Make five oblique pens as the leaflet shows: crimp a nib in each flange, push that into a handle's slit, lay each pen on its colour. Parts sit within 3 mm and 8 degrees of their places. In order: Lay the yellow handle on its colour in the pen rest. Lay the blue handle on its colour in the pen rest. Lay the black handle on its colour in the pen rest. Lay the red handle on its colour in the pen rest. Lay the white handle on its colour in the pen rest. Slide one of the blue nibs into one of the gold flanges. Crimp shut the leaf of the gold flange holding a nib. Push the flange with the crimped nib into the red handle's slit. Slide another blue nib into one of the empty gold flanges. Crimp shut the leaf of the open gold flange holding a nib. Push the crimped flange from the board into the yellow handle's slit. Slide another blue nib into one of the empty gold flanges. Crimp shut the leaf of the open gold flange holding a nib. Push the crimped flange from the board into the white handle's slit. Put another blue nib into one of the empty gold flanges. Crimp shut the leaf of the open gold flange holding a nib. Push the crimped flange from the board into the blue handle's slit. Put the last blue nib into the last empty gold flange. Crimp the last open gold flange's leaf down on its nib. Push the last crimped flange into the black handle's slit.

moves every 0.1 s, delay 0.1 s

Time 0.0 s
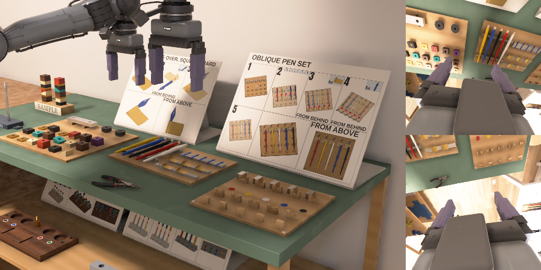C518 R489560510500600500580500439094e496450449 L449579608500600500580500440094e369548573

hold
R500497500 L500497500
R500490500e500491500 L500490500e500491500
R500483500e500482501 L500483500e500482500
R501481500e501479502 L501481500e500479499
R500486500e501485501 L500486500e500484499
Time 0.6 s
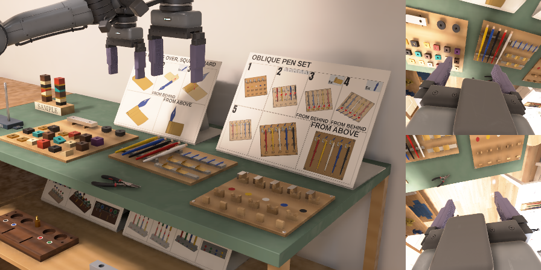C518 R489555511500600500580500439094e496446449 L449574608500600500580500440094e369544573

R499493500e501493500 L500493500e500492500
hold
hold
hold
hold
L490500502502500499500
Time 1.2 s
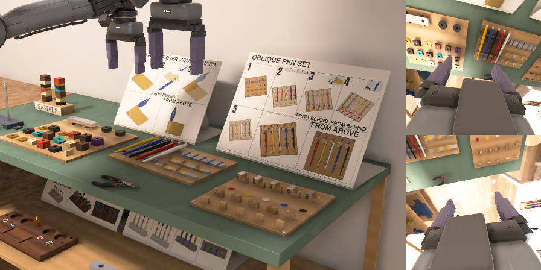C518 R489552511500600500580500439094e496442449 L449571608500600500580500440094e369539573

L478500506503500497500
L464501510505500496500
L455500513507500495500
L450500514508500494500
L449500514508500494500
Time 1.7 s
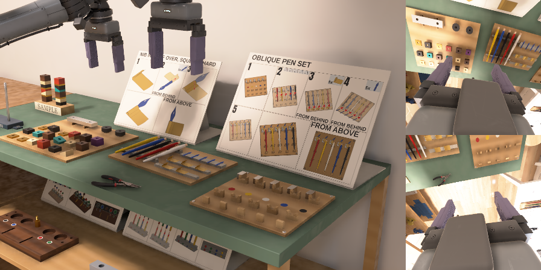C518 R489552511500600500580500439094e496442449 L435571612506599508580500440094e354548573

L449500514507500494500
L449500514507500495500
L449500514508500495500
L450500515508500494500e455507473
L450500515508500494500e461505465
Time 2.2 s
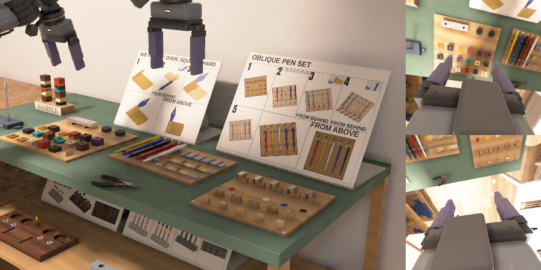C518 R489552511500600500580500439094e496442449 L404571620519595524579500439094e326556566

L450500514508500494500e468502458
L451499514508499494500e483500449
L453499513508499494500e504498441
L463500510506500496500e518496449
L475501507504499498500e523495465
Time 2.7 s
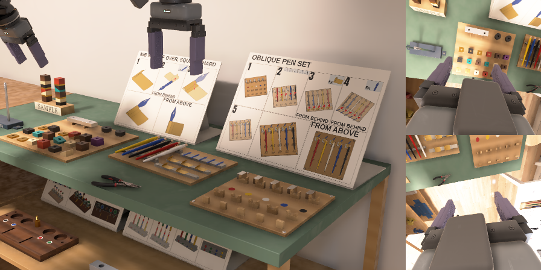C518 R489552511500600500580500439094e496442449 L379570627529589536579499439094e316557539

L488500505e513497484
Le502500497
Le497501501
L500501500500500500500e497500501
Le498500500
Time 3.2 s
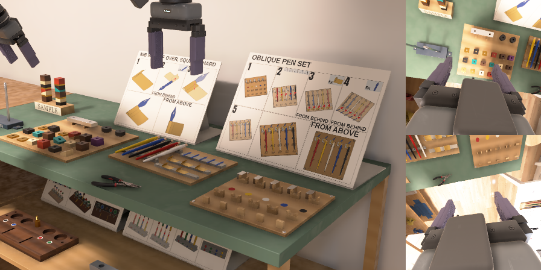C518 R489552511500600500580500439094e496442449 L372570629530587540580500440094e323555530

hold
B501500500
B508497500
B521491500
B534485499
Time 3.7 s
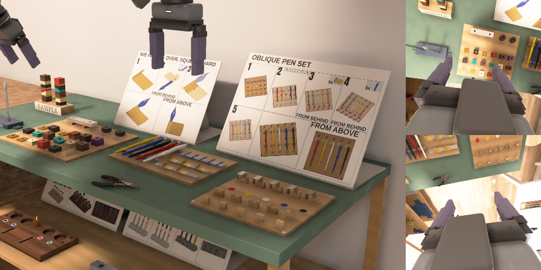C518 R491552511500600500580500439094e497442450 L374570630530587540580500440094e324555530

R503499501 B545480499
B550478499
B550478499
B544481499
B534485499
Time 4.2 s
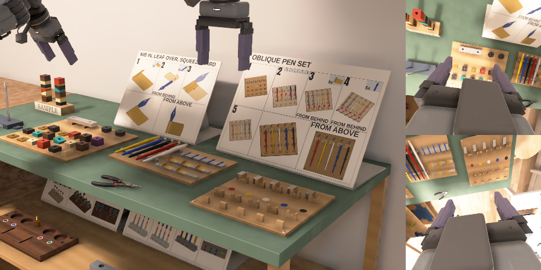C518 R515552525500600500579500439094e520442462 L399570643530587540580500439094e346555543

B521491500
hold
hold
L498500499
hold
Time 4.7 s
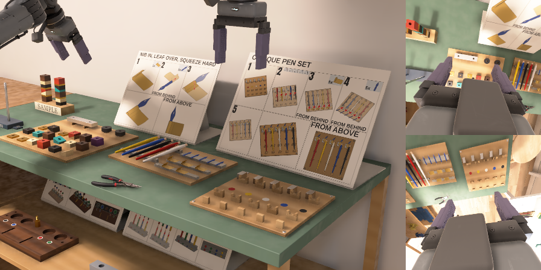C518 R522552528500600500579500439094e529442467 L406570647530587539579500439094e356555549

hold
hold
hold
hold
R501501502501500500500
R503502504503500500500
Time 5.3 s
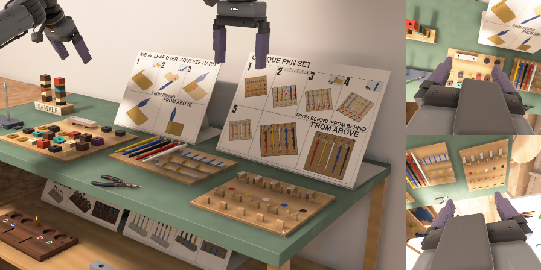C518 R522552528500600500579500439094e529442467 L406570647530587539579500439094e356555548

R504503506505499499500
R506504509506499498500
R507505511508499498500
R509506514510499498500
R511507515511499497500
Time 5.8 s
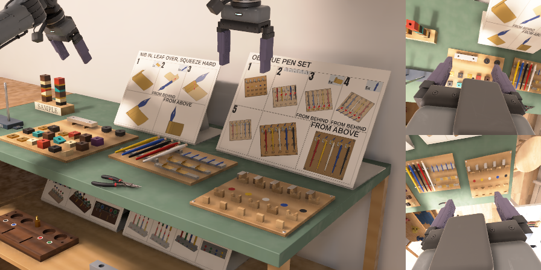C518 R525554533502599512580505441094e529447462 L406570647530587539579500439094e356555548

R513507517511499496500
R514508518512500495500e498530482
R516508519513501494500e496536480
R517508520513501493500e494539479
R517509520513502492500
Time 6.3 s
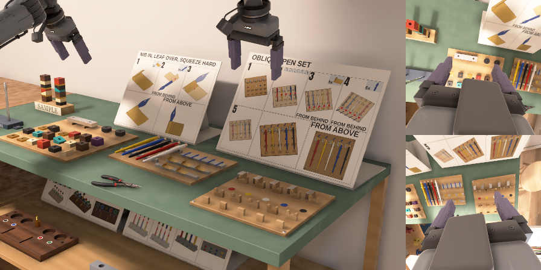C518 R533559543511594534581511443094e528461453 L406570647530587539579500439094e356555548

R518509520513503491500e491543483
R517511519511504490500e489548487
R516512518510505490500e487550490
R514512519509506491500e485551494
R512516516507507492500e483551498
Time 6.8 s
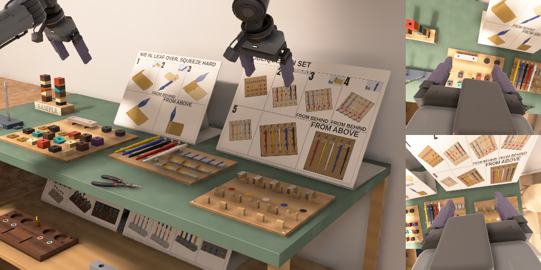C518 R542564553528581551579510440094e523486445 L406570647530587539579500439094e356555548

R509516517505508492500e482552503
R504519516503508493500e480552507
R499520516501508494500e478551511
R493521516499508496500e476550516
R488521518497507498500e475548520
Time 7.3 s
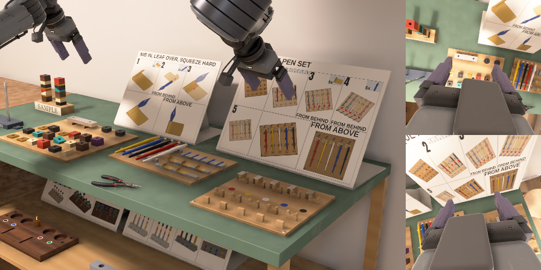C518 R545573561544574551572505430094e513514447 L406570647530587539579500439094e356555548

R482522519496506499500e474545524
R476521521495505501500e473541528
R471519522494503503500e473537531
R467516524493502504500e474533533
R463514525492500505500e474529535
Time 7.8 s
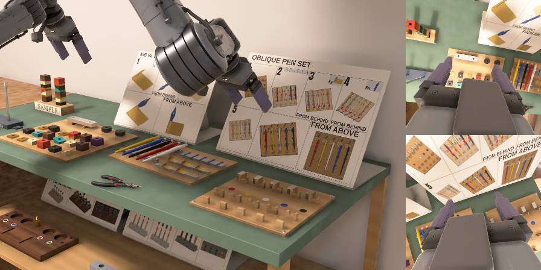C518 R532586573548579539564499423094e498538461 L406570647530587540580500439094e356555548

R459511526492499506500e474525536
R457508526493498507500e475521536
R456504525493496507500e476518535
R457500525493495507500e477514534
R457498523494495508500
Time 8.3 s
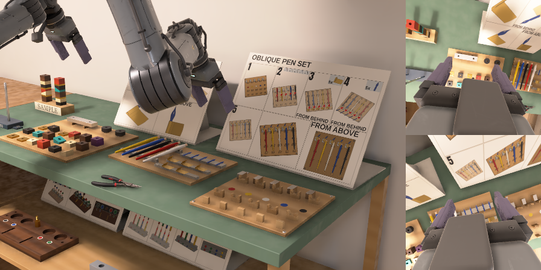C518 R512590586538588529567496426094e484551480 L406570647530587539580500439094e356556549

R459496521495495507500
R462495519495494506500
R466493517496494506500
R469492514497495506500
R474493511497495505500e489501517
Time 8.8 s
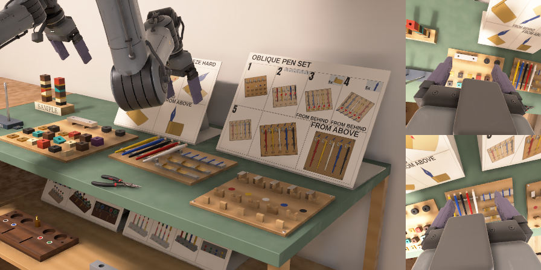C518 R488587598522595523575498434094e472555496 L406570647530587539580500439094e356555548

R480494509497496503500e494500514
R485495507498497502500e494500510
R490497504499498502500e495500506
hold
R499500500
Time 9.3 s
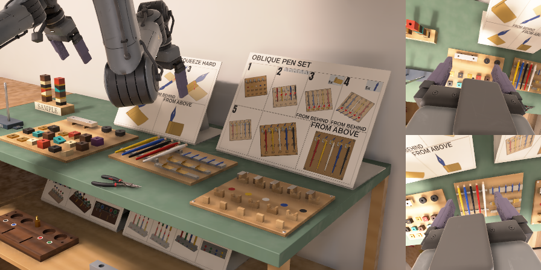C518 R479585601516597520579500439094e468556503 L406570647530587539579500439094e356555548

hold
hold
hold
R495507499498500500460
R489516499495501500460
R481526499492501500460
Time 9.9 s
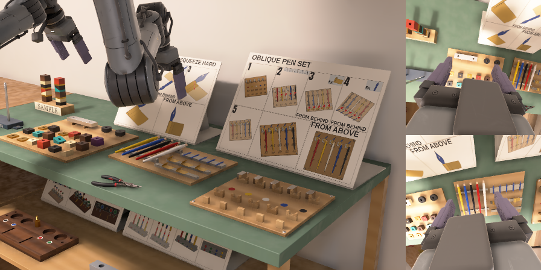C518 R477587601516597518579499439094e468556503 L406570647530587539579500439094e356555548

R475534498490502500500
R471538497489502500500
R471539497488502500460
R471538498488502500460
R473535498490502500462
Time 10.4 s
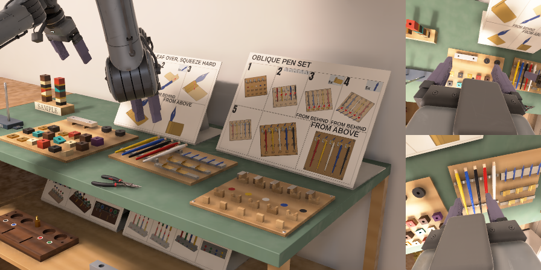C518 R464606600517599497577485438054e467555510 L406570647530587539580500439094e356555548

R480526498493501500500
R488516498495501500500
R494508500
R497503500499500500500
R499501500
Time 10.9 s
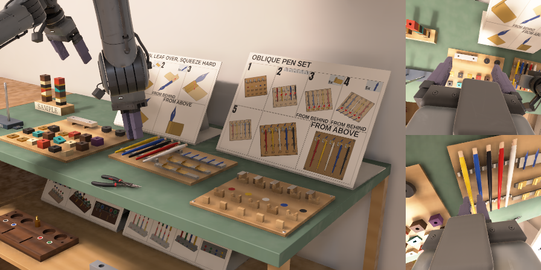C518 R456617599517598487575478438017e462553518 L406570647530587539579500439094e356555548

hold
hold
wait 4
R499506498
R498512497500501500500
R498514498
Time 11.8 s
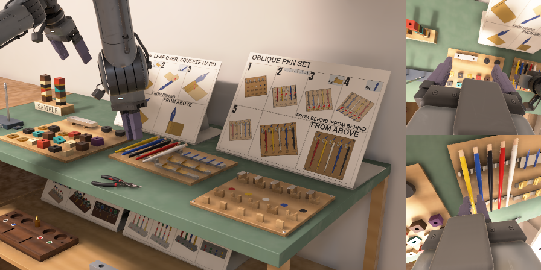C518 R455618599517598486576478438017e461553518 L406570647530587539579500439094e356555548

R499512500
R500508500
R500503500
hold
hold
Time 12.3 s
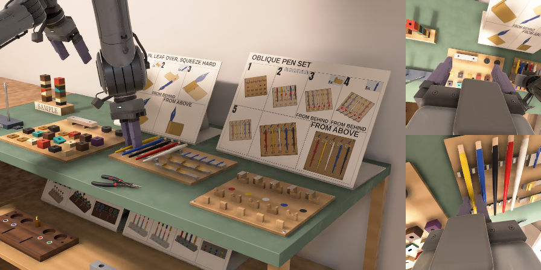C518 R455623598517598486575478438017e460553518 L406570647530587539579500439094e356555548

R500500500500500500482
hold
hold
hold
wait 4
R500490500
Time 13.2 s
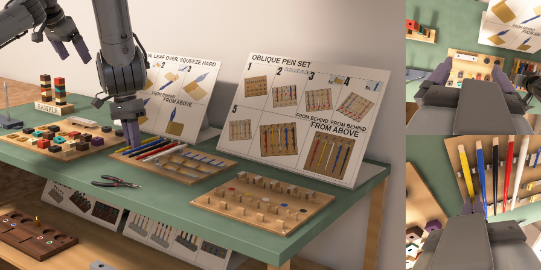C518 R455623598517598486575478438008e460553518 L406570647530587539579500439094e356555548

R503482497
R515484484
R527491470
R534497463499499500500
R535500462
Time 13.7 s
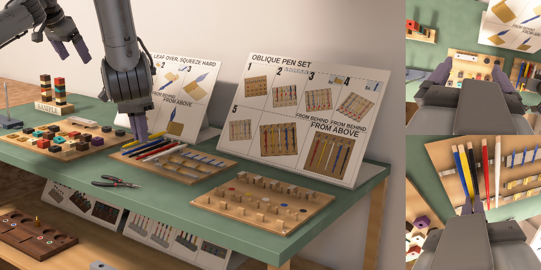C518 R463617590517598486575478438008e464555510 L406570647530587539579500439094e356555548

R535500462
R535500462
R535501462
R535501462
R535500462
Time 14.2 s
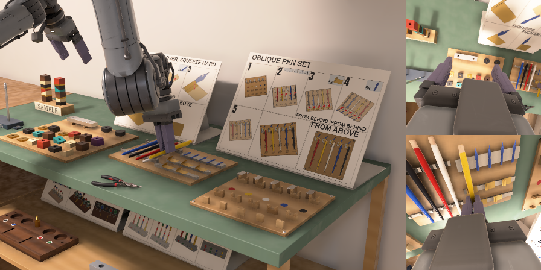C518 R480617571517598486576478438008e469556488 L406570647530587539579500439094e356555548

R536500462499499500500
R536500462
R535500462
R535501462500500500500
R535501462
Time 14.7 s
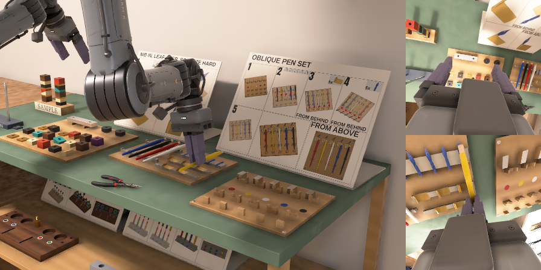C518 R502617548517598485576478439008e466554472 L406570647530587539579500439094e356555548

R535500463
R535500463499499500500
R535500463
R532500465
R524500474
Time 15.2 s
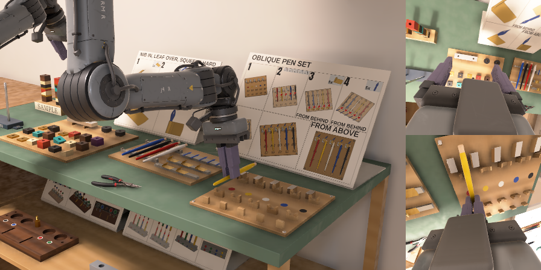C518 R522617528516598485577478440008e457553466 L406570647530587539579500439094e356555548

R515500483
R508500492
R504500496
hold
hold
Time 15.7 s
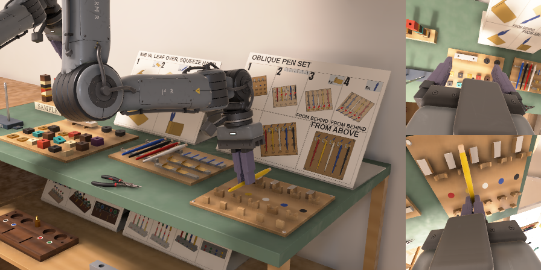C518 R528617521516598485577478440008e454553467 L406570647530587539579500439094e356555548

hold
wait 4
R502505505
R504511509501499500500
R503513507
R500512503
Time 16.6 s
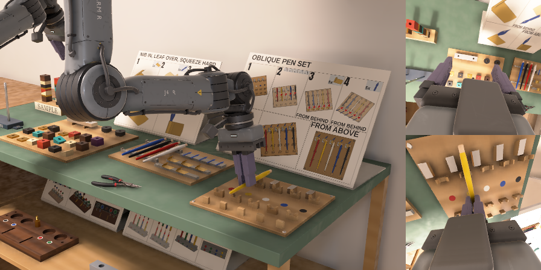C518 R529619523516598485577478441008e456554468 L406570647530587539579500439094e356555548

R500508500
R500503500500500500510
hold
hold
hold
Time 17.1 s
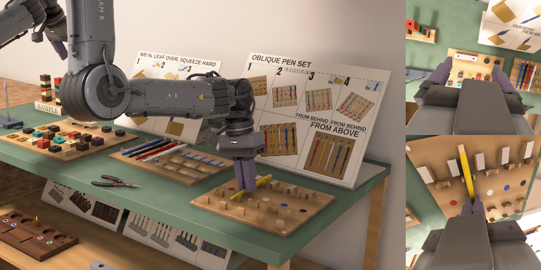C518 R529623523516598486578478441015e457554468 L406570647530587539579500439094e356555548

hold
hold
R500490501
R497481504
R484484517
R471492530500501500500
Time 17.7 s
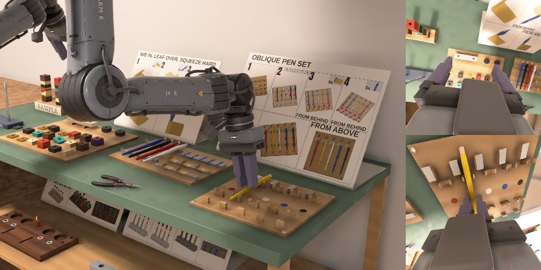C518 R528619524516598486578478441018e456554468 L406570647530587539579500439094e356555548

R465497537
R464499539
R464500539
R463501539
R463501540501501500500
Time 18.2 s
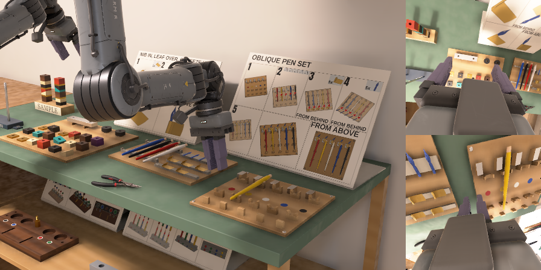C518 R510617543517598485577478440018e463554469 L406570647530587539579500439094e356555548

R463501540
R464500539
R464500539
R463500540500500500500
R463500539
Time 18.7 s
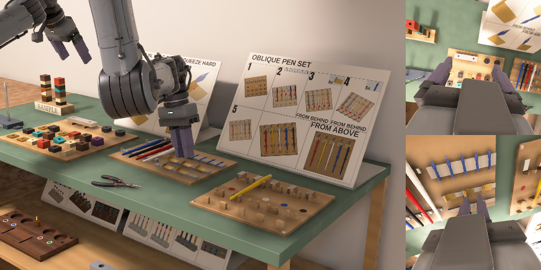C518 R492617562517598486576478439018e469555483 L406570647530587539580500439094e356555548

R463500539
R463501539501501500500
R464500539
R466500536
R474500527
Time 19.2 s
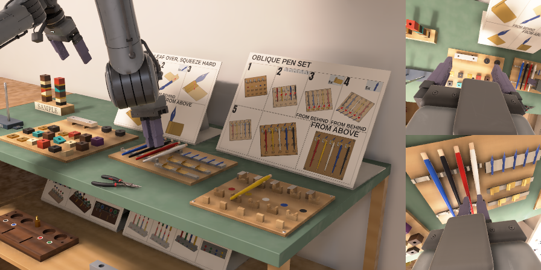C518 R469617586518597486575477438018e468556504 L406570647530587540580500439094e356555548

R483500517
R492500509
R496500504
hold
R500500500
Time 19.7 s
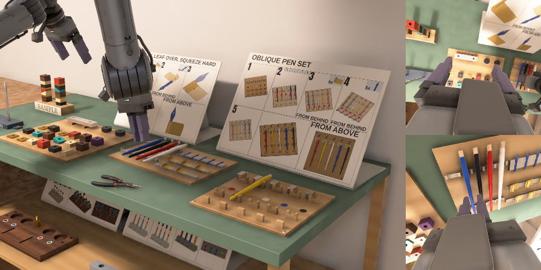C518 R461617595517597486575478438018e464554513 L406570647530587539579500439094e356555548

hold
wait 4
R500506500
R500512500
R500513500
R500511500
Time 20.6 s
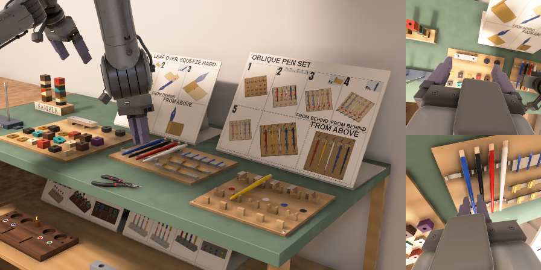C518 R461620595517597486575478438018e463554514 L406570647530587539579500439094e356555548

R500507500
R500503501
hold
R500500500
R500500500500500500482
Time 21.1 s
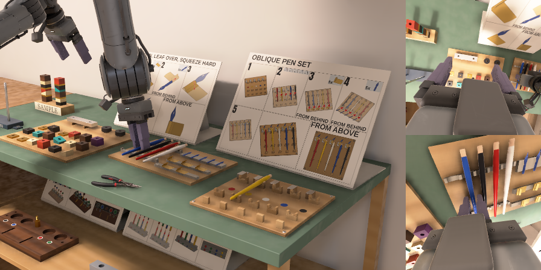C518 R461623595517598486575478438018e463554514 L406570647530587539579500439094e356555548

hold
R500500500
hold
hold
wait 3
R500490499
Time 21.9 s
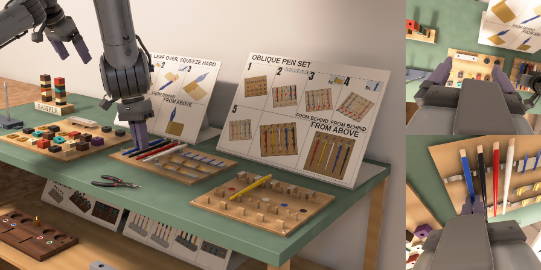C518 R461623595517598486575478438008e463554514 L406570647530587539579500439094e356555548

R503481496
R516484484
R530492471
R536497463
R537499461499499500500
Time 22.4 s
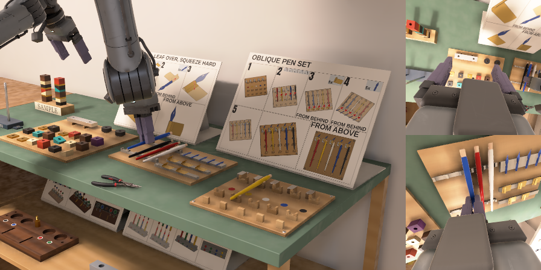C518 R467617588517598487576478438008e467555506 L406570647530587539579500439094e356555548

R538500462
R538501462
R537501462
R537501462
R538500462
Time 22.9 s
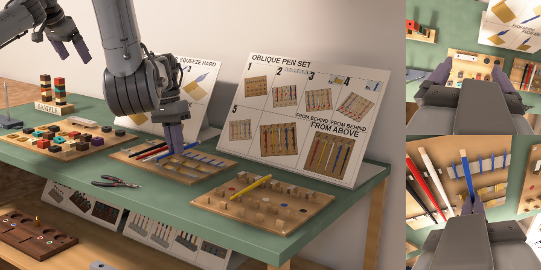C518 R488617567517598486576478439008e470556485 L406570647530587539579500439094e356555548

R538500462
R537500462500499500500
R537500463
R537501463
R537500462499500500500
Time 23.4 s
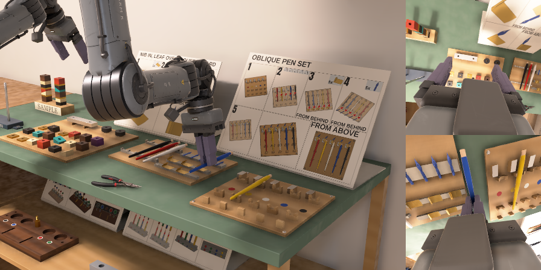C518 R509617547517598486577479440008e464554471 L406570647530587539579500439094e356555548

R537500462
R537500462
R538500462
R538500462500499500500
R537500463
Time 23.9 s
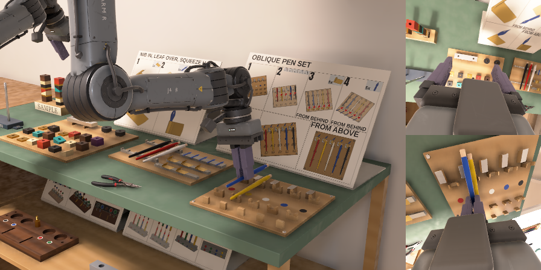C518 R530617526516598486577478440008e457554470 L406570647530587539579500439094e356555548

R534500466
R526500474499500499500
R517499483
R509500491
R504500497
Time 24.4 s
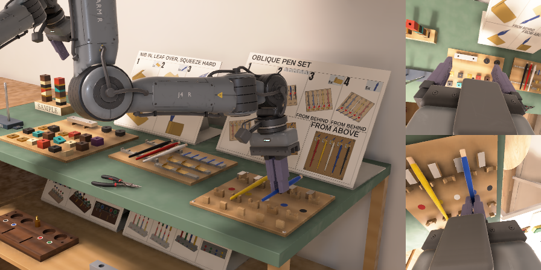C518 R546617510517598486578478441008e458555474 L406570647530587539579500439094e356555548

R501500499
hold
R500500500
hold
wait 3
R500506500
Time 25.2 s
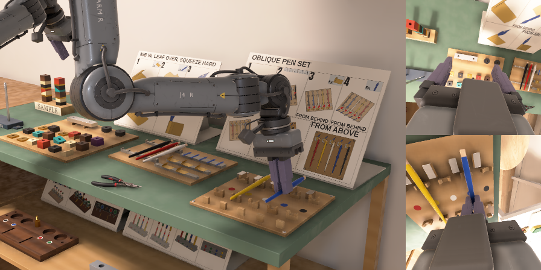C518 R547617509517598486577478441008e458555474 L406570647530587539579500439094e356555548

R500511500
R500513500
R500511500
R500507500500499500500
R500503500500499500510
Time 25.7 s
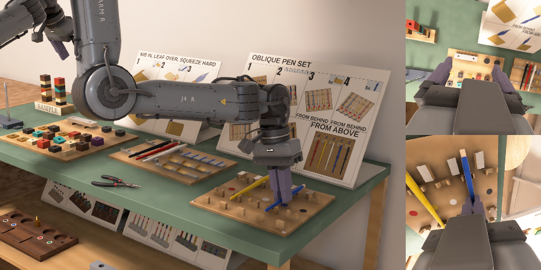C518 R547622509517598485577478441008e460555473 L406570647530587539579500439094e356555548

hold
hold
hold
hold
hold
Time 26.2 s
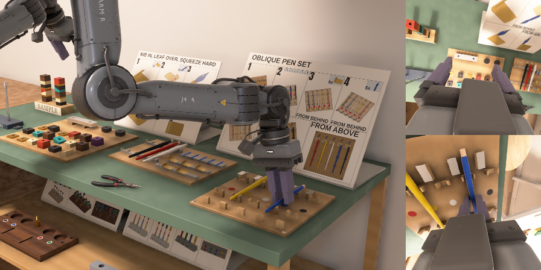C518 R547623509517598486578478441018e460555473 L406570647530587539579500439094e356555548

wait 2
R500491500
R497482503
R486484515
R474491527
R466497534500501500500
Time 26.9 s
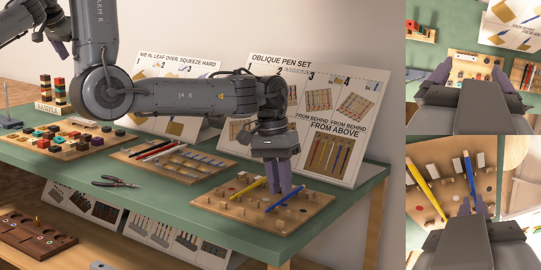C518 R544617512517598486578478441018e458555473 L406570647530587539579500439094e356555548

R465499535
R465500536
R465500536
R464501536
R465501536
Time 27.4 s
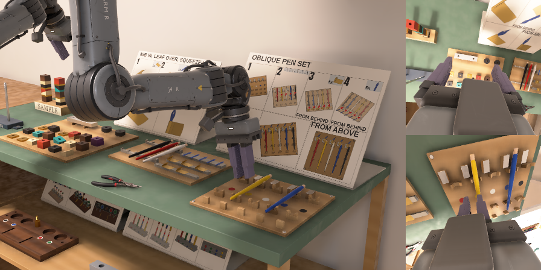C518 R525617531517597485577477441018e459554468 L406570647530587539579500439094e356555548

R465500537501501500500
R465500537
R465501536
R464500536
R464500537
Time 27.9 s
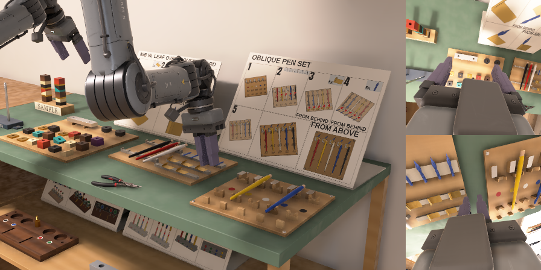C518 R505617551518597486577477440018e467554473 L406570647530587539580500439094e356555548

R465500537500501501500
R465500537
R464500537501501500500
R464501536
R464500536
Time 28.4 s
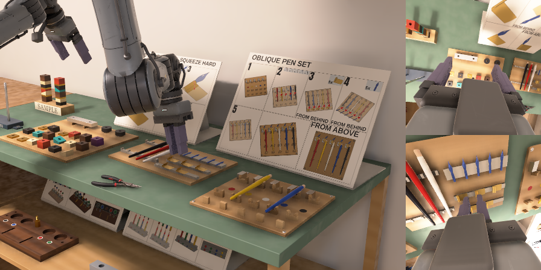C518 R486617571517597486576478439018e470556489 L406570647530587540580500439094e356555548

R465500536
R468500533
R476500524
R485500515
R492500508
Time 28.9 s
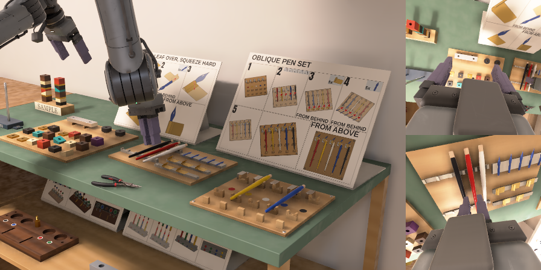C518 R468617588517597486576478439018e467555506 L406570647530587540580500439094e356555548

R496500504
hold
hold
hold
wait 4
R500506500
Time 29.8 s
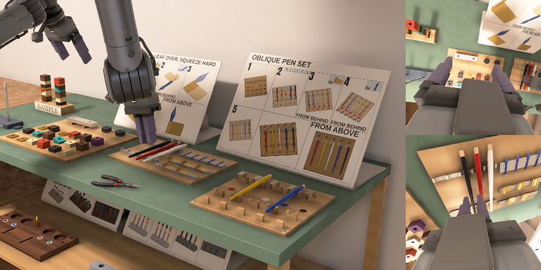C518 R466617591517598486576478438018e466555509 L406570647530587539579500439094e356555548

R500512500
R500514500
R500512500
R500507500
R500503500
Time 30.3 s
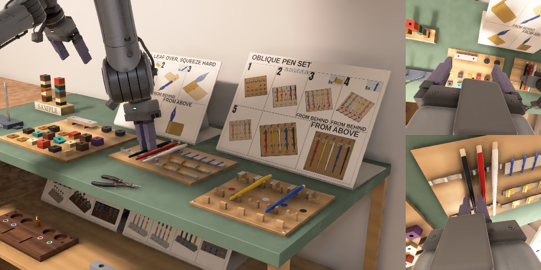C518 R466623591517598486576478438018e465555509 L406570647530587539579500439094e356555548

hold
hold
R500500500500500500482
hold
hold
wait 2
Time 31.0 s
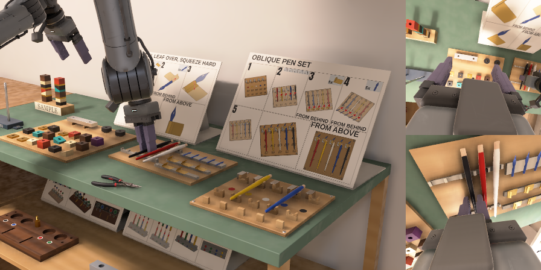C518 R466623591517598486576478438017e465555509 L406570647530587539579500439094e356555548

hold
hold
hold
R500490499
R503482497
R515484486
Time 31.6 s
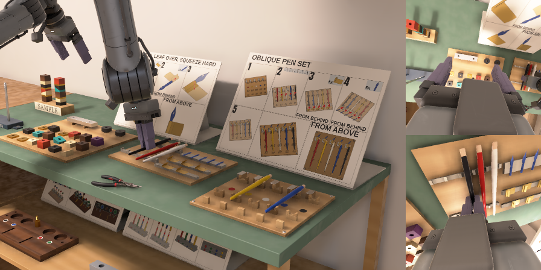C518 R466622591517598486576478438008e465555509 L406570647530587539579500439094e356555548

R527491473
R534497465
R535499464
R536500464
R536500464
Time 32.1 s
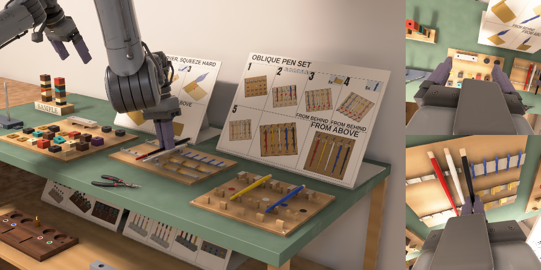C518 R482617575517598486576478438008e470556494 L406570647530587539579500439094e356555548

R536501464
R536501464499499500500
R536500464
R536500464
R536500464
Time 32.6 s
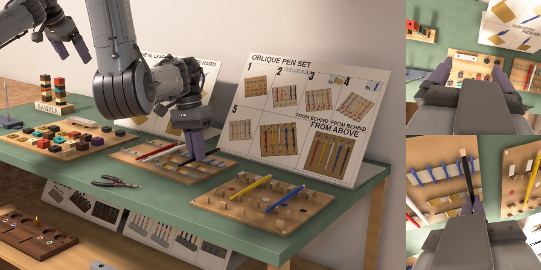C518 R502617555516598486577478439008e468555478 L406570647530587539579500439094e356555548

R536500465
R536500465
R536500464
R536500464500499500500
R535500464
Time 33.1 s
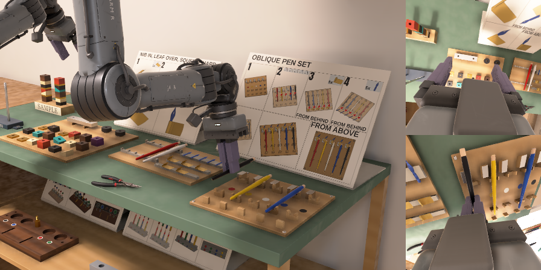C518 R522617535516598486577478440008e461554470 L406570647530587539579500439094e356555548

R535500465
R536500464
R537500464
R536500464499499500500
R535500465
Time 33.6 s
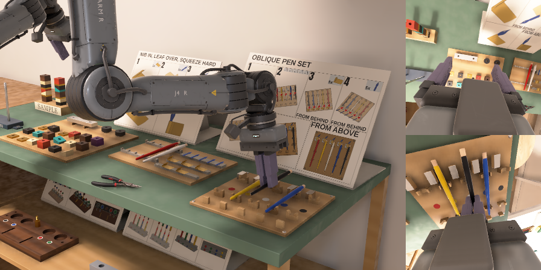C518 R540617518516598486577479440008e457555473 L406570647530587539579500439094e356555548

R533500467
R525500475
R516499485
R508499493
R503500497
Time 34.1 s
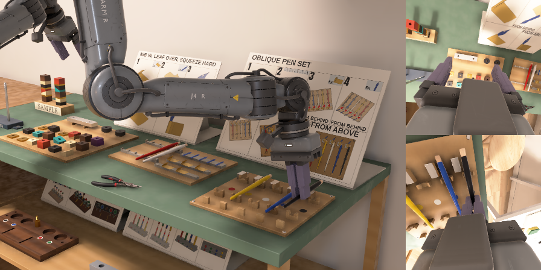C518 R556617502516598486578478441008e463556477 L406570647530587539579500439094e356555548

R501500498
R500500499
hold
hold
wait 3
R500506500
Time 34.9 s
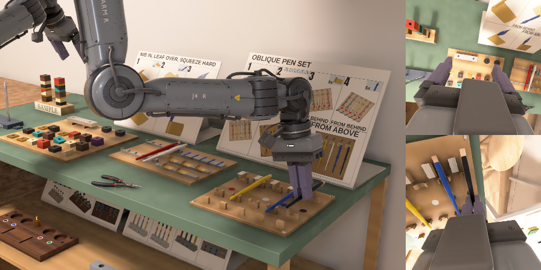C518 R556617502516598485578478441008e463555477 L406570647530587539579500439094e356555548

R499512500
R499513500
R500511500e505498494
R500507500e504499495
R501503499500500500510e501500499
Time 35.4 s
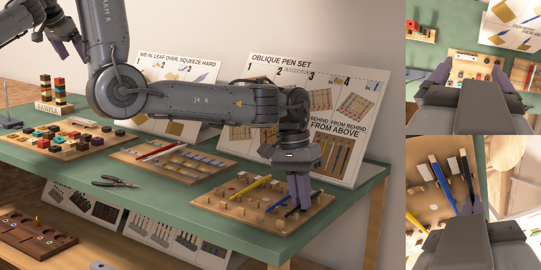C518 R556623502516597485578478441008e465555475 L406570647530587539579500439094e356555548

hold
hold
hold
hold
hold
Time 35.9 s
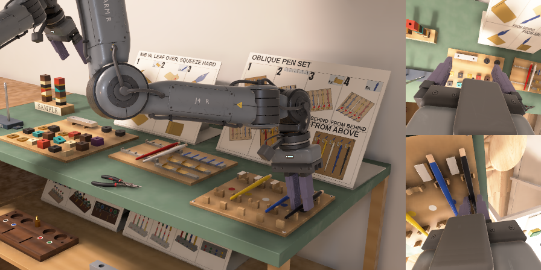C518 R556623502516598485578478441018e465555475 L406570647530587539579500439094e356555548

hold
hold
R499490501
R496481504
R485484516
R472492528
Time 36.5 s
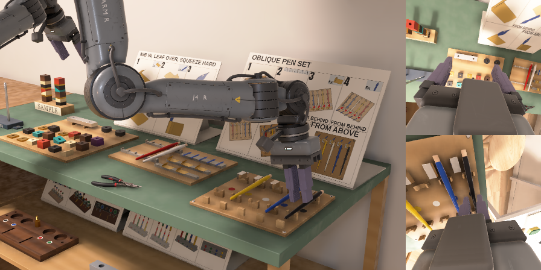C518 R555619502516598485578478441018e464555476 L406570647530587539579500439094e356555548

R464498535
R463500537
R464500537500501500500
R464500538
R463501538
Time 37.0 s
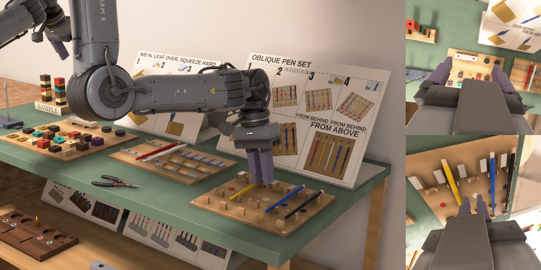C518 R535617523517597485577478440018e458555471 L406570647530587539579500439094e356555548

R463500538501500500500
R463500537
R464501537
R464500538500501500500
R463500538
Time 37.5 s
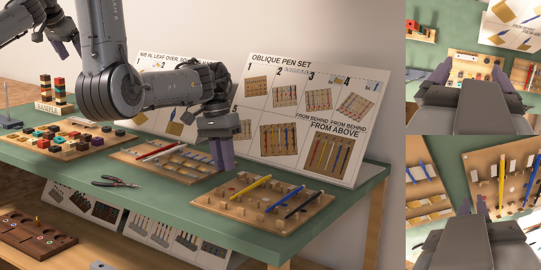C518 R516617541517597485577478440018e463554471 L406570647530587539579500439094e356555548

R463500537
R463501537501500500500
R463501538
R463500538501501500500
R463500538
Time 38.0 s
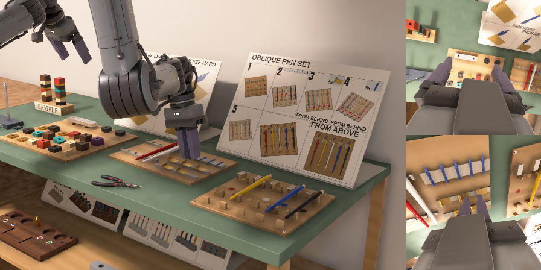C518 R494617564518597486576477439018e469555481 L406570647530587539580500439094e356555548

R463500537
R464500537
R466500535
R474500526
R484500516501501500500
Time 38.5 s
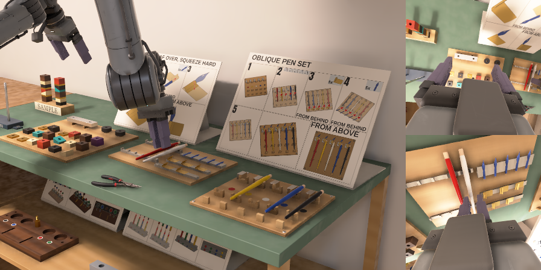C518 R474617583518597486576477439018e469556499 L406570647530587540580500439094e356555548

R492500508
R496500504
hold
R500500500
hold
hold
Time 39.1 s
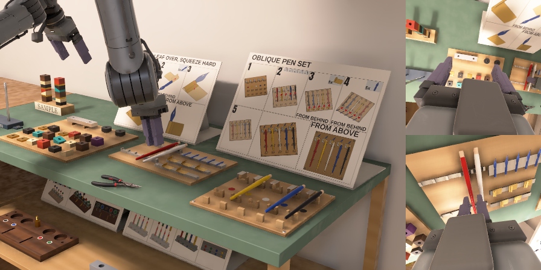C518 R471617586518597486575478438018e468556504 L406570647530587539579500439094e356555548

hold
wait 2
R500506500
R500512500
R500513500499499500500
R500511500
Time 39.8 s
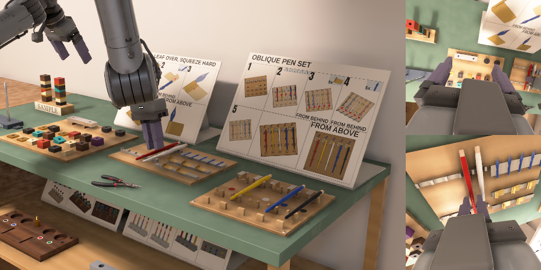C518 R471620586518597486575478438018e467556504 L406570647530587539579500439094e356555548

R500507500
R500503500
R500501500
hold
R500500500500500500482
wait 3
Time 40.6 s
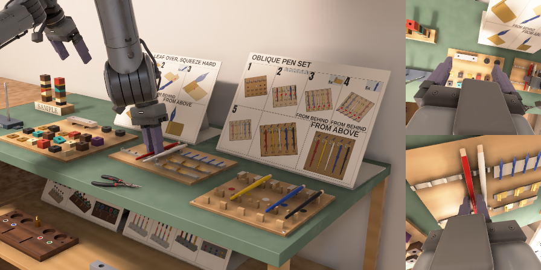C518 R471623586518597486576477439018e467556505 L406570647530587539579500439094e356555548

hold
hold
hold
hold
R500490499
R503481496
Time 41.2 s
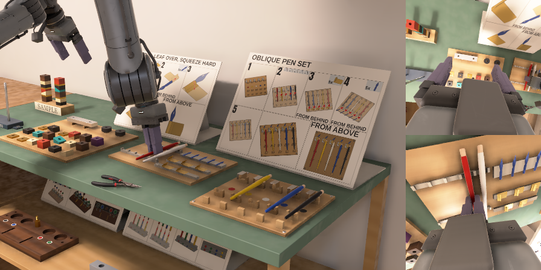C518 R471623586518597486576477439008e467556505 L406570647530587539579500439094e356555548

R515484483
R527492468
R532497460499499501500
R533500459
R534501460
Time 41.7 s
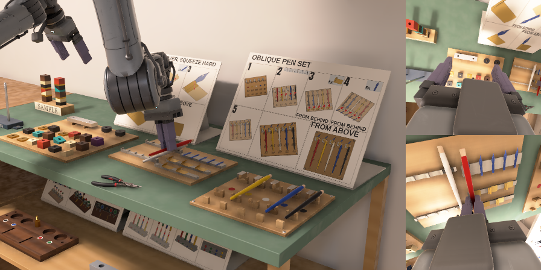C518 R481617575517598486576478439009e469556492 L406570647530587539579500439094e356555548

R535501459
R535500459500499500500
R534500459
R533501460499499499500
R533501460
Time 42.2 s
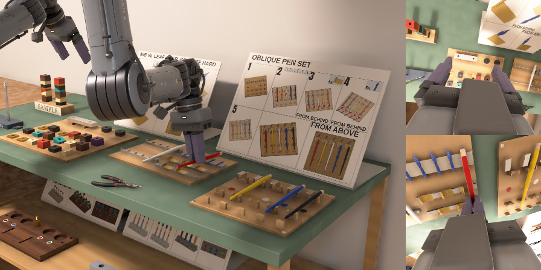C518 R502617550517598486577478440008e466554473 L406570647530587539579500439094e356555548

R534500460
R532500462499499500500
R524500472
R515500482
R507500491
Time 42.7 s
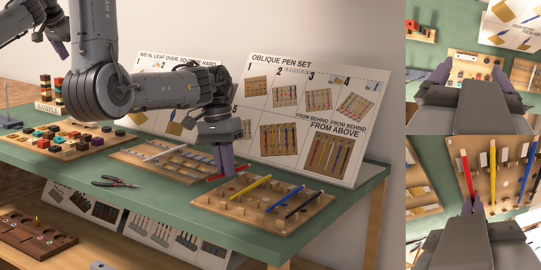C518 R518617531517597485578477442008e459553465 L406570647530587539579500439094e356555548

R503500496
R502500499
hold
hold
hold
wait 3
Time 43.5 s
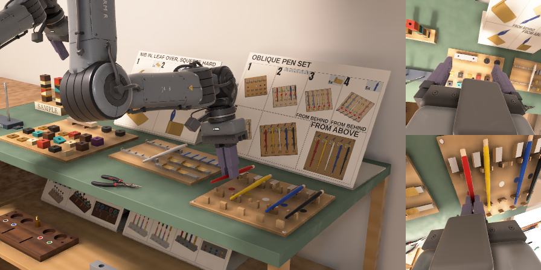C518 R519617530517597485578477442008e458553465 L406570647530587539579500439094e356555548

R499506500
R499512499500501500500
R500513499
R500511500501501500500
R499507501
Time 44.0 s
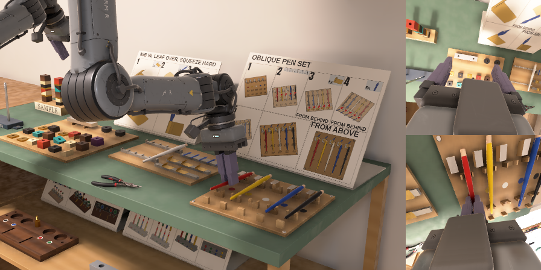C518 R519622530517597485577477441008e459553465 L406570647530587539579500439094e356555548

R499504500500500500510
R499502500499500501500
hold
hold
hold
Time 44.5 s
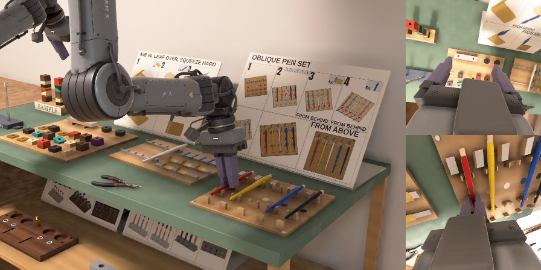C518 R519623529517597485577477440018e459553465 L406570647530587539579500439094e356555548

hold
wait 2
R500491500
R498483503
R489484515
R478490528
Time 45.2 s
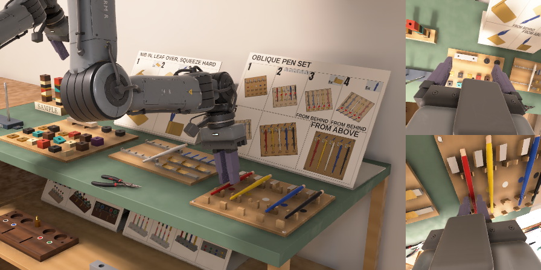C518 R519619530517597485577477440018e458553465 L406570647530587539579500439094e356555548

R472495536
R469499537501501500500
R469501538
R469501539
R469500539
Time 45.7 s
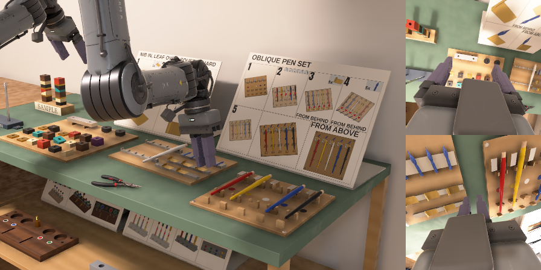C518 R504617548517597485576477439018e466554471 L406570647530587539579500439094e356555548

R469500538
R469501538501501500500
R469501539
R470500538
R471500536
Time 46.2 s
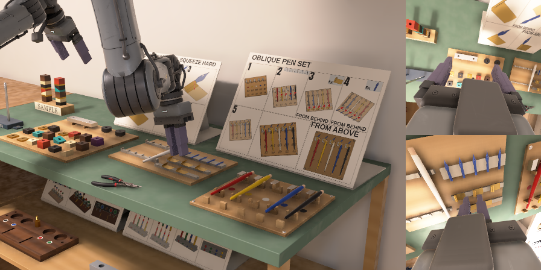C518 R488617567517597485575477438018e470556487 L406570647530587539580500439094e356555548

R478500526501500500500
R487500516
R494500507
R497500504
hold
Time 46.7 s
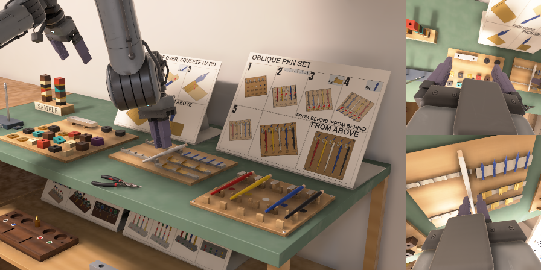C518 R476617582518597486575478438018e469556499 L406570647530587539579500439094e356555548

hold
hold
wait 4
R500506500
R500512500
R500513500
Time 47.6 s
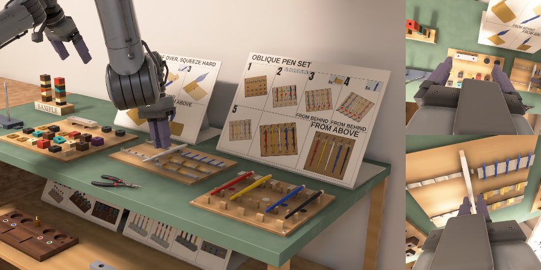C518 R476618582517598486575478438018e469556499 L406570647530587539579500439094e356555548

R500511500
R500507500
R500503500
hold
R500500500500500500482
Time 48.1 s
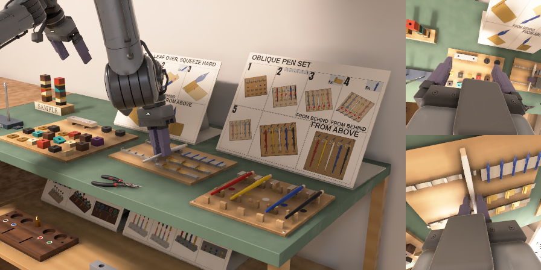C518 R476623582517598486575478438018e468556500 L406570647530587539579500439094e356555548

hold
hold
hold
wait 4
R500491500
R503483497
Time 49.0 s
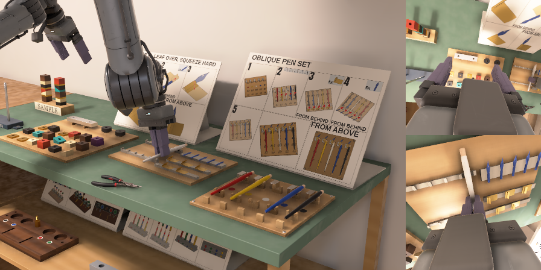C518 R476623582517598486575478438008e468556500 L406570647530587539579500439094e356555548

R514485486
R524490473
R531495465
R533499463499499500500
R533501463
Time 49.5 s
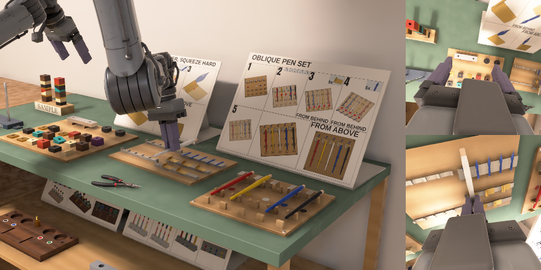C518 R485617572517598487576478438008e470556489 L406570647530587539579500439094e356555548

R534500463
R534500463
R533500464500499500500
R533500464
R533501463
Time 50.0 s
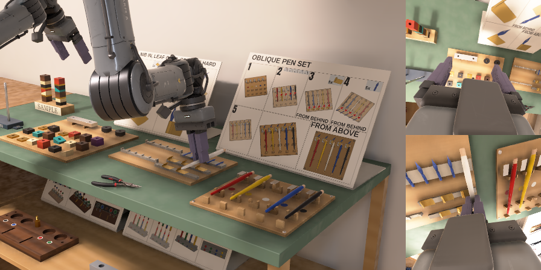C518 R502617554517598486576478439008e466555474 L406570647530587539579500439094e356555548

R533500463
R533500464499500500500
R533500464499499500500
R534500463
R533500464
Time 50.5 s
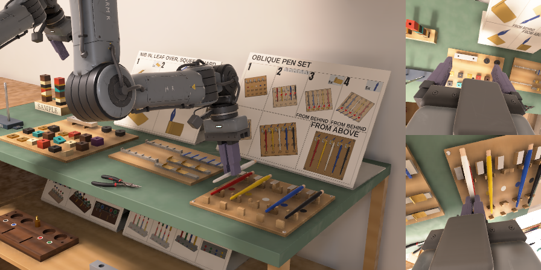C518 R521617534516598486577478440008e458554468 L406570647530587539579500439094e356555548

R530500467
R523500476
R514500484
R507500492
R503500497
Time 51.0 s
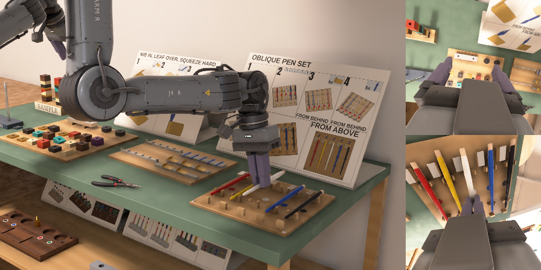C518 R536617517516598486577478440008e455555470 L406570647530587539579500439094e356555548

R502500499
hold
hold
hold
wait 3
R500506500
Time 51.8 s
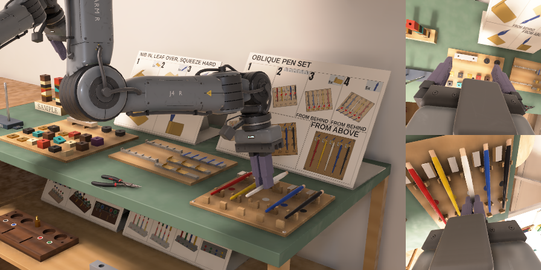C518 R537617516517598486577478441008e455555470 L406570647530587539579500439094e356555548

R500511500
R500513500
R500511500
R499507500
R499503500500499500510
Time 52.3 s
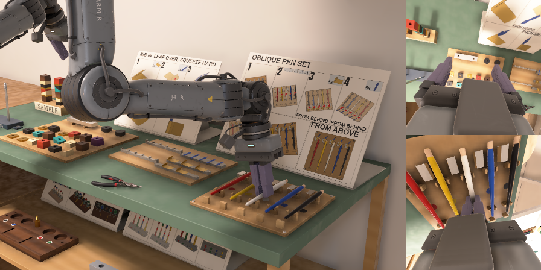C518 R538622516517598486577478440008e456555470 L406570647530587539579500439094e356555548

R500501500
hold
hold
hold
hold
R500491500
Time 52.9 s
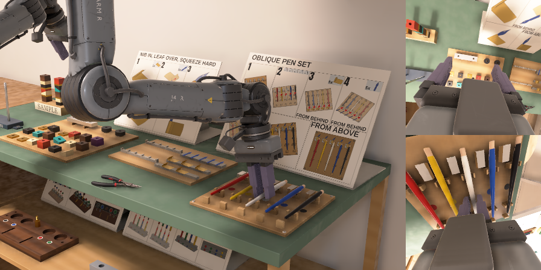C518 R537623516517598486578478441018e457554470 L406570647530587539579500439094e356555548

R498483503
R488485517501501502500
R478492532503501504504
R473497542504501504500
R472500543504501504500
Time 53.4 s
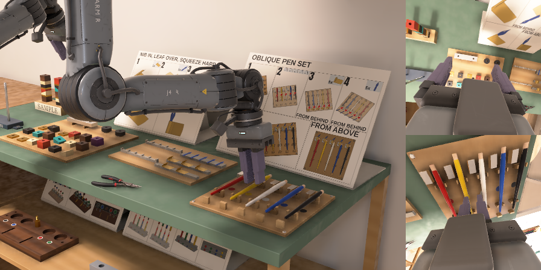C518 R531617525513598489578482440018e454555473 L406570647530587539579500439094e356555548

R472502542503501504500
R471503543503501504500
R471502544504501504500
R471502543505501505500
R471502542504501505500
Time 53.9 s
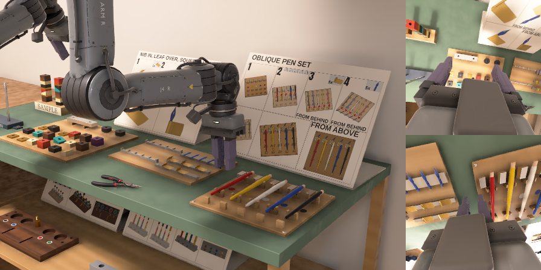C518 R515618549506600495578492437022e454557481 L406570647530587539580500439094e356555548

R473502540503500504500
R481501530503500502500
R488500518502500502500
R493500509
R497500504
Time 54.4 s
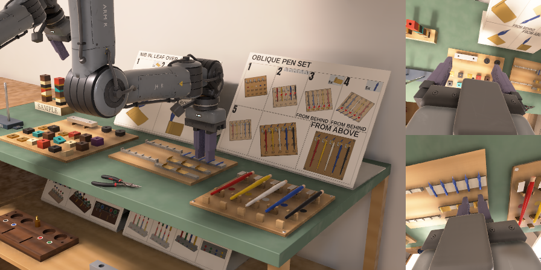C518 R504619564500600499578499437022e453557490 L406570647530587539579500439094e356555548

R499501501
hold
hold
hold
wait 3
R504504496501501500500
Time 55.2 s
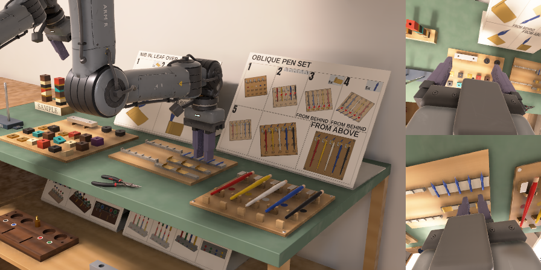C518 R503619565500600500578500437022e453558491 L406570647530587539579500439094e356555548

R507509493
R505511494
R502510498
R502506501
R503501503
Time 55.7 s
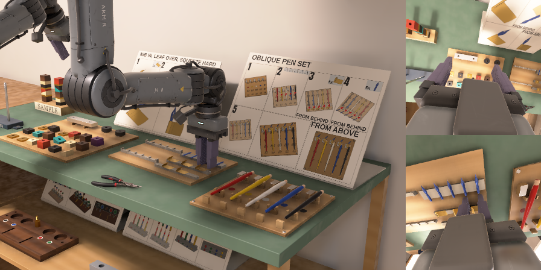C518 R505623563500600501577501436022e452557491 L406570647530587539579500439094e356555548

R503500503
R502499503
R500496503
R497493504
R489495508
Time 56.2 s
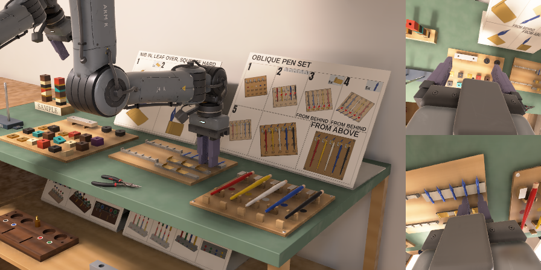C518 R506622565500600501577500436022e453558492 L406570647530587539579500439094e356555548

R480498513
R475500515
R477501514
R485504509
R494506504
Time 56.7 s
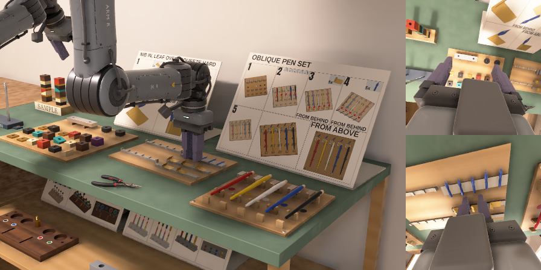C518 R496622572500600500577500436022e453558492 L406570647530587539579500439094e356555548

R500505502
R502502503
R502500504
R502499503
R500496502
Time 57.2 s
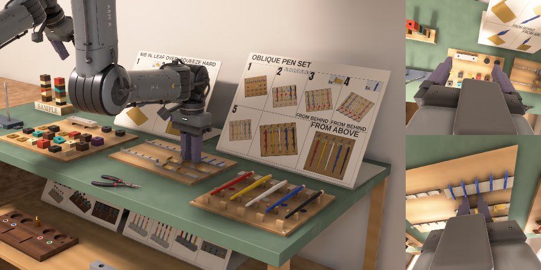C518 R496623573500600501577500436022e454558493 L406570647530587539579500439094e356555548

R497494503
R489495506
R482499509
R486504507
R494506504
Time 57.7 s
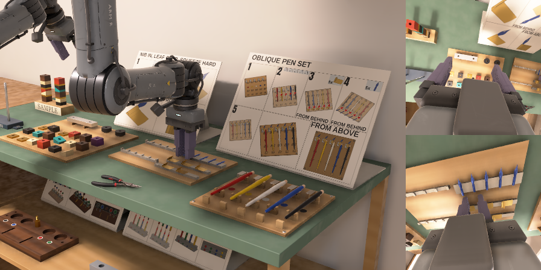C518 R490622576500600500577500436022e454558494 L406570647530587539579500439094e356555548

R500504503
R503502504
R503500503
hold
hold
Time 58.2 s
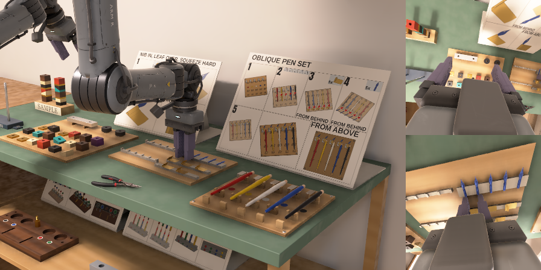C518 R491623578500600501577500436022e455557495 L406570647530587539579500439094e356555548

hold
hold
R500497501
R501493503501500499492
R504493509504500497500
R507495515506499495500
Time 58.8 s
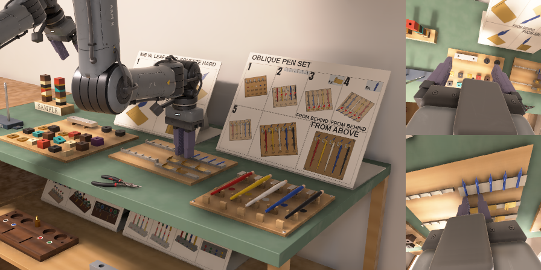C518 R491622579500600501577500436022e455557495 L406570647530587539579500439094e356555548

R510496521508499493500
R511496524510500492500
R509496519508500493500
R506498511505499496500
R503499506503500498500
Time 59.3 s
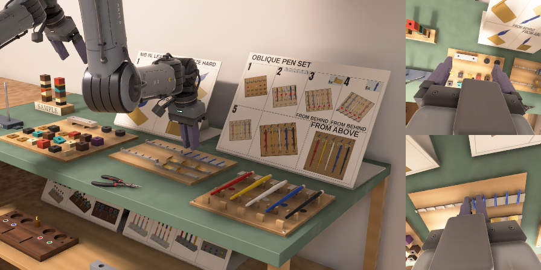C518 R496619589513598516578500437014e459557495 L406570647530587539579500439094e356555548

hold
R500499501
hold
hold
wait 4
R500505501
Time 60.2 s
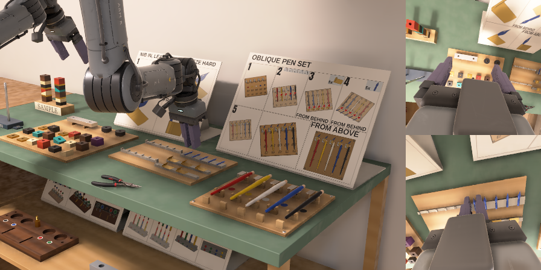C518 R496619590514597518578500437014e460557495 L406570647530587539579500439094e356555548

R501510501
R500510500
R500507500
hold
R500501500
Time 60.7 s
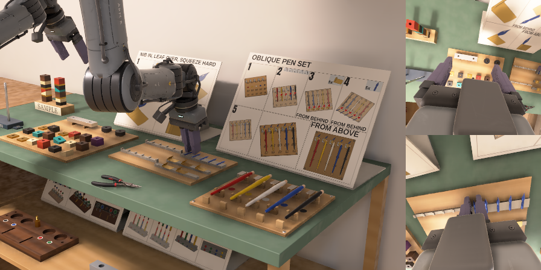C518 R496623591514597518578500437014e460557496 L406570647530587539579500439094e356555548

R500500500500500500486
hold
hold
hold
hold
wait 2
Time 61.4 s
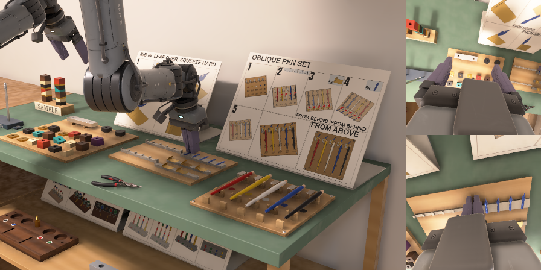C518 R496623591514597518578500437006e460557496 L406570647530587539579500439094e356555548

hold
R499493499
R496488495
R489491485501500500500
R483498477
R484501478
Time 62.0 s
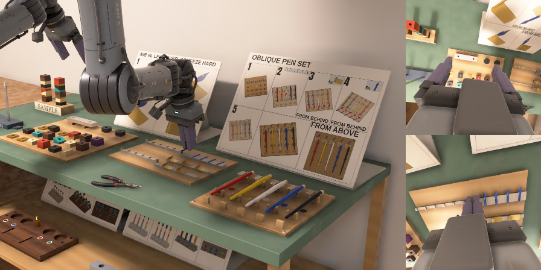C518 R493620586514597519578501437006e459557492 L406570647530587539579500439094e356555548

R489500486500500499500
R495500493
R498500497
R499500499
R500500500
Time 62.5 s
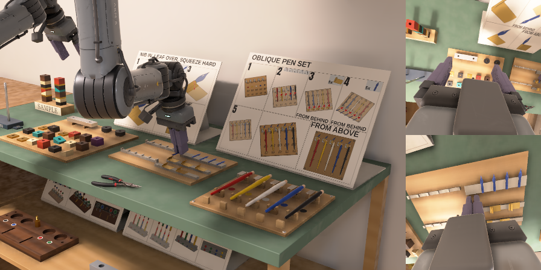C518 R489620581515597519578500437006e458557483 L406570647530587539579500439094e356555548

hold
hold
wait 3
R499505500501500500500
R499509501501499500500
R497508501
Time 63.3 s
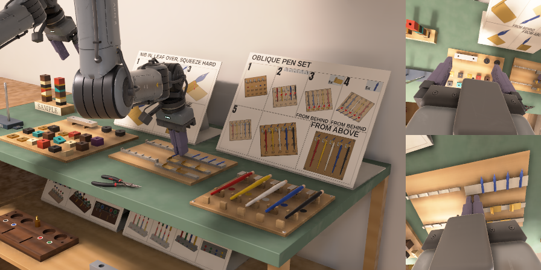C518 R489621581515597519578501437006e457557483 L406570647530587539579500439094e356555548

R496504502
R496502501
R497501499
hold
R499500499500500500510
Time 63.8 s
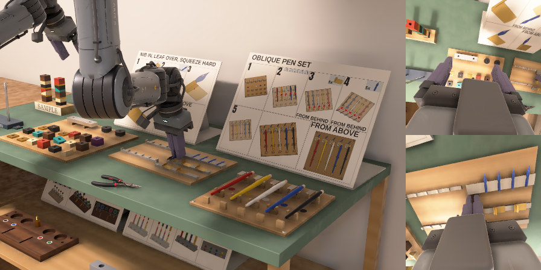C518 R487623581515597520578501437006e457557483 L406570647530587539579500439094e356555548

R499500500500500500506
hold
R500500500
hold
hold
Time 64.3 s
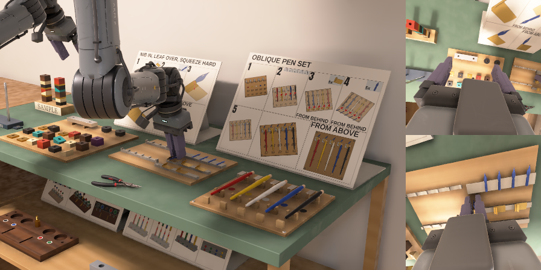C518 R487623581515597520578501437012e457557483 L406570647530587539579500439094e356555548

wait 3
R500492499
R499486498499500501500
R495490493494500505500
R490497489489501508488
R488501488488502509500
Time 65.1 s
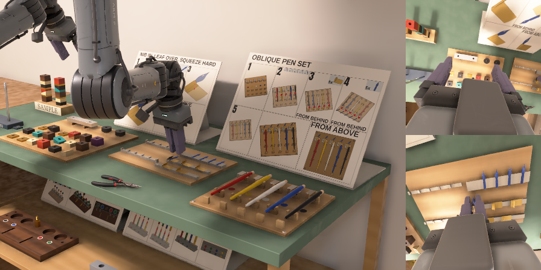C518 R486619580513597518578501438012e456557483 L406570647530587539579500439094e356555548

R490502488489501509500
R494504491493500506500
R499506496
R502507497
R502506498
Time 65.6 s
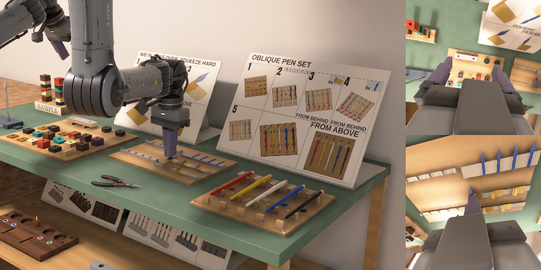C518 R482621574500600501577500436000e452557488 L406570647530587539579500439094e356555548

R502508497
R500510496
R498510496
R498511495
hold
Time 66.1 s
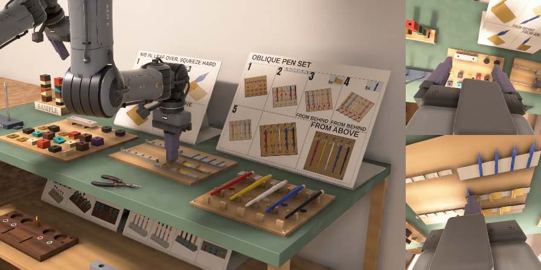C518 R483623573500600501577501436000e452557488 L406570647530587539579500439094e356555548

R497510496
R497507498
R498502499
R499497501
R500492505500500499514
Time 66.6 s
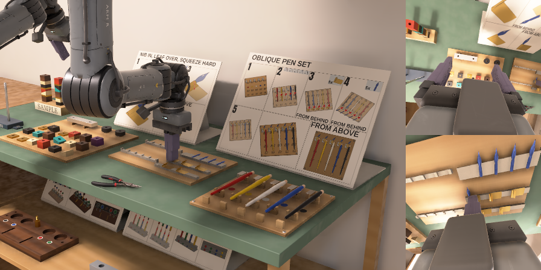C518 R483623573500600501577501436000e452557488 L406570647530587539579500439094e356555548

R506491512505500495500
R510494516509500492500
R509497514508500493500
R506498510506500496500
R504499507504500498500
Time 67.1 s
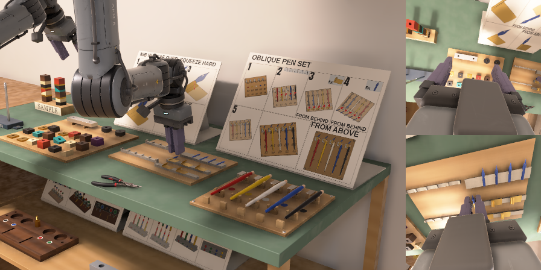C518 R486620579509599510577500436013e456557487 L406570647530587539579500439094e356555548

R501500503502500499500
hold
hold
hold
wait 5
R501505500
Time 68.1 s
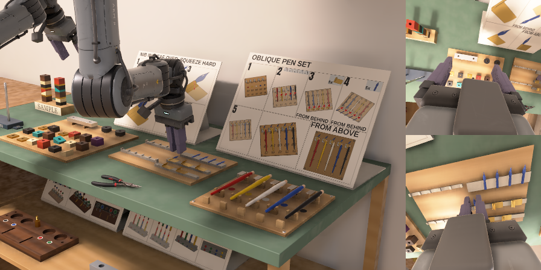C518 R487619581511598514577501436014e456557486 L406570647530587539579500439094e356555548

R501509501500499499500
R500509501
R500507500
hold
R500502500
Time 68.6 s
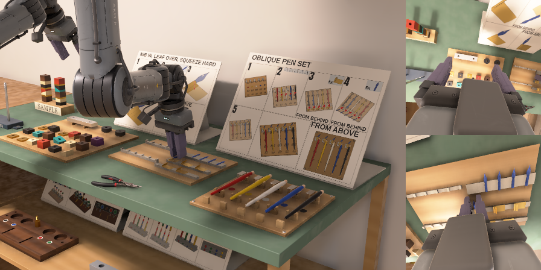C518 R487623581511598514578500437014e457557487 L406570647530587539579500439094e356555548

R500501501500500500486
R500500500
hold
hold
hold
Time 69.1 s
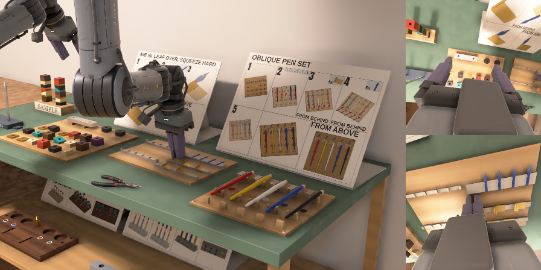C518 R487623581511598514578500437006e457557487 L406570647530587539579500439094e356555548

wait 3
R501490500
R506481498500501500500
R523485491500505500500
R540493485500510500500
R548497482500512500500
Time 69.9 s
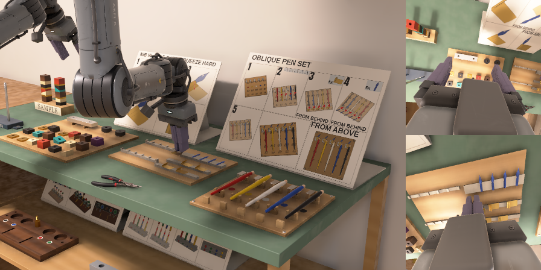C518 R491618579512598514576500434006e457557486 L406570647530587539579500439094e356555548

R550499481500512500500
R550500481500512500500
R550500481500512499500
R551499481499512499500
R550499481499512499500
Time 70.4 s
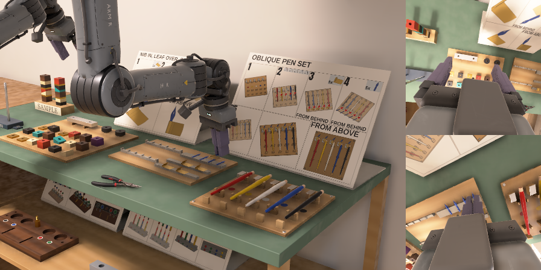C518 R518617569514598511559501419006e456557491 L406570647530587539579500439094e356555548

R547499482500512499500
R541501484500510500500
R527505490500506500500
R512509496500503499500
R502508498
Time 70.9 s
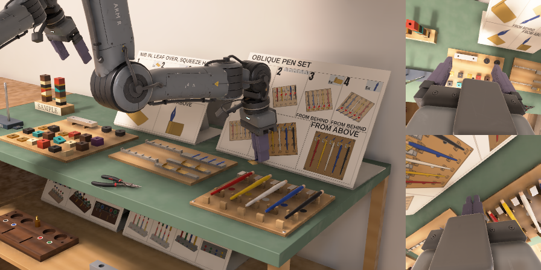C518 R541618561516598508542500409006e464557498 L406570647530587539579500439094e356555548

R500504499
R501501500
hold
hold
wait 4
R498502497
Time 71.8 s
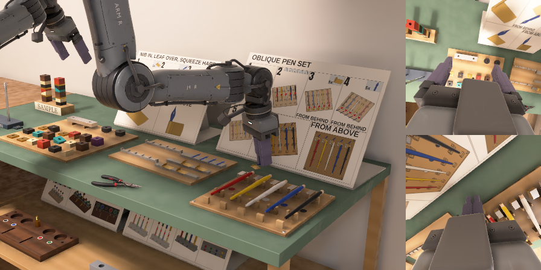C518 R542620560517598508542500409006e464557498 L406570647530587539579500439094e356555548

R497504495500499501500
R497504495
R497502496
R496501495
R496500494
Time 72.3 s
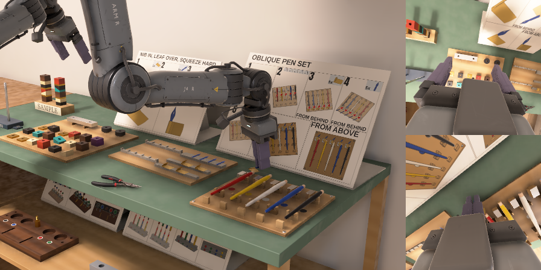C518 R541622558516598508542500409006e463557497 L406570647530587539579500439094e356555548

R496500495
R496499496
R496499496
R496500495
hold
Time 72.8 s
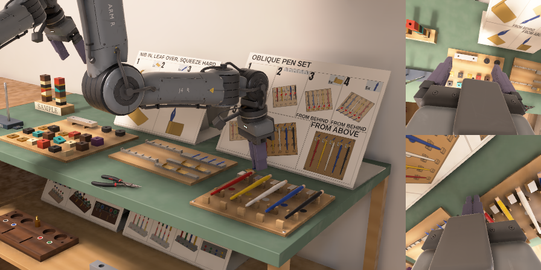C518 R539621556516598508542500409006e460557494 L406570647530587539579500439094e356555548

hold
hold
hold
hold
R498500497
R495500494
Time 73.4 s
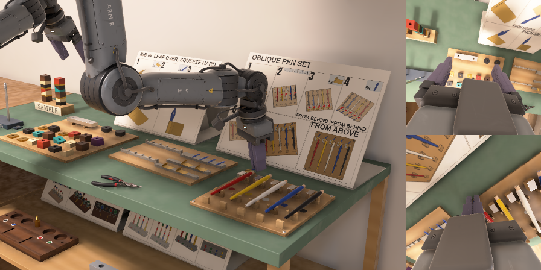C518 R538621555516598508542500409006e459557494 L406570647530587539579500439094e356555548

R493501492
R494501492
R495500494
R495501495
R495502496
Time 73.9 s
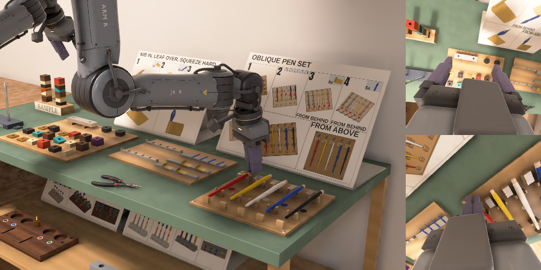C518 R535621551516598508542500409006e456558491 L406570647530587539579500439094e356555548

R494502496
R492503495
R491505494
R491505494
hold
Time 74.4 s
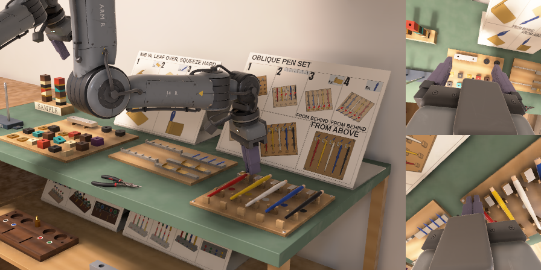C518 R534622550518598509542501409006e454557489 L406570648530587539579500439094e356555548

hold
R495502497
R497500498
R498499499
R498500499499500501510
R498501498499500501505
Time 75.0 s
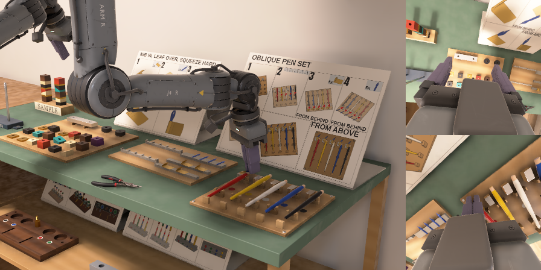C518 R534621550517598508542500409006e454557490 L406570647530587539579500439094e356555548

hold
hold
hold
hold
R501500500
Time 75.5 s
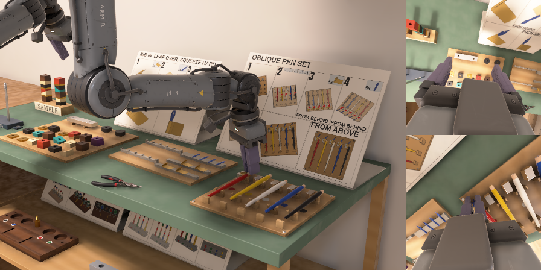C518 R533622550516598508542500409011e454557490 L406570647530587539579500439094e356555548

R502500501
R504500502
R505500503
R505500503
hold
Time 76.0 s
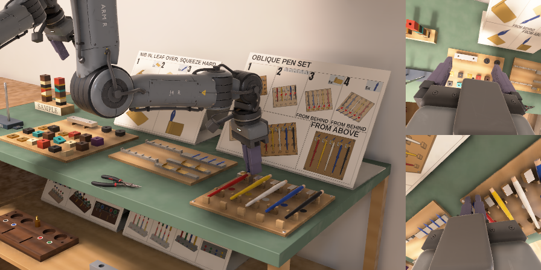C518 R535622551516598507542500409011e456558491 L406570647530587539579500439094e356555548

R501500500
R500500500500501500489
hold
hold
hold
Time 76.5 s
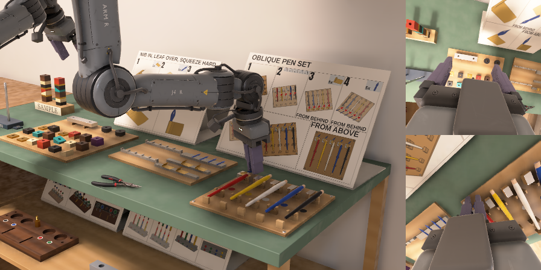C518 R536622551516598507542500409011e456557491 L406570647530587539579500439094e356555548

hold
hold
R500500499
R498501498
R496502498
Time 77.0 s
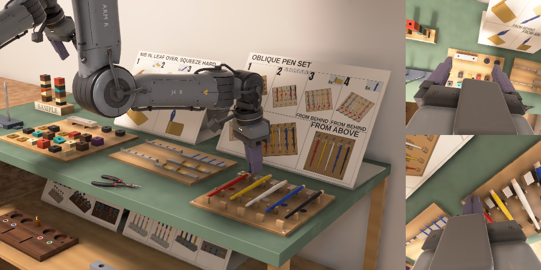C518 R536622551516598507542500409005e456557491 L406570647530587539579500439094e356555548

R494503497
R493504496
R491505495
R489506494
R487507493
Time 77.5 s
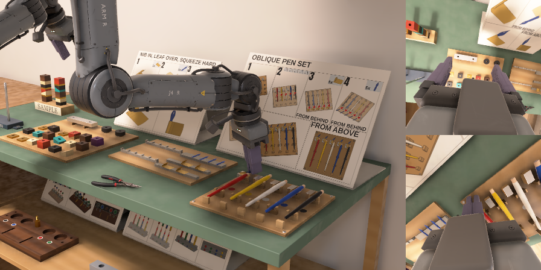C518 R535622551518598509541500409005e455557490 L407570648530587540579500439094e356555548

R485508492
hold
hold
hold
hold
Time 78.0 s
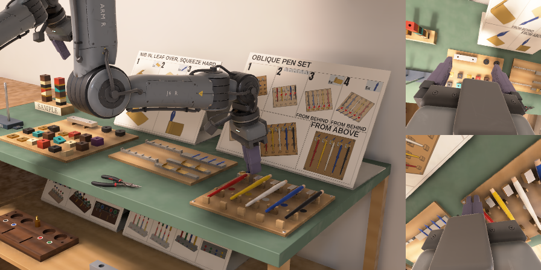C518 R535622551519598510541501409005e453557489 L407570648531587540579500439094e356555548

R490506494
R494504496
R497502497
R500500499
R500499499
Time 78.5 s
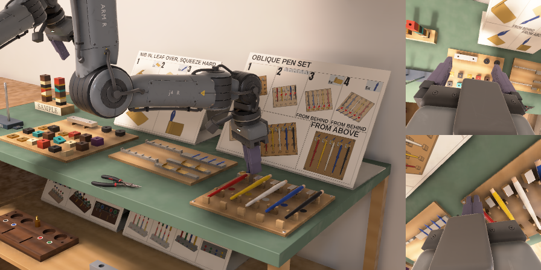C518 R535622551517598508542500409005e455558490 L406570647530587539579500439094e356555548

R500499499499500501510
R500500499500500501507
hold
hold
hold
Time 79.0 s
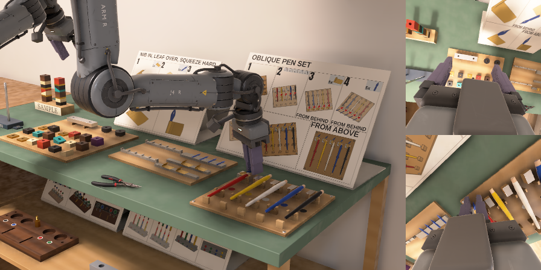C518 R535622551515598508542501409015e455558491 L406570647530587539579500439094e356555548

hold
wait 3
R499500500
R497500499499501499500
R497500499
R499500499500501500500
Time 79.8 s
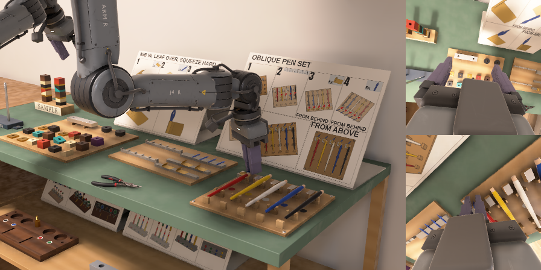C518 R534622551516598507541499409012e456557490 L406570647530587539579500439094e356555548

hold
R500500501500500500488
hold
hold
hold
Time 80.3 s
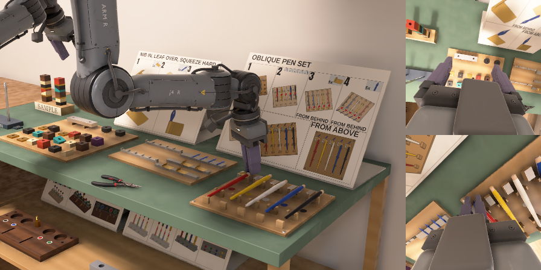C518 R534622551516598507540500408012e456557490 L406570647530587539579500439094e356555548

hold
hold
R501500500
R502500501
R503500502
R503500503
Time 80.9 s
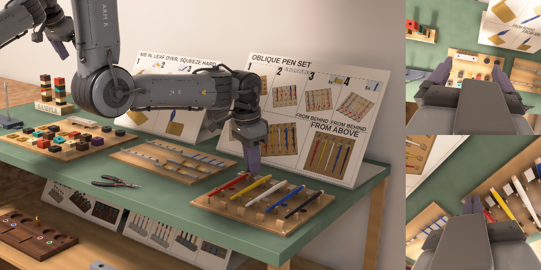C518 R535622551516598507540500408006e456557490 L406570647530587539579500439094e356555548

hold
hold
R500500500500500500510
R501500500500500500508
hold
R500500500
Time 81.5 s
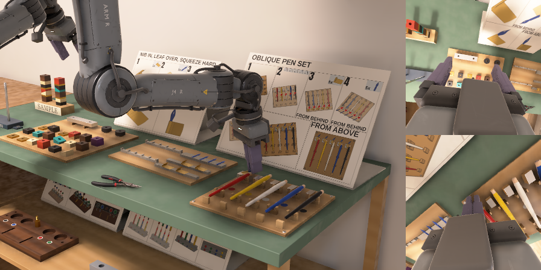C518 R535622552516598507540500408006e457557491 L406570647530587539579500439094e356555548

hold
hold
hold
hold
R498493502500499500500
R494487506500497500500
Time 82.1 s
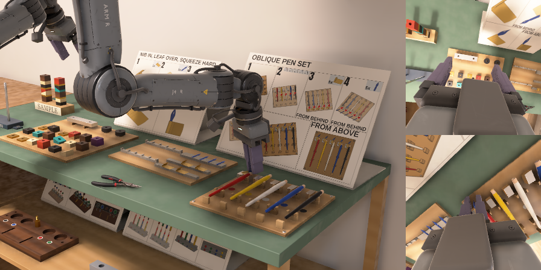C518 R535621552516598507540500409014e457557491 L406570647530587539579500439094e356555548

R483490517501493499500
R472498528501489499500
R466502535501487499500
R466502536501486499500
R466502536501486499500
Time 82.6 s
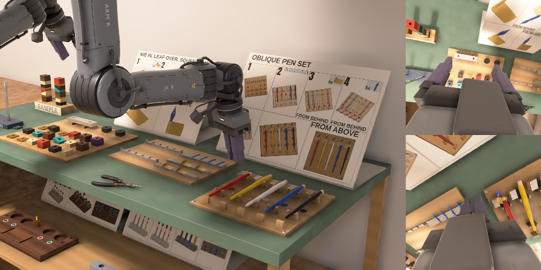C518 R522618565516598511556500417014e456557489 L406570647530587539579500439094e356555548

R466501536501486499500
R466501535501486499500
R468501532501487500500
R476501524501491500500
R486500515501494500500
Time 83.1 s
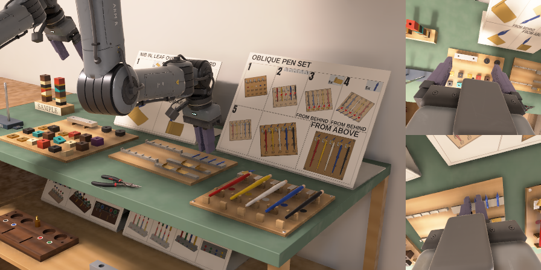C518 R504619583515598516575500434014e458557492 L406570647530587539579500439094e356555548

R493500507501497500500
R496500504
R498501502500499500500
R500500500
hold
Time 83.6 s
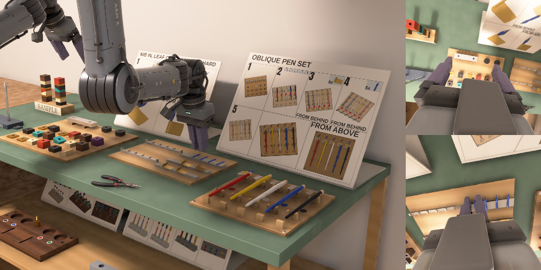C518 R501619586514597518578500437014e458557493 L406570647530587539579500439094e356555548

hold
hold
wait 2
R500505500500502500500
R500509501e503500499
R500509501501501500500e503500499
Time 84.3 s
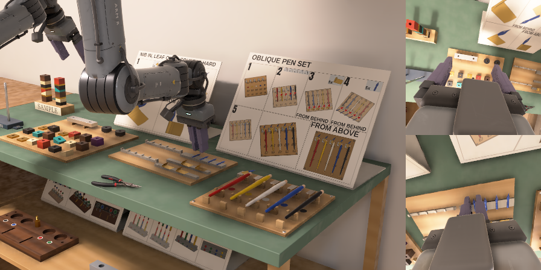C518 R501621586514597517577500436014e458557493 L406570647530587539579500439094e356555548

R501506500e501500500
R500504499
hold
hold
R500500500500500500486
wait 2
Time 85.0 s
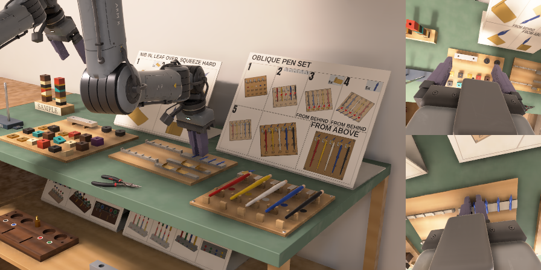C518 R501623586514597518577500436014e459557493 L406570647530587539579500439094e356555548

hold
hold
hold
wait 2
R500493498
R498487493
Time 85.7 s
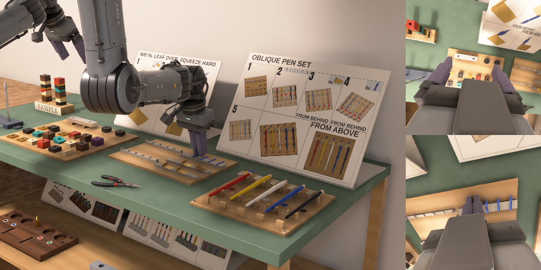C518 R501623586514597518577500436006e459557493 L406570647530587539579500439094e356555548

R494491480
R491498469501499499500
R492501471
R495501482
R498500492
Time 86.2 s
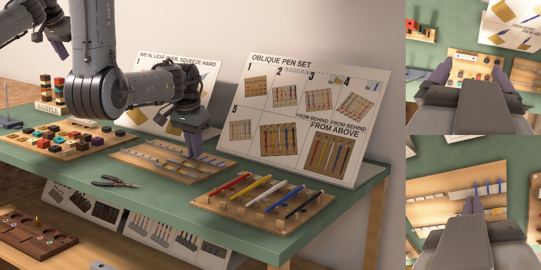C518 R498620574515597519577501436006e455557482 L406570647530587539579500439094e356555548

R499500496
hold
R500500499
hold
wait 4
R500505500501501500500
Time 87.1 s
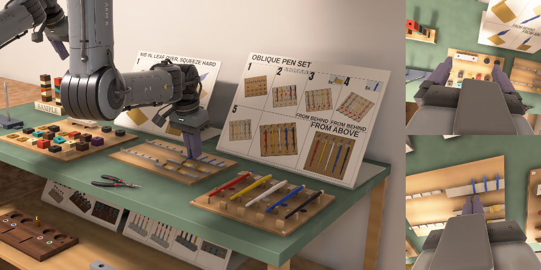C518 R498620573515597519577500437006e454557479 L406570647530587539579500439094e356555548

R499510500
R497509501
R496504503
R497501501
R497500499
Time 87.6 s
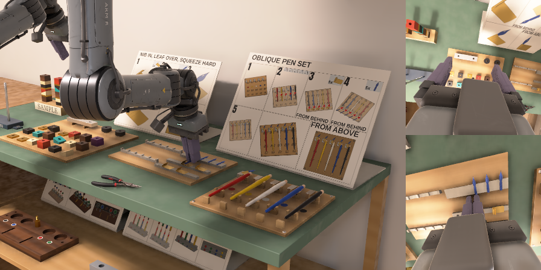C518 R497623573515597520577501436006e454557480 L406570647530587539579500439094e356555548

hold
R499500500500501500510
R500500500500501500506
hold
hold
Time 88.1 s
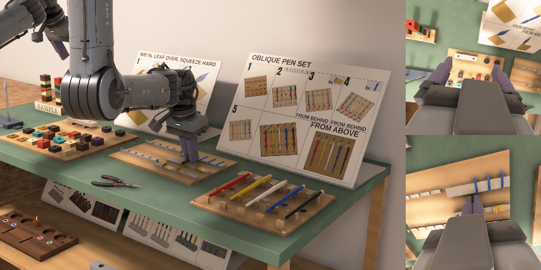C518 R496623573516597520576501435006e454556479 L406570647530587539579500439094e356555548

hold
hold
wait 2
R499492500
R498486498499500501500
R495490493494499505500
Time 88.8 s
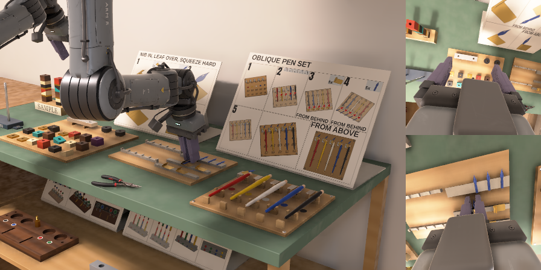C518 R496623573516597520576501435012e454556479 L406570647530587539579500439094e356555548

R491498489489499509488
R489501488488499510500
R489501488489500509500
R494504492493500505500
R499506496497500502500
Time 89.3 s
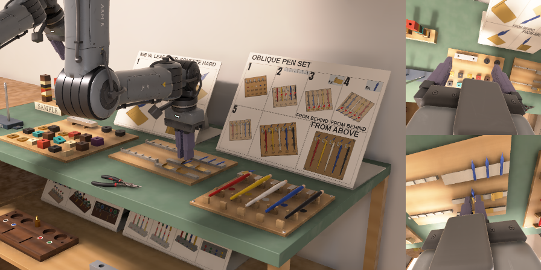C518 R491620567502600503577501436006e450557485 L406570647530587539579500439094e356555548

R501507497
R502507498
R501508497
R499510497
R497510497
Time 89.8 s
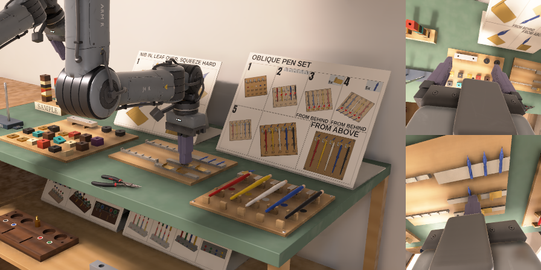C518 R492622566500600501577500436000e450557485 L406570647530587539579500439094e356555548

R497511496
R496511496
R496510496
R497507498
R498502500
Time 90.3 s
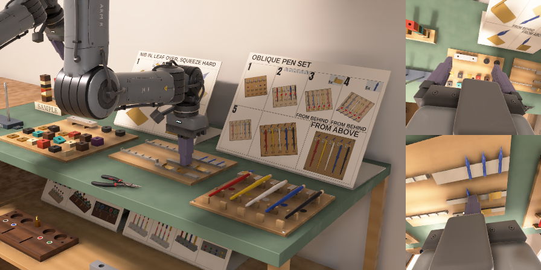C518 R492623565500600502577501436000e449557485 L406570647530587539579500439094e356555548

R499497502
R500492505501500499514
R506491512505500495500
R510495516508500492500
R510497514508500493500
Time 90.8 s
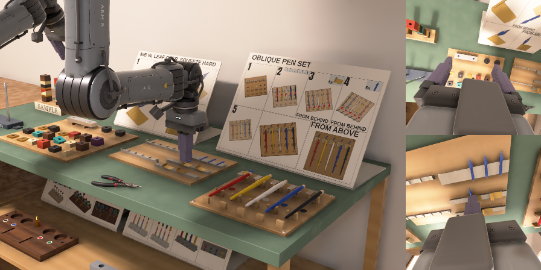C518 R493620568503600504577500436000e451557485 L406570647530587539579500439094e356556548

R507498510506500495500
R503499506504500497500
R502500503
R501500501
hold
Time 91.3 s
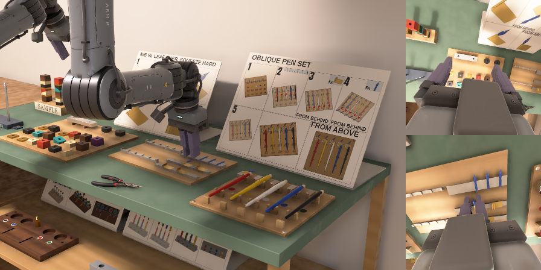C518 R496619573511598513577500436014e454557483 L406570647530587539579500439094e356555548

hold
hold
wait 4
R500505501500499500500
R499509502
R499509502
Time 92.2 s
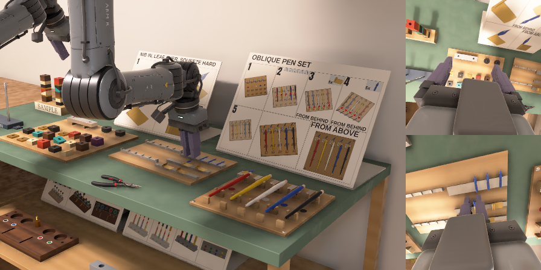C518 R496620573511598514577500436014e454557483 L406570647530587539579500439094e356555548

R500506501
R501504500
hold
hold
R500500500500500500486
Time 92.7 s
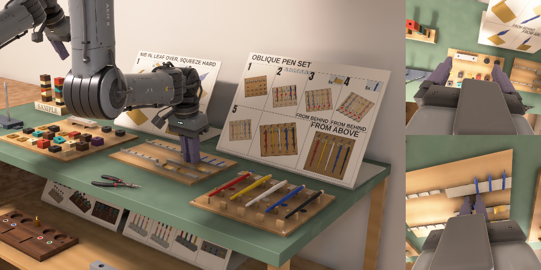C518 R496623573511598514577500437014e454557484 L406570647530587539579500439094e356555548

hold
hold
hold
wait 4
R501490500
R506481498
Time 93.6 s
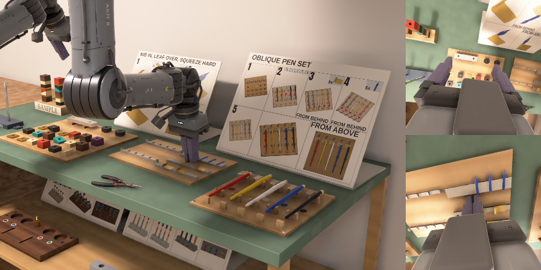C518 R496623573511598514577500437005e454557484 L406570647530587539579500439094e356555548

R523484492500505500500
R540493486500510500500
R549497484500512500500
R551499484500512499500
R552500483500512499500
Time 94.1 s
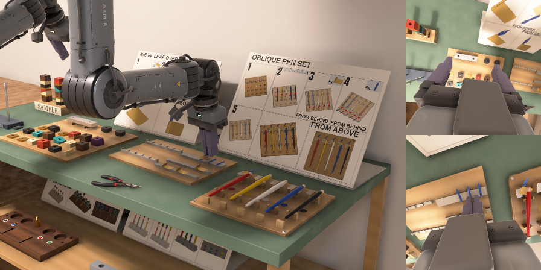C518 R511617568512598513569501428005e453557487 L406570647530587539579500439094e356555548

R552499483500512500500
R552499483500512500500
R551499483500511499500
R549499483499511499500
R543500485499510500500
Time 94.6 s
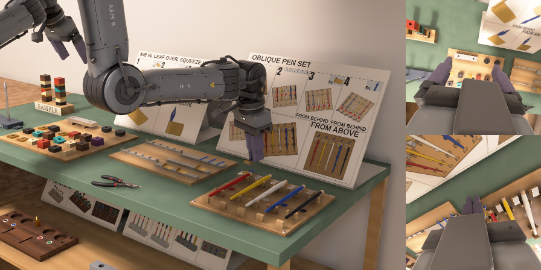C518 R539617559515598510551501414005e461557497 L406570647530587539579500439094e356555548

R527505491500506500500
R511509496500503499500
R502508499
R501504500
hold
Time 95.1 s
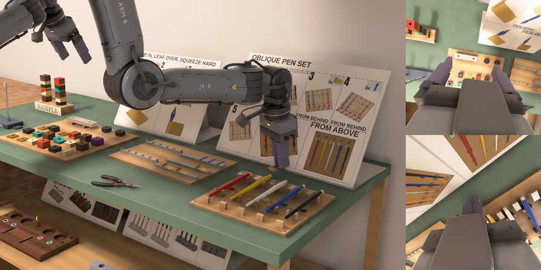C518 R552620555516598507542500409005e469556500 L406570647530587539579500439094e356555548

R500501500
hold
hold
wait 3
R498502498
R496504496500500501500
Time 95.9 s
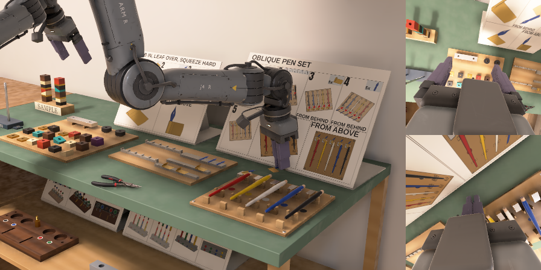C518 R553620555516598508542500409005e469556500 L406570647530587539579500439094e356555548

R496504495
R497502495
R497500495
R497500495
R497501495
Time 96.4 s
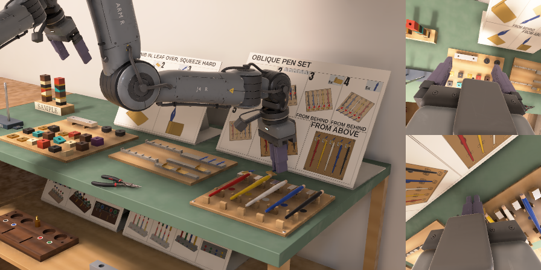C518 R551622553515599508542500409005e467556499 L406570647530587539579500439094e356555548

R496501495
R496500496
R497499496
R497499496
R496499495
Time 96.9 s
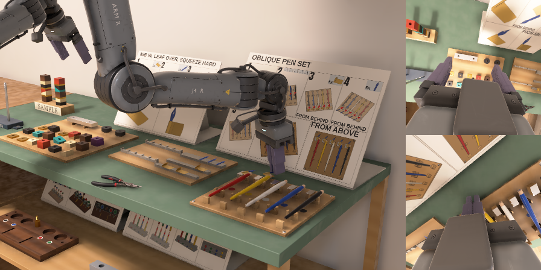C518 R549622550516598508542500409005e465557497 L406570647530587539579500439094e356555548

R496500495
R497500496
R498500498
hold
hold
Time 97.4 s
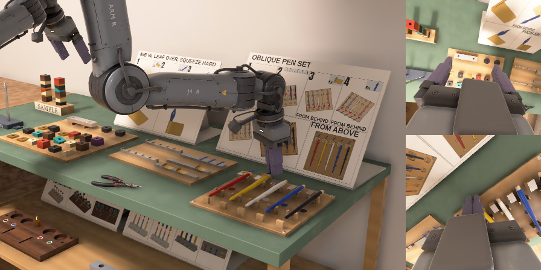C518 R547621548516598508542500409005e462557496 L406570647530587539579500439094e356555548

hold
R498500497
R495500494
R494501492
R495500493
R495500494
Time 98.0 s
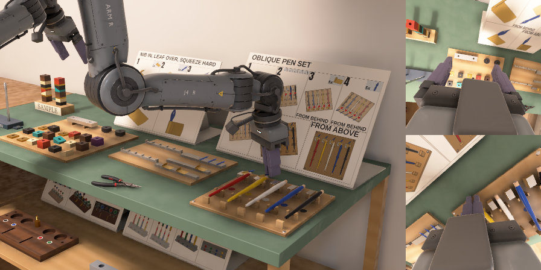C518 R545622546515599508542500409005e460557494 L406570647530587539579500439094e356555548

R494501495
R494502496
R494503496
R492504495
R491504494
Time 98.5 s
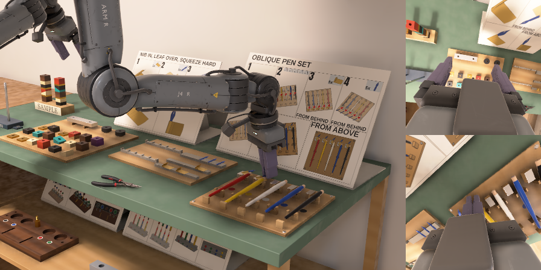C518 R544622544517598508542501409006e457558492 L406570648530587539579500439094e356555548

R491504495
hold
hold
R495502497
R497500499
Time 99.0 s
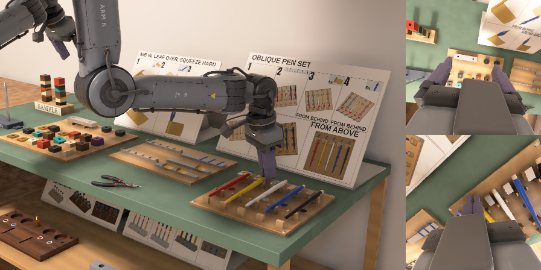C518 R543622543517598509542501409006e456558492 L406570648530587539579500439094e356555548

R498500499
R498500499500500501510
R498500499500500501505
hold
hold
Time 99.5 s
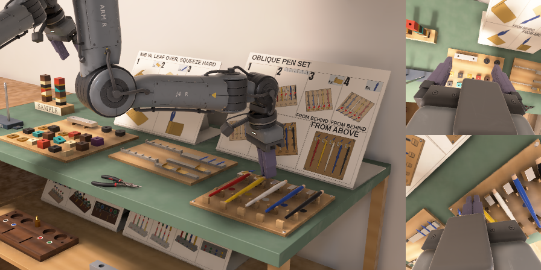C518 R543621544516598509542501409006e456558493 L406570647530587539579500439094e356555548

hold
hold
hold
R502500501
R505500502
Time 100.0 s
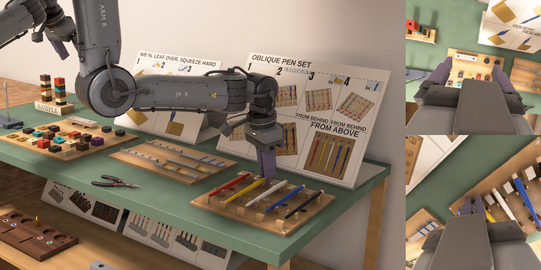C518 R542622543515598508542501409011e457558493 L406570647530587539579500439094e356555548

R506500503
R504500502
R502500501
hold
hold
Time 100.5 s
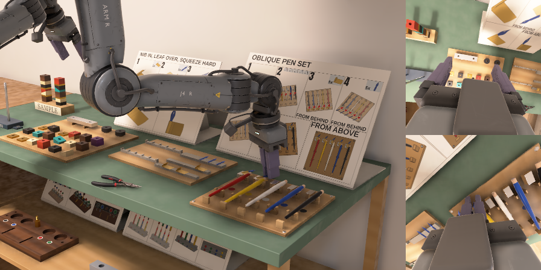C518 R545622544515598508542501409011e459557494 L406570647530587539579500439094e356555548

R500500500500500500489
hold
hold
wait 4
R498501499
R496502498
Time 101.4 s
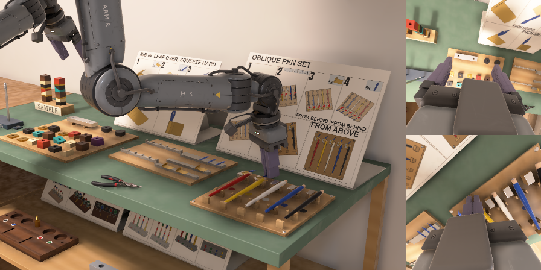C518 R545622544515598508542501409005e459557494 L406570647530587539579500439094e356555548

R495503497
R493504496499500500500
R491505495
R489506494
R487507493
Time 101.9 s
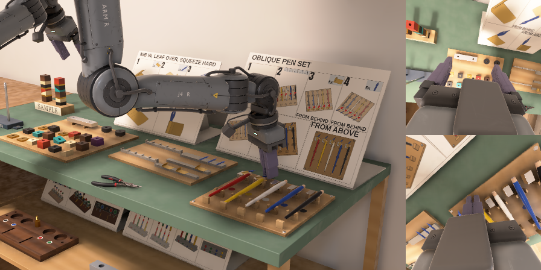C518 R544622544518598508542500409005e457557492 L406570648530587539579500439094e356555548

R486508493
hold
hold
hold
hold
R490506494
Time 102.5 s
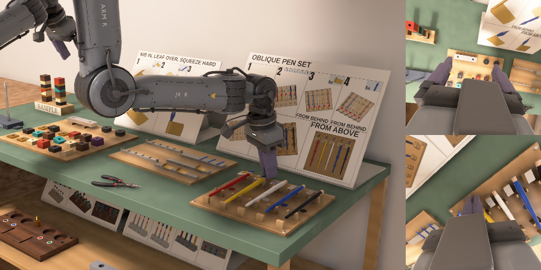C518 R544622544519598509542501409005e456558491 L407570648530587540579500439094e356555548

R494504496
R497502498
R500500499
R501499499
R501500499500500501510
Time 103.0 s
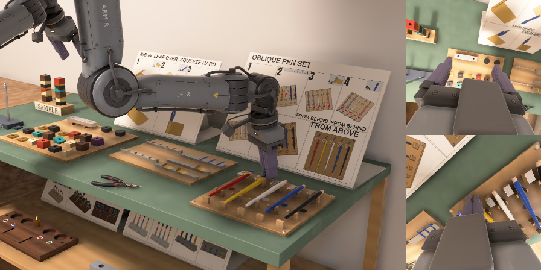C518 R544622544517598508542500409005e458557493 L406570647530587539579500439094e356555548

R500500500500500500507
hold
hold
hold
hold
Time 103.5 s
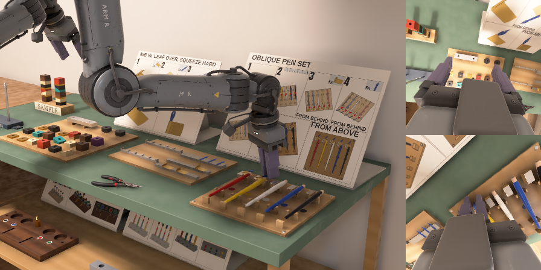C518 R544622544516598508542500409015e458557493 L406570647530587539579500439094e356555548

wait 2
R499500499
R497500498500501501500
hold
R499500500500501500500
R500500500500501500488
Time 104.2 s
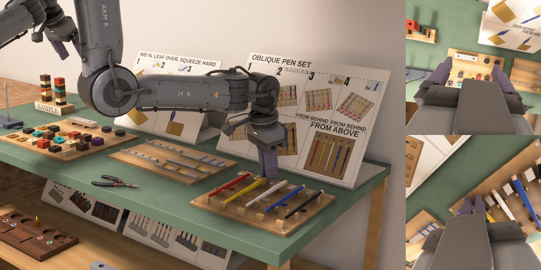C518 R543622544515599508541501409012e458557493 L406570647530587539579500439094e356555548

R500500500500500500500
hold
hold
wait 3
R501500501
R502500502
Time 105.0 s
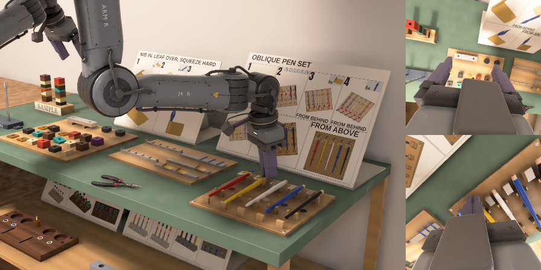C518 R543621544516598508541501409006e458557493 L406570647530587539579500439094e356555548

R503500503
R503500502
hold
R501500501500500500510
R500500501500500500508
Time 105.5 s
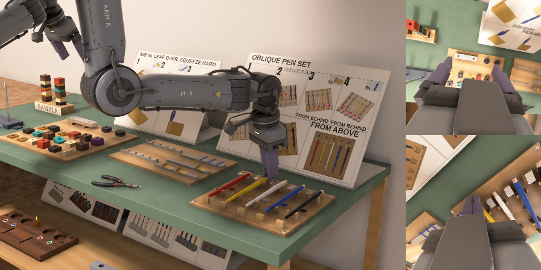C518 R544622545515599508541501409006e459557494 L406570647530587539579500439094e356555548

hold
hold
hold
hold
hold
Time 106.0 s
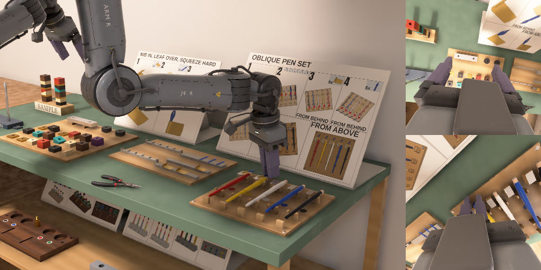C518 R544622545515599508541501409014e459557494 L406570647530587539579500439094e356555548

hold
R497493503500499500500
R492487507500497499500
R481491519500493499500
R469499530500490499500
R463502537501488499500
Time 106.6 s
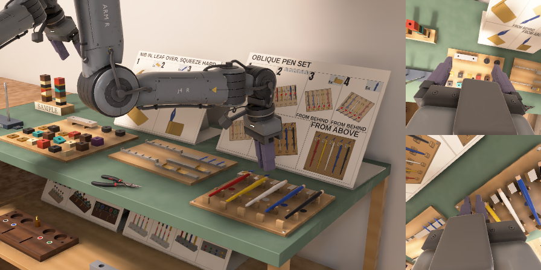C518 R542618547516598508544500410014e457557492 L406570647530587539579500439094e356555548

R463502537501487499500
R463501537501487499500
R463501537501487499500
R463502537502487499500
R466501535501488499500
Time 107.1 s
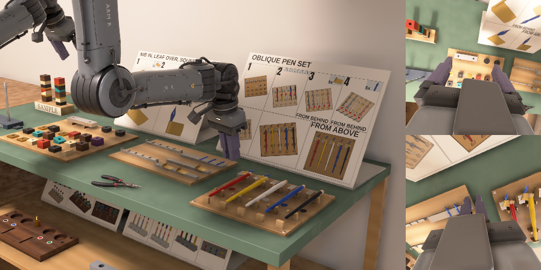C518 R520619569516598513566500424014e456557490 L406570647530587539579500439094e356555548

R474501526501491499500
R484501516501494500500
R491501508
R496500504500498500500
R498499502
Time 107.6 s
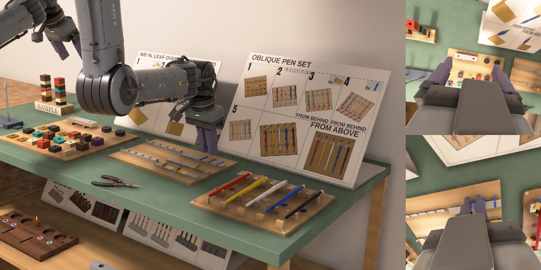C518 R507620581515597517576500435014e458557492 L406570647530587539579500439094e356555548

hold
R500500500
hold
hold
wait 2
R500504500
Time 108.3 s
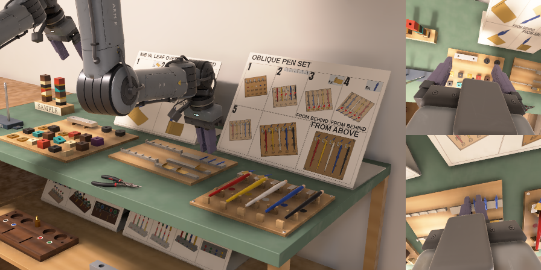C518 R507619582515597517577500436014e458557492 L406570647530587539579500439094e356555548

R501508500
R501509500501501500500
R500507500
R499504499
hold
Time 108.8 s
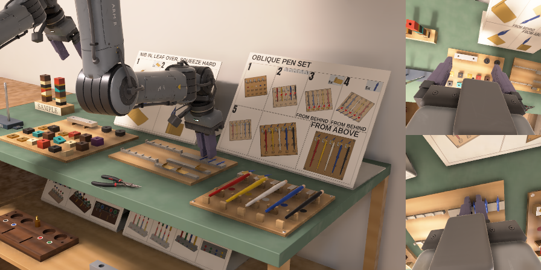C518 R507623581515597518576500435014e458557492 L406570647530587539579500439094e356555548

hold
R500500500500500500486
hold
hold
hold
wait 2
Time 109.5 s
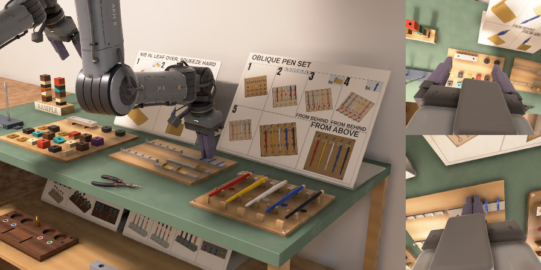C518 R507623581515597518576500435006e458557492 L406570647530587539579500439094e356555548

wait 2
R500493496
R500487490
R501491475500499500500
R501498464501499500500
R500501467
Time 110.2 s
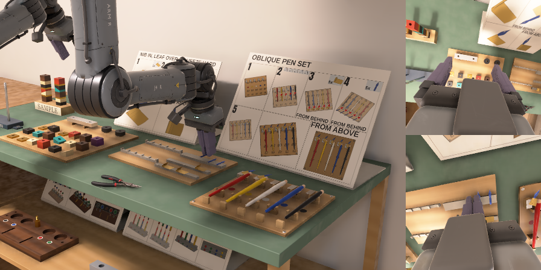C518 R507619574515597518577500436006e455557487 L406570647530587539579500439094e356555548

R500500478
R501499489500500499500
R500500494
hold
hold
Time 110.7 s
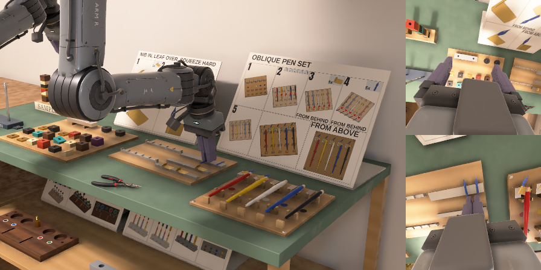C518 R507619565515597519577500436006e448556480 L406570647530587539579500439094e356555548

hold
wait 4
R500506500500499500500
R499510501500498500500
R497508502
R496504502
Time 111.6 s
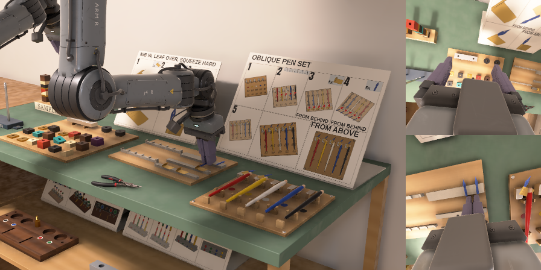C518 R507622565515597519578500437006e449556480 L406570647530587539579500439094e356555548

R497502500
R497501499
hold
R499500500501500500510
R500500500501500500506
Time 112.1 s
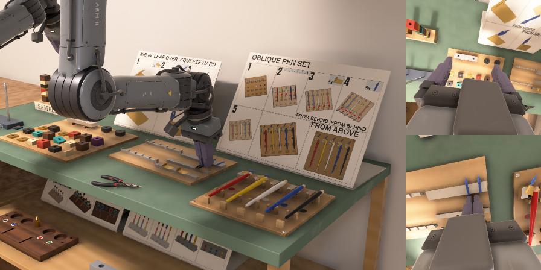C518 R505623565515597519578500437006e449556479 L406570647530587539579500439094e356555548

hold
hold
hold
hold
hold
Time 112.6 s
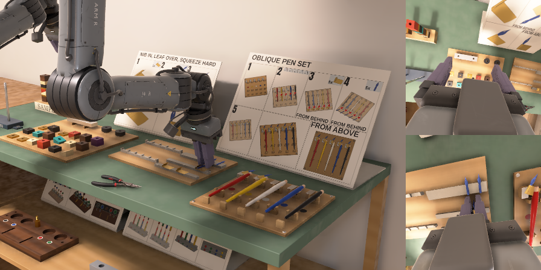C518 R505623565515597520578501437012e448556479 L406570647530587539579500439094e356555548

hold
R499492499
R498485498498500501500
R494490493493500505500
R491498489489500508488
R489501487488500509500
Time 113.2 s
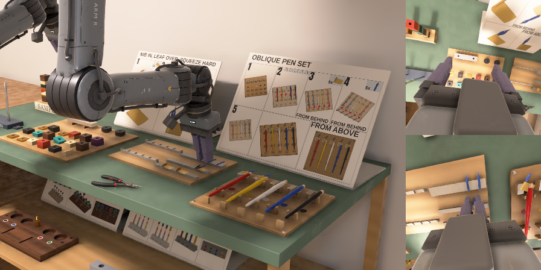C518 R504619564512598516578500437012e448556480 L406570647530587539579500439094e356555548

R490502487489500509500
R494504492493500506500
R499506496
R501507497
R502506498
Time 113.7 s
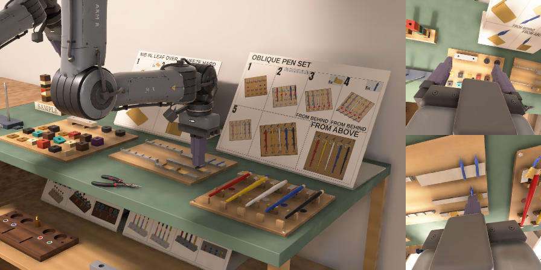C518 R500620559500600501578500437000e448557485 L406570647530587539579500439094e356555548

R501508497
R499510497
R497511497
R496511496
R496511496
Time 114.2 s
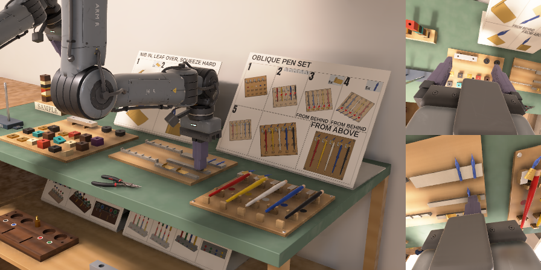C518 R501623558501600501578500437000e448557484 L406570647530587539579500439094e356555548

hold
R496507498
R497502500
R498497502
R501492505501500499514
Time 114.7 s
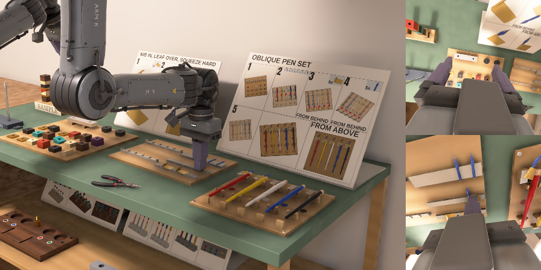C518 R501623557500600501578500437000e448557484 L406570647530587539579500439094e356555548

R507491511505500496500
R510494516508500493500
R509497515508500493500
R506498511506500495500
R504499506504500497500
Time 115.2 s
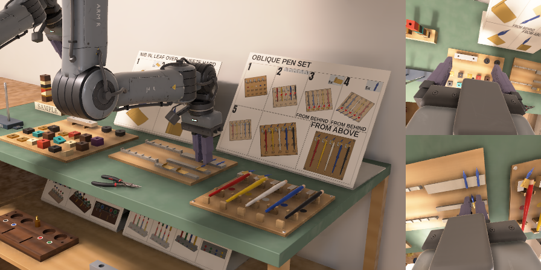C518 R504620563508599510578500437014e449557483 L406570647530587539579500439094e356555549

R502500503
hold
hold
hold
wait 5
R500505501501499500500
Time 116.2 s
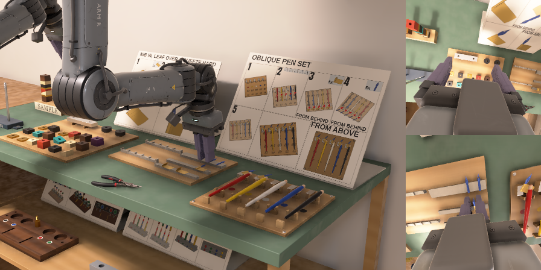C518 R505619565511599513578500437014e449557483 L406570647530587539579500439094e356555548

R500509502
R500509501
R500506501
R500504500
R500502500
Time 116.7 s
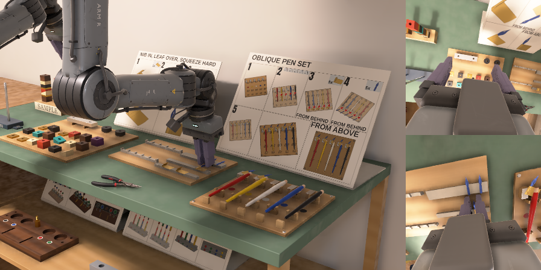C518 R505623566511598514578501438014e449557483 L406570647530587539579500439094e356555548

hold
hold
R500500500500500499486
hold
hold
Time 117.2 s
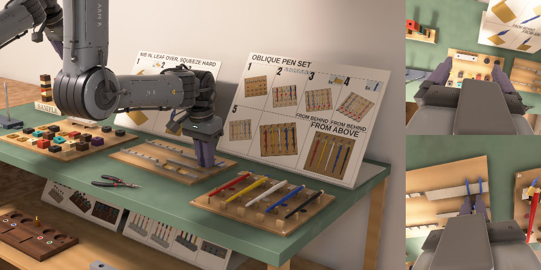C518 R505623566511598514578500438014e450557483 L406570647530587539579500439094e356555548

hold
hold
hold
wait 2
R501490500
R505481498
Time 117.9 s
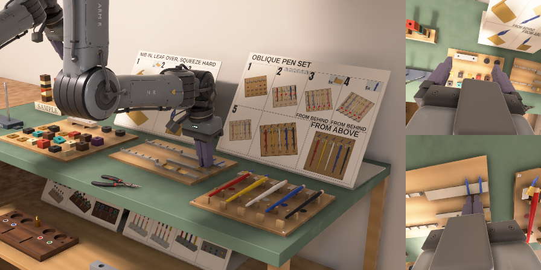C518 R505623566511598514578500438006e450557482 L406570647530587539579500439094e356555548

R522485492500505500500
R540493486500510500500
R549497483500512500500
R551498482500513500500
R551499482500513500500
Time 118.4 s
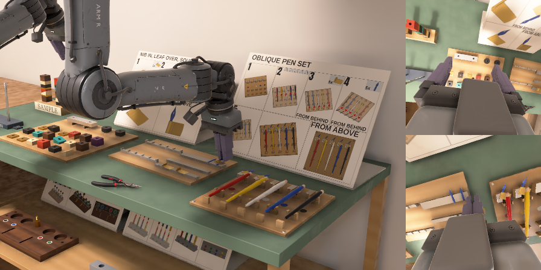C518 R520617560513598513570500429006e451557488 L406570647530587539579500439094e356555548

R551499482499512499500
R551499482499512499500
R551499482500512499500
R547499483500512499500
R541500484500510499500
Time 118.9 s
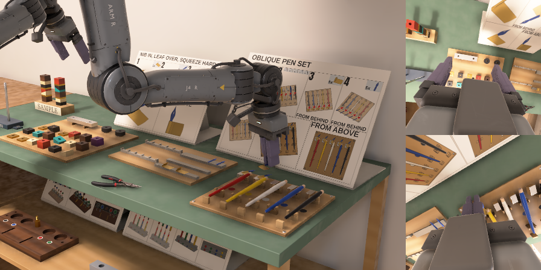C518 R548617551516598510552500414006e463557497 L406570647530587539579500439094e356555548

R526505490500506500500
R511509496500503500500
R502508499
R501504500
R501501500
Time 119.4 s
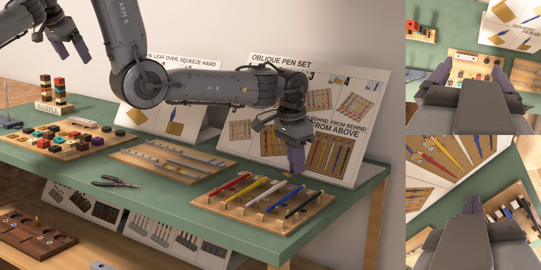C518 R560620546517598508542500409006e471555500 L406570647530587539579500439094e356555548

hold
hold
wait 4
R498503498
R497505497500499500500
R496504495
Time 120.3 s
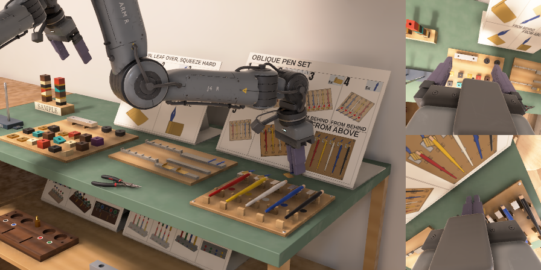C518 R560620546517598508542500409006e471555500 L406570647530587539579500439094e356555548

R496502495
R496501495
R496501495
R496500495
R496499495
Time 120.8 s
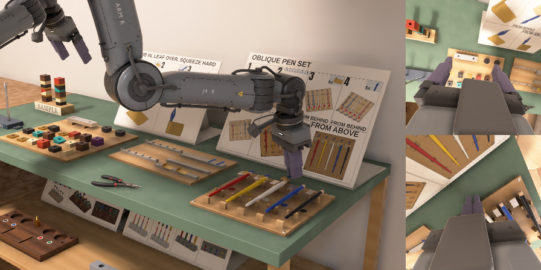C518 R558622543517598508543500410006e469556498 L406570647530587539579500439094e356555548

R496499495
R496500495
hold
hold
hold
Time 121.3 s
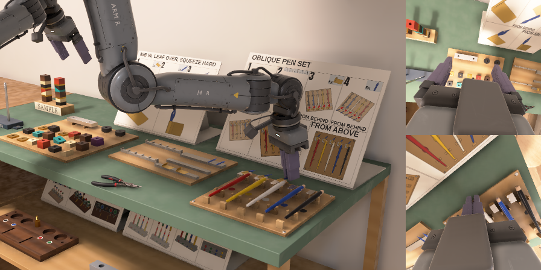C518 R556622541517598508543500410006e466557497 L406570647530587539579500439094e356555548

R498500497
R495500494
R494500492
R494501492
R495501494
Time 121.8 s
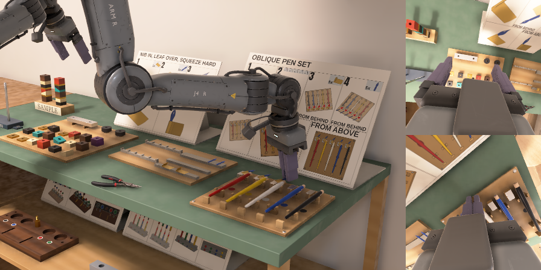C518 R555621539517598508543500410006e464557496 L406570647530587539579500439094e356555548

R495500496
R495501496
R494503496
R493504495
R491504494
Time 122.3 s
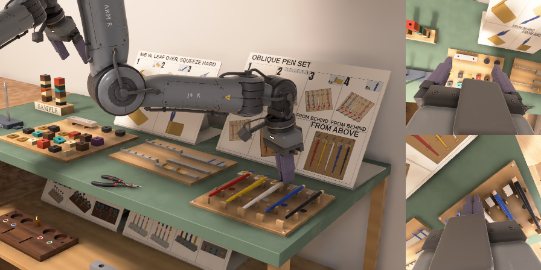C518 R553622537518598508543500410006e461557494 L406570647530587539579500439094e356555548

hold
hold
hold
R495502497
R497501499
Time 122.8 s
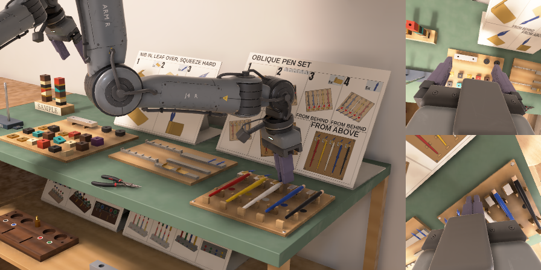C518 R552622537519598509543500410006e460557494 L406570648530587540579500439094e356555548

R498500499
R498500499499500501510
R498500499499500501505
hold
hold
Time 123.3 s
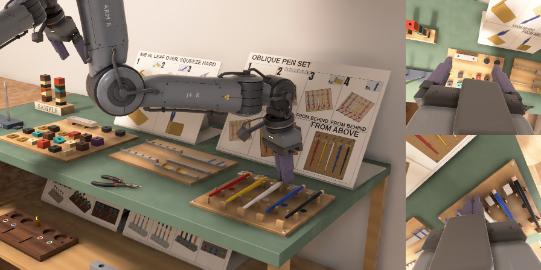C518 R552621537518598508543500410006e461557494 L406570647530587539579500439094e356555548

hold
hold
R501500500
R502500501
R504500502500501501500
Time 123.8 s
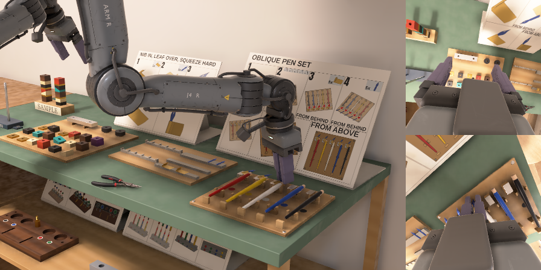C518 R552622536517598508543500410011e461557494 L406570647530587539579500439094e356555548

R505500503
R505500502
hold
hold
R500500500500500500489
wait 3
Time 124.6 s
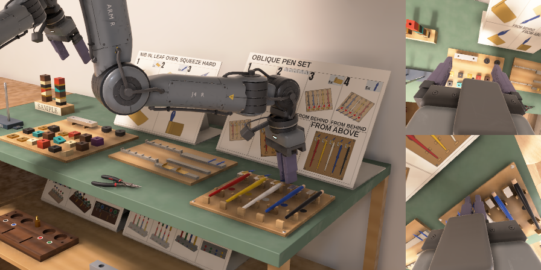C518 R554622537516598507542500409011e463557495 L406570647530587539579500439094e356555548

hold
hold
hold
R497501499
R495502497
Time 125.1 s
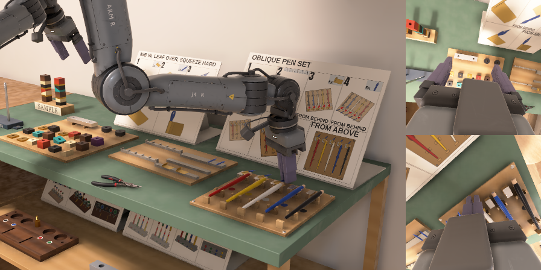C518 R554622537516598507542500409005e463557495 L406570647530587539579500439094e356555548

R493504496
R491506495
R489507494
R487507493
R486508493
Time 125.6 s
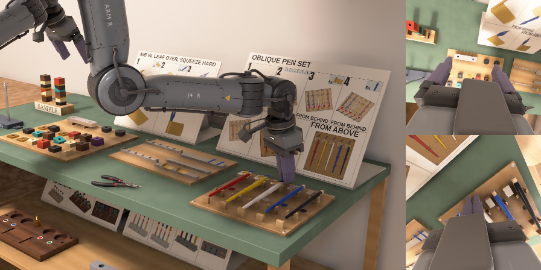C518 R553622537519598509542500409005e461557494 L407570648530587540579500439094e356555548

hold
hold
R488508493
R491506494
R495504496
R498501498
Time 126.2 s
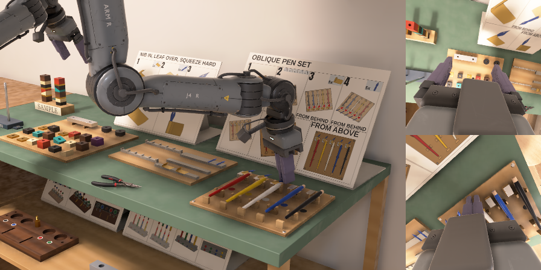C518 R553622537519598509542500409005e460557494 L407570648530587540579500439094e356555548

R500500499
R501499499
R501500499500500501510
R500500500500500500507
hold
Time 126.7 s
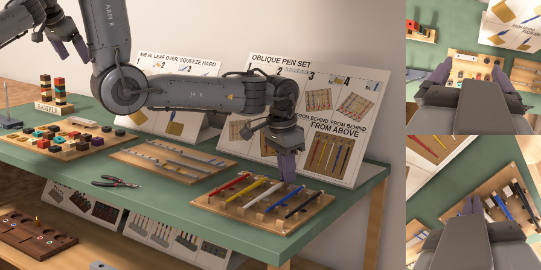C518 R554622537516598508542500409005e463557496 L406570647530587539579500439094e356555548

hold
hold
hold
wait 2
R499500499500501500500
R497500498500502501500
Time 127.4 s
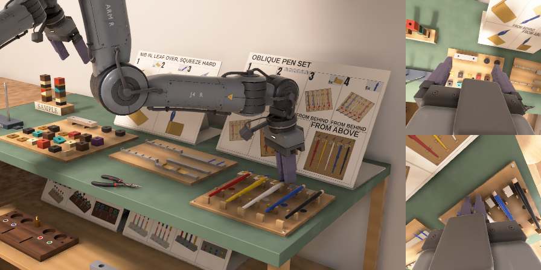C518 R553622537516598508542500409012e463557495 L406570647530587539579500439094e356555548

hold
hold
R500500500500500500488
hold
hold
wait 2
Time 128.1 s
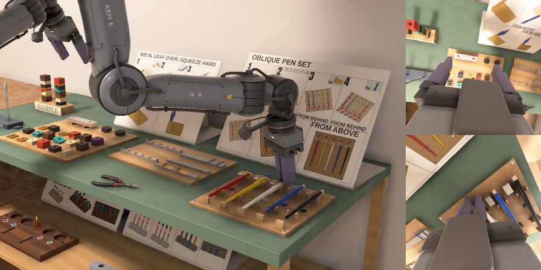C518 R553622537516598507541500409012e462557495 L406570647530587539579500439094e356555548

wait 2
R501500501
R502500502
R503500503
R503500502
hold
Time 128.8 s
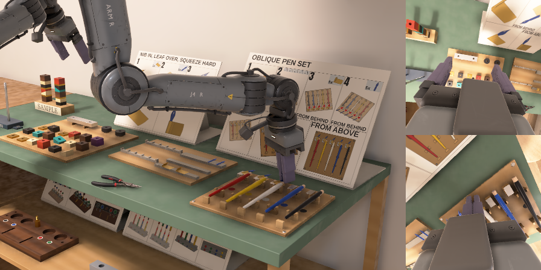C518 R553622537516599507541500409006e463557496 L406570647530587539579500439094e356555548

R501500501500500499510
R500500501500500500508
R500500500500500500500
hold
hold
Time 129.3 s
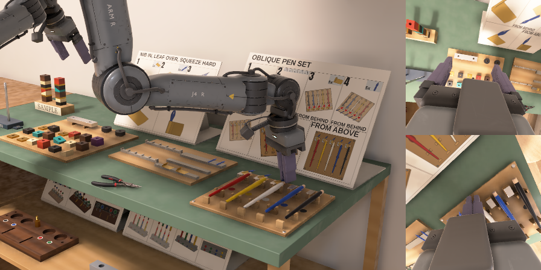C518 R554622538516598507541500409006e463557496 L406570647530587539579500439094e356555548

hold
hold
hold
R498493502
R494487506500498500500
R483491516500494500500
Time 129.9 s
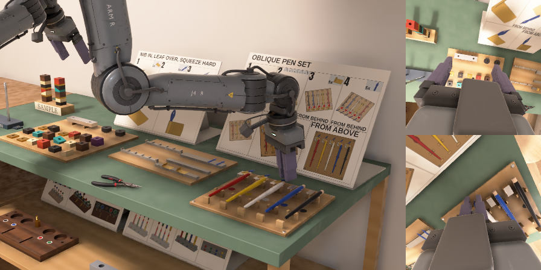C518 R553620538516598507541500409014e463557496 L406570647530587539579500439094e356555548

R472498526500491499500
R466502532501490499500
R466502534501489499500
R466501534501488499500
R465501533501488499500
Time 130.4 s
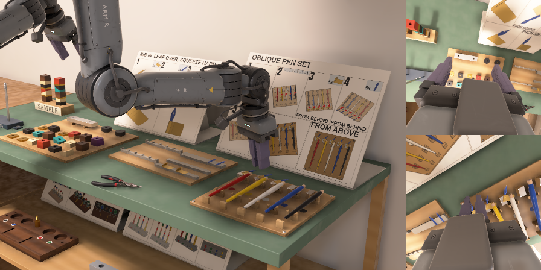C518 R537618554516598511557500418014e457558493 L406570647530587539579500439094e356555548

R465501534501489500500
R466501534501489500500
R467501532501489499500
R468502529501490499500
R476501522501492500500
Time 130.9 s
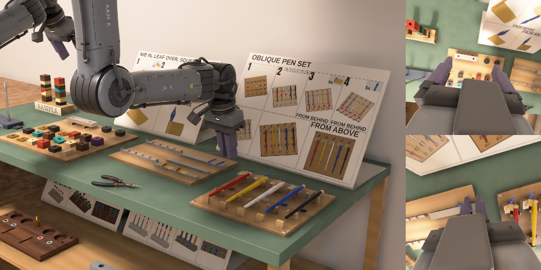C518 R518619571515598516573500431014e456558491 L406570647530587539579500439094e356555549

R486500515501495500500
R493500507
R497501503500499500500
R499500501
hold
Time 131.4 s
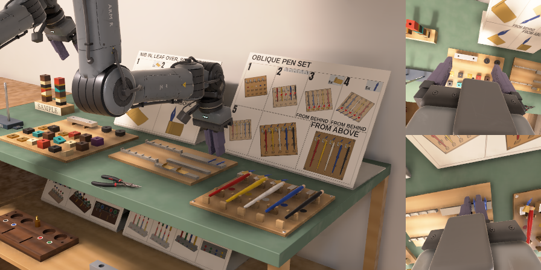C518 R512620577514597517577500437014e456558491 L406570647530587539579500439094e356555548

hold
hold
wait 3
R500505500500501500500
R501509500500502500500
R501509500
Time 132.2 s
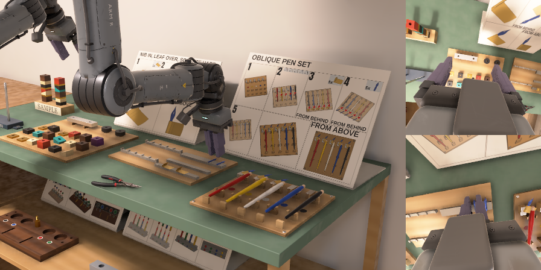C518 R512620577514597517577500436014e456558491 L406570647530587539579500439094e356555548

R500506500
R499504500
R500502500
hold
hold
R500500500500500500486
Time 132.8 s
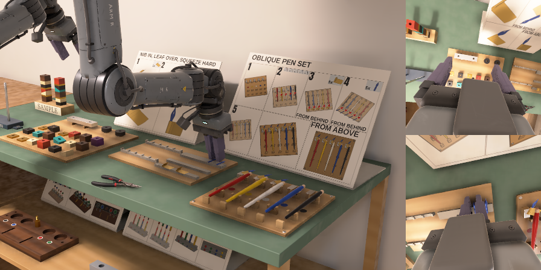C518 R512623577515597517576500435014e457558492 L406570647530587539579500439094e356555548

hold
hold
hold
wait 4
R498493500
R495487498
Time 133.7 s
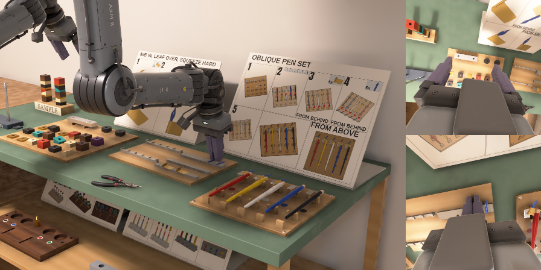C518 R512623577515597517576500435006e457558492 L406570647530587539579500439094e356555548

R484491494
R472497490
R466500488501499500500
R466500488
R466501488
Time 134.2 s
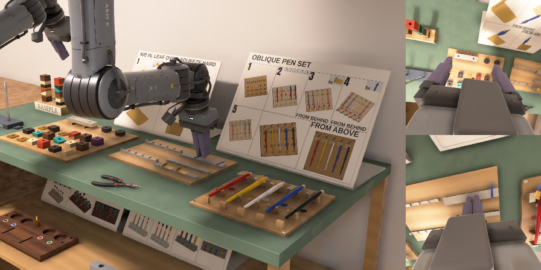C518 R502620573515597518577500436006e453557483 L406570647530587539579500439094e356555548

R468501489
R476501492
R484500495
R492500498500499500500
R497500499
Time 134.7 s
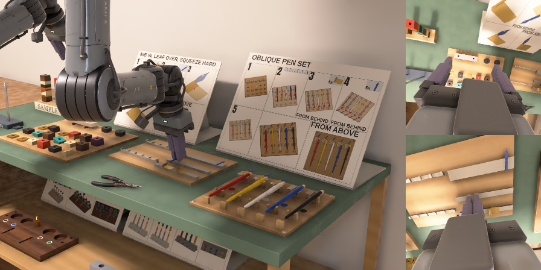C518 R488620568515597518577500436006e453555472 L406570647530587539579500439094e356555548

R499500500
hold
hold
hold
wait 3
R500505500500500499500
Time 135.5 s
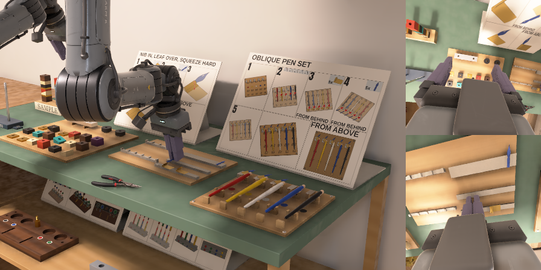C518 R486620568515597518577500437006e453555472 L406570647530587539579500439094e356555548

R499509501
R498508502501499500500
R496504503501499500500
R495502500
hold
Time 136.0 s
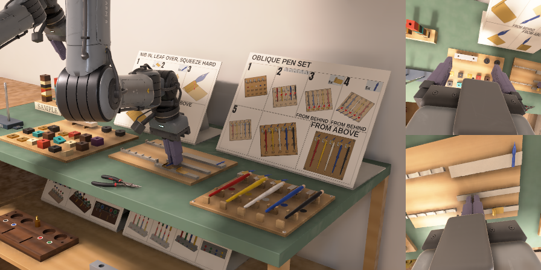C518 R485623569515597519578500437006e454555472 L406570647530587539579500439094e356555548

R498500499
R499500500500500500510
R499500500500500500506
hold
hold
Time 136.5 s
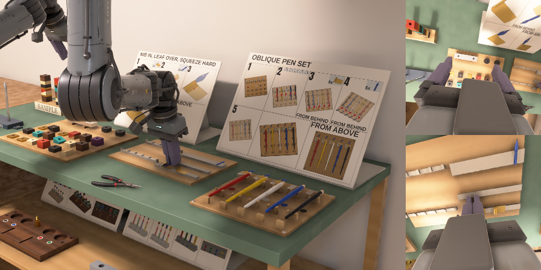C518 R484623568515597519578500437006e454555471 L406570647530587539579500439094e356555548

hold
hold
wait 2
R500492499
R499486498499500501500
R495490492494501505500
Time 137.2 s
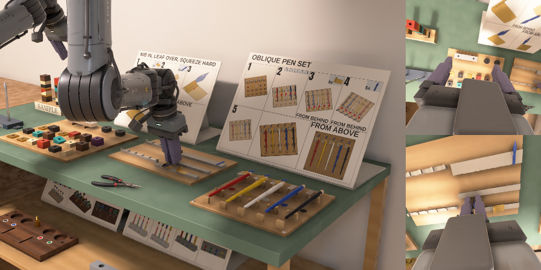C518 R484621568515597519578500437012e454555471 L406570647530587539579500439094e356555548

R490497488489501509488
R487500487488501510500
R490502488489501509500
R495504491493501505500
R499506496
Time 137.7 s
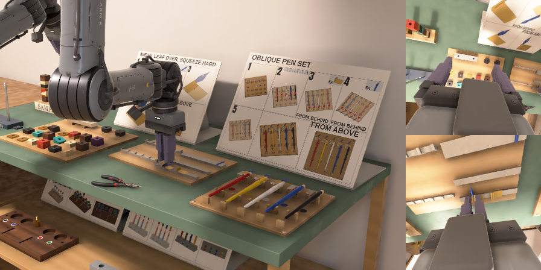C518 R480620562502600503577500436012e449556476 L406570647530587539579500439094e356555548

R501507497
R502507498
R501508497
R499510497
R497510496
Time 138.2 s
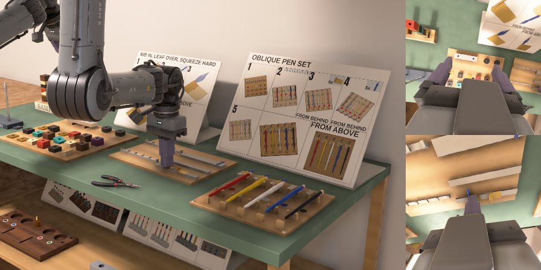C518 R480623561501600500576500435000e448556476 L406570647530587539579500439094e356555548

R497511496
R496511496
R496510496
R497506498
R498502501
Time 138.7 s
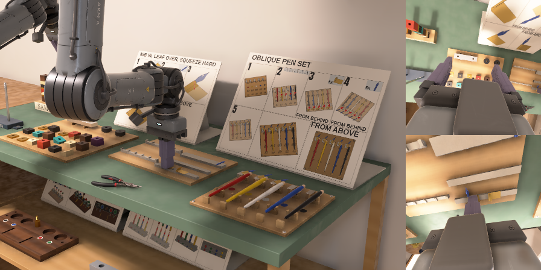C518 R480623560501600501576500436000e447556476 L406570647530587539579500439094e356555548

R499496503
R500492506501500499514
R505491512505500496500
R510494516508500493500
R510497515508500493500
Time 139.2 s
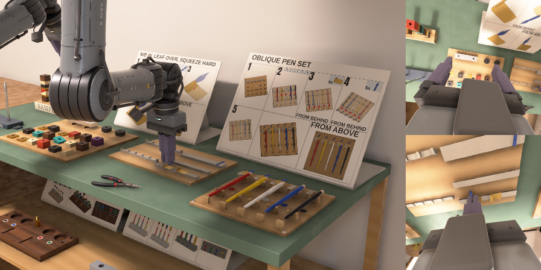C518 R482620564505600505576500436009e450556476 L406570647530587539579500439094e356556549

R506498511506500495500
R503499506504500497500
R502500503
hold
hold
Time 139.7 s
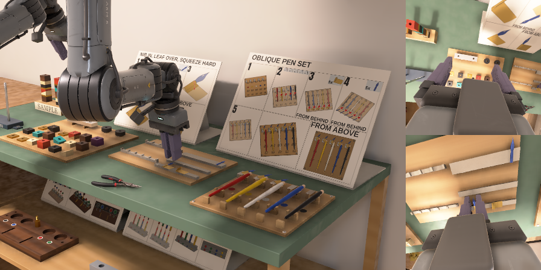C518 R484619568511599513576500435014e453556474 L406570647530587539579500439094e356555548

hold
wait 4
R500504501500499500500
R500508502
R500509502
R500507501
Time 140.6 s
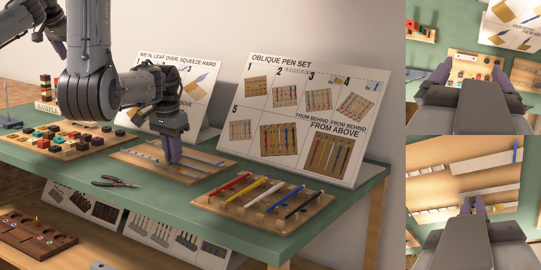C518 R484621568511599513577500436014e453556475 L406570647530587539579500439094e356555548

R500504500
R500502500
hold
hold
R500500500501500500486
hold
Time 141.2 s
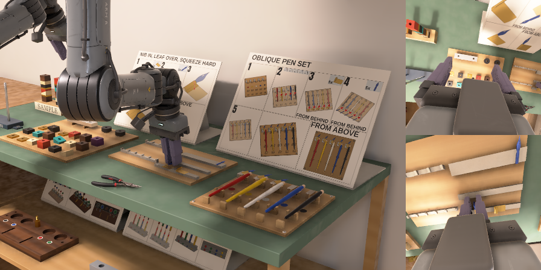C518 R484623569511599513577500436014e453556476 L406570647530587539579500439094e356555548

hold
hold
hold
hold
hold
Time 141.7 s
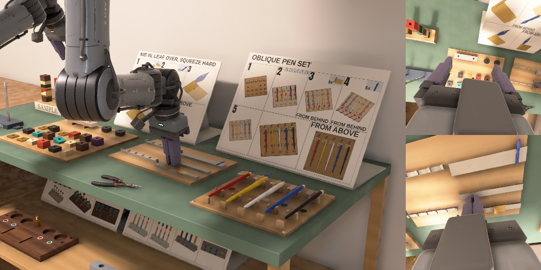C518 R484623569511598514577501436006e452556475 L406570647530587539579500439094e356555548

hold
R501490499
R505482498
R521485493500503500500
R538492487500506500500
R547497484500507500500
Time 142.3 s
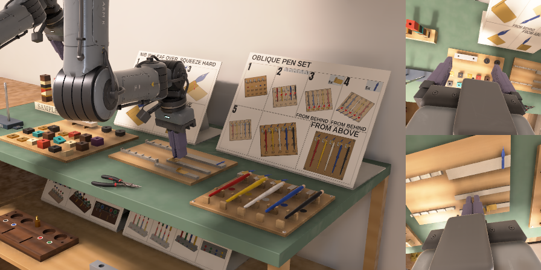C518 R488618567511598514576501435006e452556475 L406570647530587539579500439094e356555548

R548500483499508500500
R549500483499508499500
R550499483500507499500
R549499482500507499500
R548500483500508500500
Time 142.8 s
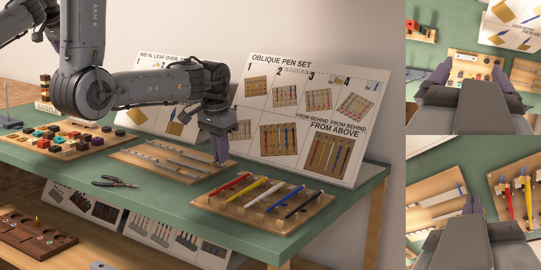C518 R517617557513598512565501424006e448557484 L406570647530587539579500439094e356555548

R550500483500508500500
R550499483500507499500
R549499483500507499500
R549499482500508499500
R549499483500508500500
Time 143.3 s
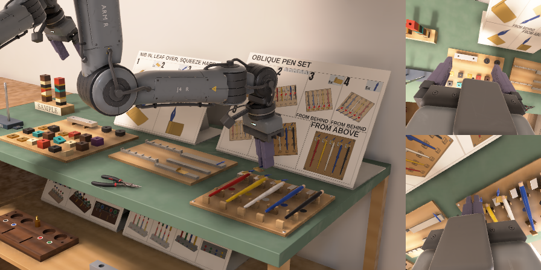C518 R544617548515598510554501416006e457557495 L406570647530587539579500439094e356555548

R548499483500507500500
R545500484500507499500
R539501485500506499500
R525505491500504500500
R510508497
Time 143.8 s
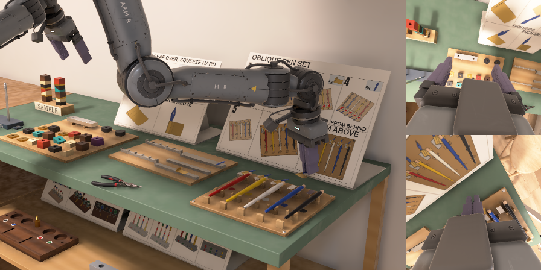C518 R568617540516598509543501410006e474555502 L406570647530587539579500439094e356555548

R502508499
hold
R501501500
hold
hold
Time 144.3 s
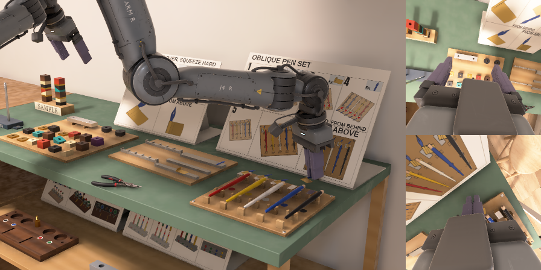C518 R570620539516598509542501409006e477554502 L406570647530587539579500439094e356555548

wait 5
R498502498500502500500
R497504496500503500500
R496504495500502500500
R497502495
R496501495
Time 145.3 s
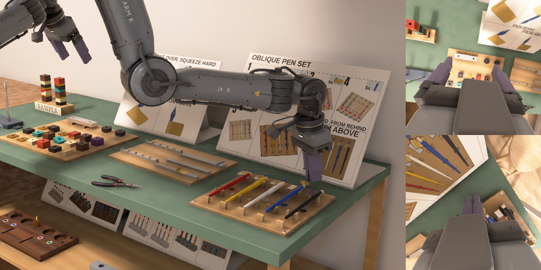C518 R569621538516598508539501408006e476554502 L406570647530587539579500439094e356555548

R496500495
R496500495
R496499495
R496499495
R497500495
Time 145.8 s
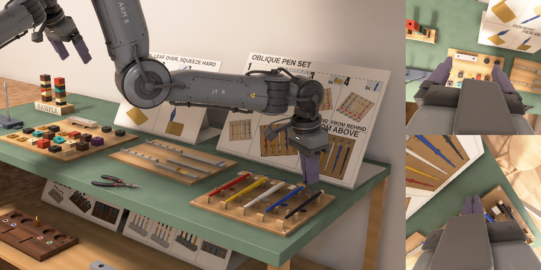C518 R567621535517598508539501408006e473555500 L406570647530587539579500439094e356555548

R498501497
hold
hold
hold
R498500497
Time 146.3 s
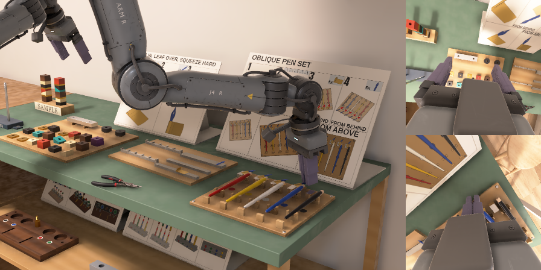C518 R566621534516598508539501408006e472555500 L406570647530587539579500439094e356555548

R495500494
R494500492
R494500493
R495500494
R495501495
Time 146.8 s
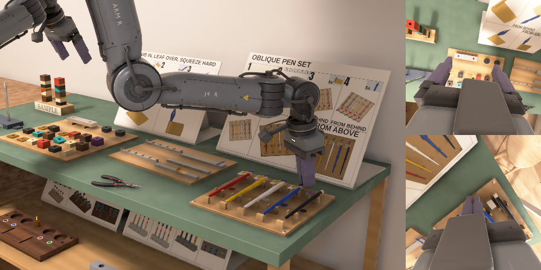C518 R563621531516598508539501408006e469556499 L406570647530587539579500439094e356555548

R495502496
R494502496
R493504495
R491505494
hold
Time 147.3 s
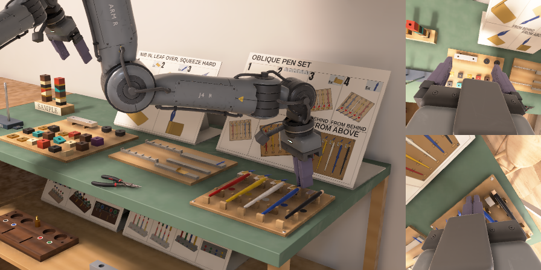C518 R562622530518598509539501408006e466557498 L406570648530587539580500439094e356555548

hold
hold
R496502497
R497500498
R498500499
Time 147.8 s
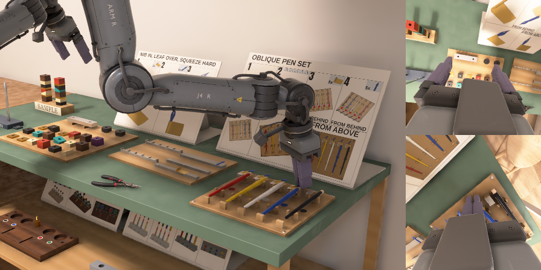C518 R562622529518598509539501408006e465557498 L406570648530587539579500439094e356555548

R498500499499500501510
R498500498499500501505
R498501498
hold
hold
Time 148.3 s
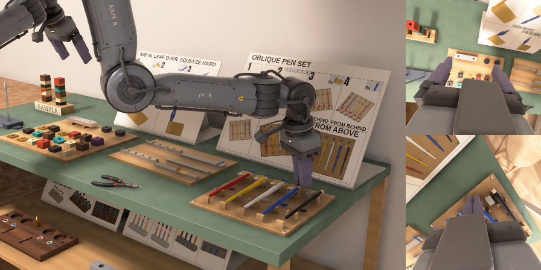C518 R561621530517598508539501408009e466557498 L406570647530587539579500439094e356555548

hold
R501500501
R503500502499499500500
R506500503499498500500
R505500503500498500500
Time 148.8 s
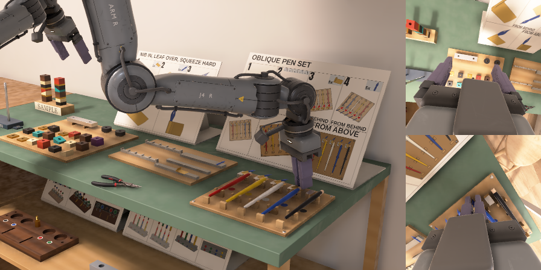C518 R562622529516598507540500408011e467556497 L406570647530587539579500439094e356555548

hold
R500500500
R500500500500500500489
hold
hold
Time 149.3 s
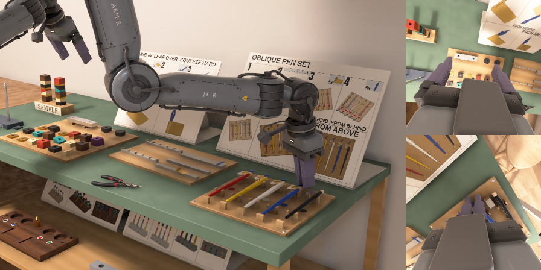C518 R563622530516598508542500409011e468556498 L406570647530587539579500439094e356555548

hold
hold
hold
hold
R498501498
R495503497
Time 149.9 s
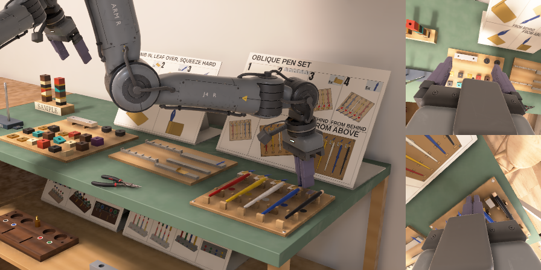C518 R563622530516598508542500409006e469556498 L406570647530587539579500439094e356555548

R493504497
R492505495
R490506494
R488507493
R488507494
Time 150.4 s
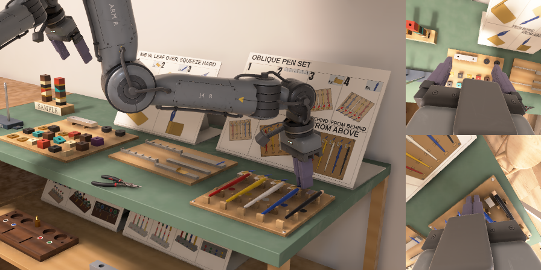C518 R562622530518598509542500409006e466557497 L406570648530587540580500439094e356555548

hold
R492506495
hold
R495504497
R498502499
R502500500
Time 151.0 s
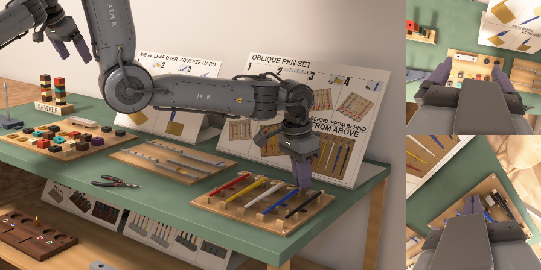C518 R561622529518598509541500409006e465557497 L406570648530587539579500439094e356555548

R504498502
R504497502
R502498501500500500510
R500500500500500500506
hold
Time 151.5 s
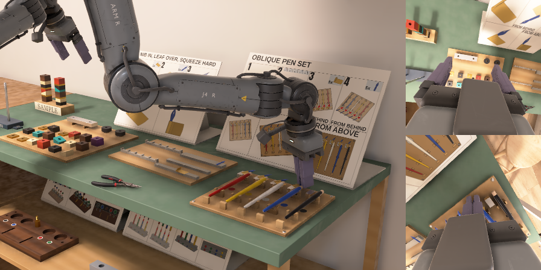C518 R562622530516598508541500409005e468556498 L406570647530587539579500439094e356555548

hold
hold
hold
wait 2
R501500501
R501500502500499500500
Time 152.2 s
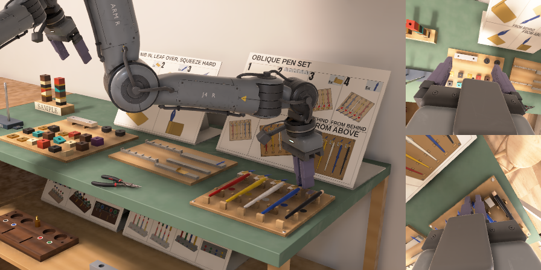C518 R562622530516598508542500409011e468556498 L406570647530587539579500439094e356555548

R501499502
hold
hold
R500500500500500500488
hold
hold
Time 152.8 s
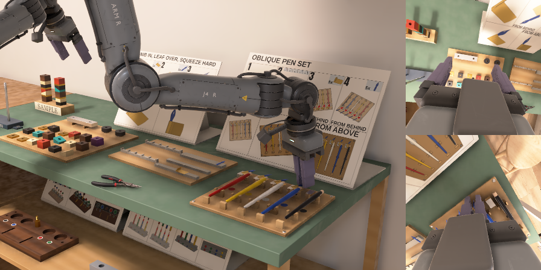C518 R563621531516598508542500409011e468556498 L406570647530587539579500439094e356555548

hold
hold
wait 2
R498501498
R496501496
R494502496
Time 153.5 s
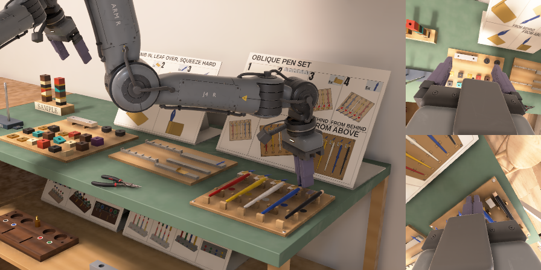C518 R562621530516598508542500409006e468556498 L406570647530587539579500439094e356555548

R494504496
R494504496499500501500
hold
hold
R496502498
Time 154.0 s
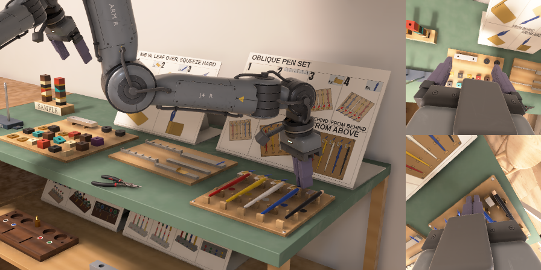C518 R562622530518598508542500409006e466557497 L406570648530587539579500439094e356555548

R498500499
R499500499
R499500499499500501510
R498501499500500501505
hold
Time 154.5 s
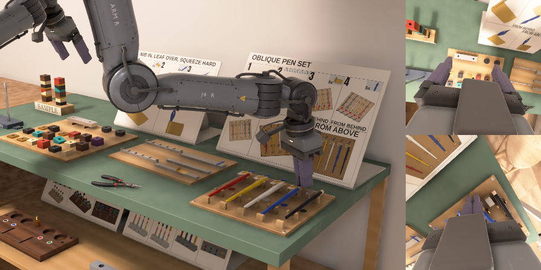C518 R562621530517598507542500409006e467556497 L406570647530587539579500439094e356555548

hold
R499500500
hold
hold
R503500501
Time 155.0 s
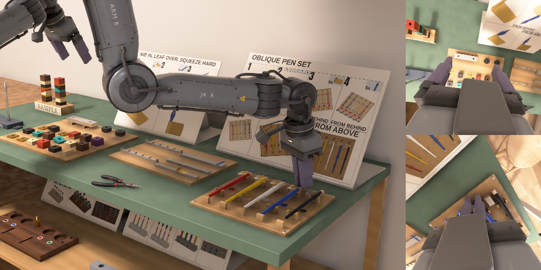C518 R562621530516598508542500409011e467556498 L406570647530587539579500439094e356555548

R505500502
R504500502
hold
R500500500
R501500500500500500489
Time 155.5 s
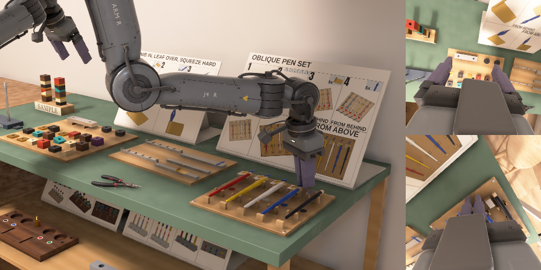C518 R563622530516598508542500409011e469556498 L406570647530587539579500439094e356555548

hold
R500500500
hold
hold
hold
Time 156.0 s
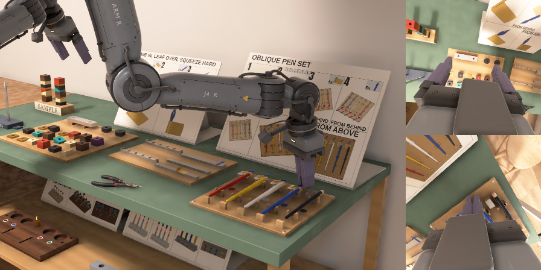C518 R563622530516598508542500409005e469556498 L406570647530587539579500439094e356555548

hold
R498501499
R496502498
R494503497
R492504496
R491505495499500501500
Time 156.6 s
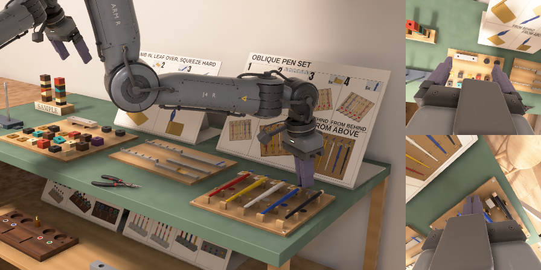C518 R563622530517598508542500409005e468556498 L406570647530587539579500439094e356555548

R489507494
R487507493
R486508492
R486509492
hold
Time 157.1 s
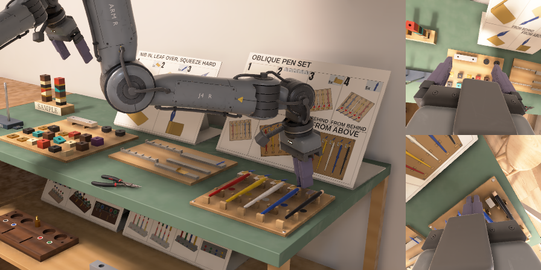C518 R562622530519598509542500409005e465557497 L407570648530587540580500439094e356555548

hold
R487508492
R490506494
R493504496
R497502497
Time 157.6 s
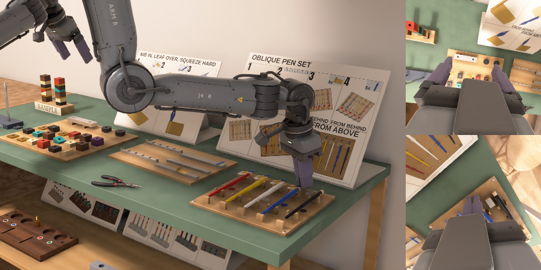C518 R562622530519598509542500409005e466557497 L407570648530587540579500439094e356555548

R499500499
R500499499
R500499499499500501510
R500500499500500501507
hold
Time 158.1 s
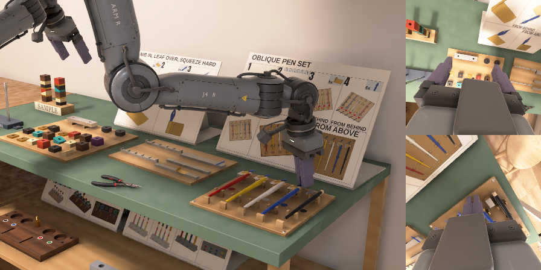C518 R563621530516598507542500409005e468556498 L406570647530587539579500439094e356555548

hold
hold
hold
hold
hold
R498500500500501500500
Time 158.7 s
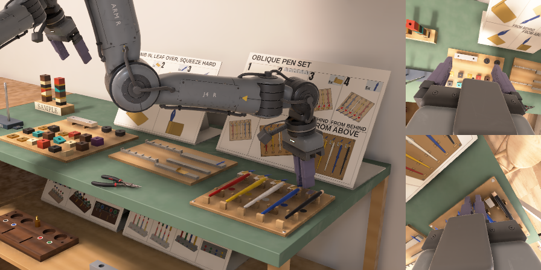C518 R563621530516598508542500409012e469556498 L406570647530587539579500439094e356555548

R497500499499503500500
hold
R499500499500501499500
hold
R499500500500500500488
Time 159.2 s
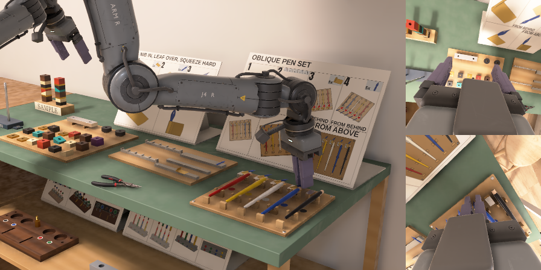C518 R562621530517598507540500408012e468556497 L406570647530587539579500439094e356555548

hold
hold
hold
hold
hold
R501501501
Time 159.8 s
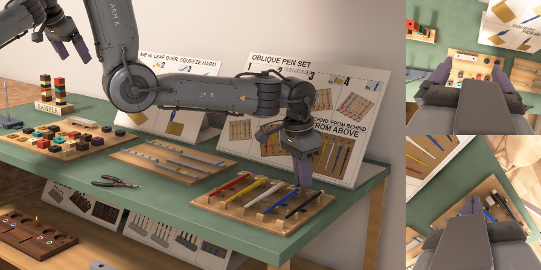C518 R562621530516598507540500408006e467556497 L406570647530587539579500439094e356555548

R503500503
R504500503
R503500502
R501500501500500500510
R500500501500500500508
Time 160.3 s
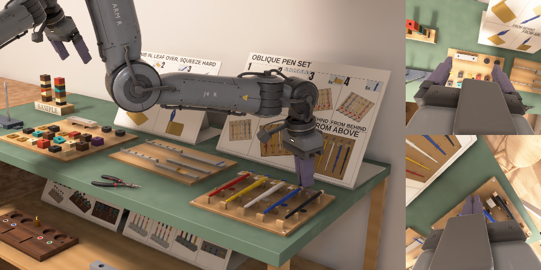C518 R563621531516598507540500408006e469556498 L406570647530587539579500439094e356555548

hold
hold
hold
hold
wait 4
R497493502500499500500
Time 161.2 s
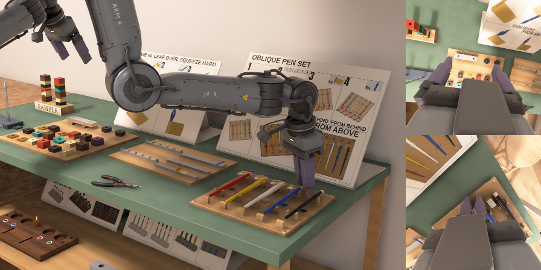C518 R563621531516598507540500408014e469556498 L406570647530587539579500439094e356555548

R493487506500498500500
R481491518501494500500
R470498529501491499500
R463502535501489499500
R463502534501488499500
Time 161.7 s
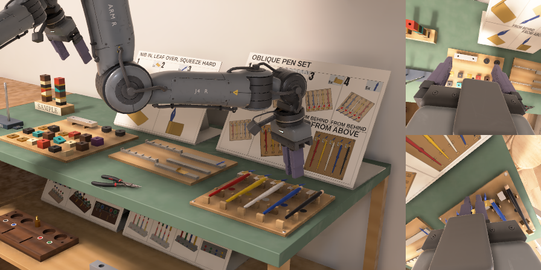C518 R555618538516598509547500412014e463557497 L406570647530587539579500439094e356555548

R463501535501488499500
R463502535501489499500
R463502535501489500500
R463501535501488500500
R464501534501488499500
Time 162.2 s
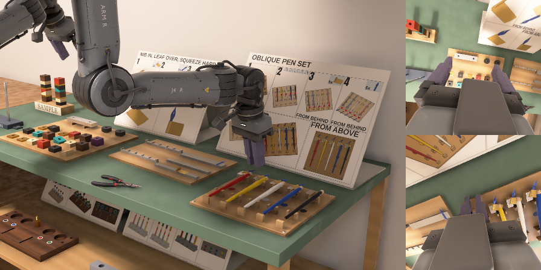C518 R536619555516598513564500423014e455558494 L406570647530587539579500439094e356555548

R466501532501490499500
R474501524501492500500
R484501515501495500500
R492500508500497500500
R496500503
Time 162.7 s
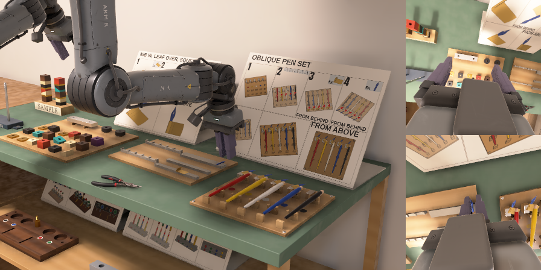C518 R519619572515597518577500436014e454558492 L406570647530587539579500439094e356555548

R499500501
hold
hold
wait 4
R500504500500502500500
R501508500500504500500
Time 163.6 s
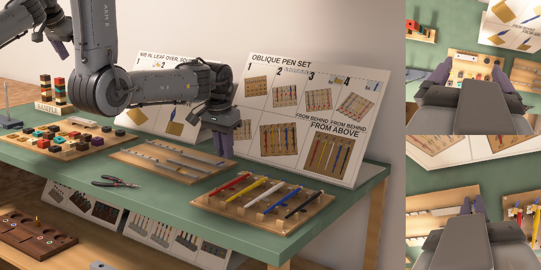C518 R518619573514597517578500437014e454558492 L406570647530587539579500439094e356555548

R501509500501503500500
R500507500
hold
R500502500
R501501500500500500486
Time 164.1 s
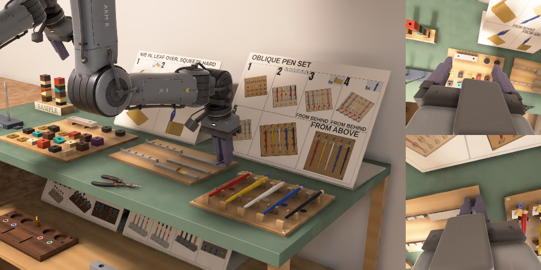C518 R518623573515597518575501434014e454558492 L406570647530587539579500439094e356555548

R500500500
hold
hold
hold
hold
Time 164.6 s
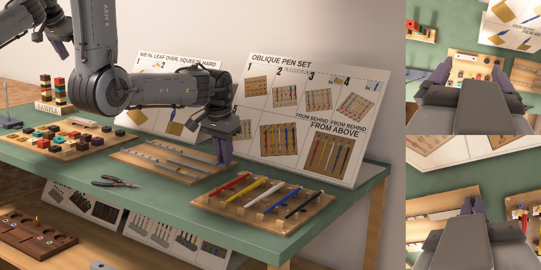C518 R518623573515597518575501434006e454558492 L406570647530587539579500439094e356555548

hold
hold
R497493498
R492487495
R479490489500499500500
R467497483
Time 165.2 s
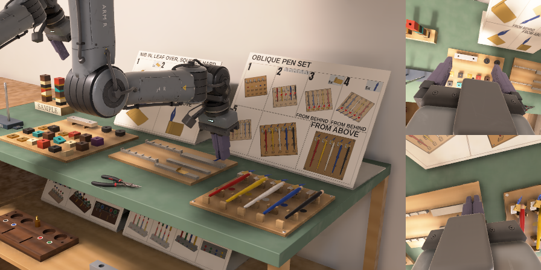C518 R515620571515597518575501434006e453558491 L406570647530587539579500439094e356555548

R462501479501499499500
R464501480501498499500
R472500485
R481500490
R490500495
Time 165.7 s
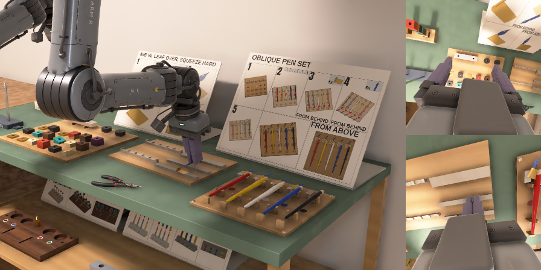C518 R497619561516597519577500436006e445555473 L406570647530587539579500439094e356555548

R495501498
hold
hold
hold
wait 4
R500505500501500500500
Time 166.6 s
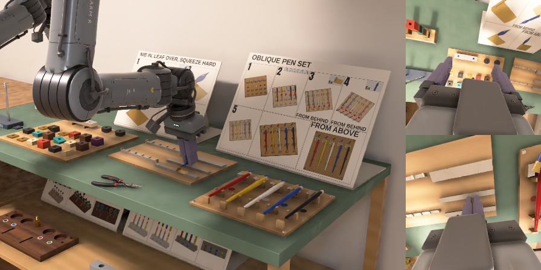C518 R495620560515597519577500436006e444554471 L406570647530587539579500439094e356555548

R499509500
R497508501
R496504502
R497501501
R497501499
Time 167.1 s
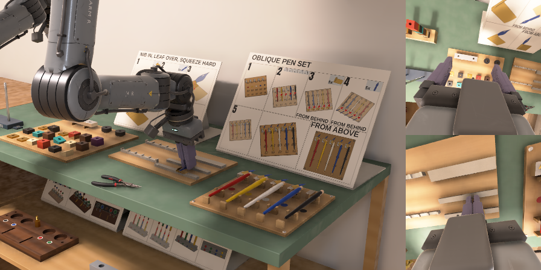C518 R494623561515597520577501436006e444554471 L406570647530587539579500439094e356555548

hold
R499500499500500500510
R500500500500500500506
R500500500
hold
hold
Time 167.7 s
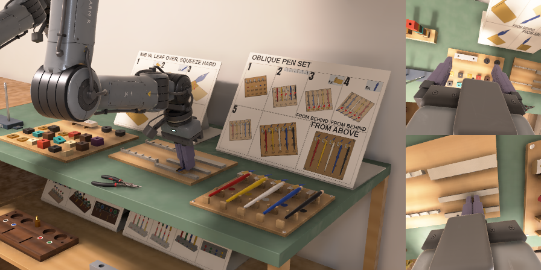C518 R494623561515597520577501436006e444554471 L406570647530587539579500439094e356555548

hold
hold
hold
R499492499
R498486498499500501500
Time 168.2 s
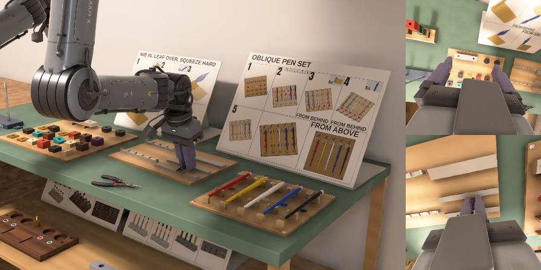C518 R494623561515597520577501436012e444554471 L406570647530587539579500439094e356555548

R494490493494500505500
R490497488489500508488
R489501487488499509500
R491502487489499509500
R494504492493500506500
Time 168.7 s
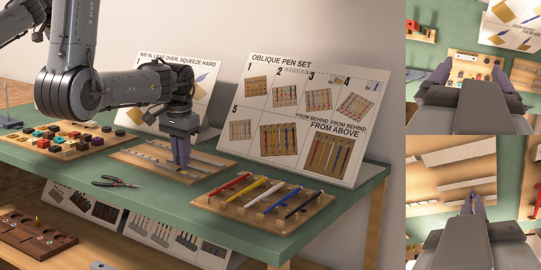C518 R490619555504600505578500437003e444555473 L406570647530587539579500439094e356555548

R498506496
R501507497499500501500
R502507497
R501508497
R499510497
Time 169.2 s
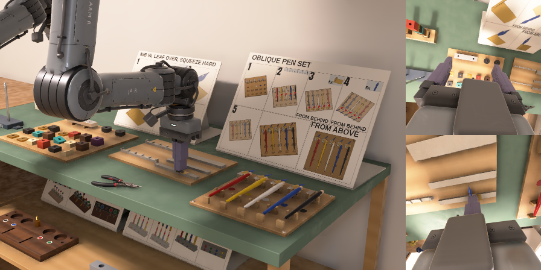C518 R489622553500600501577501437000e443555475 L406570647530587539579500439094e356555548

R497510497
R497511496
hold
R496510497
R497507499
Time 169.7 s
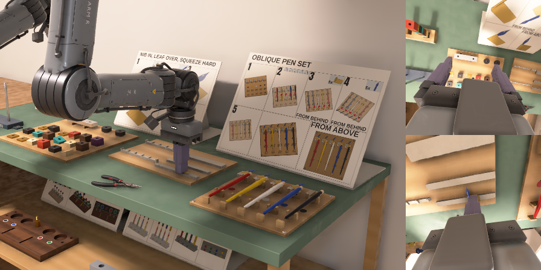C518 R490623552500600502577501437000e442555475 L406570647530587539579500439094e356555548

R497502500
R498497502
R500492505501500499514
R507491512505500495500
R511494517509500492500
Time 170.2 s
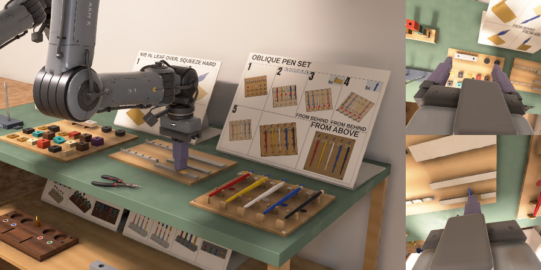C518 R490621554501600502577501437000e443555475 L406570647530587539579500439094e356556548

R509497515508500493500
R505498511506500495500
R504499507504500497500
hold
R501500501
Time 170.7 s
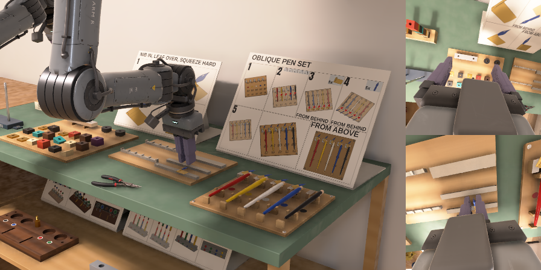C518 R493619560511598514577500437014e446555473 L406570647530587539579500439094e356555548

hold
hold
hold
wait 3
R500505500
R500509500
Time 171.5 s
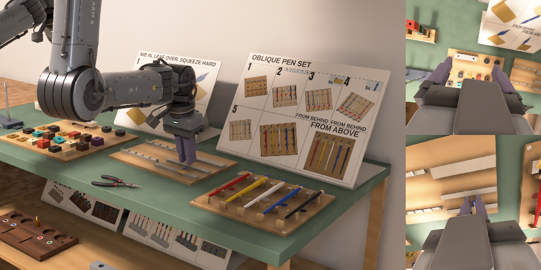C518 R494619560511598514577500437014e445555473 L406570647530587539579500439094e356555548

R500509501
R500507501
hold
R500502500
R500501500500499499486
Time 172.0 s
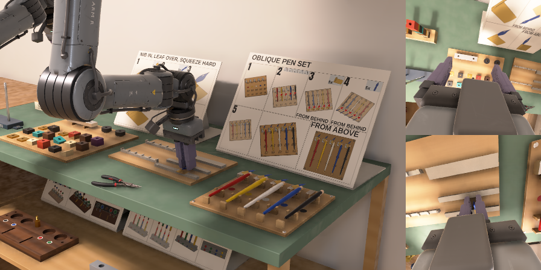C518 R493623561511598514577500437014e445555474 L406570647530587539579500439094e356555548

R500500500
R500499500500500500500
hold
hold
hold
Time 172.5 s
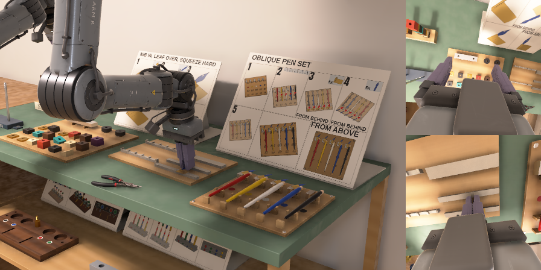C518 R493623561511598514578500437006e446555474 L406570647530587539579500439094e356555548

hold
hold
R501491499
R505483498
R521485493500503500500
R538492487500506500500
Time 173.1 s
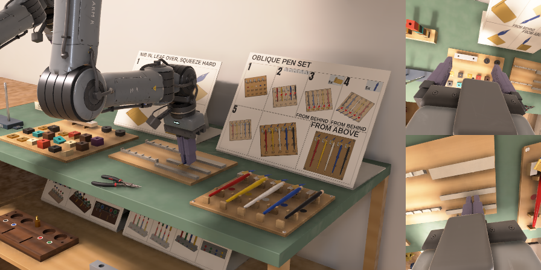C518 R495619560511598514578500437006e446555473 L406570647530587539579500439094e356555548

R546496485500508500500
R548499484500508500500
R549500483500508500500
R549500483500508499500
R549499483500508499500
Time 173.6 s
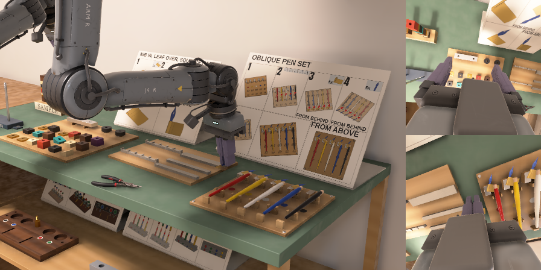C518 R521617552513598513568501426006e444557485 L406570647530587539579500439094e356555548

R550499483499508500500
R549499483499508500500
R549499483500507499500
R549500483500507499500
R549499483500508499500
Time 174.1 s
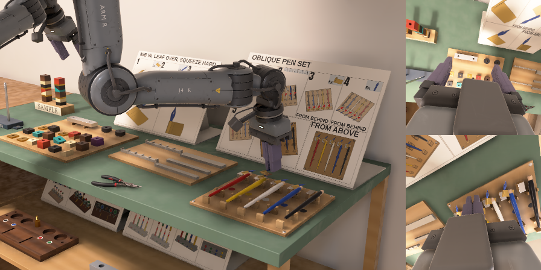C518 R548617542515598510556500417006e457557496 L406570647530587539579500439094e356555548

R549499483500508499500
R548499483500508500500
R545499484500507500500
R540500486500506499500
R525505491499504499500
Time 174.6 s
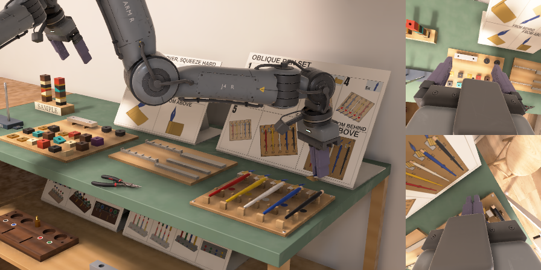C518 R574617534516598509544501410006e477554502 L406570647530587539579500439094e356555548

R510509497
R502508500
R500504500
hold
hold
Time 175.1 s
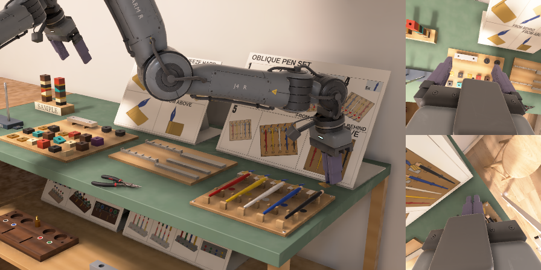C518 R579620532517598507542499409006e484551502 L406570647530587539579500439094e356555548

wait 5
R499502498
R497504497501499501500
R496504495
R496502495
R496501495
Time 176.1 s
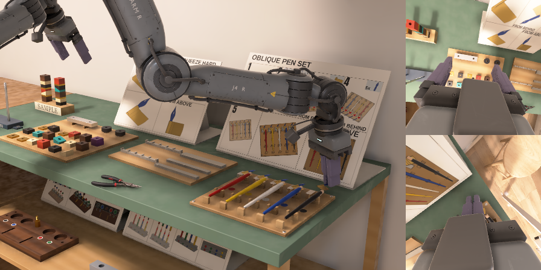C518 R578621531516598508543501410006e483552502 L406570647530587539579500439094e356555548

R496501495
R496500495
R496499495
R496499495
R497500495
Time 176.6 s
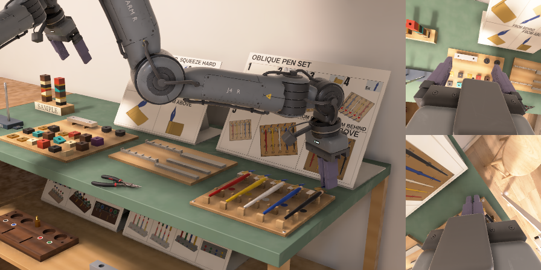C518 R576621528516598508543501410006e480553501 L406570647530587539579500439094e356555548

hold
hold
hold
R497500497
R495500494
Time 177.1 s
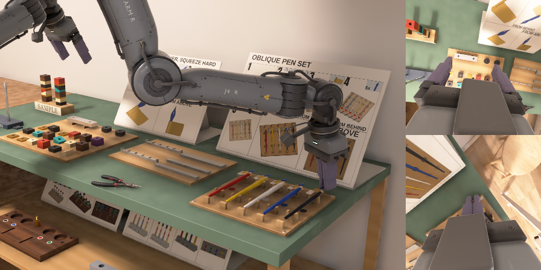C518 R575621527516598508543501410006e479553501 L406570647530587539579500439094e356555548

R494500492
R495500493
R495500494
R494501495
R494502496
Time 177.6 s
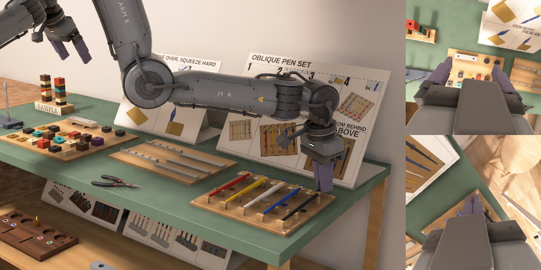C518 R572621523516598508543501410006e476554499 L406570647530587539579500439094e356555548

R494502496
R493503495
R492505494
R492505494
hold
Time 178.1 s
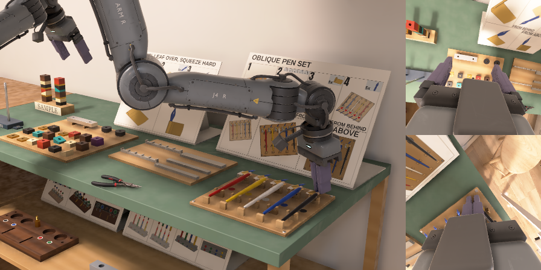C518 R571622523518598509543501410006e473555499 L406570648530587540580500439094e356555548

hold
R495502497
R497500498
R498500498
R498500498499500501510
R498501498499500501505
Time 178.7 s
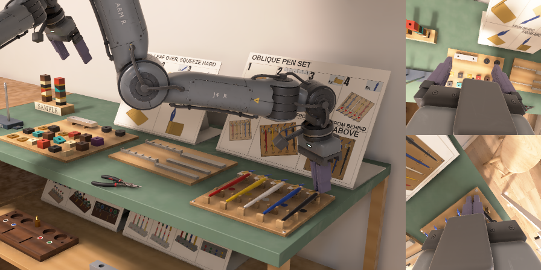C518 R571621523517598509543501410006e473555499 L406570647530587539579500439094e356555548

hold
hold
R500500500
R503499502
R504500502
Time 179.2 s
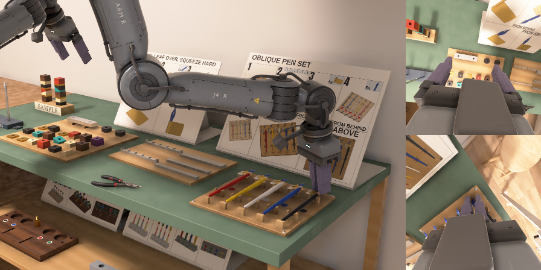C518 R570622522516598508543500410011e474555499 L406570647530587539579500439094e356555548

R505500502500501500500
R504500502
hold
R501500501
R500500500500500500489
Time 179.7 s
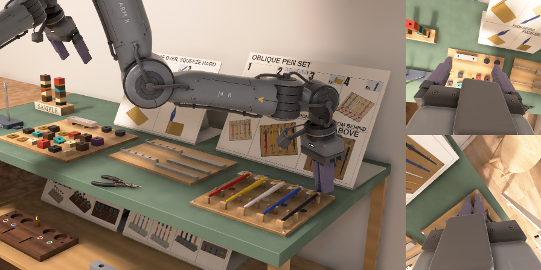C518 R572622523516598508542500409011e476554499 L406570647530587539579500439094e356555548

R500500500
hold
hold
hold
hold
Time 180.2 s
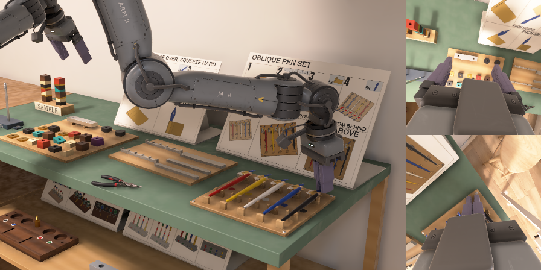C518 R572622523516598508542500409006e476554499 L406570647530587539579500439094e356555548

hold
R498501499
R495503497
R493504496
R492505496
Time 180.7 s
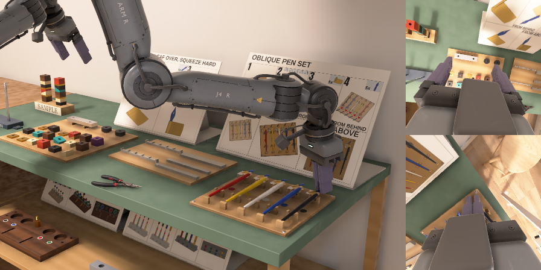C518 R572622523517598508542500409005e475555499 L406570647530587539579500439094e356555548

R490507495
R488508493
hold
hold
R488508493498501504500
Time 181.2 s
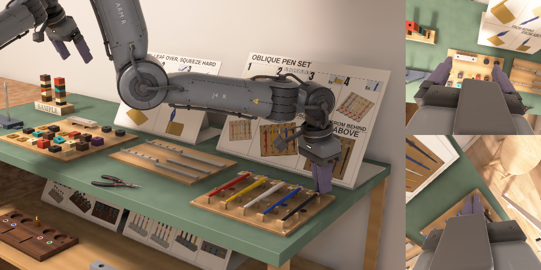C518 R571622523519598509542500409005e472555499 L407570648530587540580500439094e356555548

R489508494
R491506495
R495504497
R498502499
R500500500
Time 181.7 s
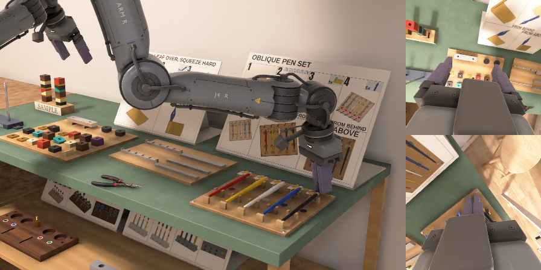C518 R571622523518598509542500409005e474555499 L406570647530587539579500439094e356555548

R500499500
R500499500500500501510
R500500500500500500506
R500500500
hold
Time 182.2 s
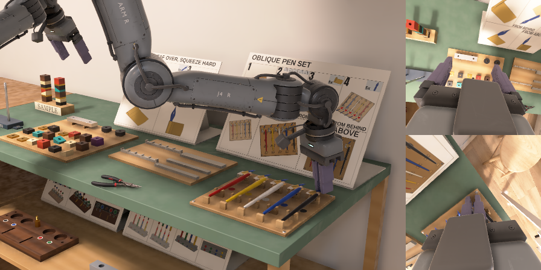C518 R572622523516598508542500409009e475555499 L406570647530587539579500439094e356555548

hold
hold
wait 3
R501500500
R502500501
hold
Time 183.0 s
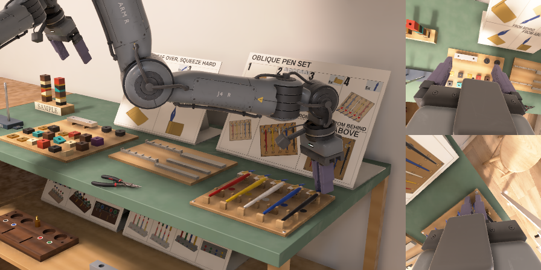C518 R572622523516598508542500409011e475555499 L406570647530587539579500439094e356555548

hold
R500500500500500500488
hold
hold
hold
hold
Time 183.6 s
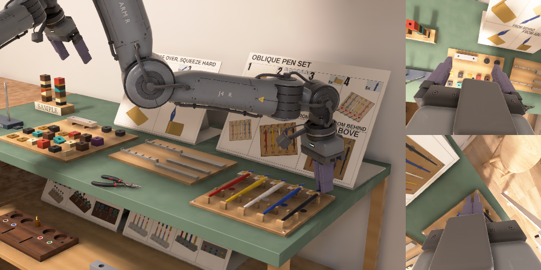C518 R572622523516598508542500409005e476554499 L406570647530587539579500439094e356555548

hold
R499500499
R498501498
R496503498
R494504497
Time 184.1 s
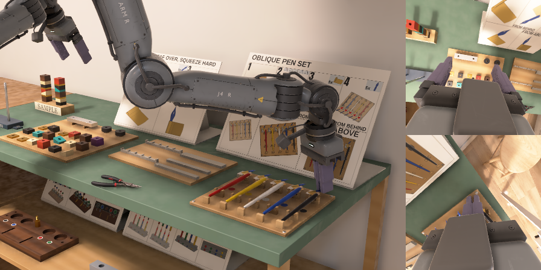C518 R572622523517598508542500409004e476555499 L406570647530587539579500439094e356555548

R493504496
R491505495
R489506494
R487508493
R486509492
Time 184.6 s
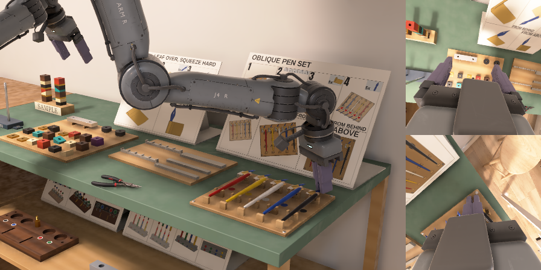C518 R572622523519598509542500409004e473555499 L407570648530587540580500439094e356555548

R485509492498500504500
hold
hold
R487508492
R490506494
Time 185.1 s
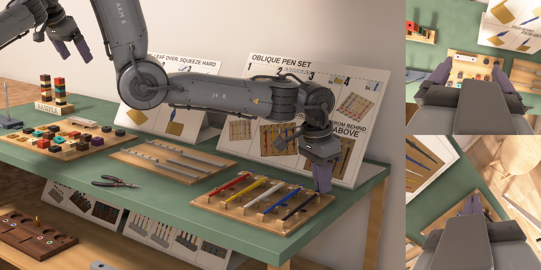C518 R572622523520598509542500409004e472555499 L407570648530587540579500439094e356555548

R494504496
R497502497
R499500498
R500499499
R500500499499500501510
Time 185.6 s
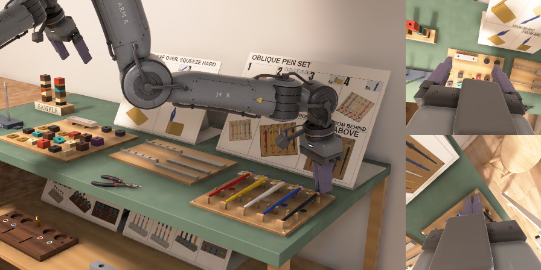C518 R572622523516598508542500409004e475555499 L406570647530587539579500439094e356555548

R500500499500500501508
hold
hold
hold
hold
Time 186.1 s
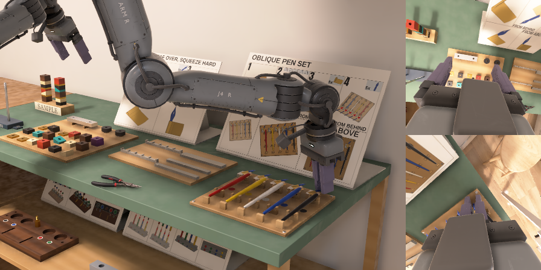C518 R572621523515598508542501409012e476554499 L406570647530587539579500439094e356555548

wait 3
R498500499
R496500499499500499500
hold
R499500500500500500500
hold
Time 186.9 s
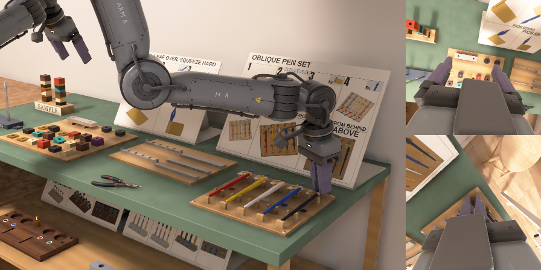C518 R571622523516598507542500409012e474555498 L406570647530587539579500439094e356555548

R500500500500500500488
hold
hold
hold
hold
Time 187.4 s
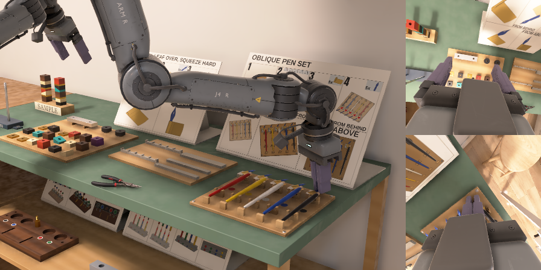C518 R571622523516598507542500409006e474555499 L406570647530587539579500439094e356555548

hold
R501500500
R502500501
R503500502
R503500503
R502500502
R501500501
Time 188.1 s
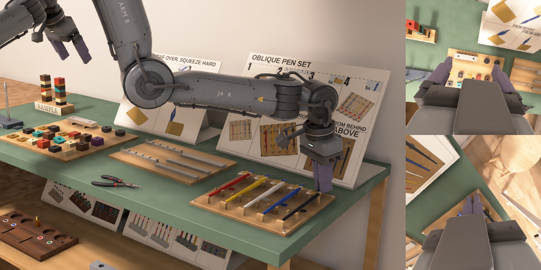C518 R572622524516598507542500409006e476555499 L406570647530587539579500439094e356555548

R500500500500500500510
R500500500500500500508
hold
hold
hold
hold
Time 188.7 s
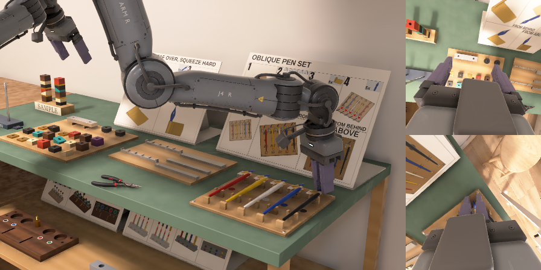C518 R572622524516598507542500409015e476554499 L406570647530587539579500439094e356555548

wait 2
R500492500
R499483501500499500500
R493479504499495502500
R486480508498490503540
R481482511497486504540
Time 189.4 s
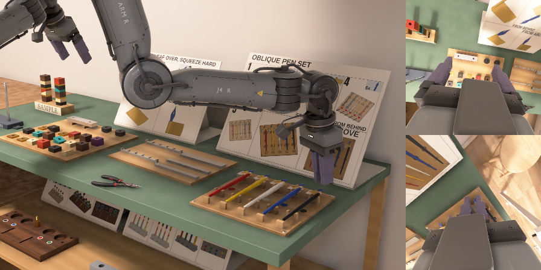C518 R571617524516599507543500410014e475555499 L406570647530587539579500439094e356555548

R479484511496485505540
R479484511496485505540
R478485511497484505540
R478485511497484505540
R481486510497486504540
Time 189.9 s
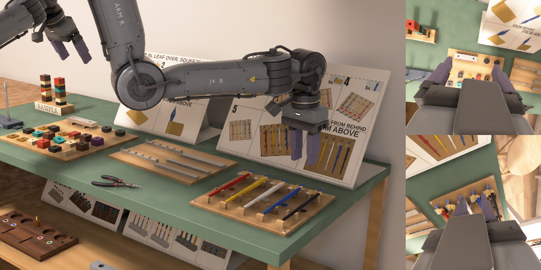C518 R559606530505600504568499427042e470556500 L406570647530587539579500439094e356555548

R487490508498490503540
R491494505499494502500
R495496503499497501500
hold
R500500500500499501500
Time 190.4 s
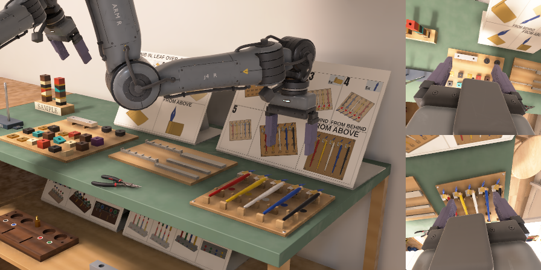C518 R552601534501600500579500439093e468556502 L406570647530587539579500439094e356555548

hold
hold
hold
hold
hold
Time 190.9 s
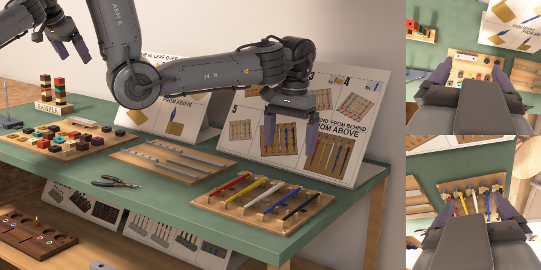C518 R552601534500600500580500440094e469556502 L406570647530587539579500439094e356555548

hold
hold
hold
hold
hold
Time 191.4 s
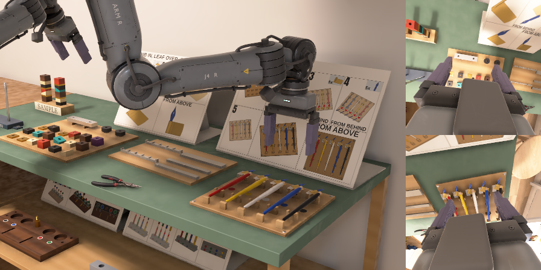C518 R552601534500600500580500440094e469556502 L406570647530587539579500439094e356555548

done
